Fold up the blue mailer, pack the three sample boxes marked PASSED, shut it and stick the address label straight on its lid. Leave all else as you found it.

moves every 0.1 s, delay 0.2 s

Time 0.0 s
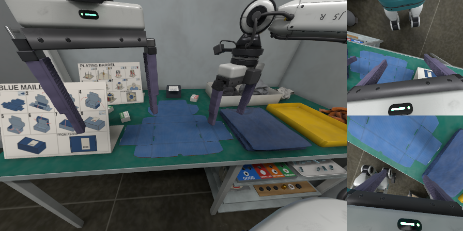C534 R545558334500600500589500545128e606498290 L472535299500600500411500454128e425483243

hold
R500498500 L500498500
R500492500e500492500 L500492500e500492500
R500483500e500483500 L500484500e500483500
R500477500e500478500 L500478500e500479500
R500474500e499477499 L500474500e502479500
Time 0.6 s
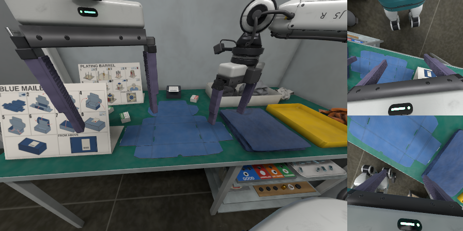C534 R545558334500600500589500545128e606499290 L472534299500600500411500454128e425484242

R500477500e499479499 L500476500e501480500
R500481500e500481500 L500481500e500481500
R500482500e500481500 L500482500e500481500
R500482500e500481500 L500481500e500481500
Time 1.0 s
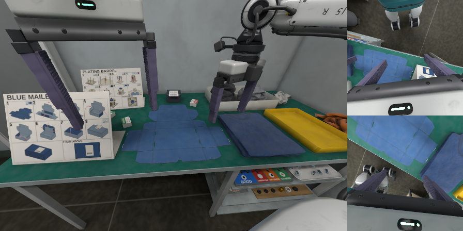C534 R545556334500600500589500546128e606498290 L472533299500600500411500454128e425484243

R500482500e500481500 L500481500e500481500
R500482500e501482501 L500483500e499481500
R500486500e501483501 L500487500e498481500
Re501490501 Le498489500
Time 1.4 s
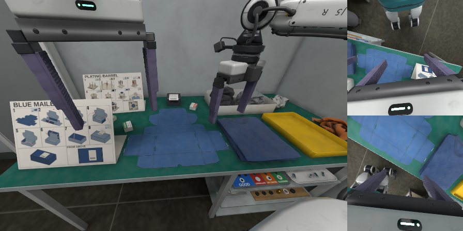C534 R545557334500600500589500546128e606498290 L472533299500600500411500454128e425484243

L500499500
hold
hold
hold
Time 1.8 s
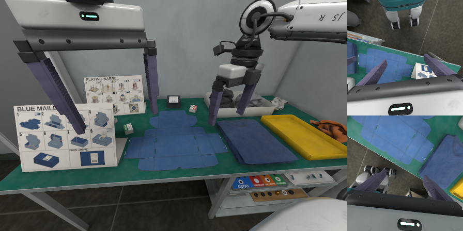C534 R545559334500600500589500545128e606498290 L472535299500600500411500454128e425483243

R500499500
L500500501
L499501504502501500500
L497502509504501500500
L495503514506502501500
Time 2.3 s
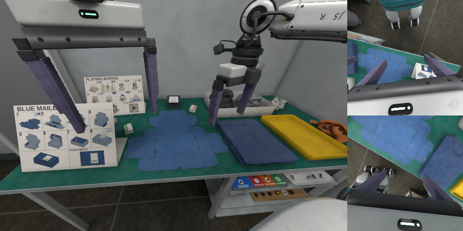C534 R545558334500600500589500546128e606498290 L472535299500600501411500455128e425483243

L495504519508503501500
L494504524510504501500
L492503529513505501500
L491502533515506502500
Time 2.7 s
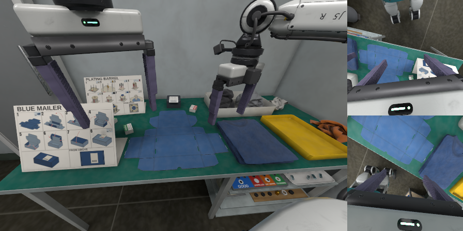C534 R545558334500600500589500546128e606498290 L471536305499600509410503457128e423483243

L490501537517507503500
L491498540519509504500
L491494542520511505500
L493490543522513506500
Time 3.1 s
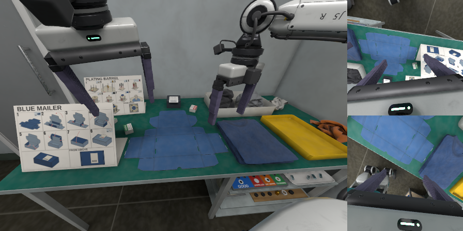C534 R545558334500600500589500546128e606498290 L467537320498595531406509467128e420485243

L496487543524516507500
L499482541525518508500
L504477538526520509500
L510474532527522511500
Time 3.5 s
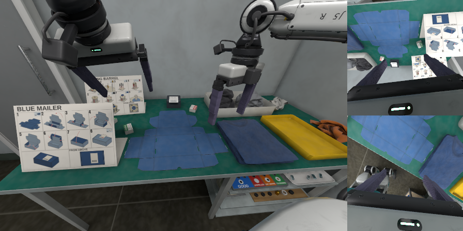C534 R545558334500600500589500546128e606498290 L464533341501577564400506494128e413489242

L517472525527524513500
L524471516528526514500
L531471505528528515500
L537475493528530517500
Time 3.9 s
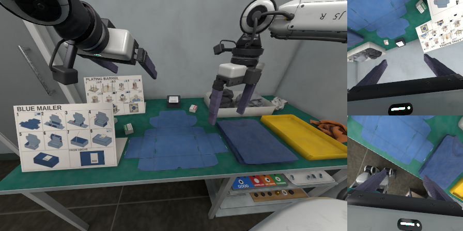C534 R545558334500600500589500546128e606498290 L469521354516548586405483527128e406493241

L542480480529532518500e482513495
L546486467528533518500e483512494
L547494455528533519500e484514496
L546503446527534520500
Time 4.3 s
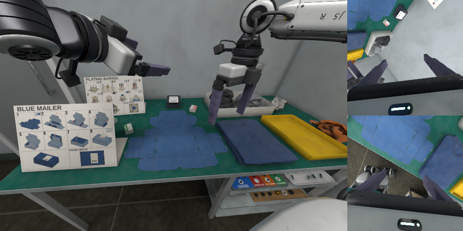C534 R545558334500600500589500546128e606498290 L484512350545521587430448549128e400497239

L542512438526534520500
L535521432526534519500
L527530430525534520500e488516498
L518537431523533520500e491515499
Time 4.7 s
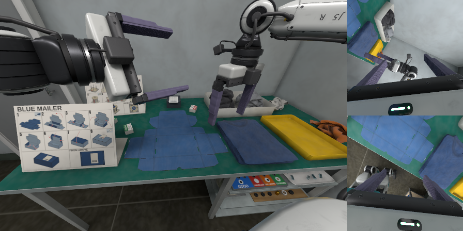C534 R545558334500600500589500546128e606498290 L504513327579509560477413544128e394502237

L509544434522531521500e492514500
L500549439521530521500e493514501
L491553446520529521500e494513501
L482556454519527521500e495513501
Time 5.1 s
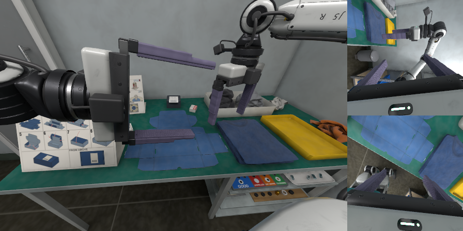C534 R545558334500600500589500546128e606498290 L512529296595522521521403508128e389509236

L475556462518525522500e495512501
L468555469517524523500e496511501
L462554477515522523500e496511501
L459550485514520522500e497510501
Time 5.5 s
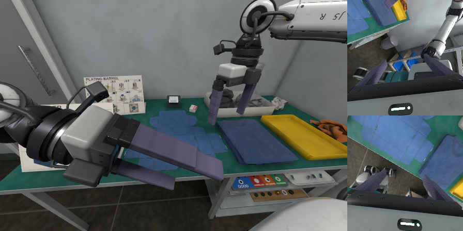C534 R545558334500600500589500546128e606498290 L505554275586551493546418466128e386515236

L457545492514518522500e497508500
L455540497513516522500e497508500
L455534501511513521500e497508500
L456529505510512520500e497507500
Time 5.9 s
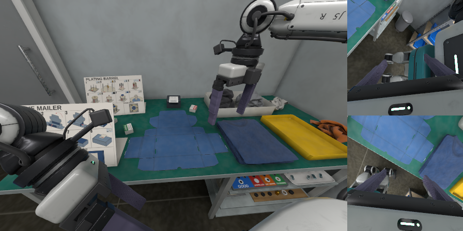C534 R545558334500600500589500545128e606498290 L487576267560579486553447434128e384520235

L458523508509511519500e498507501
L461518509509509517500e499506500
L465514509508507516500e499504500
L468510509507505514500e499505500
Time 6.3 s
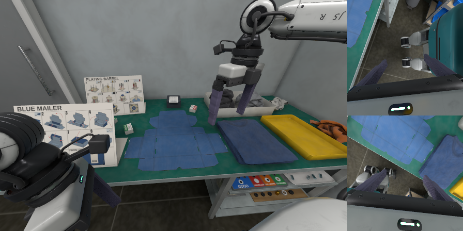C534 R545558334500600500589500546128e606498290 L467590269531595491551475417128e383524235

L472507509506504512500e499505500
L476505508504504511500e499504501
L480504507503503509500e500502501
L485502506503502507500e500500500
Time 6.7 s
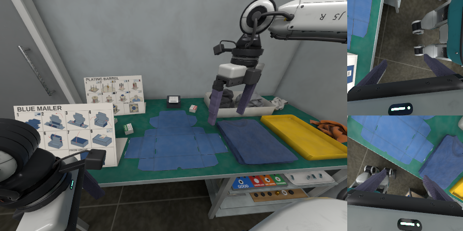C534 R545558334500600500589500546128e606498290 L452595273510600500546495411128e381527234

L489501503502502505500e500501500
L494500502502501503500e500501500
L498500501e501501501
L499500500
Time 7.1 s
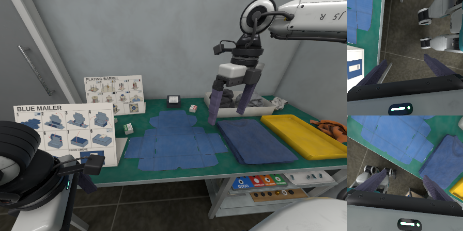C534 R545558334500600500589500546128e606498290 L445596275499600504542504409128e381527234

hold
hold
hold
hold
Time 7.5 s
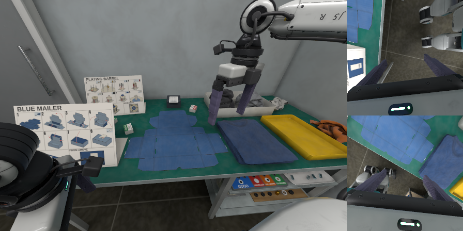C534 R545558334500600500589500546128e606498290 L445596275498600505542505410128e381528234

R501500500500501501500
R502499501501502502500
R504499502501502502500
R505498502501503503500e507503494
R505498503501504504500e509504491
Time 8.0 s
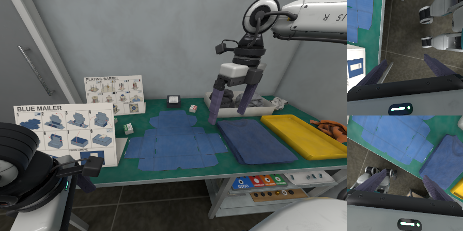C534 R546558334498600501590501544128e607499290 L445596275498600505542505410128e381528234

R505498503501504505500e511507491
R506498503501505506500e513510491
R506498503502505507500e514512490
R505499503502505508500e515515490
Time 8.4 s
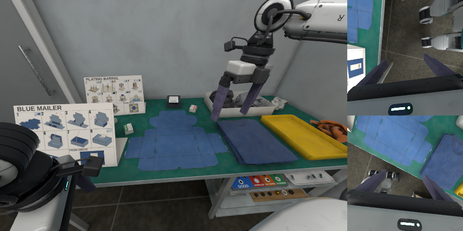C534 R548557335491600503592507539128e611501287 L445596275498600505542505410128e381528234

R504500504501505509500e514517492
R502500504501505510500e514520493
R499500504501504510500e513521494
R497501503501503511500e511521495
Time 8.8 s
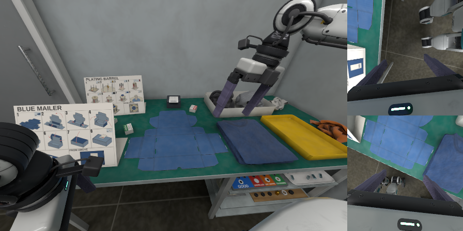C534 R550557337478597506593519531128e618508283 L445596275498600505542505410128e381528234

R493501503501503511500
R489500503501502512500
R486500503501501512500
R482499503501500512500e503525506
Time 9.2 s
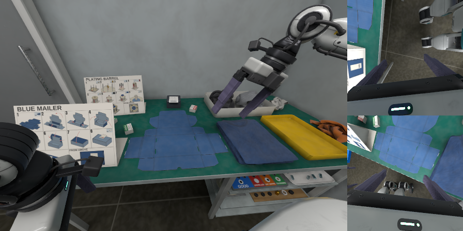C534 R548557338462592509590535527128e623518281 L445596275498600505542505410128e381528234

R478497502500499512500e500527511
R474497501500497511500e498526514
R470499500499496510500e494525518
R465503499497496509500e489524524
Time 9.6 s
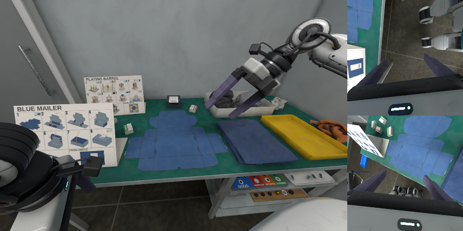C534 R539556339445583509581551528128e625530284 L445596275498600505542505410128e381528234

R459509497494495507500e482524531 Le501500500
R454516495492494503500e475521537
R450523491491493498500e466516542
R452528488490494494500e462510540
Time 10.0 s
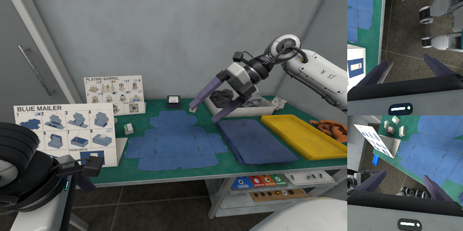C534 R523559338435576500573562530128e620541294 L445596275498600505542506410128e381527234

R456528486492495491500e460505536
R460528484495495489500e459500532
R464527483497495487500e458497528
R469525484499495486500e459494524
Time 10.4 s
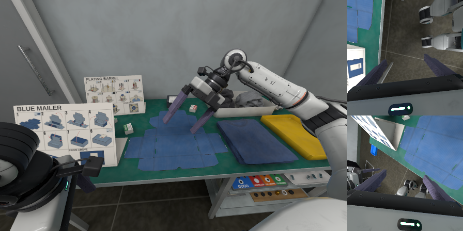C534 R502571333445582483577557529128e603546312 L445596275498600505542505410128e381528234

R473523485501496486500e460489520
R478522487503496486500e462488516
R482519489505497487500e463487513
R485517492506498487500e466486509
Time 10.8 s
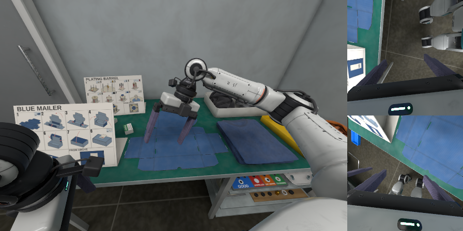C534 R488583325468593480586537535128e580542325 L445596275498600505542505410128e381527234

R489514494507498488500e467486507
R491512497507498489500e473485504 L500500500
R494510498507499491500e476485502
R496508500507499492500e480490501
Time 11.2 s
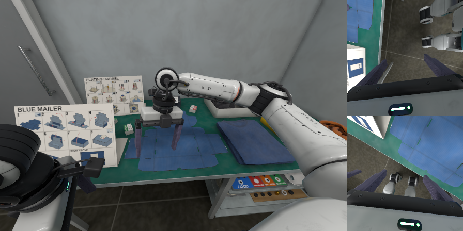C534 R482590322487599488590516541128e565536328 L445596275498600505542506410128e381528234

R497505501506499494500e483489500
R498504501505500495500
R498502501504500497500
R499502500502500498500
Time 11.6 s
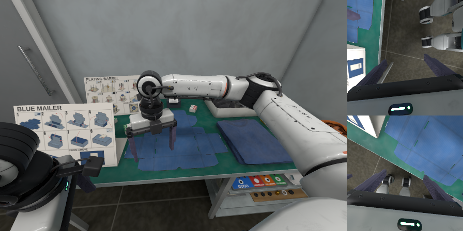C534 R481593322497600497590504543128e558532328 L445596275498600505542505410128e381527234

R500501500501500499500
hold
hold
B500500499
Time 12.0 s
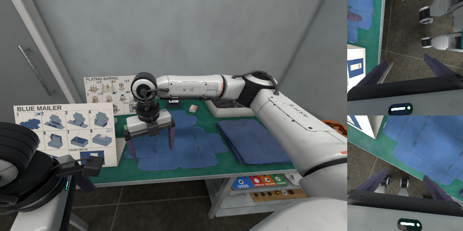C534 R481593323500600500591500542128e555531328 L445596275498600505542505410128e381528234

B500500492
B501500481
B502500469
R501500501 L501500501 B502500458
B502500448
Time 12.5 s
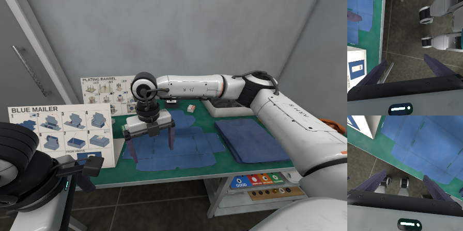C534 R481593323500600500591500542128e555531328 L445596275498600505542505410128e381528234

B503500440
R501500500 B504500434
B504500429
B503499426
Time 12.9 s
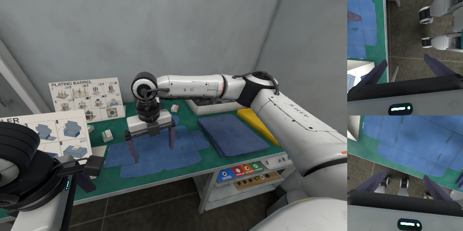C534 R481593323500600500591500542128e555531328 L445596276498600505542505410128e381528234

L501500500 B503499424
B504500425
B504500428
B503500433
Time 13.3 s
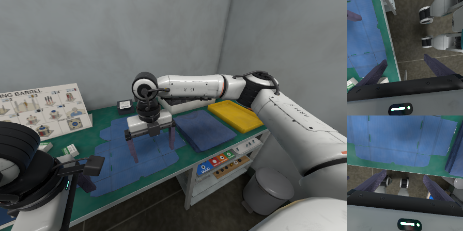C534 R481593323500600500591500542128e556531328 L445596276498600505542505410128e381527234

B502500440
B502500448
B502500457
R499500500 L499500500 B502500467
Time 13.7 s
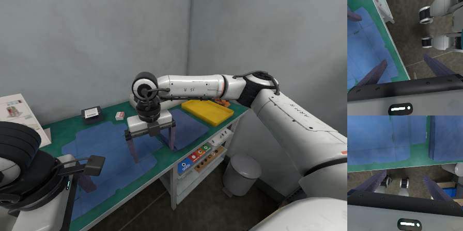C534 R481593323500600500591500542128e556531328 L445596276498600505542505410128e381527234

B501500479
L499500499 B501500490
R499500499 L499500499500500500500 B508500498
B522500501
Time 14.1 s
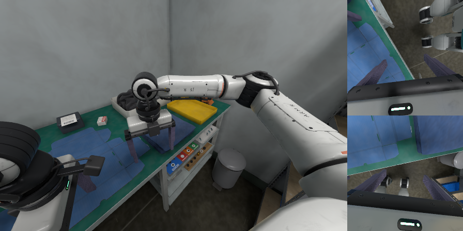C534 R481593323500600500591500542128e556531328 L445596275498600505542505410128e381528234

B537500500
B546500499
B546500499
B538500500
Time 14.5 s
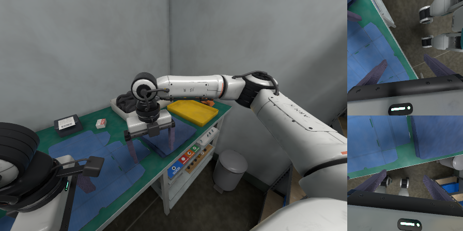C534 R480593323500600500591500542128e555531328 L445596276498600505542506410128e381528234

R500499499 B523500500
B508500503
B502500513
B505500529
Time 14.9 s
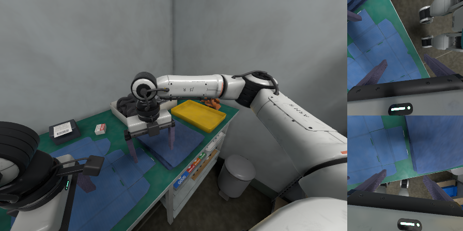C534 R481593322500600500591500542128e556530327 L445596275498600504542505410128e382527233

B510500545
R498501501 L498501501 B514501556
L499500499 B516501563
B516501565
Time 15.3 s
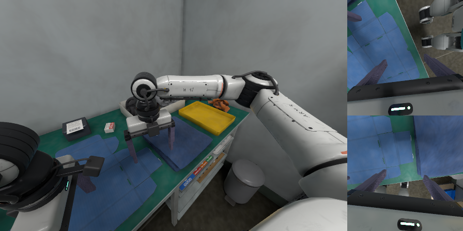C534 R480593322500600500591500542128e555531328 L445596275498600505542505410128e381528234

B515501562
R500500500 B513500554
B510500541
B506500526
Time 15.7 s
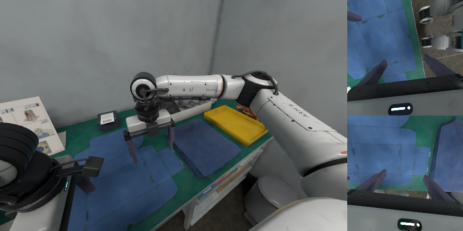C534 R480593322500600500591500542128e555530328 L444596275498600505542505410128e381528234

R501500500 L501500500
R502500500
hold
hold
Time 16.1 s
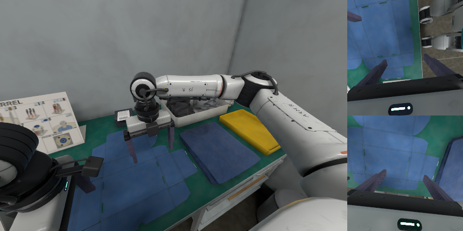C534 R480593322500600500591500542128e555531328 L445596275498600505542505410128e381528234

L500500501
hold
hold
hold
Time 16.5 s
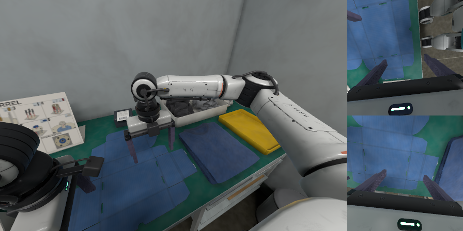C534 R481593323500600500591500542128e555531328 L445596275498600505542505410128e381528234

R488519498 L503519501500500500472
R477537496 L506537502
R473545496 L506544502
R475545496 L505541501
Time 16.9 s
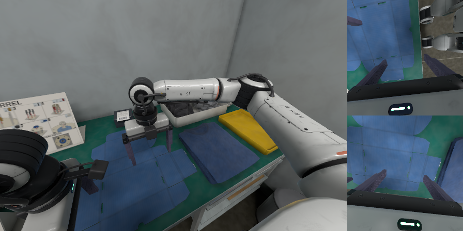C534 R476601322500600500591500542128e550534328 L446604276498600505542505410128e382532236

R484547497 L503533500
R492547499 L501524500
R497535500 L500512500
R500521500 L500503500
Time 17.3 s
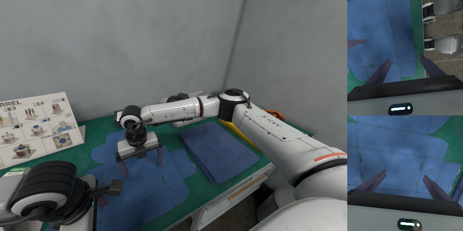C534 R468622321501600500591500542128e542545327 L447619276498600504543505410100e383540239

R500509500 L500500500
R500504500
R496504498
R492505496
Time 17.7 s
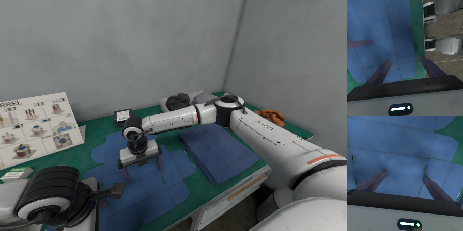C534 R468627321500600500591500543128e541547328 L447620276498600505543505410100e383541239

R492508496 L500500500
R496511498
R498512498
hold
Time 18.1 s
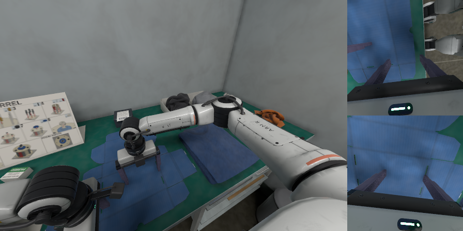C534 R466627320500600500590500543127e539548327 L447620276498600505543505410100e383541239

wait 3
L498500502
hold
hold
L499501501
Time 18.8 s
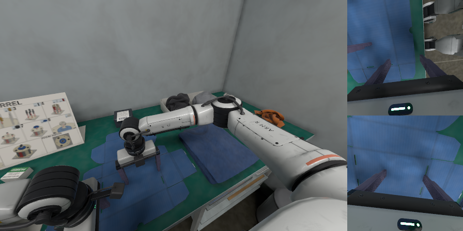C534 R465627320500600500591500543127e539548327 L447620277498600505542505410100e382541239

hold
R499510500
R501497506499500501500
R505484514
R510482528499500502500
R515490538
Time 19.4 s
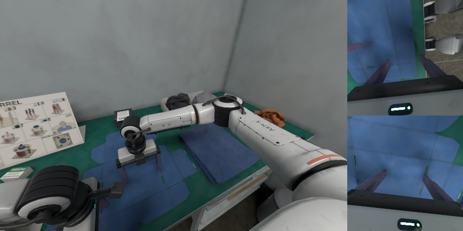C534 R467625322500600500591500543128e540547327 L447620276498600505543505410100e383541239

R517498543499500501500
R517500543500500502500
R515505538500500502500
R512511531
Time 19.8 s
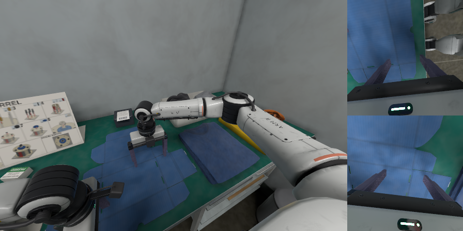C534 R473621338497600498590503543128e548545328 L447620276498600505543505410100e383541239

R507515518
R502513506
R500508501
R499503500
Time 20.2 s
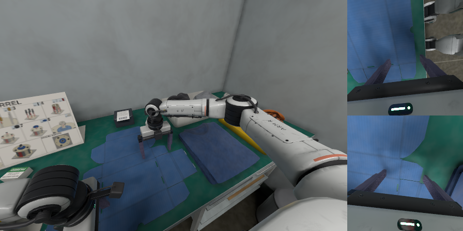C534 R477626349496600497590505543128e551548328 L447620276498600505543505410100e383541239

R495503498
R490502495
R487501493
R489501494
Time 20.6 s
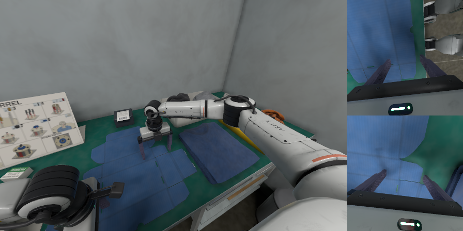C534 R476627349497600499591503542128e548548328 L447620277498600505542505410100e383541239

R493501496
hold
R500499499
R502495499
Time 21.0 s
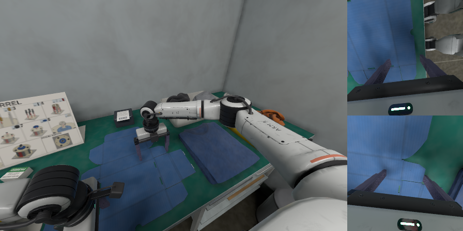C534 R474627348497600499590503543128e547548328 L447620277498600505542505410100e383541239

R500489491
R495484480500500500500
R492489470500500499500e496491500
R489495464500500498500e491493500
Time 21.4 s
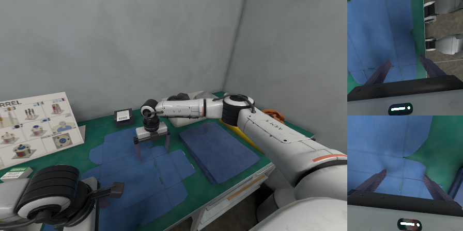C534 R473622343496600498590504543128e548546328 L447620276498600505542505410100e383541239

R488499462501500498500 Le501498501
R488500463
R489504467500500499500
R493514473
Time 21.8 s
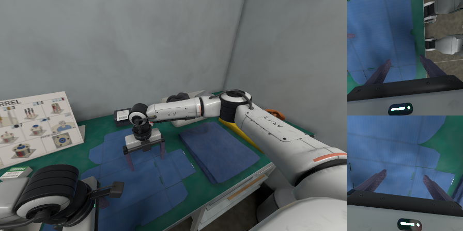C534 R468621327498600500590501543128e543543328 L447619277498600505543505410100e383540239

R495520485500500499500
R499521495
R500514499
hold
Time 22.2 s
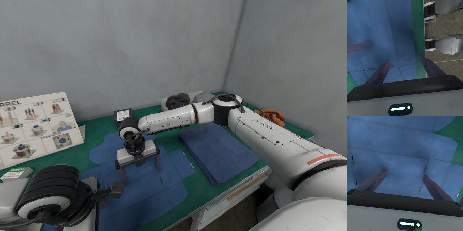C534 R465626320500600501591500543127e539546327 L447620277498600505543505410100e383540239

hold
hold
R501515499 L500508501
R501516499 L500515502
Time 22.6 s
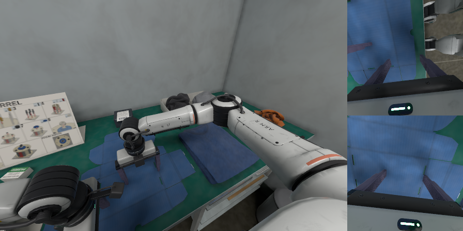C534 R465627320500600501591500543127e539546327 L447620277498600505542505410100e383540239

R501517499 L499518502
L499517501499500500500
L499510501
L499504502
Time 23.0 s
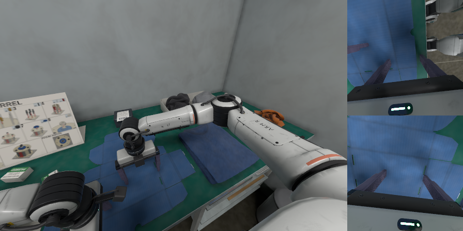C534 R465627320500600501591500543127e539547327 L447626277498600505543505410100e383543240

L497504507
L494503512
R501517499499499500500 L493503515
R501517498499498500500 L494502513
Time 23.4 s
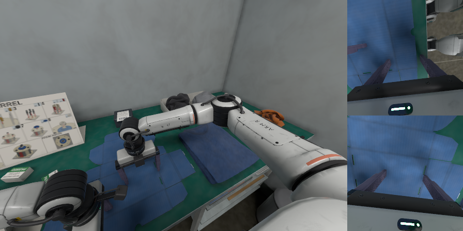C534 R465627321500600501591500543127e539547328 L447627278498600502542503409100e383544241

R502517497 L495501509
R502517497499497500500 L496500508
L496498507
L496496507
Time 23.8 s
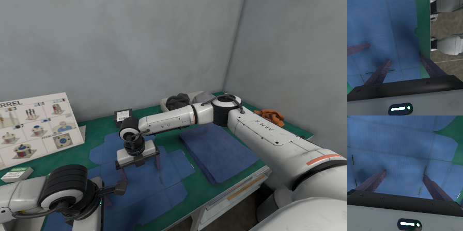C534 R465627321500600501591500543127e539547328 L446627280499600502542503409101e384544241

L496493507
L496491507
L496490508
L495489509
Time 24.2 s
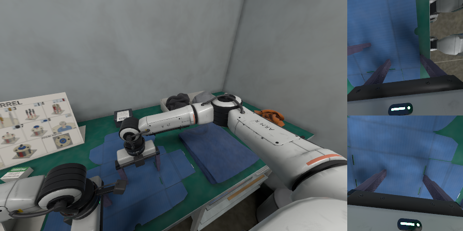C534 R465627320500600501591500543127e539547328 L446625280498600503542503409101e383543241

L495487509
L495487510
L494487511
L494488511
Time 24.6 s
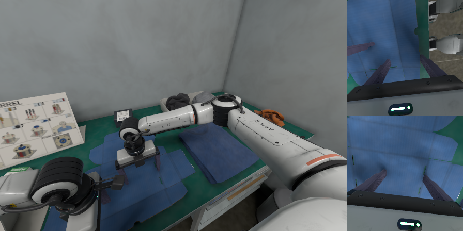C534 R465627320500600501591500543127e539547328 L445621281498600503542503409101e383541241

R502517497 L496488508503500501500
L496487509507500502500
L495487510510500500500
L495488511512500498500
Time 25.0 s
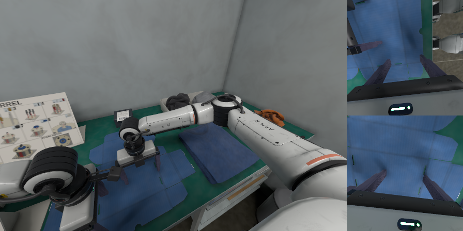C534 R465627320500600501590500543127e539546327 L444615284497600507543508410100e383538240

L495491510512500496500
L494493511510501495500
L492495515507501496500
L490497519504500497500e496498491
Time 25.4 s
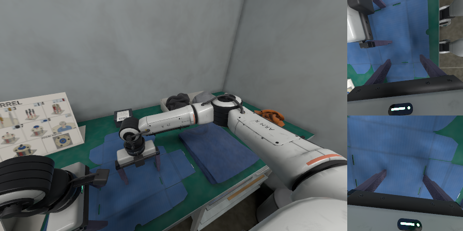C534 R465627320500600501591500543127e539547327 L441609289501596526543523413100e378537231

L490501522502500498500
L490504522
R502516497 L490507521
R502515498499498500500 L490511520
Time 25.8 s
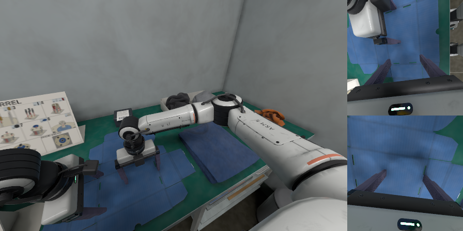C534 R465626320500600501590500543127e539546327 L438608297504595531543526414100e377536229

R501514499499499500500 L491514518
R501513499 L492515516
R501513499499500500500 L495510510
hold
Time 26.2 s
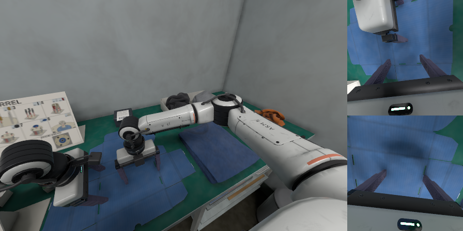C534 R465626320500600501590500543127e539546327 L434612305504595530543525414100e378539231

hold
hold
L507496486496500501500
L514493470491500502500
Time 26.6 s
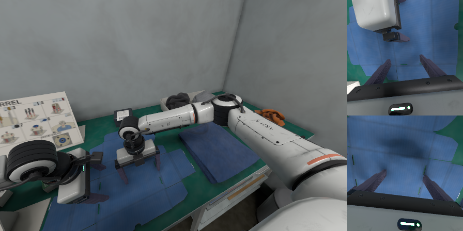C534 R465626320500600501590500543127e539546327 L433614306504595531543526414100e378540232

L517497465490500502500
L517504465489500502500
L517508465489500503500
L516511465490499503500
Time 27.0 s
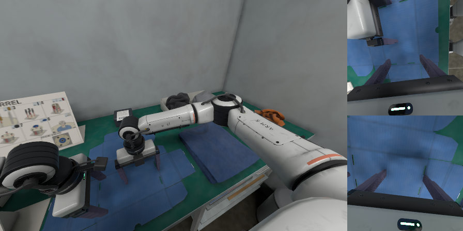C534 R465626320500600501590500543127e539546327 L439612293502598519543517411100e379538234

R501514499 L514519470492500501500e507505510
R501515499 L511525477494500500500
R501516499 L506526487496500500500
L502524497
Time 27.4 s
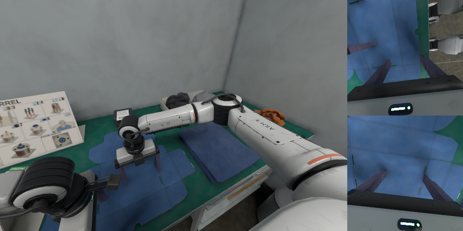C534 R465624320500600501590500543127e539545328 L446619278498600505543506410100e382539239

R501517499 L500516501
L499506501500500500500
hold
hold
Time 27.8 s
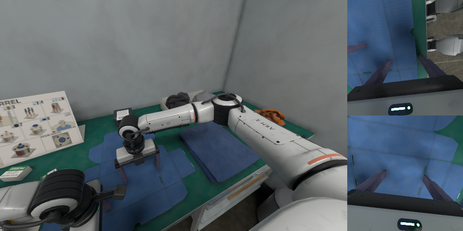C534 R465625320500600501590500543127e539546328 L447625277498600504543504410100e383542240

R501517499499499500500 L496504507
R502517498499498500500 L494503512
L493502515
R502517497499497500500 L494502512
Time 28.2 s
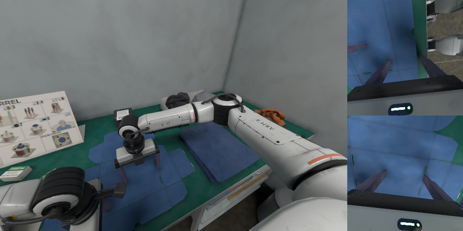C534 R465625321500600501590500543127e539546328 L447625278499600502543503410100e383542241

L496501509
L496499508
L496498507
L496496507
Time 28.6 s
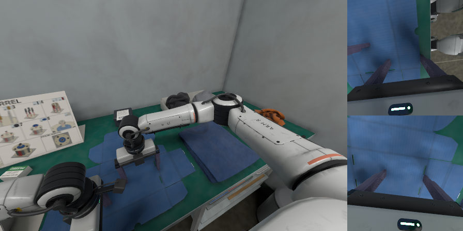C534 R465625321500600501590500543127e539546328 L446625280499600502542503410101e383542241

L496493507
L496491507
L496490508
L496490508
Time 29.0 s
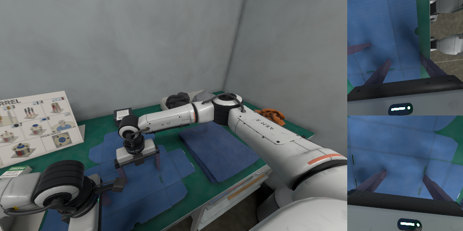C534 R465625320500600501590500543127e539546328 L446623280499600502543503410101e383542241

L496493508
hold
hold
L496494508
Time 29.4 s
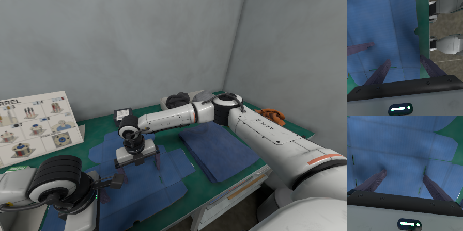C534 R465625320500600501590500543127e539546328 L446620280499600503543503410101e383540240

L495490509
L495488510
L494487511
L494486513504500502500
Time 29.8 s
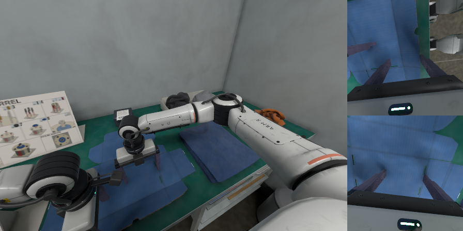C534 R465625320500600501590500543127e539546328 L445617281499600503543503410101e383539240

L493486513508500503500
L493486514512500501500
L492486515514500498500
L492489515513500496500
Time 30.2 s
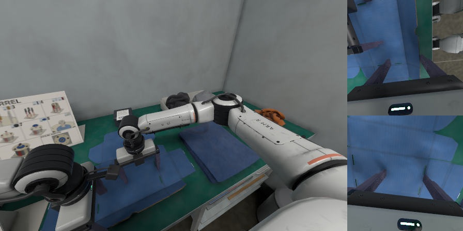C534 R465625320500600501590500543127e539546328 L444612284497599510542510410101e383536240

L492492515511501496500
L490494518509501497500
L488496523506500498500
L487499525e499498498
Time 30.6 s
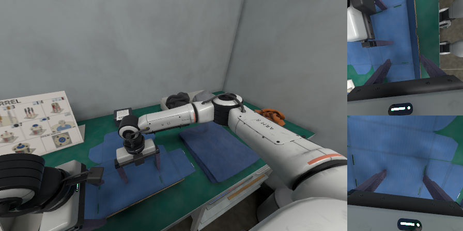C534 R465625320500600501590500543127e539546328 L441607289503596526543523412100e378536231

L488503525502500499500
R502516498 L488507525
R501515498499498500500 L489510524
R501514499499499500500 L490514521
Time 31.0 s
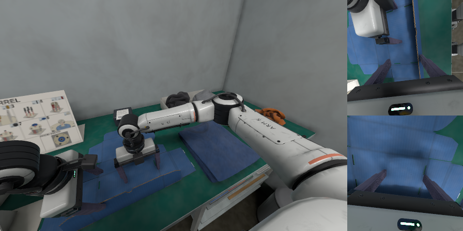C534 R465623320500600501590500543127e539545328 L436606300505595530543525413100e377536230

R501513499499500500500 L491516518
L494512512
hold
hold
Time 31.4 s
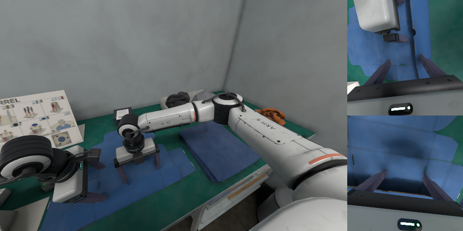C534 R465623320500600501590500543127e539545328 L434611305505596529543524413101e378538232

hold
hold
R501513500
hold
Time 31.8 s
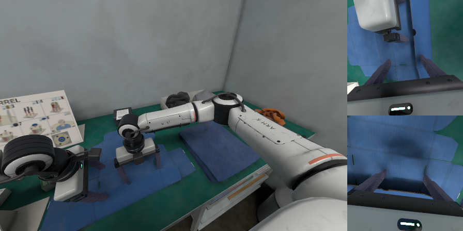C534 R465623320500600501590500543127e539545328 L433611306505596529543524413100e378538232

hold
hold
hold
L503491489499497499460
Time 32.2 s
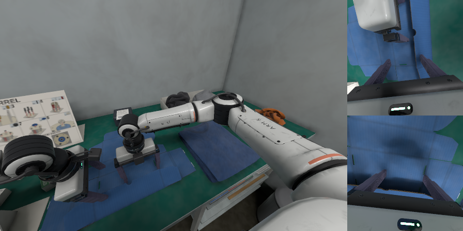C534 R465623320500600501590500543127e539545328 L433611306505596529543524413100e378538232

L508480474497495498460
L507478465496495497460
L502481462496495496500
L495486459494495496460
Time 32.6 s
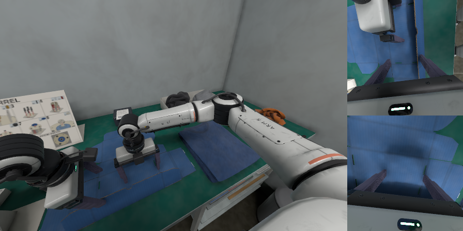C534 R465623320500600501590500543127e539545327 L436606298506596526548520414092e377536230

L489492457493496496460
L487497457494496496460
L487502458494495496500
L490513463493495496500e494504464
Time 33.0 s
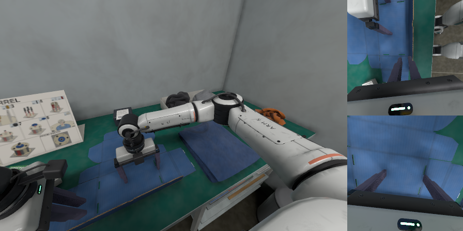C534 R465623320500600501590500543127e539545328 L433600277511598519556510417000e372535212

L493525470493495496500
L497535489493495496500
L500538507494495496500
L493519519
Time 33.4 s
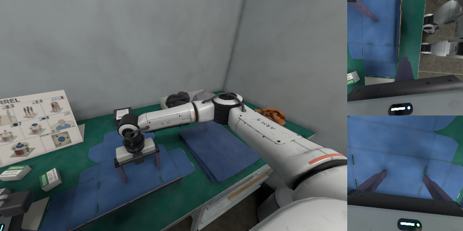C534 R465623320500600501590500543127e539545328 L430608264515598512561500421000e370537201

L486497526499499499500
L487488531500500499500
L494488533501500498500
L505490533503500496500
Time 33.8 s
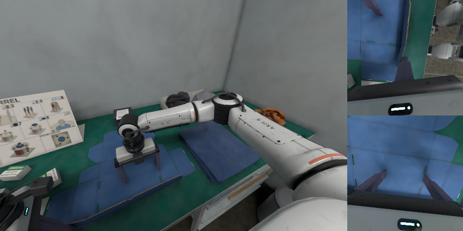C534 R465623320500600501590500543127e539545328 L426613273518598508564494424000e370540206

L514493531504500494500e504498518
L524496523504500494500
L530498514503499494500
L534502503503500495500
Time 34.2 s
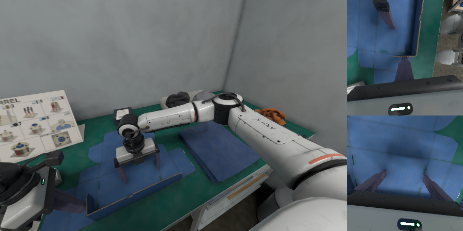C534 R465624320500600501590500543127e539545327 L430609286525596511564493423000e372540215

L533506496502500496500
L525508493
L516508492
L508505496
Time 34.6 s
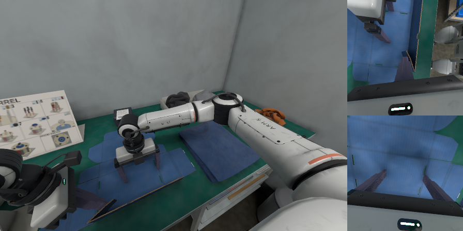C534 R465624320500600501590500543127e539545328 L444610287531594514563491423000e374541221

L502502499
L500501500
hold
hold
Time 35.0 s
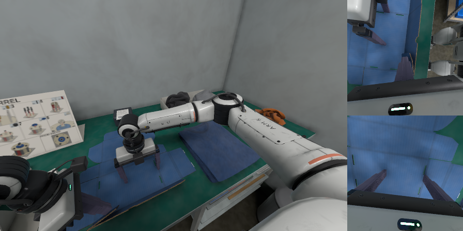C534 R465624320500600501590500543127e539545327 L447612285531594515563491423000e374542222

hold
L493490504498493500500
L486479507496486501500
L485476512496483502500
L487479516495483502500e503483508
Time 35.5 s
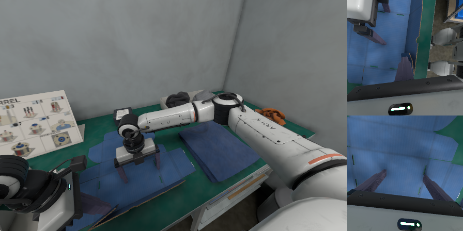C534 R465624320500600501590500543127e539545327 L445608286529594515569490428000e374540221

L488482519495484501500
L486484520495484501500
L483490520495483502500
L480495520496483502540
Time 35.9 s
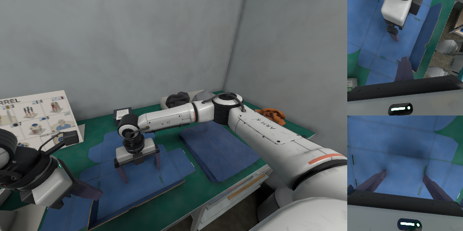C534 R465624320500600501590500543127e539545327 L440600291524596515583488446000e375535224

L477500520496484502540
L475502520496484502540
L475504519496484502540
L476506518496483502540
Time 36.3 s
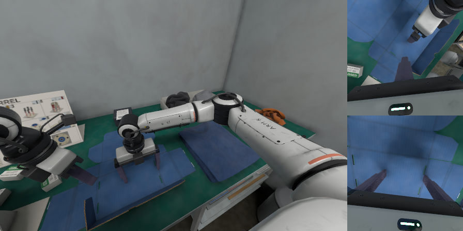C534 R465624320500600501590500543127e539545327 L432597300518597514595487470000e377532229

L477510517495483502540
L479513517496484502540
L482518515496484502539
L484522513496483502500
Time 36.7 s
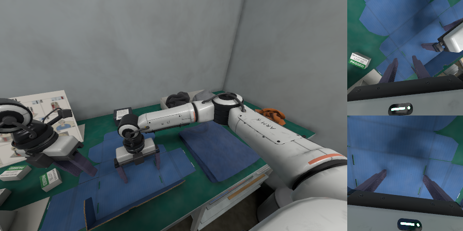C534 R465624320500600501590500543127e539545327 L421599307512599511599488497060e380532233

L485524513496483502500
L485525513496484501500e508507513
L485526512496484501500e509507514
L486526511496485502500
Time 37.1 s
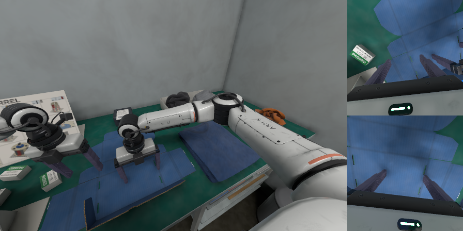C534 R465624320500600501590500543127e539545327 L414608313507600506597492523099e383535239

L491530507498491502500
L497531503500497501500
L499520501
hold
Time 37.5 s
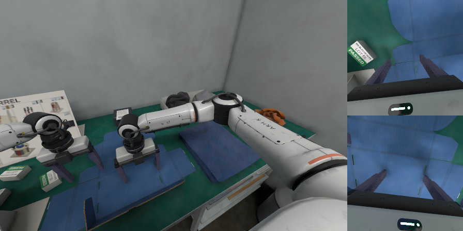C534 R465624320500600501590500543127e539545327 L409620317504600502590495542099e387540245

hold
L505503504
R501515500 L510503506
L513502507
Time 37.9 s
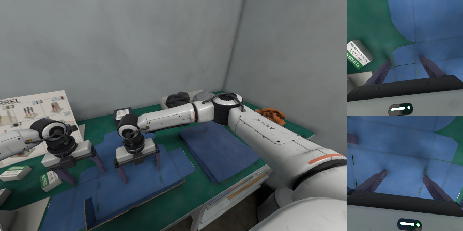C534 R465624320500600501590500543127e539545328 L408624317503600502590496543099e387542245

R501516500 L510502506
R500516499 L506500504
R499517499 L505498504
L505494504502501498500
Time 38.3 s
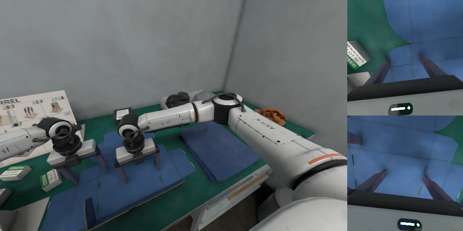C534 R465624320500600501590500543127e539545328 L411624319502600501590497543101e389542248

L506490504503501499500
L507487504
L509484505503501498500
L511482507503501496500
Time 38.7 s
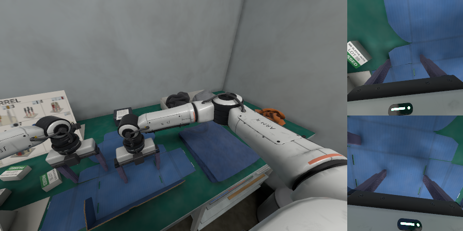C534 R465624320500600501590500543127e539545328 L411621319501600503590497543101e388540247

L514480508503500494500
L518480510504500493500
L522482511504501492500
L528487513504502493500
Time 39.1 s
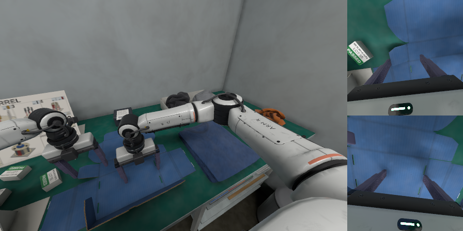C534 R465624320500600501590500543127e539545328 L413613320504600506590494543101e387537246

L532492515504504496500
L533501514506509497500
L530509513508514498500
L524516513509516498500
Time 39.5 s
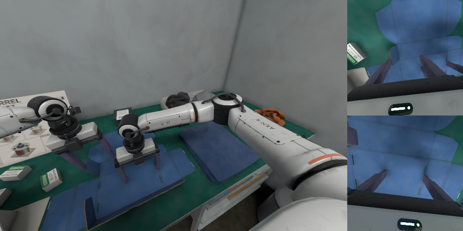C534 R465624321500600501590500543127e539545328 L423605325509599510591488541100e390534249

L519522514509516498500
R500516499 L514527511508516497500
R501515499 L514524507507516498500
R501514500 L509528503505516500500e499513499
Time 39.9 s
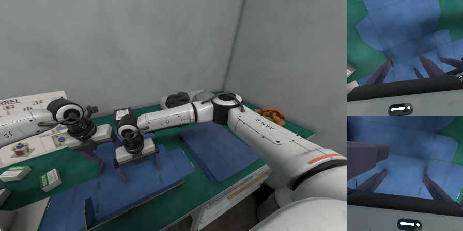C534 R465624320500600501590500543127e539545327 L435610329512597519598485516099e391539250

R501513500 L507532499504515501500
L505526497503510502500
hold
hold
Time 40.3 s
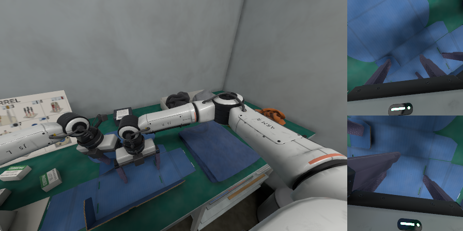C534 R465623320499600503590500543127e539545328 L439618331519596521598482496099e392543251

L502510499
L501508499501502501500
L497497497502508503500
L491486495503514506500
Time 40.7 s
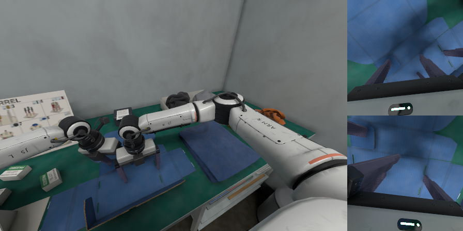C534 R465624320499600503590500543127e540545328 L439619331518596522598483492099e391543251

L487482495503517507500
L486486494503517507500
L483491496502516507500
L482494496501516506500
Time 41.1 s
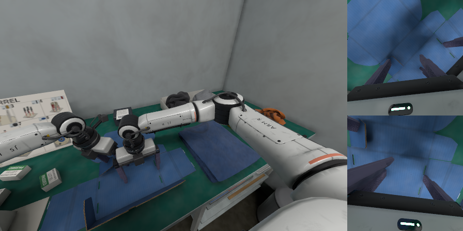C534 R465623320499600502590500543128e539545328 L436614329516596521596490475099e390541249

L483496496501517506500
L483499496501517506500
L484502497500516506500
L484504498500516506500
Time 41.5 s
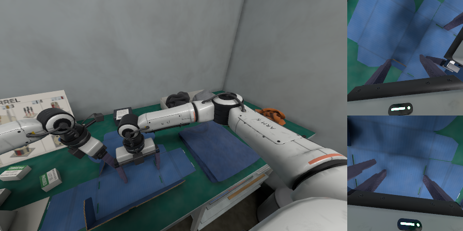C534 R465623320500600501590500543128e539545328 L428611326512597521587500451099e387538246

L485505498499516506500
L485505498499516506500
L485505498500516506500
L486505497500516506500
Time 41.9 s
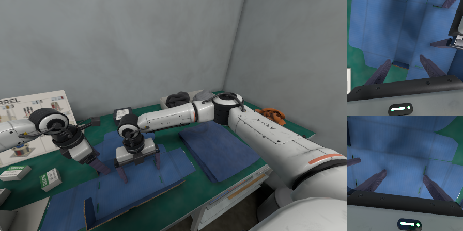C534 R465624320500600501590500543128e539545327 L422612325508598518572507431099e386538244

L491506494500517505500
L496506490500516503528
L502498486497510500500
L507489483493503497500
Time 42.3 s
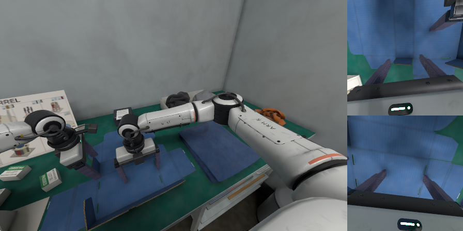C534 R465624320500600501590500543128e539545327 L416613322503598517550513415099e385538242

L509484481491500496500
L508482482491500496500
L509484481489500495500e503490503
L510487480488500495500
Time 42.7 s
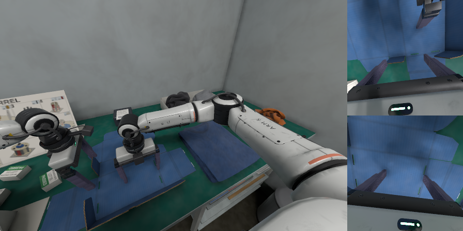C534 R465624320500600501590500543128e539545327 L419608314508599508543504410128e383535240

L511490477489500495500
L512494474489500495500
L512499473490500496500
L512504473492500497500
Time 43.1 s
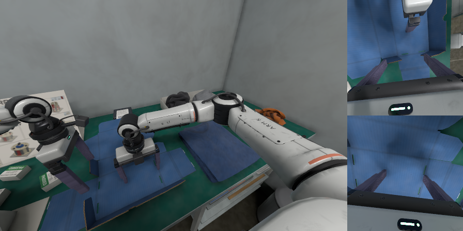C534 R465623320500600501590500543128e539545327 L423600306514599495543490410128e384532240

L512511473496500498500
L511516477500500500482
L505517488502500502500
L499515500502500502464
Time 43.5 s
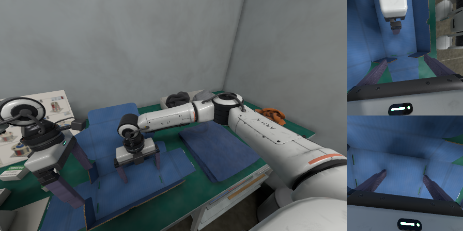C534 R465623320500600501590500543128e539545328 L427600297516598491542485411127e381532237

L496513506501500501500
L495513508500500500460
L496512508501500500468
L498510507502500501479
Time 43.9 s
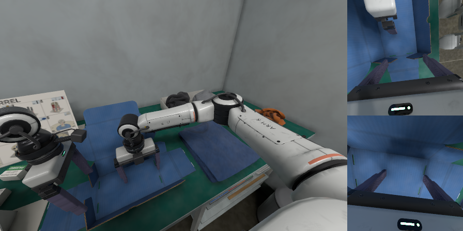C534 R465623320500600501590500543128e539545328 L428602296512599500543495410110e379533233

L499512505502500501500
L501513503501500501477
L500517501
L501516501499500499478
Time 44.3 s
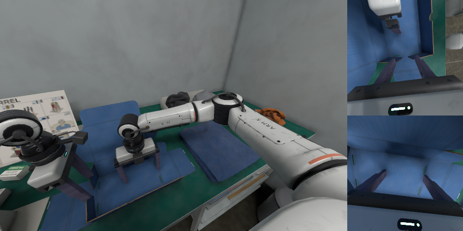C534 R465623320500600501590500543128e539545328 L427604299510599505542501409067e379533233

L501519500
L501518501
L500517500
hold
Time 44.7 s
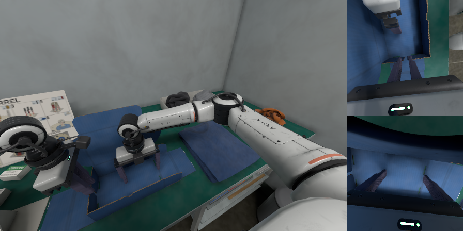C534 R465623320500600501590500543128e539545328 L427608299509599506542502409022e379535233

hold
R507494501499500501460
R515477503498500503460
R523469509499500508460
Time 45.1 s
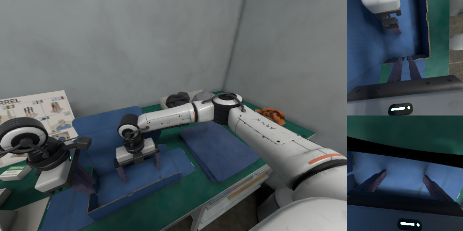C534 R465624321500600501590500543128e539545328 L427608299510599506542502409021e379535233

R532475512498500512460
R537482515497500514460
R539488517497500514460
R536491521497500514460
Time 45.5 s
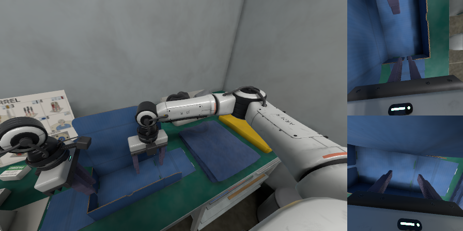C534 R476613323489599499590511543088e558541329 L427608299510599506542501409021e379535233

R532493526497500514460
R525496534498500513460
R516499542498500513473
R507503545498500512500
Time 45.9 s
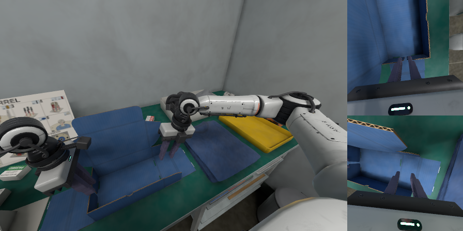C534 R492607332466594495585532542027e588544322 L427608299510599506542501409021e379535233

R500506545498500509500e498504501
R489510541499500505500 Le501501502
R478512533
R468512512
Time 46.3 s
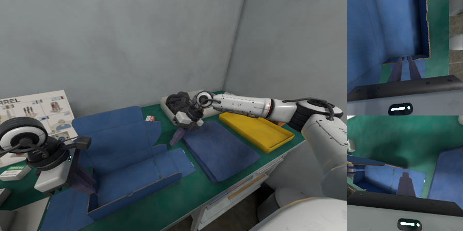C534 R496608350450586492577548541000e594546318 L427608299510599506542501409021e379535233

R464509491
R480505476501501499500
R500502469502501499500
R507501466502500498500
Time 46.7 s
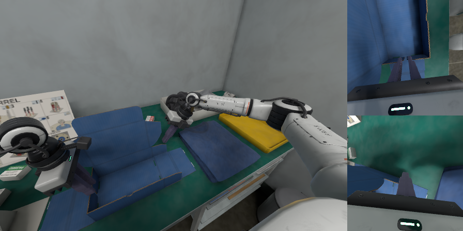C534 R484612356449585492577550541000e583549323 L428608299510599506542501409021e379534233

R503501465501500498500
R495501466501500498500
R487501469501500498500
R476501475501500498500
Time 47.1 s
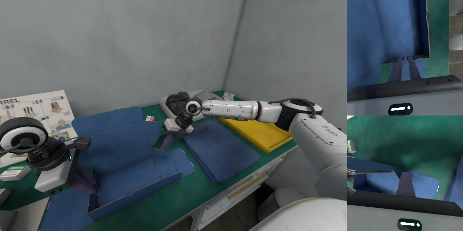C534 R485612341450587495578547541000e589548321 L428608299510599506542501409021e379534233

R469501484
R466500495501500499500
R466500504501500499500e465497511
R472501508501500499500
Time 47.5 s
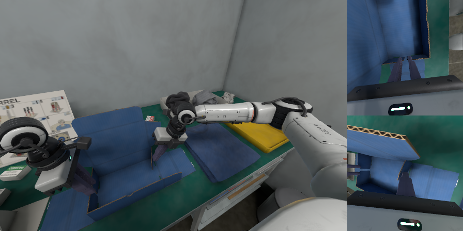C534 R476612330453588498579544542000e582548324 L428608299510599506542501409021e379534233

R481502509501500499500
R491501507
R497501504
hold
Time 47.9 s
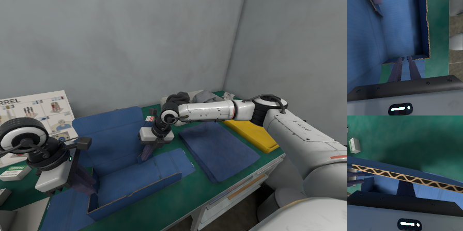C534 R464612332455589499580541543000e569547328 L428609299510599506542501409021e379534233

hold
R509488494499502500500
R519476486498504499500
R519474484496508498500
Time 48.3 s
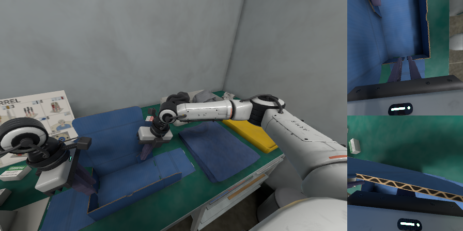C534 R464612332455589499581541542000e569547328 L428609299510599506542501409021e379534233

R515478486493513497500
R518486487491515496500
R523494486490514496500
R526499485491514496500
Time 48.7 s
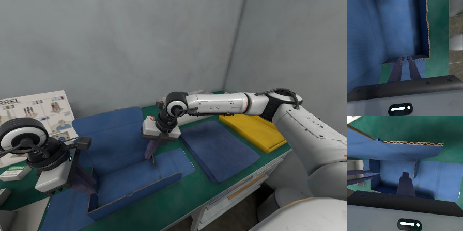C534 R472601325457590499587542526000e576542326 L428609299510599506542501409021e379534233

R526500485491514496500
R527501485491514496500
R527502485491515496500
R527503485491515496500
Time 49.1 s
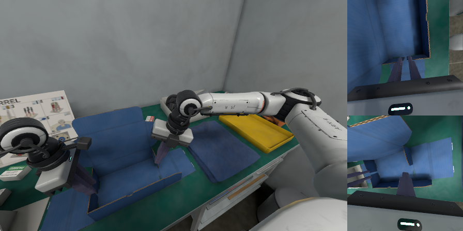C534 R486599318462592496592538498000e586541322 L428609299510599506542501409021e379534233

R527503485491514496500e522497487
R527505484491514496500e521498487
R525508485492514496500e521500486
R519514487491514496500
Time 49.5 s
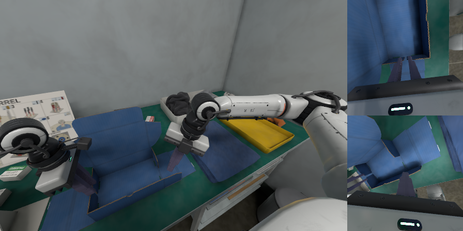C534 R497601311465593492591532475000e594540318 L428609299510599506542501409021e379535233

R511518491491514496500
R502524496491514496500
R495526501492515496500
R491517512493515497500
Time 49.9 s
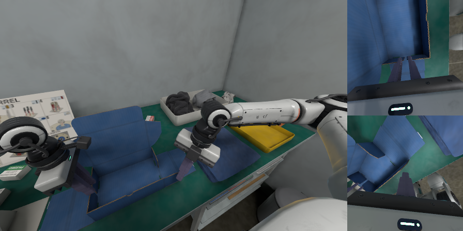C534 R504606306468594488584523451000e601541314 L428608299510599506542501409021e379534233

R491506521494515497500
R489501523495515497500
R486501521495515498500
R482501518495515498500
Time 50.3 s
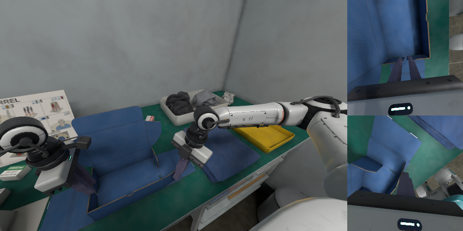C534 R501612311469594485571512431000e597543317 L428608299510599506542501409021e379534233

R479501515496516498500
R476500510496516498500
R475500504495516498500
R475501498495515498500e478497509
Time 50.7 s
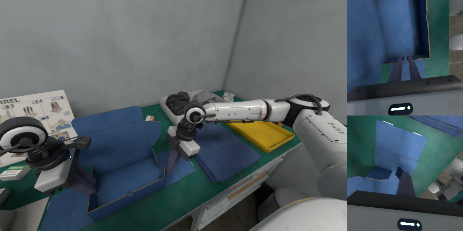C534 R493612318469594485553504415000e589544321 L428608299510599506542501409021e379534233

R476501493496515498500
R479501488495516497500
R482501484495516498500
R486501481495515498500
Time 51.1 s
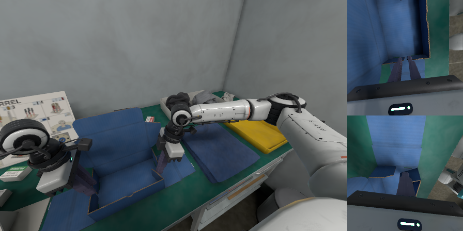C534 R482614315469594485528494404000e577545326 L427610299510599506542501409021e379535233

R490501479495515498500
R494501482496512498500
R497501487497508499500
R498501494498505500500
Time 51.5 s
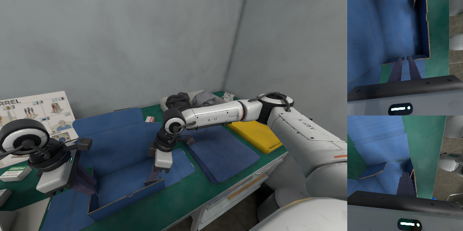C534 R477613307469594486509488401000e573545327 L428610299510599506542501409021e379535233

hold
hold
R500490509498507498500
R502479518497515495540
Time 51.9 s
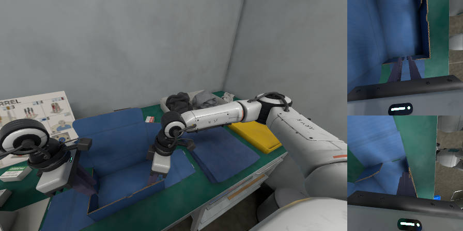C534 R477613305469594487502487401000e572545327 L428610299510599506542501409021e379535233

R504473519497518494540
R506474514498518495540
R513484515498518495540
R522495519498518494540
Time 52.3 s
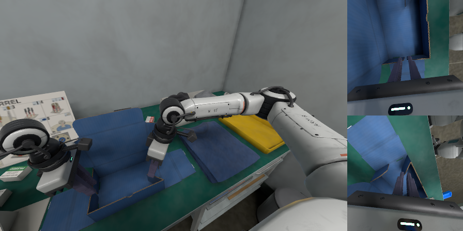C534 R479604311472596490480484403021e572541327 L428610299510599506542501409021e379535233

R526502522498518494500
R527504522498517494500
R528505523498517494500
R528506523498518494500e519496493
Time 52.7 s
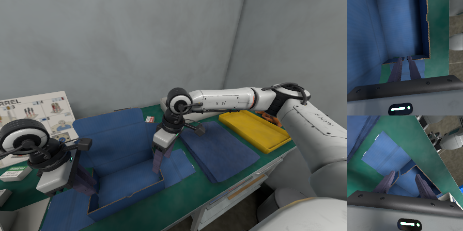C534 R489601319478597494452484413072e577538326 L428610299510599506542501409021e379535233

R528506523499518494500
R527506522499518494500
R524511519498518494500
R520518515498518495500
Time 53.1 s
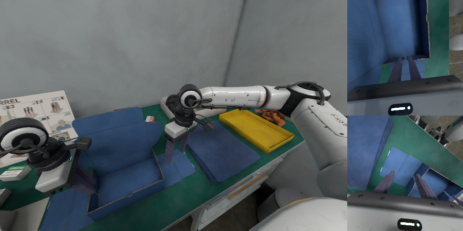C534 R503603330486599497427488433072e587536322 L428609299510599506542501409021e379534233

R514526510498518494500
R510531508499517494500
R505530504499510497500
R502525502
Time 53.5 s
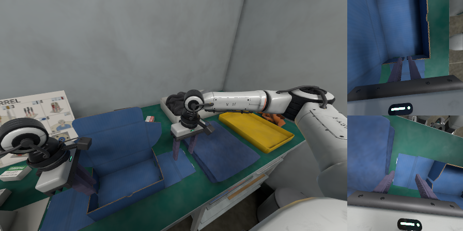C534 R510613335493600497411493456072e588539322 L428609299510599506542501409021e379534233

R501523502
R499521501
R499513501
R499505501
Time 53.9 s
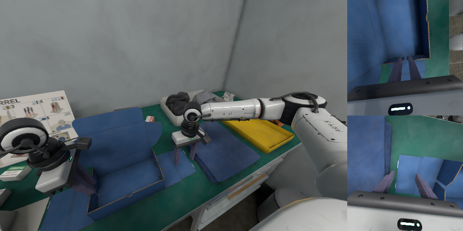C534 R511623335494600497409493458072e588543322 L428609299510599506542501409021e379535233

hold
hold
R495503498500500500500
R491503496
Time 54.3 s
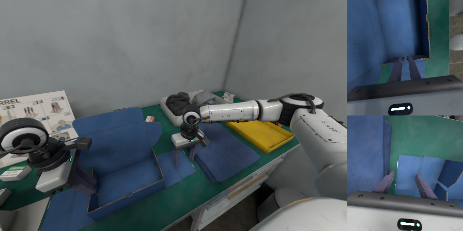C534 R511624335494600497409494458072e587544322 L428609299510599506542501409021e379535233

R488502495
R489501496
R493500497
R494498498
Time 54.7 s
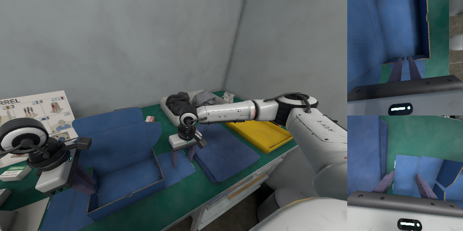C534 R509624334496600498409495459073e585544323 L427609299510599506542501409021e379535233

R494494498
R494490498500499502500e503494499
R493487497503499502500e500491500
R491486496505500501500
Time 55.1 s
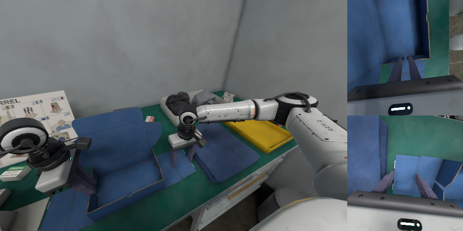C534 R509623334496600499409495459073e584544323 L427609299510599506542501409021e379535233

R488485495506500501500
R485484494507500500500
R480485492507500497500
R475488490507500494500
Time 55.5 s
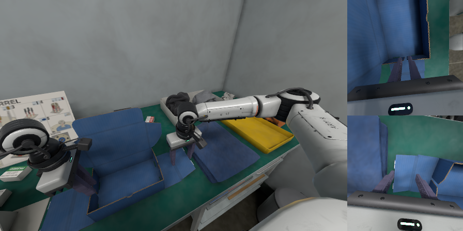C534 R507616333498599510409502459074e582539324 L427609299510599506542501409021e379535233

R473495488506500491500
R474503489505500491460
R482508492502500496460
R490510496499500501460
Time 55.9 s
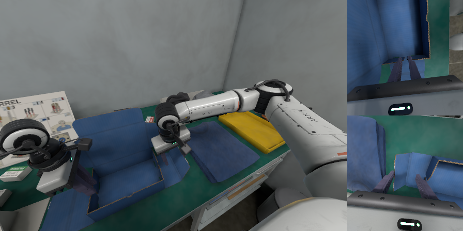C534 R499610330515596522411523461074e561535329 L427610299510599506542502409021e379535234

hold
hold
hold
hold
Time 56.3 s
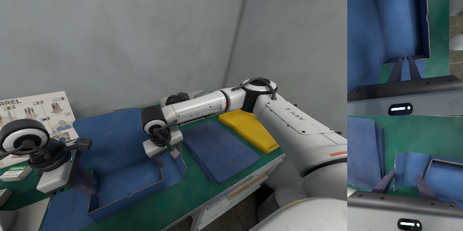C534 R497610329518596524411526462074e558535329 L427610299510599506542502409021e379535234

R494513498497499505470
hold
hold
hold
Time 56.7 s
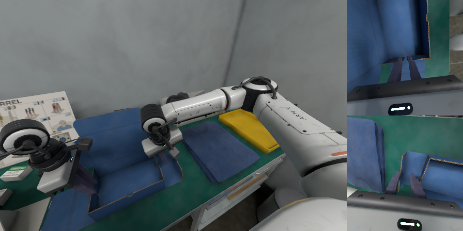C534 R496608329517596523411525461035e558534330 L428610300510599507542502409021e379535234

hold
R499500501499500503500
R504499503496499508500
R509499505494499514484
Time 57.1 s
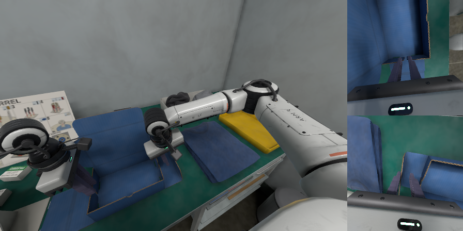C534 R497612328514597522411522460030e559536329 L428609299510599506542501409021e379535233

R511499506493499517500
R510499506493499516500
R506499504495499509500
hold
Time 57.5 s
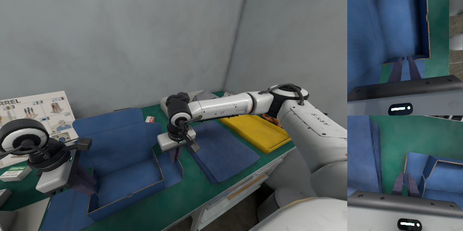C534 R501611330490599512409496458014e583539324 L427609299510599506542501409021e379535233

hold
R499502501500500500486
hold
hold
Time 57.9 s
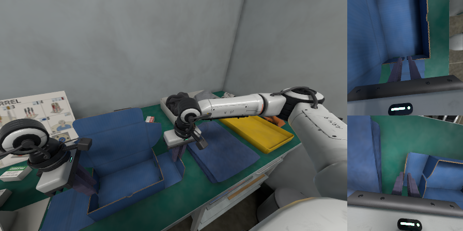C534 R502611331488599510410493458014e585539323 L428609299510599506542501409021e379535233

hold
hold
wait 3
R498503501
hold
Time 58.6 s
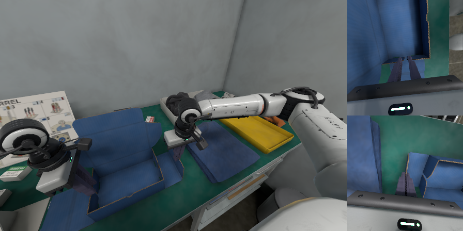C534 R502611331488599510409493458002e585539323 L428609299510599506542501409021e379535233

hold
hold
R492488499500500498500
R486475496501500495500
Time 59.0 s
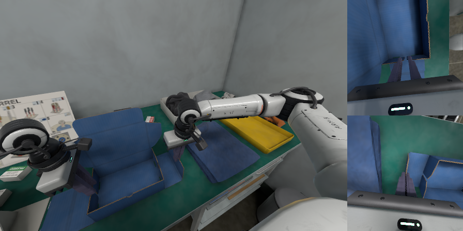C534 R502612331488599511409493458002e585540323 L427609299510599506542501409021e379535233

R479472492502500494500e467481510
R474475490502500495500e461479508
R469480487501500496500
R467486486501500497500
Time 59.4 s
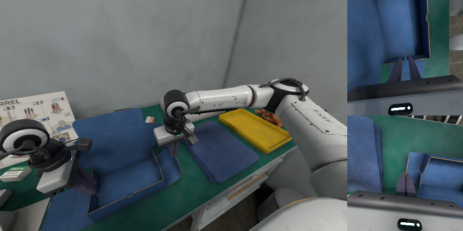C534 R496600328501599516409507459002e569531327 L427610299510599506542501409021e379535233

R470494488500500498500
R476501491500500500518
R485505495
hold
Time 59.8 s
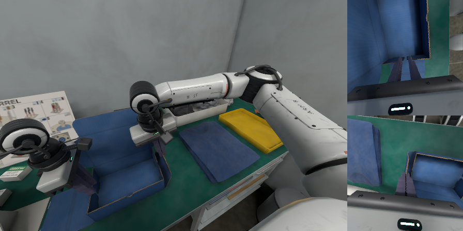C534 R486594324510598520410517459002e552526328 L427609299510599506542501409021e379535233

hold
hold
hold
R499497502499500502500
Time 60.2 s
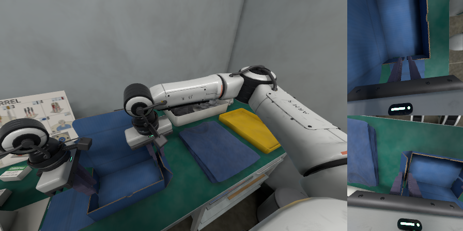C534 R484595322507598519410515459020e552527328 L428609299510599506542501409021e379535233

R503483503496498506500
R509469506493495510500
R522476512491494512500
R534492517491494512500
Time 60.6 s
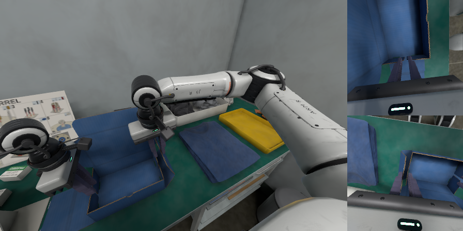C534 R486588324498599514411504455020e562526327 L428609299510599506542501409021e379535233

R540504520491494512500
R540509520491494512500
R538517519492494512500
R533525517492494512500
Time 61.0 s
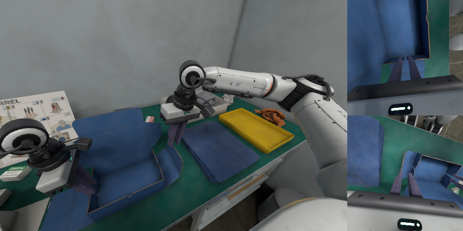C534 R501586330480598501416483449020e584532323 L428609299510599506542501409021e379535233

R520533511491494512500
R506539505491494512500
R493543499492494512500e504513496
R485541495493494511500e497510502
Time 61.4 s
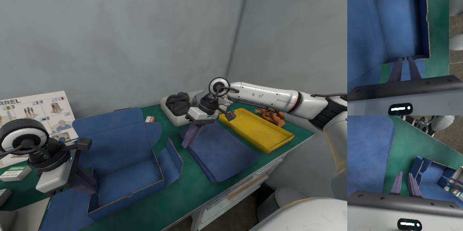C534 R513598336462591485426461445020e603541312 L427609299510599506542501409021e379535233

R489525496496497506500e497508502
R496508499499499502500
hold
R499501501
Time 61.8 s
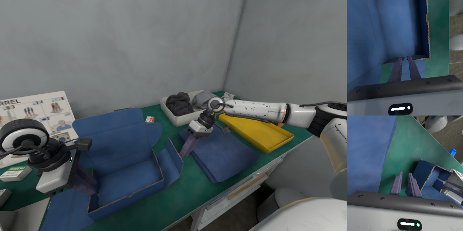C534 R509612334452584475436447445020e604546311 L428609299510599506542501409021e379535233

R496501500500500500533
R484501494499497504500
R471500487499494507540
R466496485500494506540
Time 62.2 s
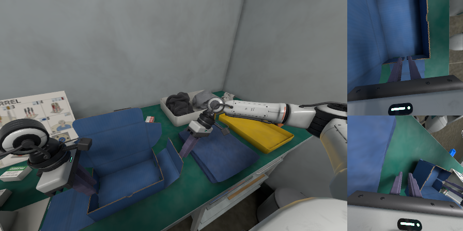C534 R507612334451584475437446444020e604546311 L428609299510599506542501409021e379535233

R466493483501495504538
R466494481504496502500
R466495481507497500503
R467497482510496499500e479494513
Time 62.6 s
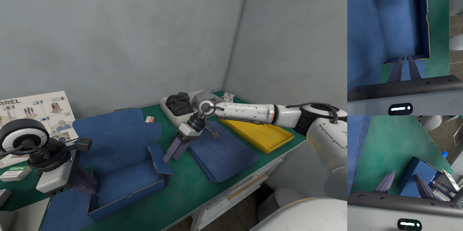C534 R491609326446580472447443437071e596548316 L428609299510599506542501409021e379535233

R470500485512495498503
R480503492514497495500
R491507498516499493500
R496507502516499492500
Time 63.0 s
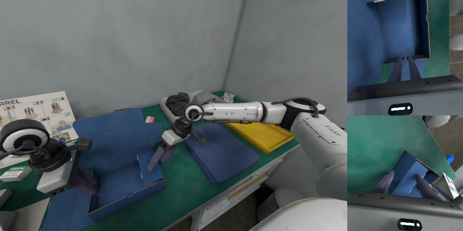C534 R480608319450585482450454427076e589547321 L428610299510599506542501409021e379535233

R497507504516498491503
R497507505515496490500
R497506505514494490500
R498505506514492489500
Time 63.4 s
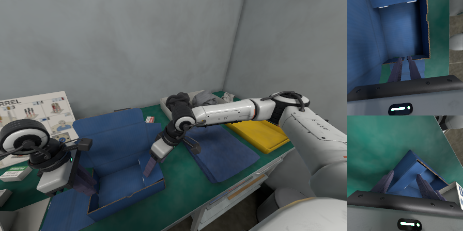C534 R478610320461592503448480417080e580543325 L428610299510599506542501409021e379535233

R499504506513492490503
R499503507513492491500
R499503507514491491503e475489503
R499502506514491490500
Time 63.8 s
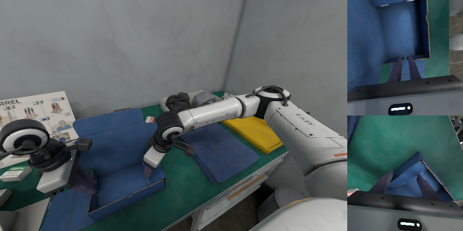C534 R478612322476595521458509410083e566539328 L428610299510599506542501409021e379535233

R501501507514491490500
R501501507513491491500
R501501507513491491504
R501501507513490490500
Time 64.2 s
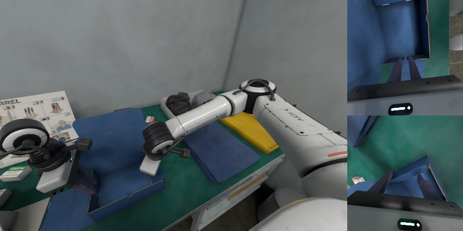C534 R478612324484592536472531409086e558536329 L428610299510599506542501409021e379535233

R500499506512489490500
R501499506511489489500
R499499506511488490500 L498514499498499501493
R498501506508486490500 L498515499
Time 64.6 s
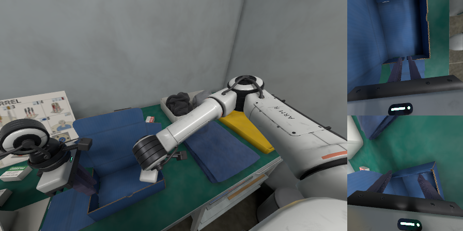C534 R478611326489585551491550414090e549533329 L428610299510599506542501409021e379535233

R498504506505485490500 L498516499
R501510507504490490500
R504515507504497490503 L499517498498500500500
R507515506505500488500
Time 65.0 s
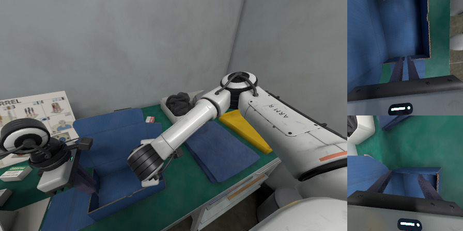C534 R476610328488581558514559420090e543531328 L427610300509599506543502410015e379535234

R508516505505500486500
R508518505503500488500
R508520505500500492500
R507522504497501495497 L500515498
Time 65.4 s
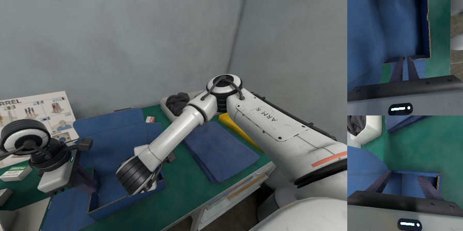C534 R476614329499575566525564428093e531532326 L427610300509599507543502410014e379535234

R506524504495501497500
R506524503494500499496
R506523502494500500500e506505502
R506522502493501500500e508504503
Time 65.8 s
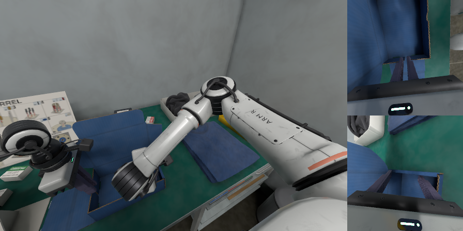C534 R476615330500573568525566429090e530533325 L427610300509599506543502410012e379535234

R505522501491501500500
R505522501491501501500
R504521500490501502503
R502521499489500504500
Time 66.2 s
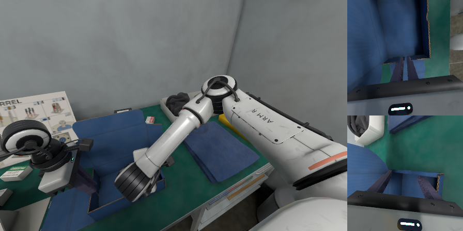C534 R475615330498573568524567429090e530532326 L427610300509599506543502410012e379535234

R500520499488500506500
R501520499489500504500
R502520499490500501497
hold
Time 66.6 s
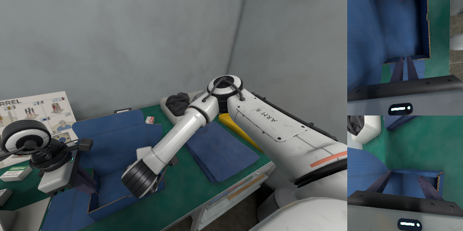C534 R475614329491575566518566427093e534533327 L427610300509599506543501410013e379535234

hold
R502520500491500498508
hold
hold
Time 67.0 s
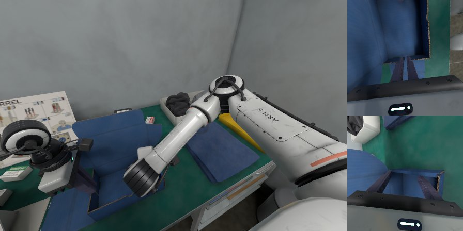C534 R475614329490575565517566427091e535533327 L427610300509599506543501410012e379535234

R500507498487500502507
R498494497483499505500
R498489497481499506500
R497488499480499505500
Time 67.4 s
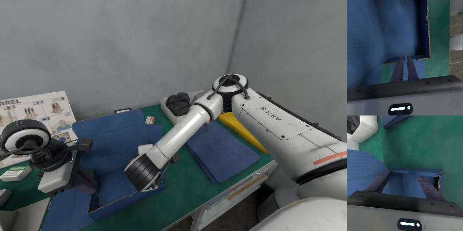C534 R475613327488581557516558420098e542531327 L427610299510599505543501409012e379535233

R498490500480499504500
R498491500481499503500 L500511499
R497491500482499503500 L501502499
R497490500482499504500 L503491500498499500540
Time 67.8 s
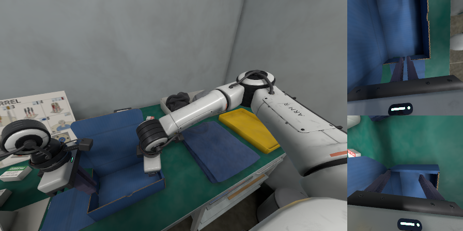C534 R474609326482593534516536408098e554530328 L427610299509599506543501410012e379535233

R498490499482499504500 L503483497499494500540
R499491497484497504500 L500479494499489500540
R500497493488492504500 L500482490499487499540
R502503490492487504500 L502485488499487499540
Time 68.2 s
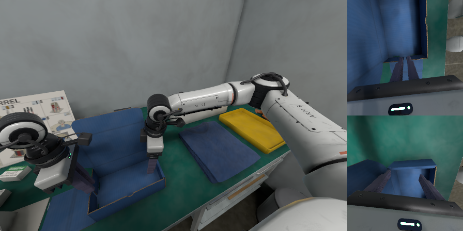C534 R474605325477597507518511402098e563531328 L428604298509599505548500413014e380533233

R504506488495484504500 L504488485498487500536
R504507489496485504500 L506491485498486500500
R502513493497491502500 L508497493499484500500
R502518498 L508501502498483499500
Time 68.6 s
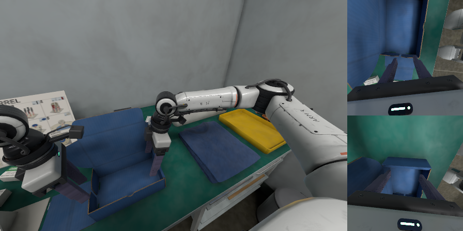C534 R475606321472596490537501407098e568536327 L430598292509600505565498424056e378529229

R512514506500499500500e510504498 L507504507498482499500
R524505512e522500495 L507506507498482500500
R531501514e529498492 L505508507498482500500
R531501514e528501491 L502509507499482499500e504501506
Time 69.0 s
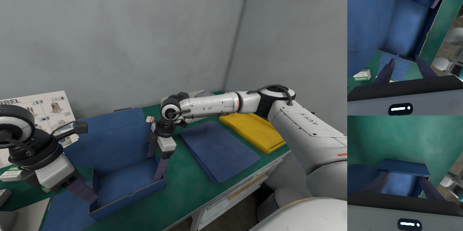C534 R479611322472595487543500410098e572539327 L433599293508600505583496445071e380528231

R530501514e525503491 L501509507499481499500
R530501514e525502490 L501508508499481500500
R531501514e524500489 L501507507499482500500
R530501514 L500503506498482500500
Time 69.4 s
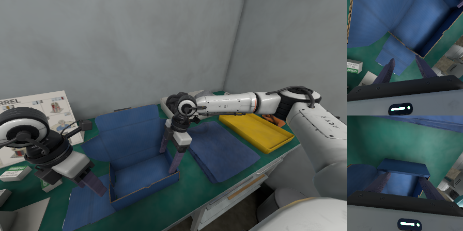C534 R494611329471595487542500409098e587539322 L434603296507600504597494475071e382528236

R529501514 L500501505498482500500
R529501513 L500500505499482500500
R524501511 L500500504499482499500
R517501508 L500500503499483499500
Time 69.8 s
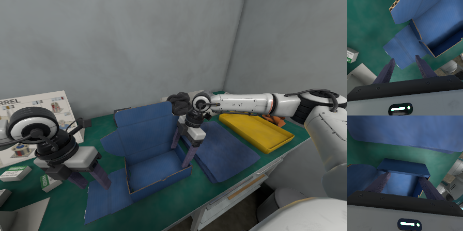C534 R506611334471595487543500410098e594540318 L434603298507600504600494499071e383528237

R509500504 L500501501499489500500
hold
hold
hold
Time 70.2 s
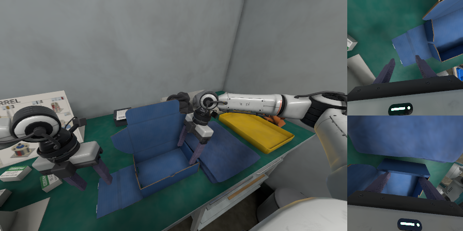C534 R512611337472595487542500409098e599540315 L434603299506600503598493520071e384528238

hold
hold
R500499500 L501500499
hold
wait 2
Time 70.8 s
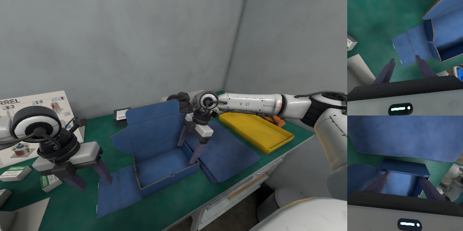C534 R512611337472595487542500409098e599540315 L435603299506600503598493519071e384527238

R499488501 L499514500499493500500
R498477502 L499529501499487500500
R503480504 L500534501499485499500
R509490505 L499533500499485499500
R507501504 L499533500499491500500
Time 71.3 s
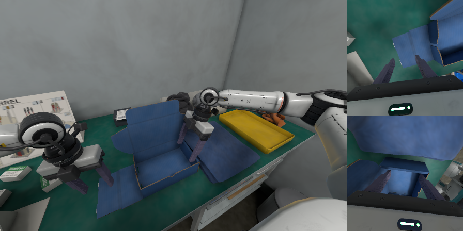C534 R512606337472595487542500409098e599539315 L434609299506600503595493529071e384530239

R502510501500499500500 L500531500500497500500
R501514500 L500519500e501506502
R500513500
R501514500 L500504500
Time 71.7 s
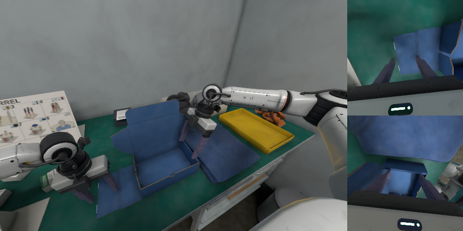C534 R514605338472595487543500410098e601539314 L434624299506600503590493543071e384537241

hold
hold
L506504502
L511503505500500500500
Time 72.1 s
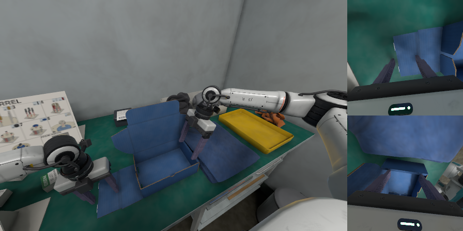C534 R514606339471595486543500410098e600539315 L434625300506600503590493543071e385537242

L514502506
L511502505
L506500504
L506498503
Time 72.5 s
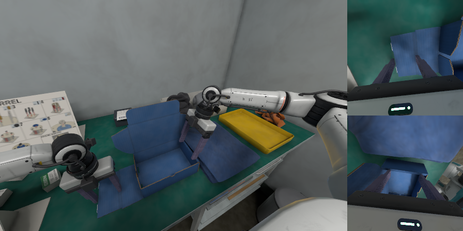C534 R514606339472595487543500410098e600539315 L437625301503600502590496543072e387537245

L506494503
L506489503502500498500
L507486504503500501500
L509485505504501503500
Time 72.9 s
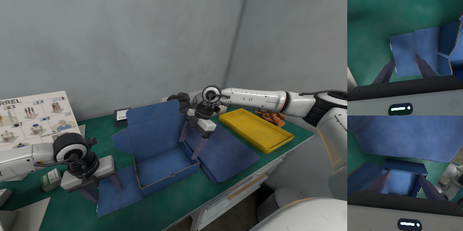C534 R514606339472595487543500410098e601539315 L437624301504600502590496543073e387536245

L512484506504501504500
L515483508505500505500
L520484510503500507500
L524488512500500510500
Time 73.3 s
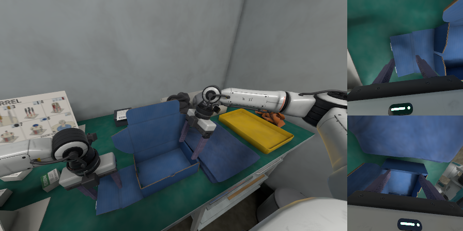C534 R514606339472595487543500410098e601539315 L438618302497600507590500543073e389532246

L526495514497500511500
L526502513496500509460
L519506510498500504460
L510509506501500498460
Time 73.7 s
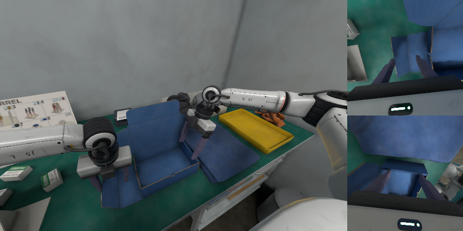C534 R514606339472595487543500410098e600539315 L444611305478597505588518543074e402526258

hold
hold
L506515504502501495475
L502518502
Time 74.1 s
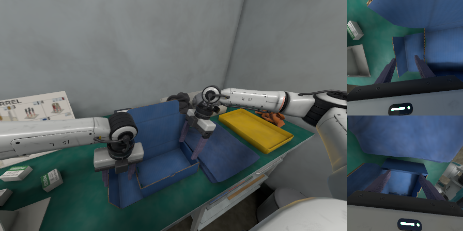C534 R514606340472595487543500410098e600539315 L448609307471596501586526543055e410525263

hold
L496518499501500496500
L494504500505501491500
L492497497507502486484
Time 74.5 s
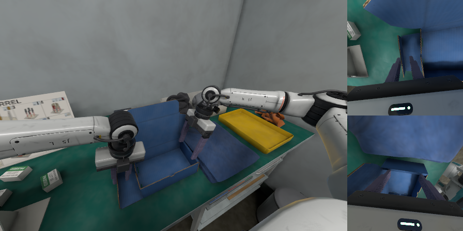C534 R514606339471595486543500410098e600539315 L449611307473596502587523543030e409526263

L488497495508501483500
L489499496507501484500
L494499498504501490500
hold
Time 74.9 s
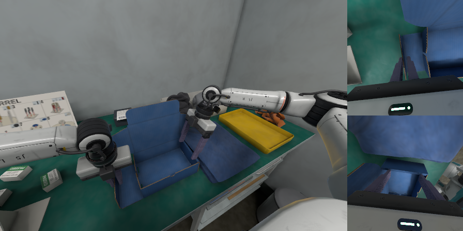C534 R514606339471595486543500410098e600539315 L445612305491599512590503543014e394528252

L500501502500500500500
L500502502500500500486
hold
L500501501
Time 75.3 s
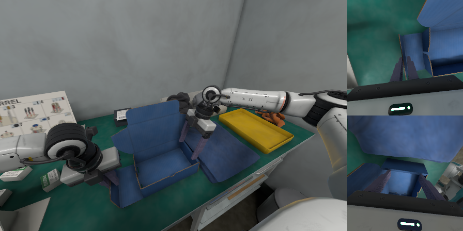C534 R514606339471595486543500410098e600539315 L444611304500599516590493542014e388530245

hold
hold
hold
hold
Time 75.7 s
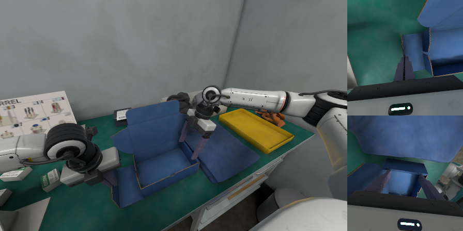C534 R514606339471595486543500410098e600539315 L444611304500599516590493542002e388530245

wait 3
L500502502
hold
L500502502
hold
hold
L506488505498500502500e510489509
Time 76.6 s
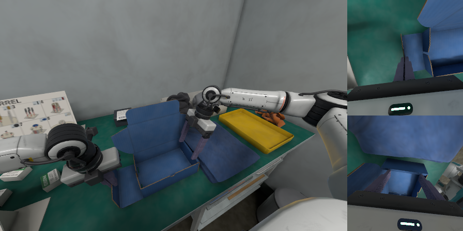C534 R514606339471595487543500410098e600539315 L444612304500599516590493542002e388530245

L513475508497500505500e520480517
L520472511497500506500e526480521
L525475514498499505500e529485522
L530480516498499504500e534487523
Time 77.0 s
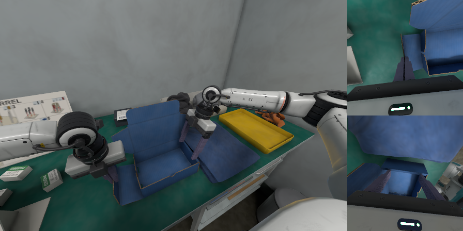C534 R514606339472595487543500410098e600539315 L446605306493599512590501543002e393525250

L532486517499500503500
L529493516500500502500
L522500513501499500518
L513505509
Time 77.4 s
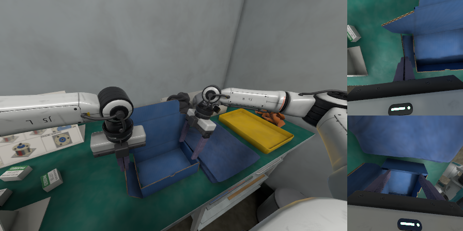C534 R514606339472595487543500410098e600539315 L457595311481598506589515543002e409518260

L507507505502500497500
L503508504
L500498502502500497500
L496482500503502492500
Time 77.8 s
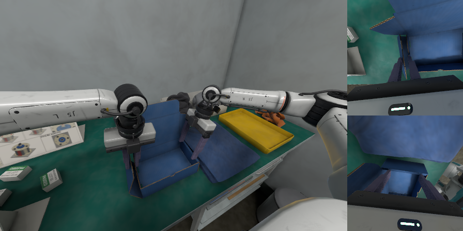C534 R514605339471595486543500410098e600539315 L461595312480598506589515543020e416518264

L490469498504505487500
L477476491504506485500
L465492485503506486500
L460503482503506486500
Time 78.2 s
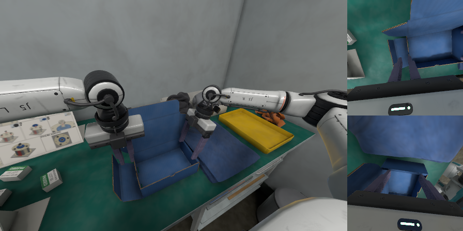C534 R514605339471595486543500410098e600539315 L458586311494599512592501538020e407516258

L459509482503506486500
L461517483503506486500
L466525486503505486500
L479533492504506485500
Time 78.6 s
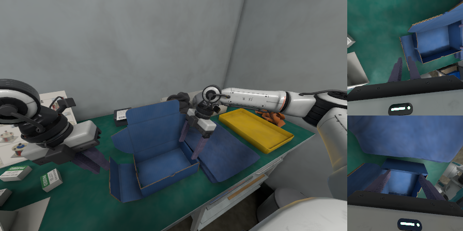C534 R514605339471595486543500410098e600539315 L440588303517597517593478529020e383524237

L493539498504506485500
L506542504503506486500e496529489
L514540508503505487500e500526498
L510526507502503492500e501516501
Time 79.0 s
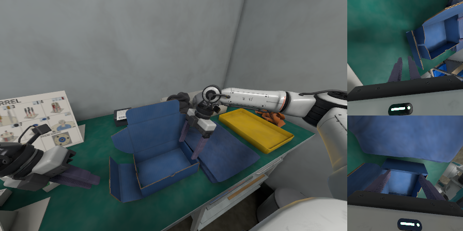C534 R514606339472595487543500410098e601539315 L433603300541589520588456519020e373539219

L503509503501501498500
hold
hold
hold
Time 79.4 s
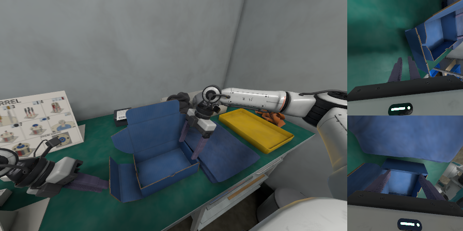C534 R514606339471595487543500410098e600539315 L437612301550584521584447514020e374547219

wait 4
L514501509503503497533
L529500515505507494540
L535497516504506495540
L535493516504504498540
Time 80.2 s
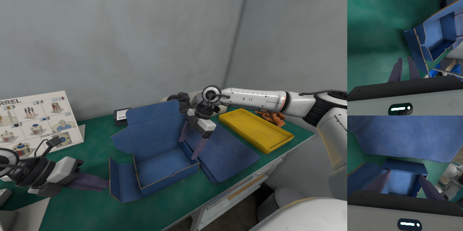C534 R514606339472595487543500410098e600539315 L441611304553582522582444509020e375549222

L536493515504504502540
L537495514505504506535
L536498513506505509500
L532500513506505511510
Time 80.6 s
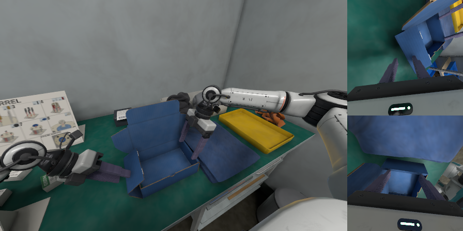C534 R514606339472595487543500410098e601539315 L454608310556579523582442501059e378549230

L519503510505503514500
L507506506505500517500
L501508504504501518500e516479520
L499508504503503518504e519481521
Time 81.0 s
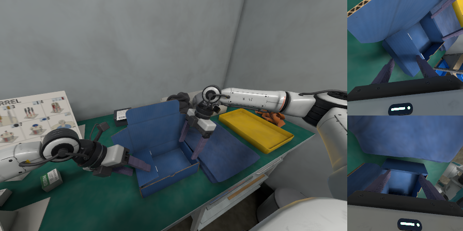C534 R514606339471595486543500410098e600539315 L467608314544586527590457491076e385543243

L498507505502504518500e521484521
L498506505501506518500e522485520
L497505506501508517500e522486518
L496504505501508517503
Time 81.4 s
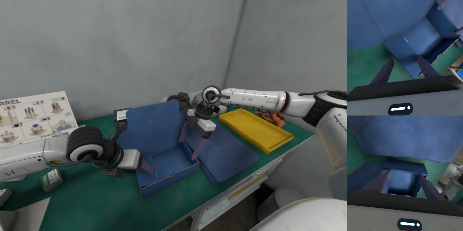C534 R514606339471595487543500410098e600539315 L467610316520593531598484486080e393535252

L496504505502508517500
L497503505502508516500
L495502504501509516500
L494501504501509517505
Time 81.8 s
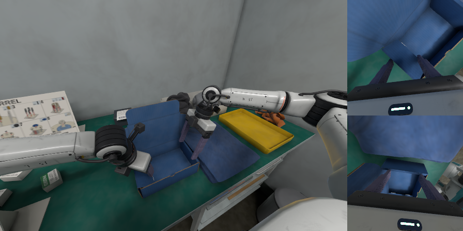C534 R514606339471595487543500410098e600539315 L465612318497594533595513472083e406528261

L494501504501509517500
L494501504501509516500
L494500504501510516500
L495499504501510516503
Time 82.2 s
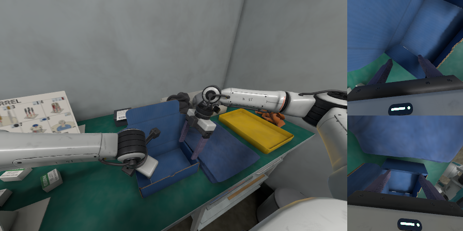C534 R514606339471595486543500410098e600539315 L463612319480591536586533462089e413525264

L494499504500511516500
L494500505499512515500
L495501506498514513500
L496504505496515511500
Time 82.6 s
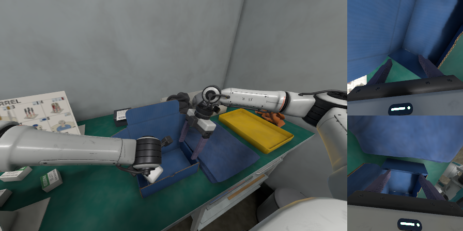C534 R514606339471595486543500410098e600539315 L463610320467585542569552450092e421522267

L494510504495509510500
L492514502495503510500
L491515499494501512500
L490514498493500513500
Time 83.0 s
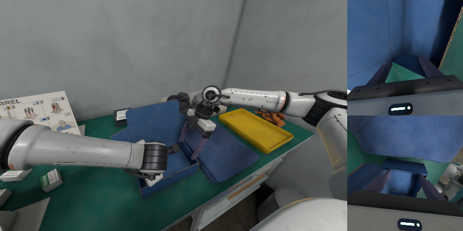C534 R514606339471595486543500410098e600539315 L463612323462580545550560437092e428522269

L490517498493500510500
L491520498494500506500e506515504
L492521498495499501500e497518503
L493523498495500498500e489517501
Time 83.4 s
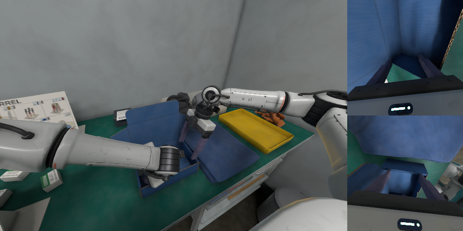C534 R514606339471595486543500410098e600539315 L462614323450575543540564434093e435524272

L493522498495500496500
L494522498
L494521498495500495500
L495521498495500493500
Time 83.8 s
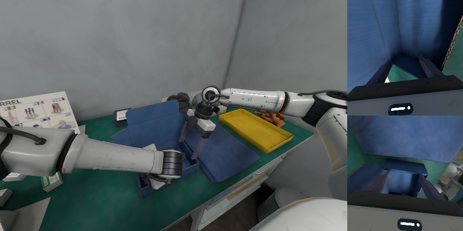C534 R514606340471595487543500410098e600539315 L462615324448573544539566436093e435528273

L496520498495499493500
L496520499495499492500
L498519500497499489500
L500519500497500487500
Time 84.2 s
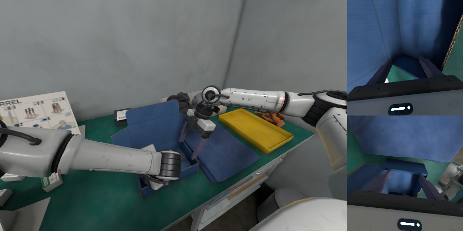C534 R514606340471595487543500410098e600539315 L462615324450574546539566436093e434528273

L500519500496500489500
hold
hold
R501505500 L500505500493500489505
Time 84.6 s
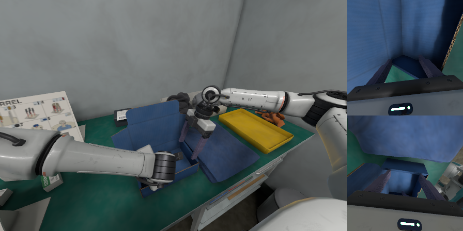C534 R514606340471595487543500410098e600539315 L463614324456575549544566439093e430527272

R501496500 L502493500493500483507
R503488498 L503488500492500481500
R505482495 L504487499491501482500
R510486492 L504489499491502483500
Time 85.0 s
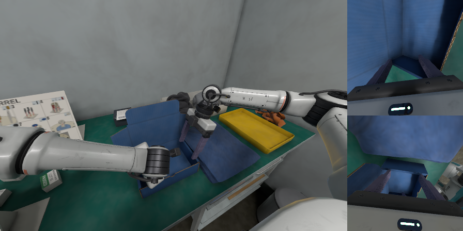C534 R515605338472595486543500410098e600539314 L463612323464581546551559437092e424525268

R513491491 L504491499491502483500
R511495492 L503491498491501483500
R508497493 L503490496491501485500
R505499496 L502488491489503492500
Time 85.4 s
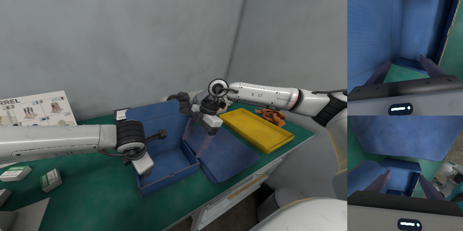C534 R519599336472595487543500410098e605538311 L465607323488593535561535429100e410525262

R502500499 L502486486486504498500
L500486482484505501500
L496487479484505502500
L486490476488502503500
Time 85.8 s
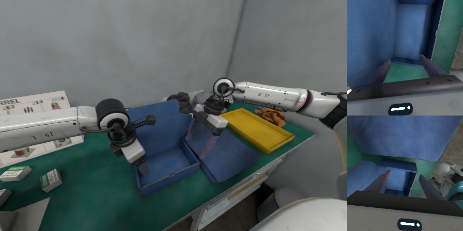C534 R521597334472595487543500410098e607538309 L466601318502599515562511422100e407525260

L475493473493500503500
L465496473496499503500
L458498477498497503500
L455500491498497503500
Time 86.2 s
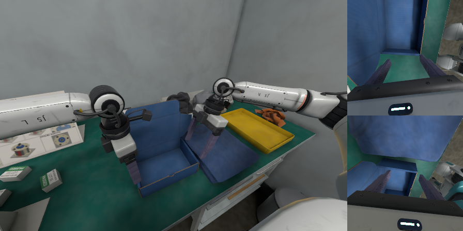C534 R521598334472595487543500410098e607538309 L460597308499600501559501419100e404524258

L453502506498497503500
L453503515499497503500e491501491
Re500496500 L455503518499498503500e495501495
L463501515499498502500e497502498
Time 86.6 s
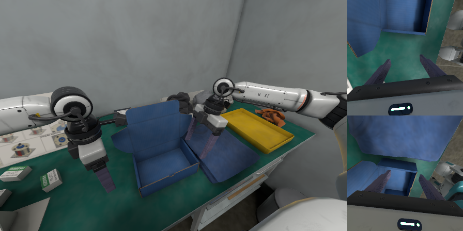C534 R521598334472595487543500410098e607538309 L440596304495600498562501421100e394524249

L474502510
L487502506500499501500
L496501502
hold
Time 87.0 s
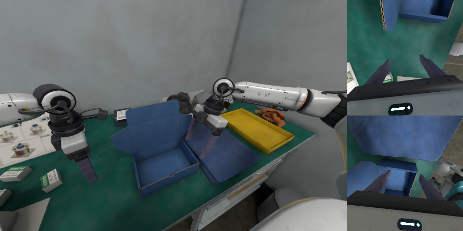C534 R521598334472595487543500410098e607537309 L424597310493600496564501423100e392525247

hold
hold
hold
L501500500
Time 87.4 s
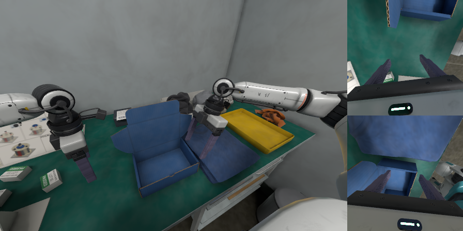C534 R521598334472595487543500410098e607537309 L423597311493600496565502424100e392525247

L501500499
hold
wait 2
R500498500 L500497500
R500492500e500493500 L500491500e501491500
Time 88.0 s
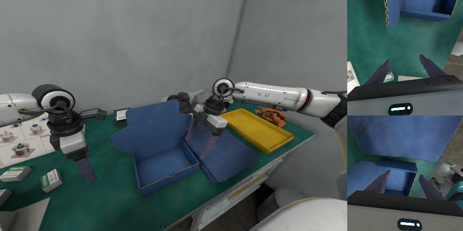C534 R521598334472595487543500410098e607537309 L423597310493600496565502424100e392525247

R500483500e500486500 L500483500e501483500
R500477500e499481500 L500477500e500480500
R500478500e500480500 L500478500e500480500
R500481500e500481500 L500482500e500481500
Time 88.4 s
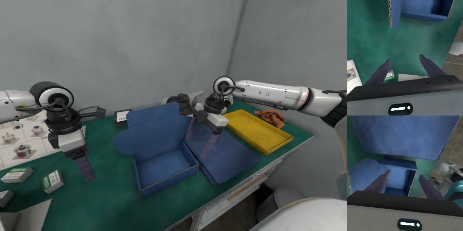C534 R521596334472595487543500410098e607538309 L423595310493600496565502424100e392524247

R500482500e500481500 L500482500e500481500
R500482500e500481500 L500482500e500481500
R500485500e500482500 L500485500e500483501
R500492500e500486500 L500492500e500488501
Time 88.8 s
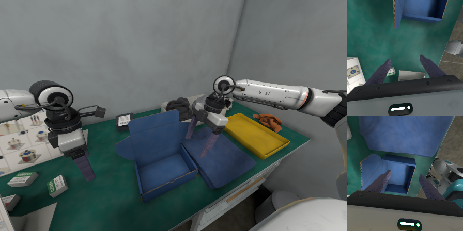C534 R521596334472595487543500410098e607536309 L423595310493600496565502424100e392523247

hold
hold
hold
hold
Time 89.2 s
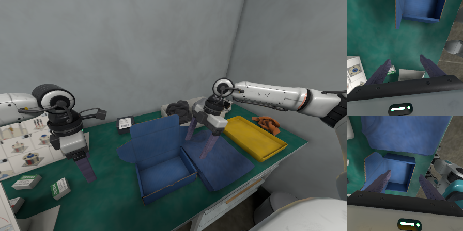C534 R521598334472595487543500410098e607537309 L423597310493600496565502424100e392524247

hold
L500500499 B500500499
R501500500 L499500497 B501500497
R502500499500501500500 L499499495 B503500494
R504500499 L499500494500499500500 B504500491
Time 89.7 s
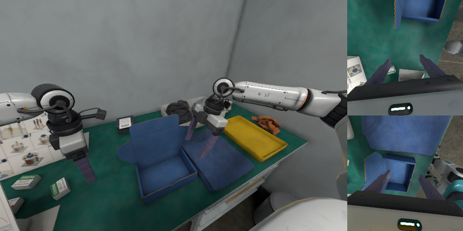C534 R521598334472595487543500410098e607537309 L423597310493600496564502424100e392524247

R505500500500501500500 L498500492500498500500 B505500489
R505500500500501500500 L497500489500498500500 B507500487
R504500500500501500500 L496500487500498500500 B508500485
R504500500500501500500 L495501485500497500500 B508500483
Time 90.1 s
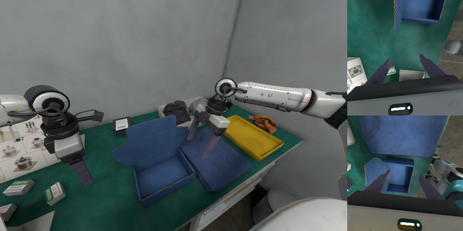C534 R523598334472595487542500409098e608537308 L422597307492600496566502425100e390524244

R504500499500501500500 L495500482500497500500 B509500481
R504499499500501500500 L494499480499497500500 B510500479
R503500500 L493500480499496500500 B510500478
R502500500 L493500479499496500500 B510499478
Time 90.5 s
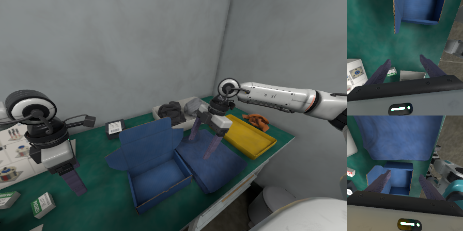C534 R524598333471595488540500408098e609537307 L420597299493600497569503428100e386523238

R502500499500501500500 L493500477500496500500 B511499478
L493500476500495500500 B511500478
L492500476499495500500 B511500478
R499500500 L492500476499496500500 B510500478
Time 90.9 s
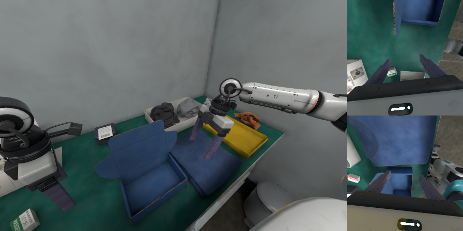C534 R525598333471595488539500408098e610537305 L417597290493600496573503432100e381523230

L493500477500496500500 B510500479
R499500500 L494500478500496500500 B509500481
R498500500500499499500 L494500479499496500500 B508500482
R497500501 L495500480499496500500 B507500484
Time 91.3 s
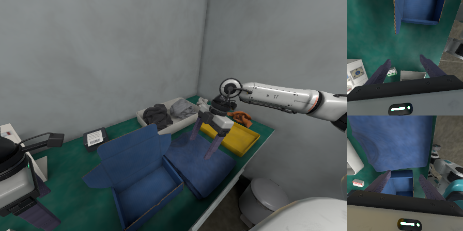C534 R525598333471595488539500408098e610537305 L414597279493600496578503437100e376524220

R497500501500499500500 L496500482500496500500 B507500486
R497500500 L496500484500497500500 B506500489
R496500500500499500500 L496500487499497500500 B505500491
R495500501500499500500 L497500490 B503500493
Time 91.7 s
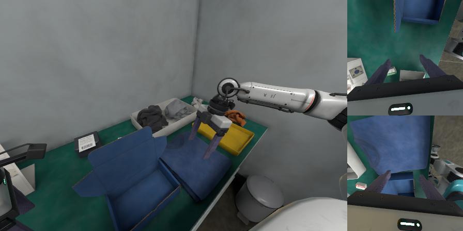C534 R524598333472595488540500409098e609537306 L412597271493600495581503442100e374525212

R496500501500499500500 L498500492500498500500
R496500500500499500500 L498500494
R495499500500499500500 L498500496500499500500
L498500498
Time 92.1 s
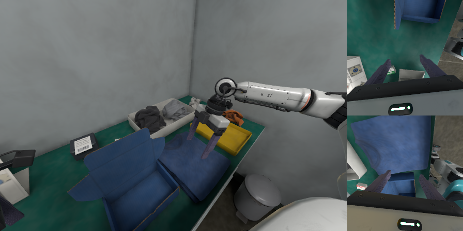C534 R522598334472595487542500409098e608537308 L410597266493600495583503445100e372526208

R499500501
hold
hold
L479508503
L459515506
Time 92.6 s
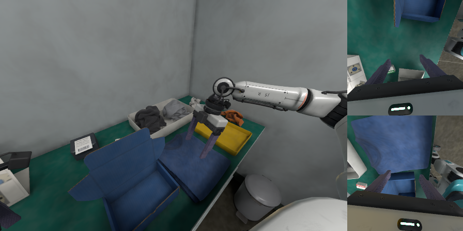C534 R521597334472595487542500409098e607537309 L410597266493600494584503445100e372526207

L452518506500499499500
L452518506
L453517507
L452517506
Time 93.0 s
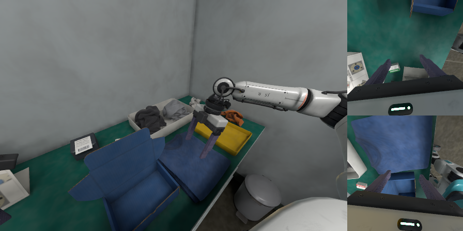C534 R521597334472595487542500409098e607537309 L393603268495600494584501446100e371531201

L452516502e499505494
L452514496500499501500e499504493
L454511487e500503485
L455509479501499500500
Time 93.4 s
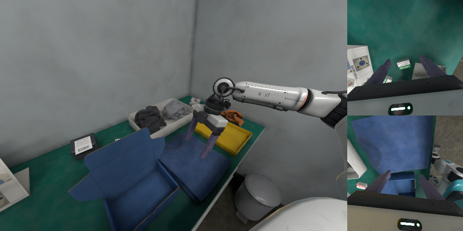C534 R521598334472595487542500409098e607537309 L374610269495600494584501446100e370534199

L458505474
L460503470
L460504469
L459504469499499500500
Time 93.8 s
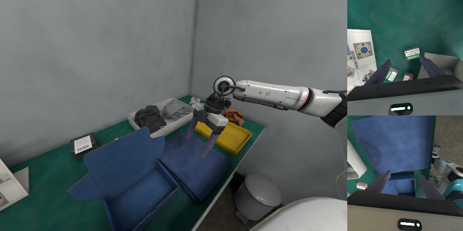C534 R521596334472595487542500409098e607537309 L354613261496600494585501447100e370535191

L460504469
L460504469
L460504469500499501500e501499493
L460504469
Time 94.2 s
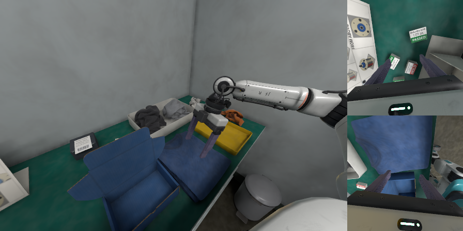C534 R521597334472595487542500409098e607537309 L336614247496600494585500448100e371537184

L460504469
L460505470500499500500
L461509471
L464514473
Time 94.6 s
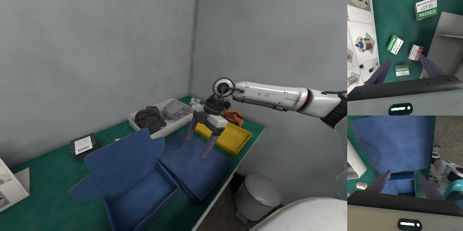C534 R521598334472595487542500409098e607537309 L318617233496600494586500449100e371539182

L472517480
L482517488
L492510495
hold
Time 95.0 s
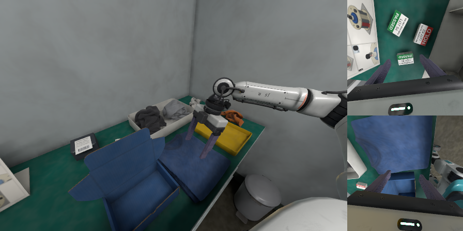C534 R521598334472595487542500409098e607537309 L303623221497600494586500449100e370542190

hold
L500510495
L499520490
L499526492500499500500
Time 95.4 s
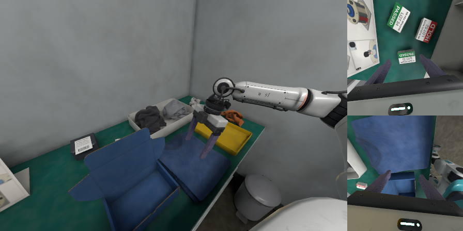C534 R521598334472595487542500409098e607537309 L301625220496600494586500449100e370543192

L500527498
L500523500
L499517500
L499509500
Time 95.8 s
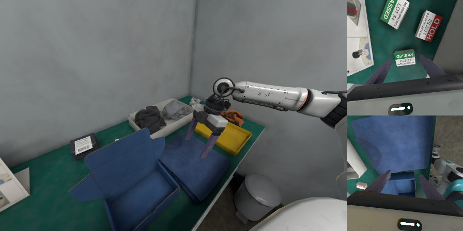C534 R521598334472595487542500409098e607537309 L301636217497600494587500450100e370548194

hold
hold
L500500499500500500460
L500500499500500500460
L500500500500500500460
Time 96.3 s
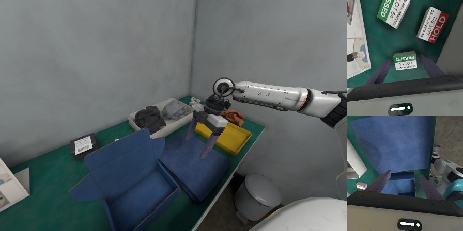C534 R521598334472595487542500409098e607537309 L301641217496600494587500450100e371551196

hold
hold
L500500500500500500473
L500500500
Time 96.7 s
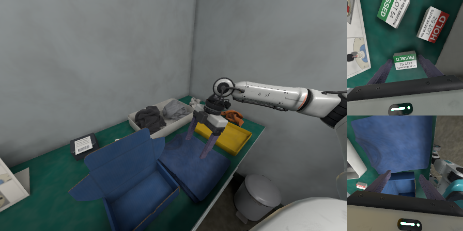C534 R521598334472595487542500409098e607537309 L301641217496600494587500450081e371551196

hold
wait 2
L501477501
L504457503
L516457512500501500500
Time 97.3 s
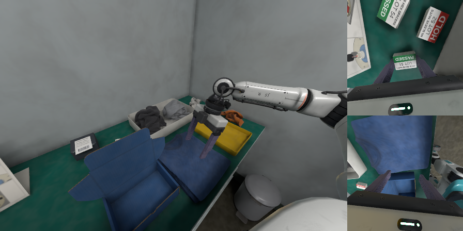C534 R521598334472595487542500409098e607537309 L301641217496600494587500450069e371551196

L529470523500503499500
L536482530500503499500
L540490532500503499500
Re500500499 L541492533500503499500e501494494
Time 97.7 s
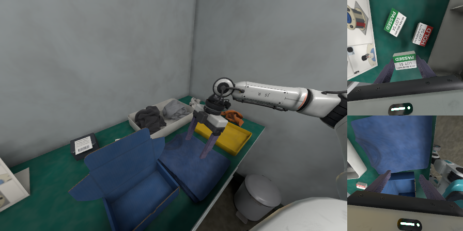C534 R521598334472595487542500409098e607537309 L308624222496600494585500448069e371542185

L541492534500503499500e501494499
L541492534500503499500e500496503
L541492533500503499500e499496507
L541492533500504499500
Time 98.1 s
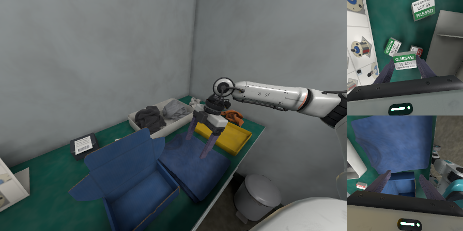C534 R521597334472595487542500409098e607537309 L328620239495600494583500444069e371539181

L541492533500504499500
L541492533501503499500
L541492533501503500500
L541492532500503500500
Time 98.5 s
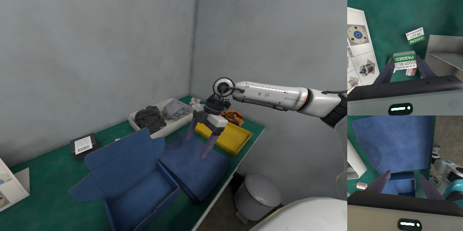C534 R521597334472595487542500409098e607537309 L344617251495600494580500440069e371538185

L542493530500503499500e499493527
L545493524500503499500e500493520
L549494517500504500500e501493517
L551496507500504500500
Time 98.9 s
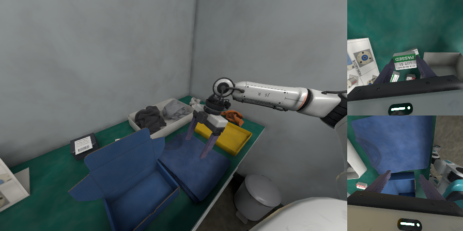C534 R521598334472595487542500409098e607537309 L362614265495600494577500436069e370536195

L552497500500503499500
L552497497500503499500
L552498495500503499500
L552499495500503499500
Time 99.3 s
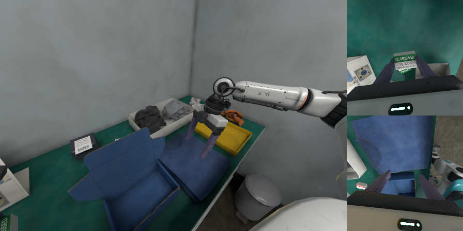C534 R521597334472595487542500409098e607537309 L387611270494600495573501432069e371533202

L552499495500503499500e503495520
L552498496500503499500e505494526
L552497496500503499500e508493531
L553498497500504499500
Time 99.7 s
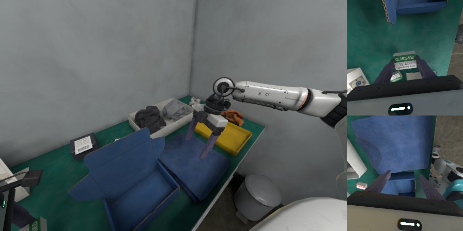C534 R521597334472595487542500409098e607537309 L408611268494600495570501429069e372532208

L552499500500504499500
L551499508
L548499518500501499500
L544500527e532497549
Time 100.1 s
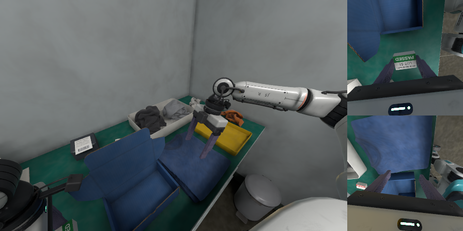C534 R521598334472595487542500409098e607537309 L434611267494600496566500425069e379530230

L541501533e533498544
L538501536e534501539
L538501536
L538500537
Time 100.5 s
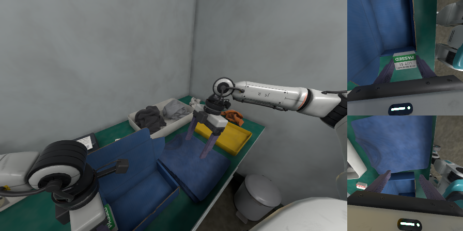C534 R521597334472595487542500409098e607537309 L451611278495600495566500425069e390529246

L538500537
L537501537
L536504536
L531517532
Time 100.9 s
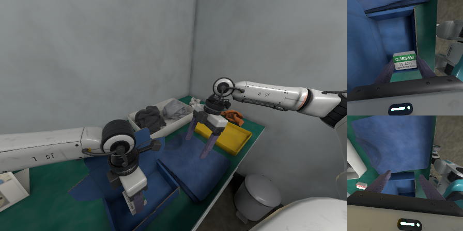C534 R521597334472595487542500409098e607537309 L468611294495600495566499425069e407531262

L523531527
L512542518
L503546511
L499537505
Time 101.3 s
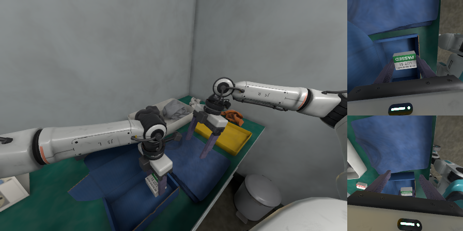C534 R521598334472595487542500409098e607537309 L483621308495600495566499425069e427540271

L498525502
L498518501
L499517500500500500510
L499510500
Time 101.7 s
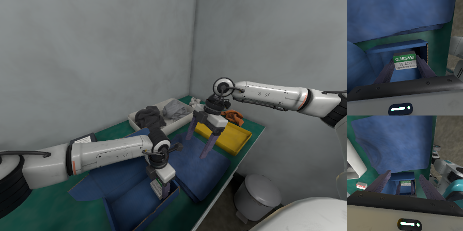C534 R521597334472595487542500409098e607537309 L484636310495600495566500425069e429548271

hold
hold
hold
hold
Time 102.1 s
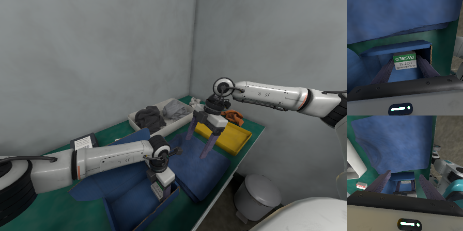C534 R521597334472595487542500409098e607537309 L484640310495600496566500425079e429549271

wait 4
L500478499
L500455497500500500521
L500448494
L498452488
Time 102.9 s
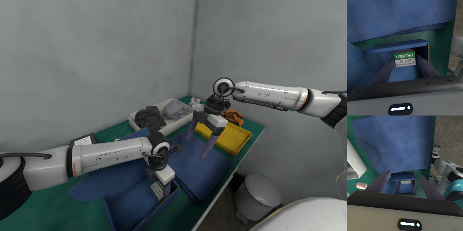C534 R521598334472595487542500409098e607537309 L483633310495600496566500425079e428547271

L488462480
L476473472
L467486468
L463495466e461490478
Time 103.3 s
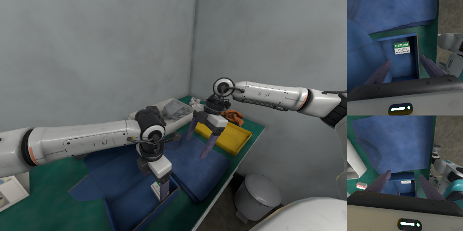C534 R521598334472595487542500409098e607537309 L480614303495600496566500425100e421535269

L461499465
L461500465
L460500466
L460500466
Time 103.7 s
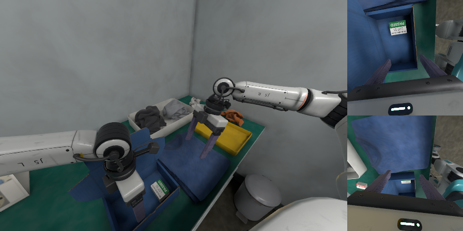C534 R521598334472595487542500409098e607537309 L461611286496600497566500425100e398530255

L460500465
L459500467
L456500474499497501500e472498454
L452501482499493501500
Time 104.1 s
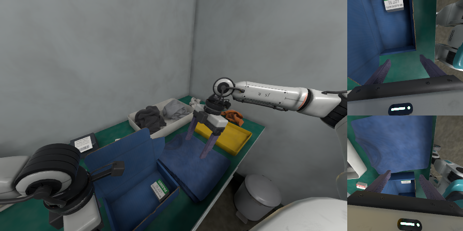C534 R521598334472595487542500409098e607537309 L444610271496600497566500425100e382530237

L450501491499490500500
L448502499500487500500
L448502504500486501500
L449502505500486501500
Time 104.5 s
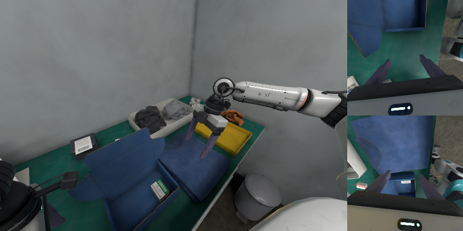C534 R521598334472595487542500409098e607537309 L424610266496600496574500433100e375530220

L449501504501486501500
L448501504501486501500e497501477
L448502505501486500500
L448502505501486500500
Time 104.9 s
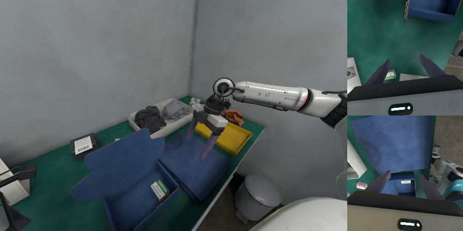C534 R521598334472595487542500409098e607537309 L401611268497600496587500451100e371533205

L449502504501486501500
L449501503501486501500
L449502499501486501500
L449504494501486501500
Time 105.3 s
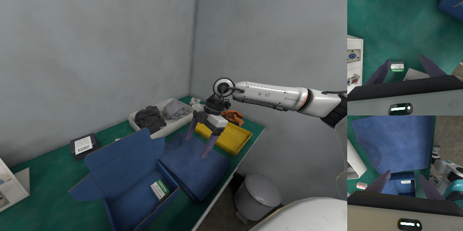C534 R521598334472595487542500409098e607537309 L378612270499600497596500471100e370534199

L450505489501486501500
L451506484501486501500e500501491
L452507481501487501500e500502491
L453506481501487500500e500504494
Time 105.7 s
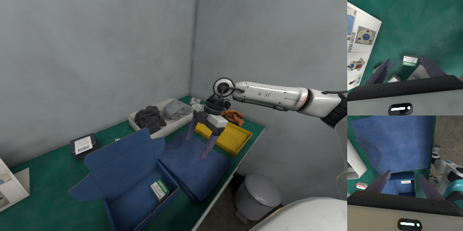C534 R521598334472595487542500409098e607537309 L356614266499600497600500493100e370536195

L453507481501486500500e500504498
L453508481501486501500e500502502
L454511482501486501500
L457515483501486501500
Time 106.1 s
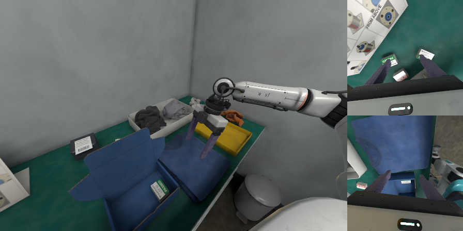C534 R521598334472595487542500409098e607537309 L335617258501600499599499514100e370538193

L468518487500489501500
L480517493500493501500
L491510498500496501500
L497503499
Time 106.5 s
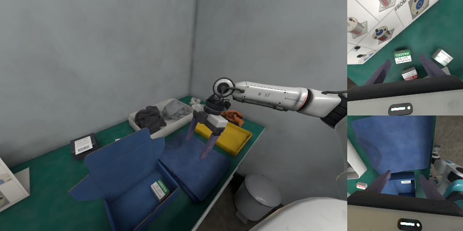C534 R521598334472595487542500409098e607537309 L318624251501600499595499532100e370541198

hold
hold
L500510496
L500520492
L500526494
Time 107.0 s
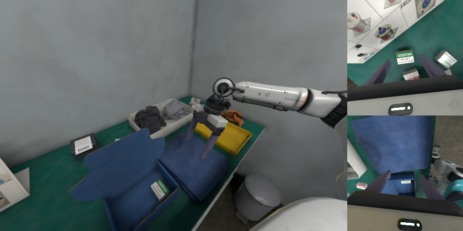C534 R521598334472595487542500409098e607537309 L317626250500600500594500534100e370542200

L500527499
L500523501
L500517500
L500509500
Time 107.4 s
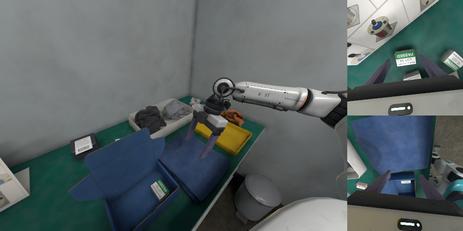C534 R521598334472595487542500409098e607537309 L317636248500600499594500534100e370546201

hold
hold
L500499500500500500460
L500500499500500500460
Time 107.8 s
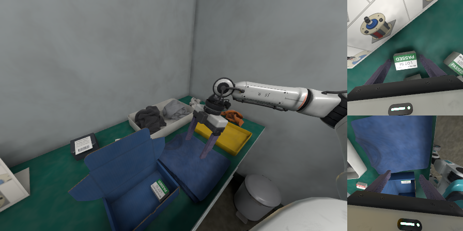C534 R521598334472595487542500409098e607537309 L317641248500600500594500534100e371548202

L500500500500500500460
L500500500500500500466
hold
hold
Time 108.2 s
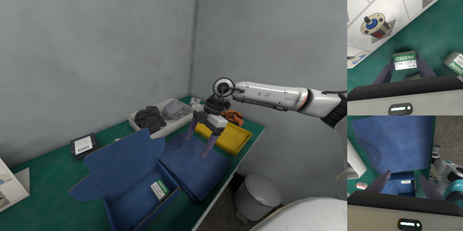C534 R521598334472595487542500409098e607537309 L317641248500600500594500534069e371548202

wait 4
L501477500
L505456502501501500500
L518455509501505500500
L533468515500510500500
L542479519499513500500
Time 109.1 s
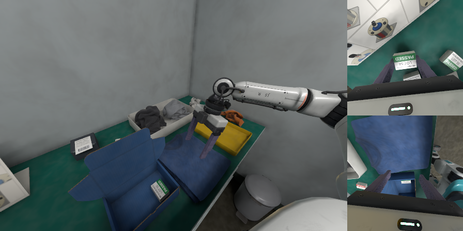C534 R521598334472595487542500409098e607537309 L318631248500600500594500533069e370544198

L546485520499514499500e501491493
L547488521500514499500e500493499
L547488522500515499500e500495502
L548488521500515499500e500494505
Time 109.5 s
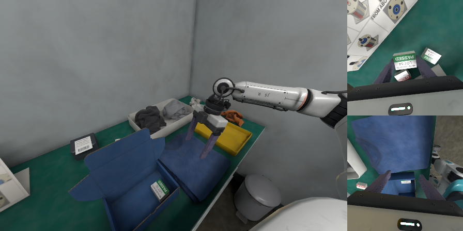C534 R521598334472595487542500409098e607537309 L335621256499600500599501516069e370539191

L548487522500514499500
L549489518500514499500
L550491515500515499500
L551493509500515499500
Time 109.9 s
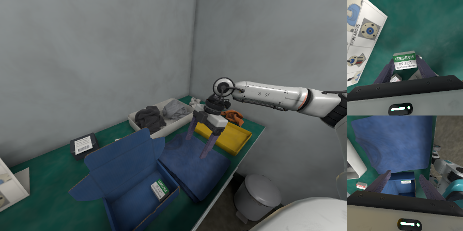C534 R521597334472595487542500409098e607537309 L356615266499600500600501493069e370536193

L552495503500515499500
L553497499500514499500
L553498496500514499500
L553498495500514499500e501495511
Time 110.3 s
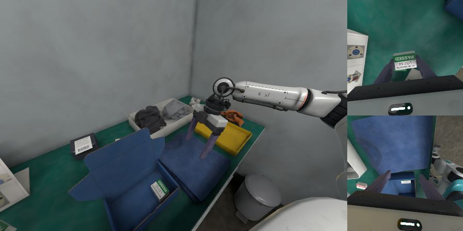C534 R521598334472595487542500409098e607537309 L379612270499600500596501471069e370535196

L553498495499514499500e501493516
L553498495499515499500e502494521
L553498496500515499500
L553498496500514499500
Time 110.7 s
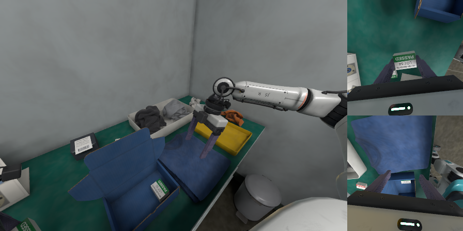C534 R521597334472595487542500409098e607537309 L405611268499600500585501448069e371532204

L553499496500514499500
L552499502500513499500
L551499510500511499500e518494550
L547500520499507499500e524494553
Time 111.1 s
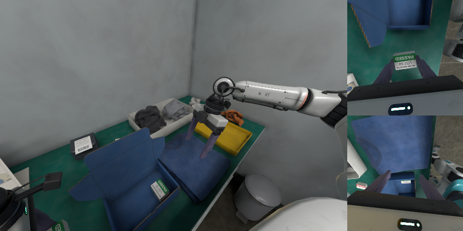C534 R521597334472595487542500409098e607537309 L426610266499600500573501432069e373531215

L543501529e528497551
L540501534
L539501536
L538502537
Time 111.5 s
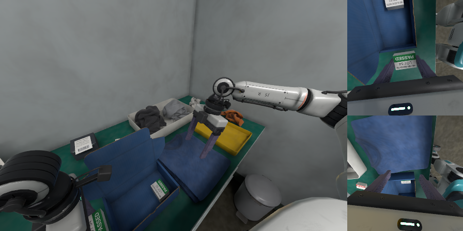C534 R521597334472595487542500409098e607537309 L449611276500600499566499424069e387529243

L536504537
L530516533
L523531527
L512543519502500500500
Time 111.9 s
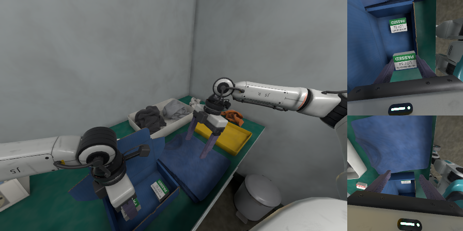C534 R521598334472595487542500409098e607537309 L464612290500600498566499425069e399531256

L504547511
L499537505
L498524501
L498518500
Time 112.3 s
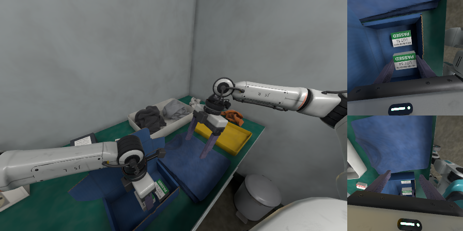C534 R521598334472595487542500409098e607537309 L471629299500600499566500424069e409542263

L499517500500500500510e501506500
L499510500
hold
hold
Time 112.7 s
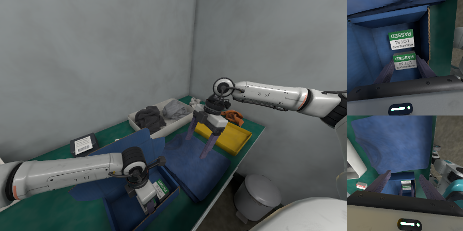C534 R521598334472595487542500409098e607537309 L471639299500600500566500424069e410547264

hold
L499500500
hold
hold
hold
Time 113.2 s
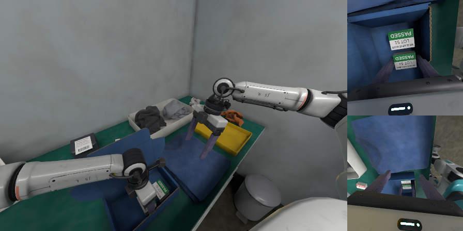C534 R521598334472595487542500409098e607537309 L471640299500600500565500424079e410547264

L501477499
L501454497500500500517
L499446493
L496450487
L485462478
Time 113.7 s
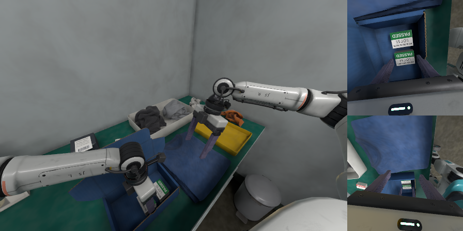C534 R521598334472595487542500409098e607537309 L471630299500600500565500424079e408541263

L473475469
L464487465
L460495464
L459499464e464496458
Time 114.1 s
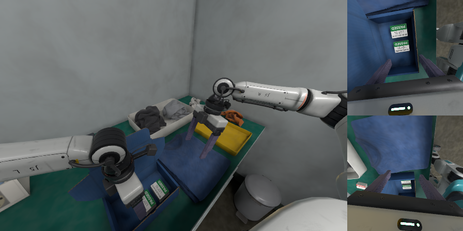C534 R521598334472595487542500409098e607537309 L463612287500600501565501424096e394531252

L458499464e466496453
L456499468499499501500e470498450
L453500473498498501500
L449502483497496501500
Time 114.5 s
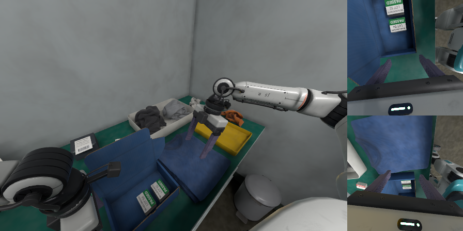C534 R521598334472595487542500409098e607537309 L447610274501600501565500424096e382529237

L446502493497493502500
L445502499497492502500
L446502501498492502500
L446503501498492503500e496501476
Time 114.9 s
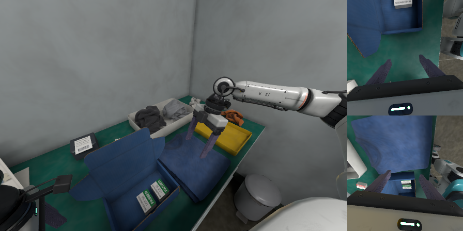C534 R521597334472595487542500409098e607537309 L425610266499600498570499429096e373531215

L445503502497492503500
L445504500497492503500
L447507495498492503500
L448509490498492502500
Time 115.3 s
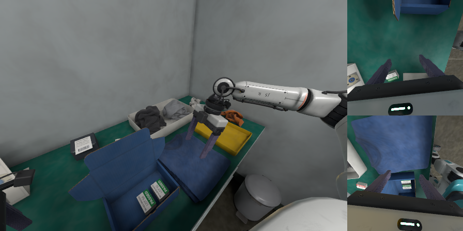C534 R521597334472595487542500409098e607537309 L401612267497600495578499438096e371533203

L450512485498492502500
L453517482498492503500
L457521481498492503500
L468521486498493502500e500504493
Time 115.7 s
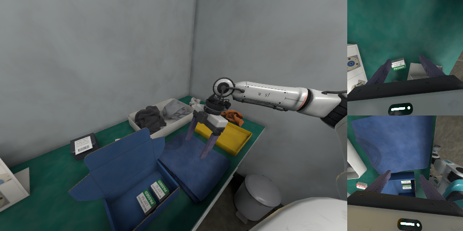C534 R521598334472595487542500409098e607537309 L378616262496599491586498448096e370536195

L480519491499495502500e500502500
L490512496
hold
hold
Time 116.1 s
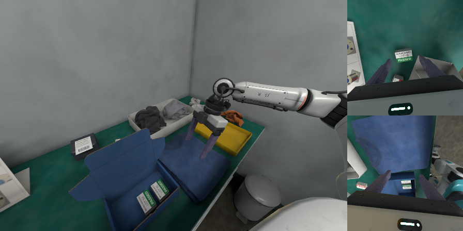C534 R521598334472595487542500409098e607537309 L363625256495599487591499458096e370539192

hold
hold
L500511499
L499523498
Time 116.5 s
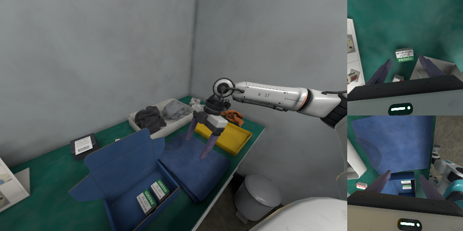C534 R521598334472595487542500409098e607537309 L362626256494599487591500458096e370539192

L498527497
L498525498
L499521498
L500515498
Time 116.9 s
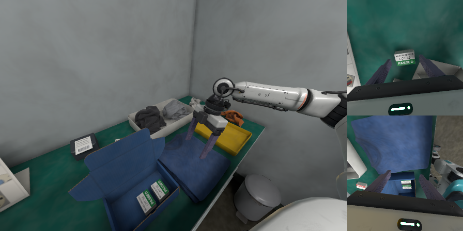C534 R521598334472595487542500409098e607537309 L362635255494599487591500458096e370541193

L499507499
L499502500
hold
L501500500500500500460
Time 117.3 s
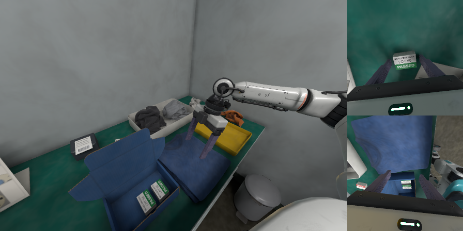C534 R521598334472595487542500409098e607537309 L361641254494599487591500458096e370543194

L501500500500500500460
L500500500500500500460
hold
hold
L500500500500500500475
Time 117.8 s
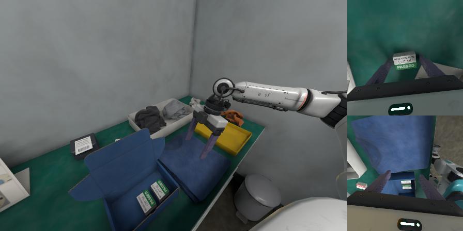C534 R521598334472595487542500409098e607537309 L361641254494599487591500458090e370543194

hold
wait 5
L500477501
L504456502
L516454507500503500500
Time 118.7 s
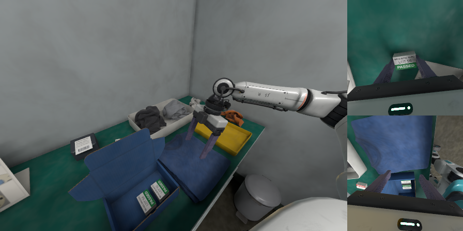C534 R521598334472595487542500409098e607537309 L362640254494599487591500458069e370542193

Re499500500 L528462513499505500500e500487507
L536470519499507500500e500487517
L541477520500508499500e501489523
L545481518500508499500
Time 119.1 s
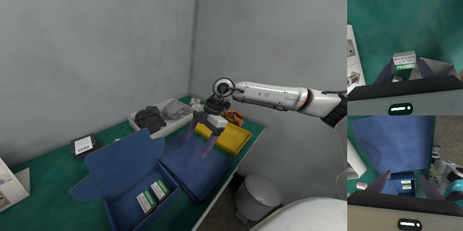C534 R521597334472595487542500409098e607536309 L368622257493599488589501454069e370538193

L547484515500507500500
L549488510500507500500
L550492505500508499500
L551495500500508499500
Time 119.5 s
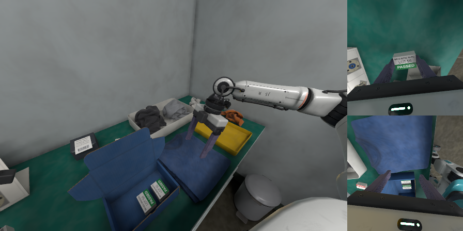C534 R521597334472595487542500409098e607536309 L388613265492599489583501444069e371533203

L552497498500508499500
L552498498500508499500e508493530
L552498499500507499500
L551498501500507500500
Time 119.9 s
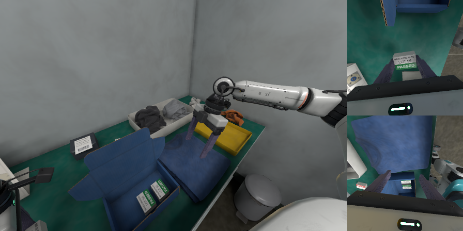C534 R521597334472595487542500409098e607536309 L410611266490599490575501434069e373531214

L551499505499507500500
L548499514499505499500
L545500523500503499500e528499544
L541502531e532499542
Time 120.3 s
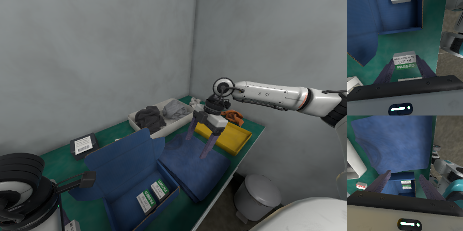C534 R521598334472595487542500409098e607536309 L436611268489599490567500425069e383529237

L536506535e532504537
L529518532e529510530
L522531526
L512542518
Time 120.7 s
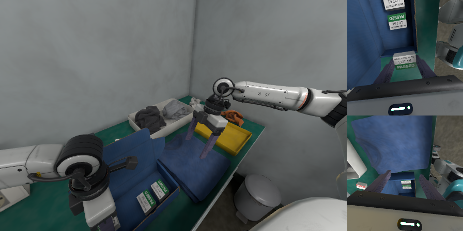C534 R521598334472595487542500409098e607536309 L453613281489599490565500424069e398531255

L503547510
L499537505
L498524502
L499518500
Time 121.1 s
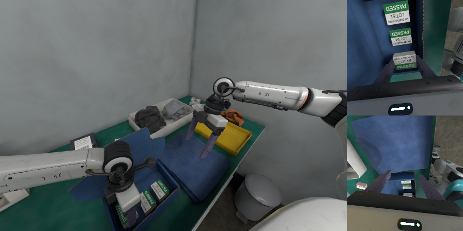C534 R521597334472595487542500409098e607536309 L458629287489599490565500424069e403539260

L499516499500500500510
L500510500
hold
hold
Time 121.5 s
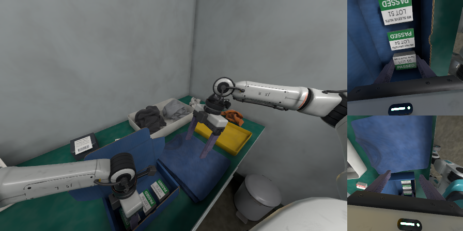C534 R521597334472595487542500409098e607536309 L458639288489599490566500424069e404546260

hold
hold
hold
hold
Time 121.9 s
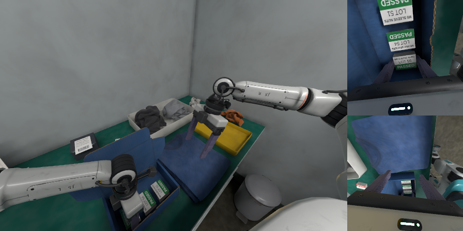C534 R521597334472595487542500409098e607536309 L458639288489599491565500424079e404546260

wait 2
R486497511503496496460 L500479499
R473495523505491492460 L500457498
R467495526506489490460 L499450495
R466496524507490490460 L497453490500500499465
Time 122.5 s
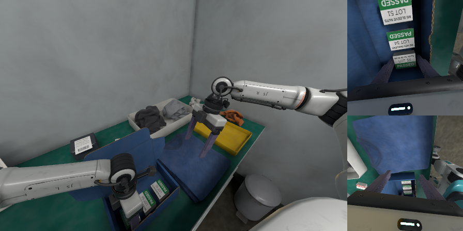C534 R519597336474596488545500410098e603535311 L458635288489599491565500424079e403543260

R466497522508490490480 L489459483502500498500
R466498520507490490500 L478467477503500496500
R471499516506492492500 L469478474504500494500
R479499511505495495500 L463487472505500493500e454496440
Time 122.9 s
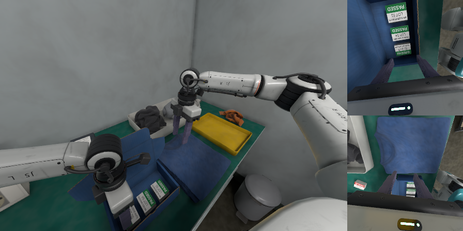C534 R502595348493600495560500420058e574530326 L454613282492599494565501424079e392530250

R490499506 L461491471506500492500e458500429
R497500502501499500500 L459492474507500492500
R500500500 L458493487507500491500
L457493503507500490500
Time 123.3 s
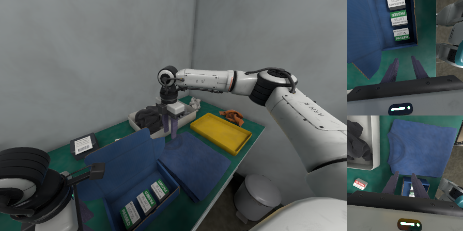C534 R495595352500600500565500424044e565529327 L440607271502600502565500424044e378529228

L460495520507499491500
L466497531507499492500
L474498530505500494500
L482498522504500496500e500499500
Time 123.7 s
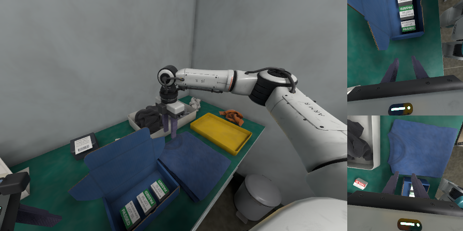C534 R495594352500600500566500425044e566528327 L420604274518597515566500425044e370536198

L491499512
hold
L500500500
hold
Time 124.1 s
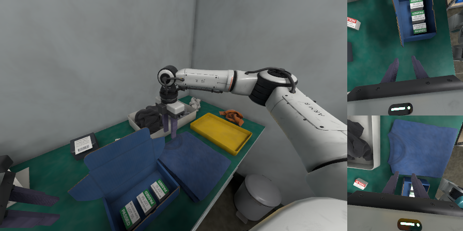C534 R495594352500600500566500425044e566529327 L413603282524595520566500424044e370536198

hold
R500500502 L500500501 B499500500
R499500503 L499500503 B497500500
R497500504 L498500505 B495500500
R496500506 L497500506 B493500500
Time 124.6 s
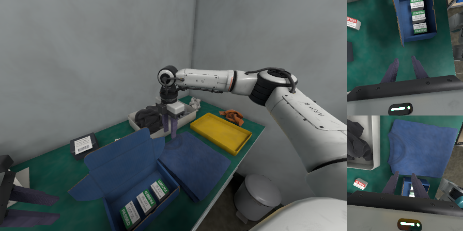C534 R495595352500600500566500425044e565529327 L413603282523595520566500425044e370536198

R496500508 L496500507 B491500500
R496500509 L495500509 B489500500
R495500510 L495500511 B488500500
R494500511 L495500511 B487500500
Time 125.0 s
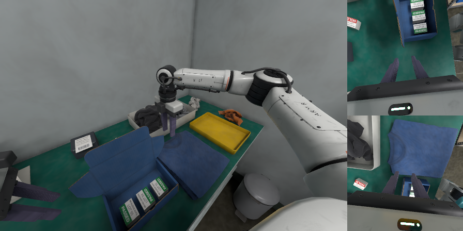C534 R493595355500600500566500425044e563529327 L412603284523595520566500425044e370536201

R493500513 L494500512 B486500500
R493500513 L493500513 B485500500
R494499513 L493500513 B485500500
R493499513 L493500514 B485500500
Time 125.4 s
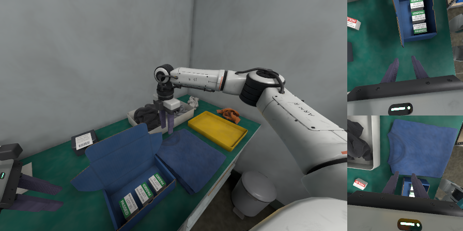C534 R490595361500600500566500425044e557529327 L409603290523595520566500425044e371536205

R493500514 L493500514 B485500500
R493501513 L493500513 B485500500
R493500512 L493499512 B486500500
R494500512 L494500512 B486500500
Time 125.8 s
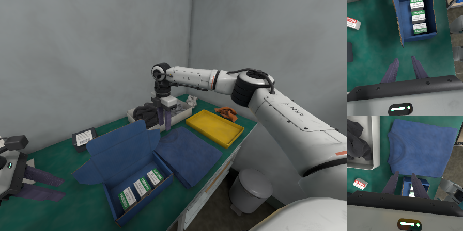C534 R487595367500600500566500425044e551530327 L406603296523595520566500425044e372536210

R495500512 L495500511 B487500500
R495500510 L495500509 B489500500
R496500508 L495500508 B491500500
R496500507 L497501507 B493500500
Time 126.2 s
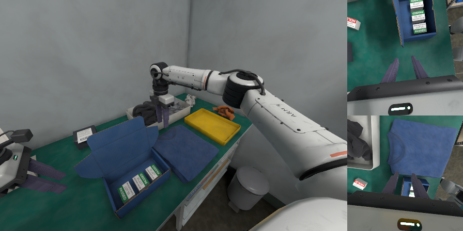C534 R485595371500600499566500425044e546530327 L404603301523595520566500424044e372536214

R497500506 L498500505 B494500500
R498500504 L498500504 B496500500
hold
hold
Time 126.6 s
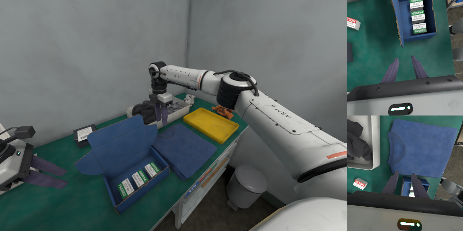C534 R483595374500600500566500425044e541531327 L402603304523595520566500425044e373536217

R492503494 L508503508
R485505488 L515505514
R482506486 L518505516
R483506486 L517505516
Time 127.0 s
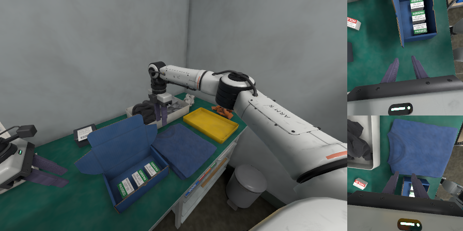C534 R482595374500600500566500425044e540531327 L403604306523595520566500425044e373536219

R486504488 L514504513
R490503492 L510503509
R495502496 L505501505
hold
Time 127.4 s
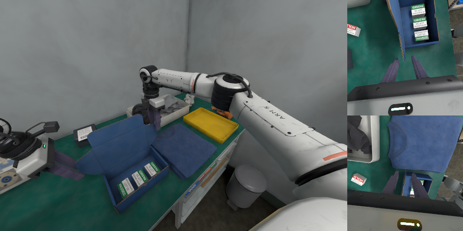C534 R474597368500600500566500425044e537532326 L411606312523595520566500425044e376537226

L500500500
R500500500500500500460 L500500500501500500460
R500500500500500500460 L500500500500500500460
R500500500500500500460 L500500500500500500460
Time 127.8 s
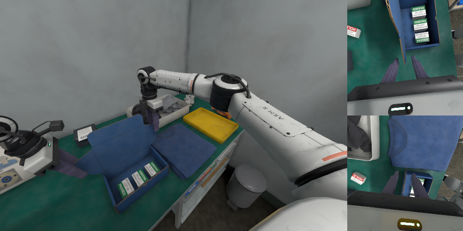C534 R473598367500600500566500425044e536532326 L412606314523595520566500425044e377537228

L500500500
R500499500500500500465 L500500500500500500475
hold
L499500500
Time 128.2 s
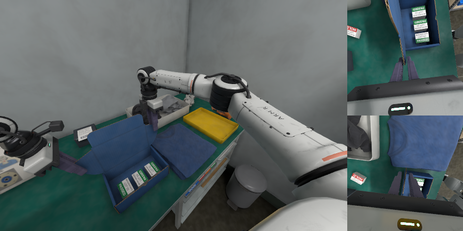C534 R473598367500600500566500425014e536532326 L412606314523595520566500425004e377537227

hold
hold
hold
hold
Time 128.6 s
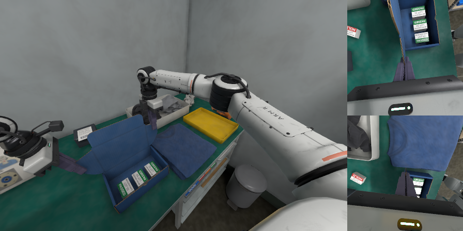C534 R473598366500600500566500425002e536532326 L412606313523595520566500424002e377537228

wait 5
R502499498501509501500 L502500498501492501500
R504499496502517502500 L504500496502484502500
R504499495503519503500 L505501495503481502500
R504499494502519503500 L506501496503481502500
R503500494501519503500 L506501496503481501500
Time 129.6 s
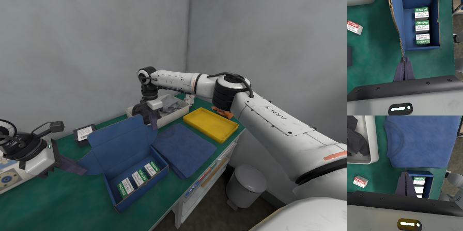C534 R474598366499600501556502417002e539532327 L413606313520595524574501433002e376537225

R502500494501519503500 L506502497503481501500
R502500494502519503500 L507502498504481501500e500494499
R501500493502519504500 L507502499504481501500
R501501494502519505500 L507503500505481501500
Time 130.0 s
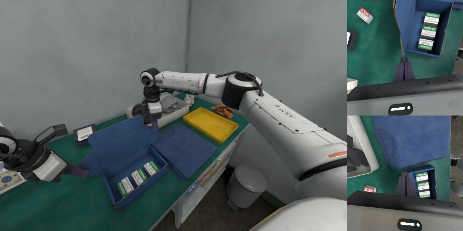C534 R475598363496600505530506405002e546531328 L416607311509594533590506457002e375535223

R500502493502519505500 L507503500505481501500
R500502493501519505500 L508503500505481501500
R499502493501519505500 L507504502505481501500
R498502494501519506500 L507504503506481501500
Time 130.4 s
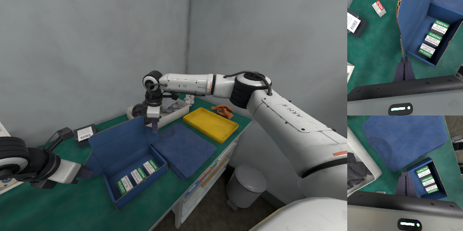C534 R476599359491599511497511401002e554531328 L419608310495591541599510488002e376534226

R497502494501519506500 L506504504506481500500
R497503494501519506500 L507504504506481500500
R497503493501519506500 L507505504506481500500e511504521
R496502494500518507500 L507505505506482500500
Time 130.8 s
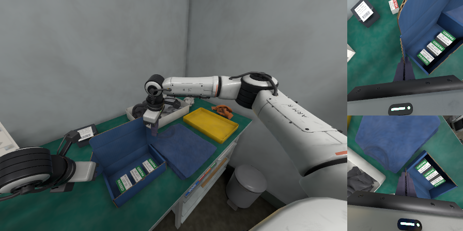C534 R475600356487598516468511406002e557531328 L423609311482587545598511518002e380537233

R495502495500518507500e506497499 L506505506507482499500
R495503495501516507500e507497499 L505505506507483499500
R496503495501515507500 L505505505507485500500
R496503495501515508500 L505505506508486500500
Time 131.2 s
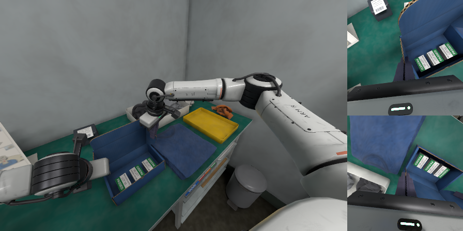C534 R473601354482596520445508417002e559531328 L425610313471583547590508542002e384538240

R495504496502514508500 L504506506508486500500
R495504496501514509500 L504506506508486500500
R496504496502513509500 L503506507509488500500
R499505497505507507500 L501507504509494503500
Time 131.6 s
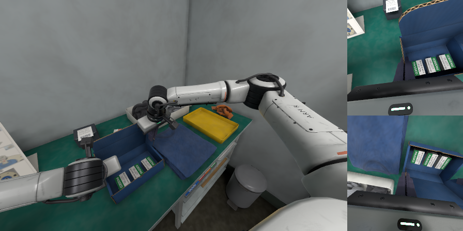C534 R472603352477594527427502431002e562532328 L428612315460578548578502562002e390543248

R502507498507501506500 L500508501508499506500e508507507
R503508498508498506500 L500509500507502507500e509500508
R503508499509498506500 L499509500507502507500e511494510
R502509499509498506500 L498509500507502507500e513494511
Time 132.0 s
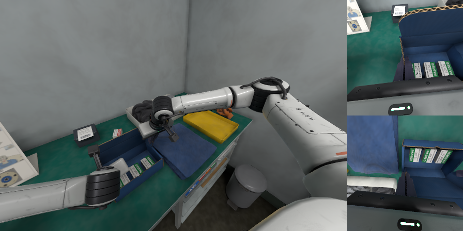C534 R471606350468587537420497440002e568536328 L429615316450568554571497570002e396547254

R502508499508498505500 L498509500506502507500e514497511
R501505499505499503500 L498506500504502504500e508498506
Le501499501
L499502501
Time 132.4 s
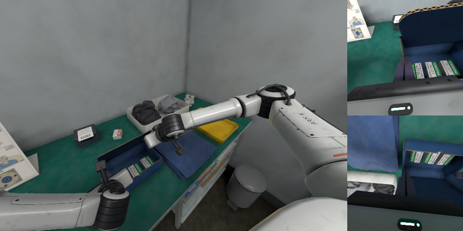C534 R472610350460579546423498437002e572540327 L429618316445556562573498568002e401545258

R500500500
R500500500500500499522
hold
hold
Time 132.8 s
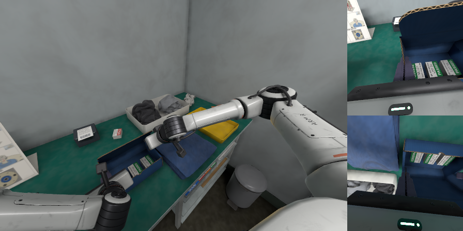C534 R473609350459579547423498437002e573540327 L429617316445556562574498568002e401544259

hold
R501498499
R508486494
R515475490500499500500
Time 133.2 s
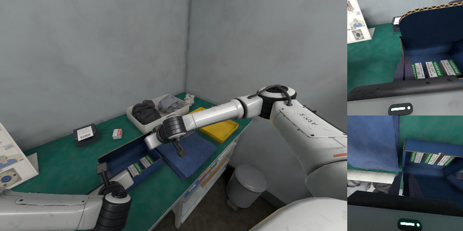C534 R473609350460579547423498437024e572539327 L429617316445556562574498568002e402544259

R517476498501494497500
R517483509502488493500e520483492
R517486514503485491500
R516485514504484492500
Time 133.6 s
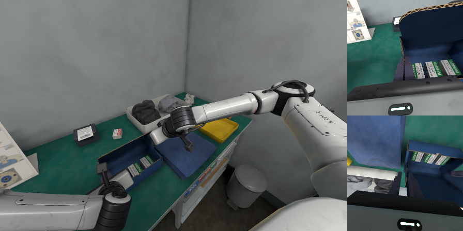C534 R479600348459579545427501432024e579535325 L429617316445556562574498568002e402544259

R512485513504485492500
R508483512503485492500
R503482511503485491500
R499481510504485491540
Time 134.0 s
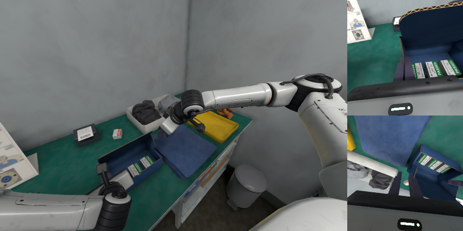C534 R485592354459582539449515415024e587529321 L429618316445556562574498568002e402545259

R494480509504484492540
R490479509503484492540
R488480507503485492540
R486482504504485492534e481485504
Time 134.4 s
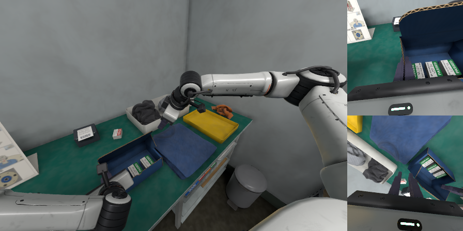C534 R484584358461585535470524408026e585526321 L429618316445556562574498568002e402545259

R485486500504485492500
R484490496504485492500
R482494492504485492500
R480497489504485492500
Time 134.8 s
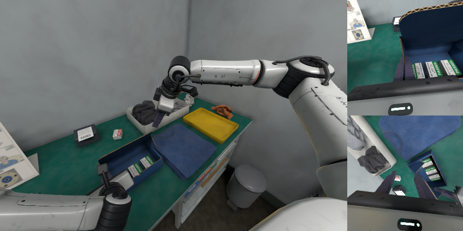C534 R478578359464588531495531405064e577521323 L429618316445556562574498568002e402545259

R480500487504485492500
R480502486504485492500
R479503485503485492500
R478503484503485492500
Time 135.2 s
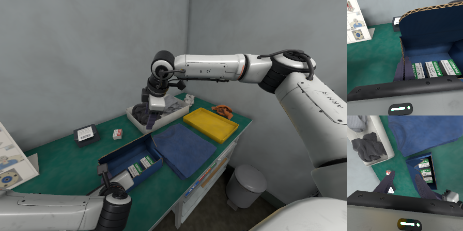C534 R469576354469591528522536409070e566518325 L429618316445556562574498568002e402545259

R478502484503485492500
R479502485504485492500
R479502485504485493500
R481503485503486493500
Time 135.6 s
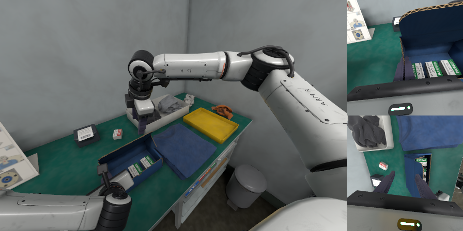C534 R460578346474593526547536419070e554516325 L429618316445556562574498568002e402545259

R494510485502491496500
R506518486e505501501
R510523489500500500500 L499502501500500499500
R508527492
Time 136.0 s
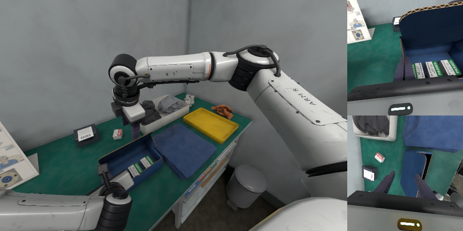C534 R455582339477594526562535430070e546515324 L429618316444555562574498567002e402545259

R505532496
R502533500
R497531505
R495528507500500500482
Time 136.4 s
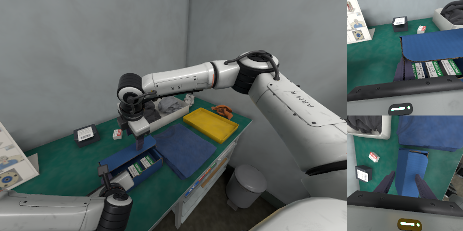C534 R458591336477594526563534430070e547518325 L429619316444555562574498568002e402545259

R497520505
R500513501
R501511501
R499508502
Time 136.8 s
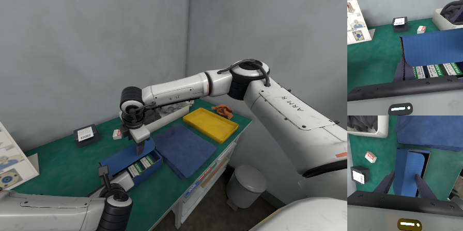C534 R457600337478594525563533430053e545523326 L428619316444554562574499568002e402545259

R500508501
hold
hold
hold
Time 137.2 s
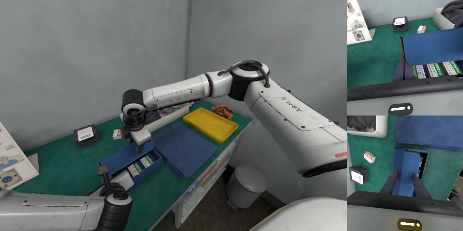C534 R457600337478594525563534430052e546523327 L428619316444555562574499568002e402545259

L501501500500500497514
hold
hold
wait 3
L506498493
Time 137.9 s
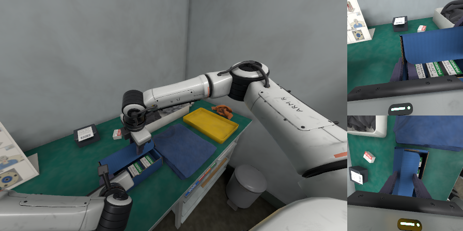C534 R457601337478594525563534430052e546524326 L429619316444555562574498567016e402545259

L519497479e513493510
L517496472498500499500e512489509
L500491475495500497500
R500505501 L487489479493500494500
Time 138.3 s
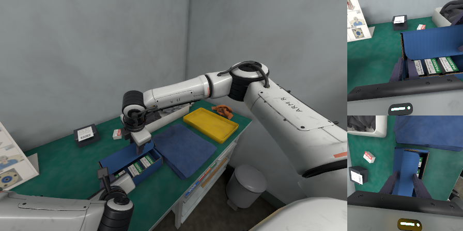C534 R457601337477594525563534430052e546524326 L434618310446556562574497567016e405543261

R502511500 L483489480493500494500
R504517498 L480487485493502498532
R504520497500501500500 L474484494494507505500
R504521497 L470483501495511510500
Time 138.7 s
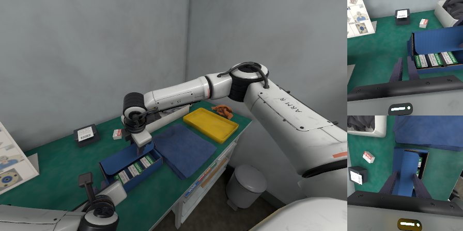C534 R458603337477594526563534430052e546525327 L430614301450565558574498567016e396538254

R504521497 L469484503495512511500e485473475
R504520498500500500503 L471487508495513511500
R503519498e500507501 L474492514495513511500
R502519500499501500506e497505500 L477497521495512511500
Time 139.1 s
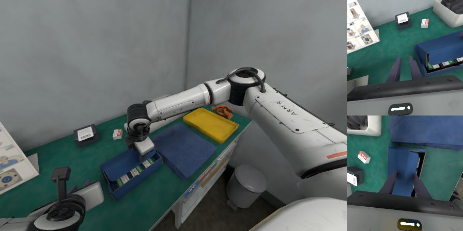C534 R459611335477594526563535430053e547528327 L417606300451564559582512555037e387527243

R501518501e498508501 L480502528495512511500
R504514497500500500497e500507501 L482505531495512511500e499500500
R510510491e505503501 L483506532495513511500e496510498
R513512487e507503501 L483506531495513511500e494516496
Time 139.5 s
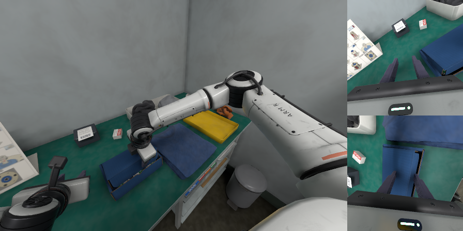C534 R461618334477594526562535430060e546531328 L406604311453560565588533534048e384521237

R512516487 L484505531496512511500e495514498
R509517490 L484505532496512511500e497514501
R505516495 L484506532495513511500e498512501
R503502497 L483506531495513510500e498511500
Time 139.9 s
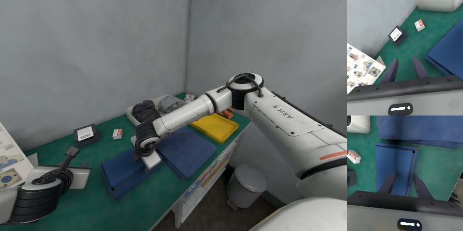C534 R465622329477594527562535430057e549532328 L399606323455557568586548517048e383525236

R504478498 L484506532496513510500e500511503
R504466508498501498500 L484506531496513511500e501514505
R503472523495500496500 L485505531495513511500e503512507
R502481535493499495460 L484506532495513510500e504512508
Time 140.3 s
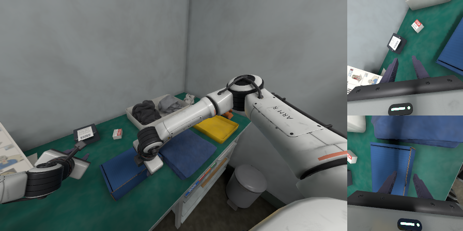C534 R467622328477594526562535430057e550531328 L392609337459556572578562496048e383531237

R502486540493500494460 L484506532496513510500e504514508
R501488541494500494460 L484507531496512511500e506513509
R501490541494499494472 L484508531495512511500e508516511
R502491536494499494500 L483511530495513510500e509517511
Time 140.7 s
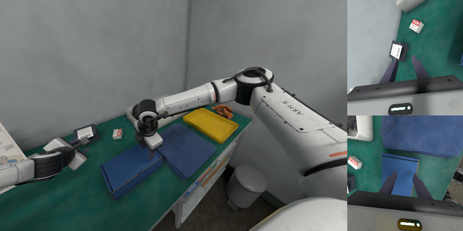C534 R468611343485598516565522427033e550528327 L383612353465555576562575475048e385537242

R502493528496500496500 L482515527495513510500e511518512
R500495518498500498500 L484514523496511510500e513517513
R500498508500500499500 L489511517497508507500e512515513
L494507511499505504500e508510507
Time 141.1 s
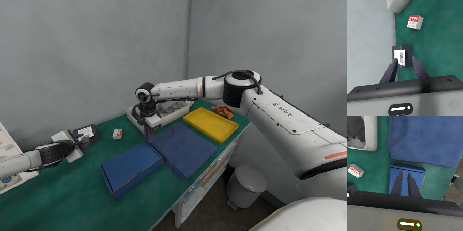C534 R469608356492599508567511426017e544529327 L376617365470556578545580460048e389543247

L497503504500502502500e503506503
hold
L500501500500500500500
hold
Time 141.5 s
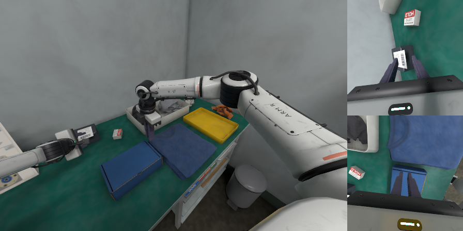C534 R469607358493599508567510426016e543529327 L373620370473555579535582454048e392547250

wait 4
R500501500
hold
hold
hold
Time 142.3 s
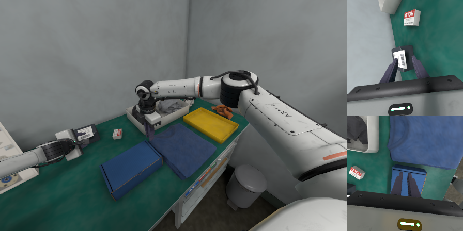C534 R469607359493599508567511426016e543529327 L373620370473555579535582454048e392548250

L496500505
L492500510
R500500500 L491500512e512506511
L491500512e513508509
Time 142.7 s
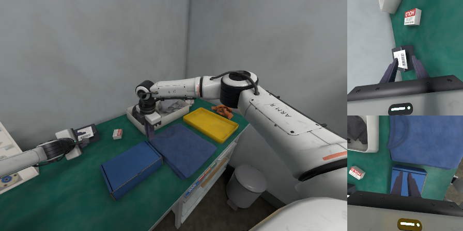C534 R469608359493599508567511426016e543530327 L371620372473555579535582454048e395548253

L492500509e512506509
L494499507e509506506
hold
hold
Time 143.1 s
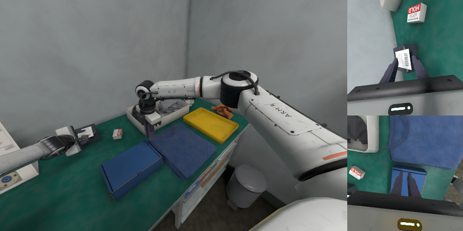C534 R469607359493599508567511426016e543529327 L368620376473555579535582454048e399550256

L500499501
L500499501500500500460
L500500500500500500460
L499500500500500500460
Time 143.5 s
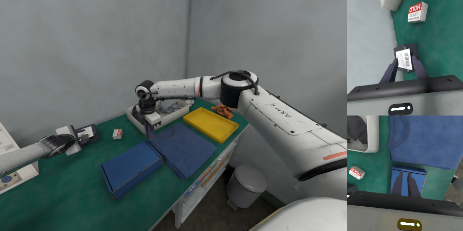C534 R469607359493599508567511426016e543529327 L368620377473555579535582454048e400551257

L499499500500500500467
hold
hold
hold
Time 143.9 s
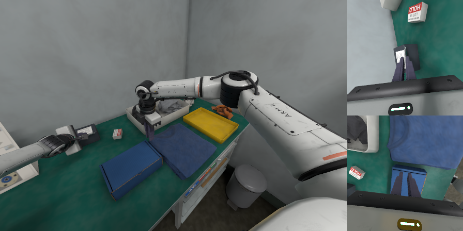C534 R469607359493599508567511426016e543529327 L368620377473556579535582454006e400551257

hold
hold
hold
L499490501
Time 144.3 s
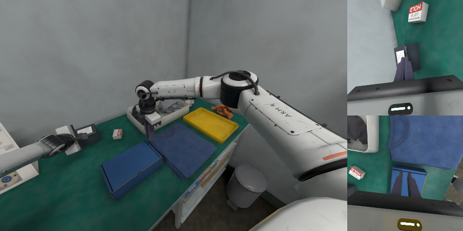C534 R469607359493599508567511426016e543529327 L367619377473555579535582454000e400551257

L497477502e493489496
L496469503
L498471503
L498471504
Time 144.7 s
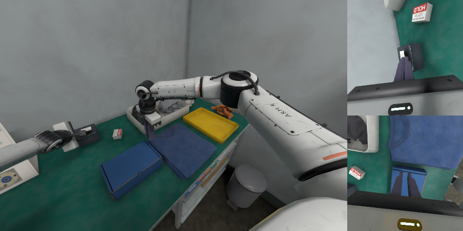C534 R469608359493599508567511426016e543529327 L366612377473556579535582454000e398547255

L500473504
L511478496500499500500
L522485488e491468491
L531492482500499500500e489473486
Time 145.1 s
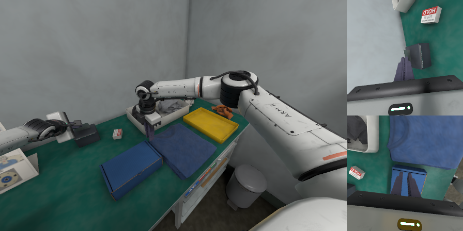C534 R469608359493599508567511426016e543530327 L367601378473556578535582454000e397542255

L539498478
L542501477500499500500
L543500478500498500500
L544500478
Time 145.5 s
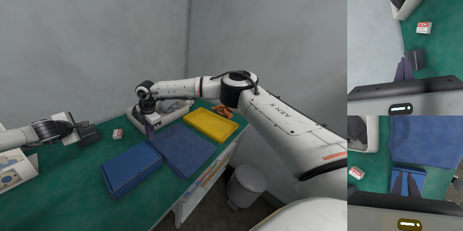C534 R469608359493599508567510426016e543530327 L382598370471555578535582455000e392532249

L543501477e499495498
L542502477500499500500e502494501
L543502477500498500500
L544502477
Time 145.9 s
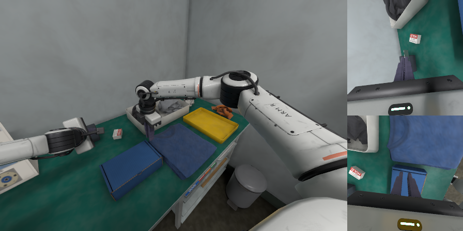C534 R469607359493599508567511426016e543530327 L403598359470555578536582456000e390529247

L544502477499499499500
L543502477499499500500
L543502477499499500500e516497515
L543501478499499500500
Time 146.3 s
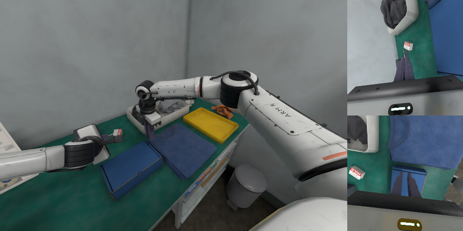C534 R469608359493599508567511426016e543530327 L420598349469555577537582457000e392529249

L542501478500498500500
L543502477
L542501477500499500500
L533505482
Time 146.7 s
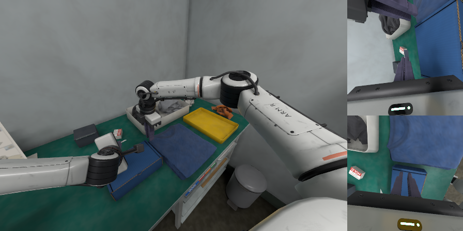C534 R469608359493599508567511426016e543530327 L439599339467555577538582457000e399529256

L521510490
L509509496
L502505498
hold
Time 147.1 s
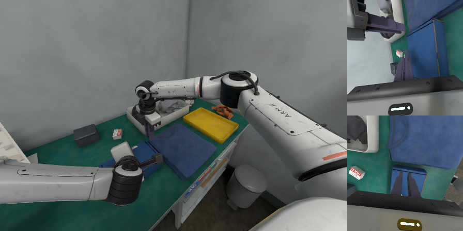C534 R469608358493599508567511426016e543530327 L452602332467555576538582457000e409533263

L500500500
hold
L500505500500499500500
R499500500 L501513500500498500500
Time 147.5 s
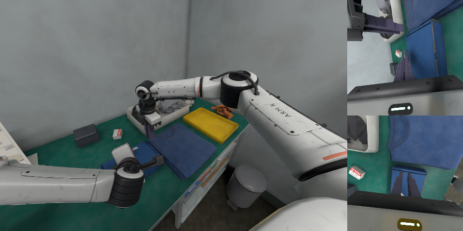C534 R469608359493599508567511426016e543530327 L452602332467555576538582457000e409533263

R487505493499500499500 L502518499e508510505
R469511484497500498500 L504518496e506509504
R457514479497500497500 L504517494e507509504
R455514478497500497500 L504517494e505512504
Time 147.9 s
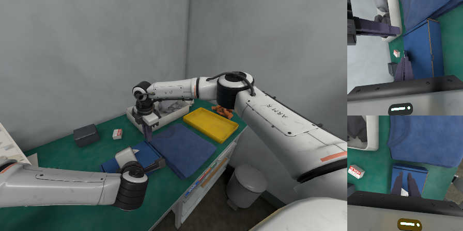C534 R464609356494600506567509426016e540530327 L453608332465555576539582458000e410536264

R460519478497500497500 L505517495e506512504
R465525478497500497500e475513488 L504517496e506512503
R477525485 L503515497
R487520496 L502511499500500500510
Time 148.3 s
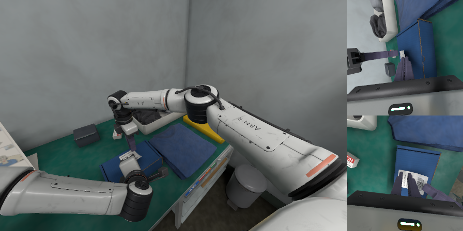C534 R446617346499600501567501426016e518537319 L455615329465555576539582458000e413541266

R496513499
R501505501 L501500500
L501498500
hold
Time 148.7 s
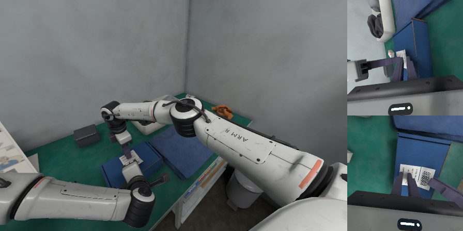C534 R441625344500600500567500426016e509543313 L455620329465555576539582458010e415546266

hold
hold
hold
L506493493
L510486485499499499500
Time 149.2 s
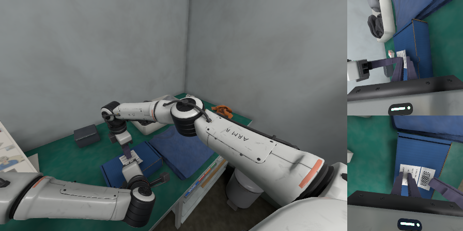C534 R441625344499600501567501426016e509543314 L455620329465555576539582458010e415545266

L498484478494498498500
L480483474490497496540
L471484473488496495540
R502504500 L469485474487496495540
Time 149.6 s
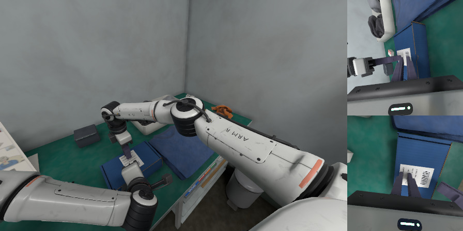C534 R441625344499600500567501426016e509543314 L457615323465558573541580456010e413542266

R508504493 L466488477487496496540
R515504485 L463492479487496496540
R520504480 L462493480487496495540e468484464
R521504478 L461493481488496495540e471485462
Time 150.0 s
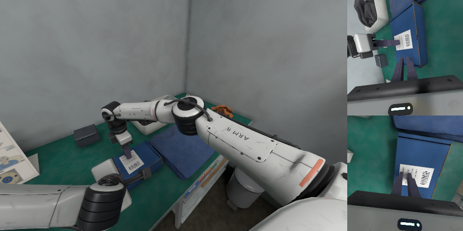C534 R442625343499600501567501426017e511542315 L443608311466573559549567445010e397534255

R521504478 L461493481488496496540
R520504479 L463494482488496496529
R517504482 L470496486490497496500
R513500487 L479497490493498497500
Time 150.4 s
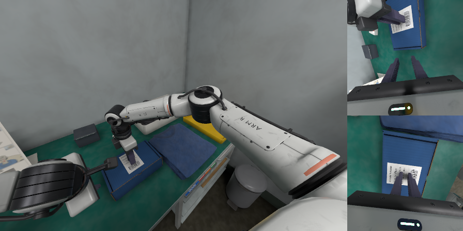C534 R449624335499600502567502426017e522538321 L426604302469585542557552436050e384527238

R510484494 L489498495
R508467502499500499540 L496499499
R515465512499500499540
R524473521499500499540
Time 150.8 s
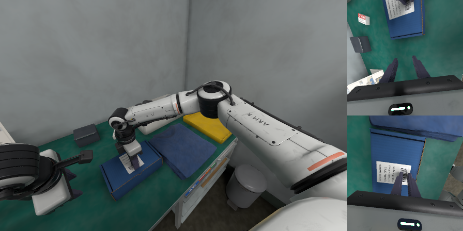C534 R455622330499600501567501426016e528534323 L417603297472591532561542433050e379526229

R529479526499500500540
R531481527500500500535
R531482527
R530483526
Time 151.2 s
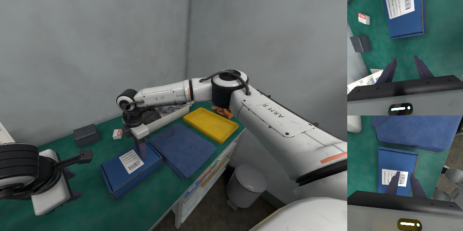C534 R466608339500600500567500426055e541527326 L416602297472591532561542433060e379526229

R525486522
R517490515
R508495507
R502499503
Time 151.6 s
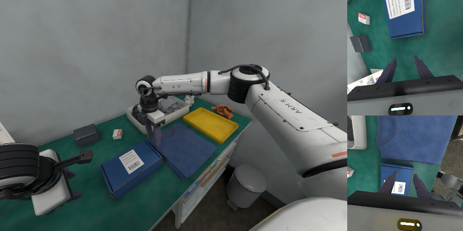C534 R477601349500600500567500426056e549526327 L416602297472591532561542433060e379526229

hold
hold
hold
hold
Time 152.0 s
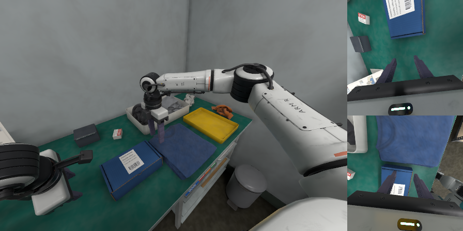C534 R479600351500600500567500426060e550525327 L416603297472591532561542433060e379526229

hold
hold
hold
hold
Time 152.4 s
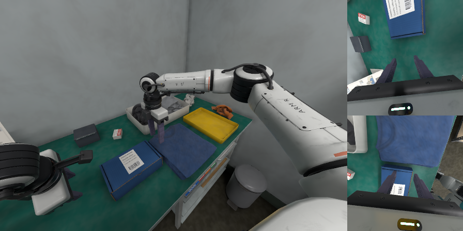C534 R479600351500600500567500426060e550525327 L416603297472591532561542433060e379526229

hold
hold
hold
hold
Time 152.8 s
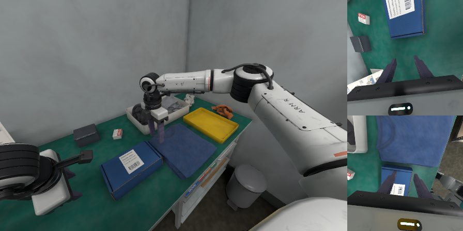C534 R479600351500600500567500426060e550525327 L416603297472591532561542433060e379526229

done
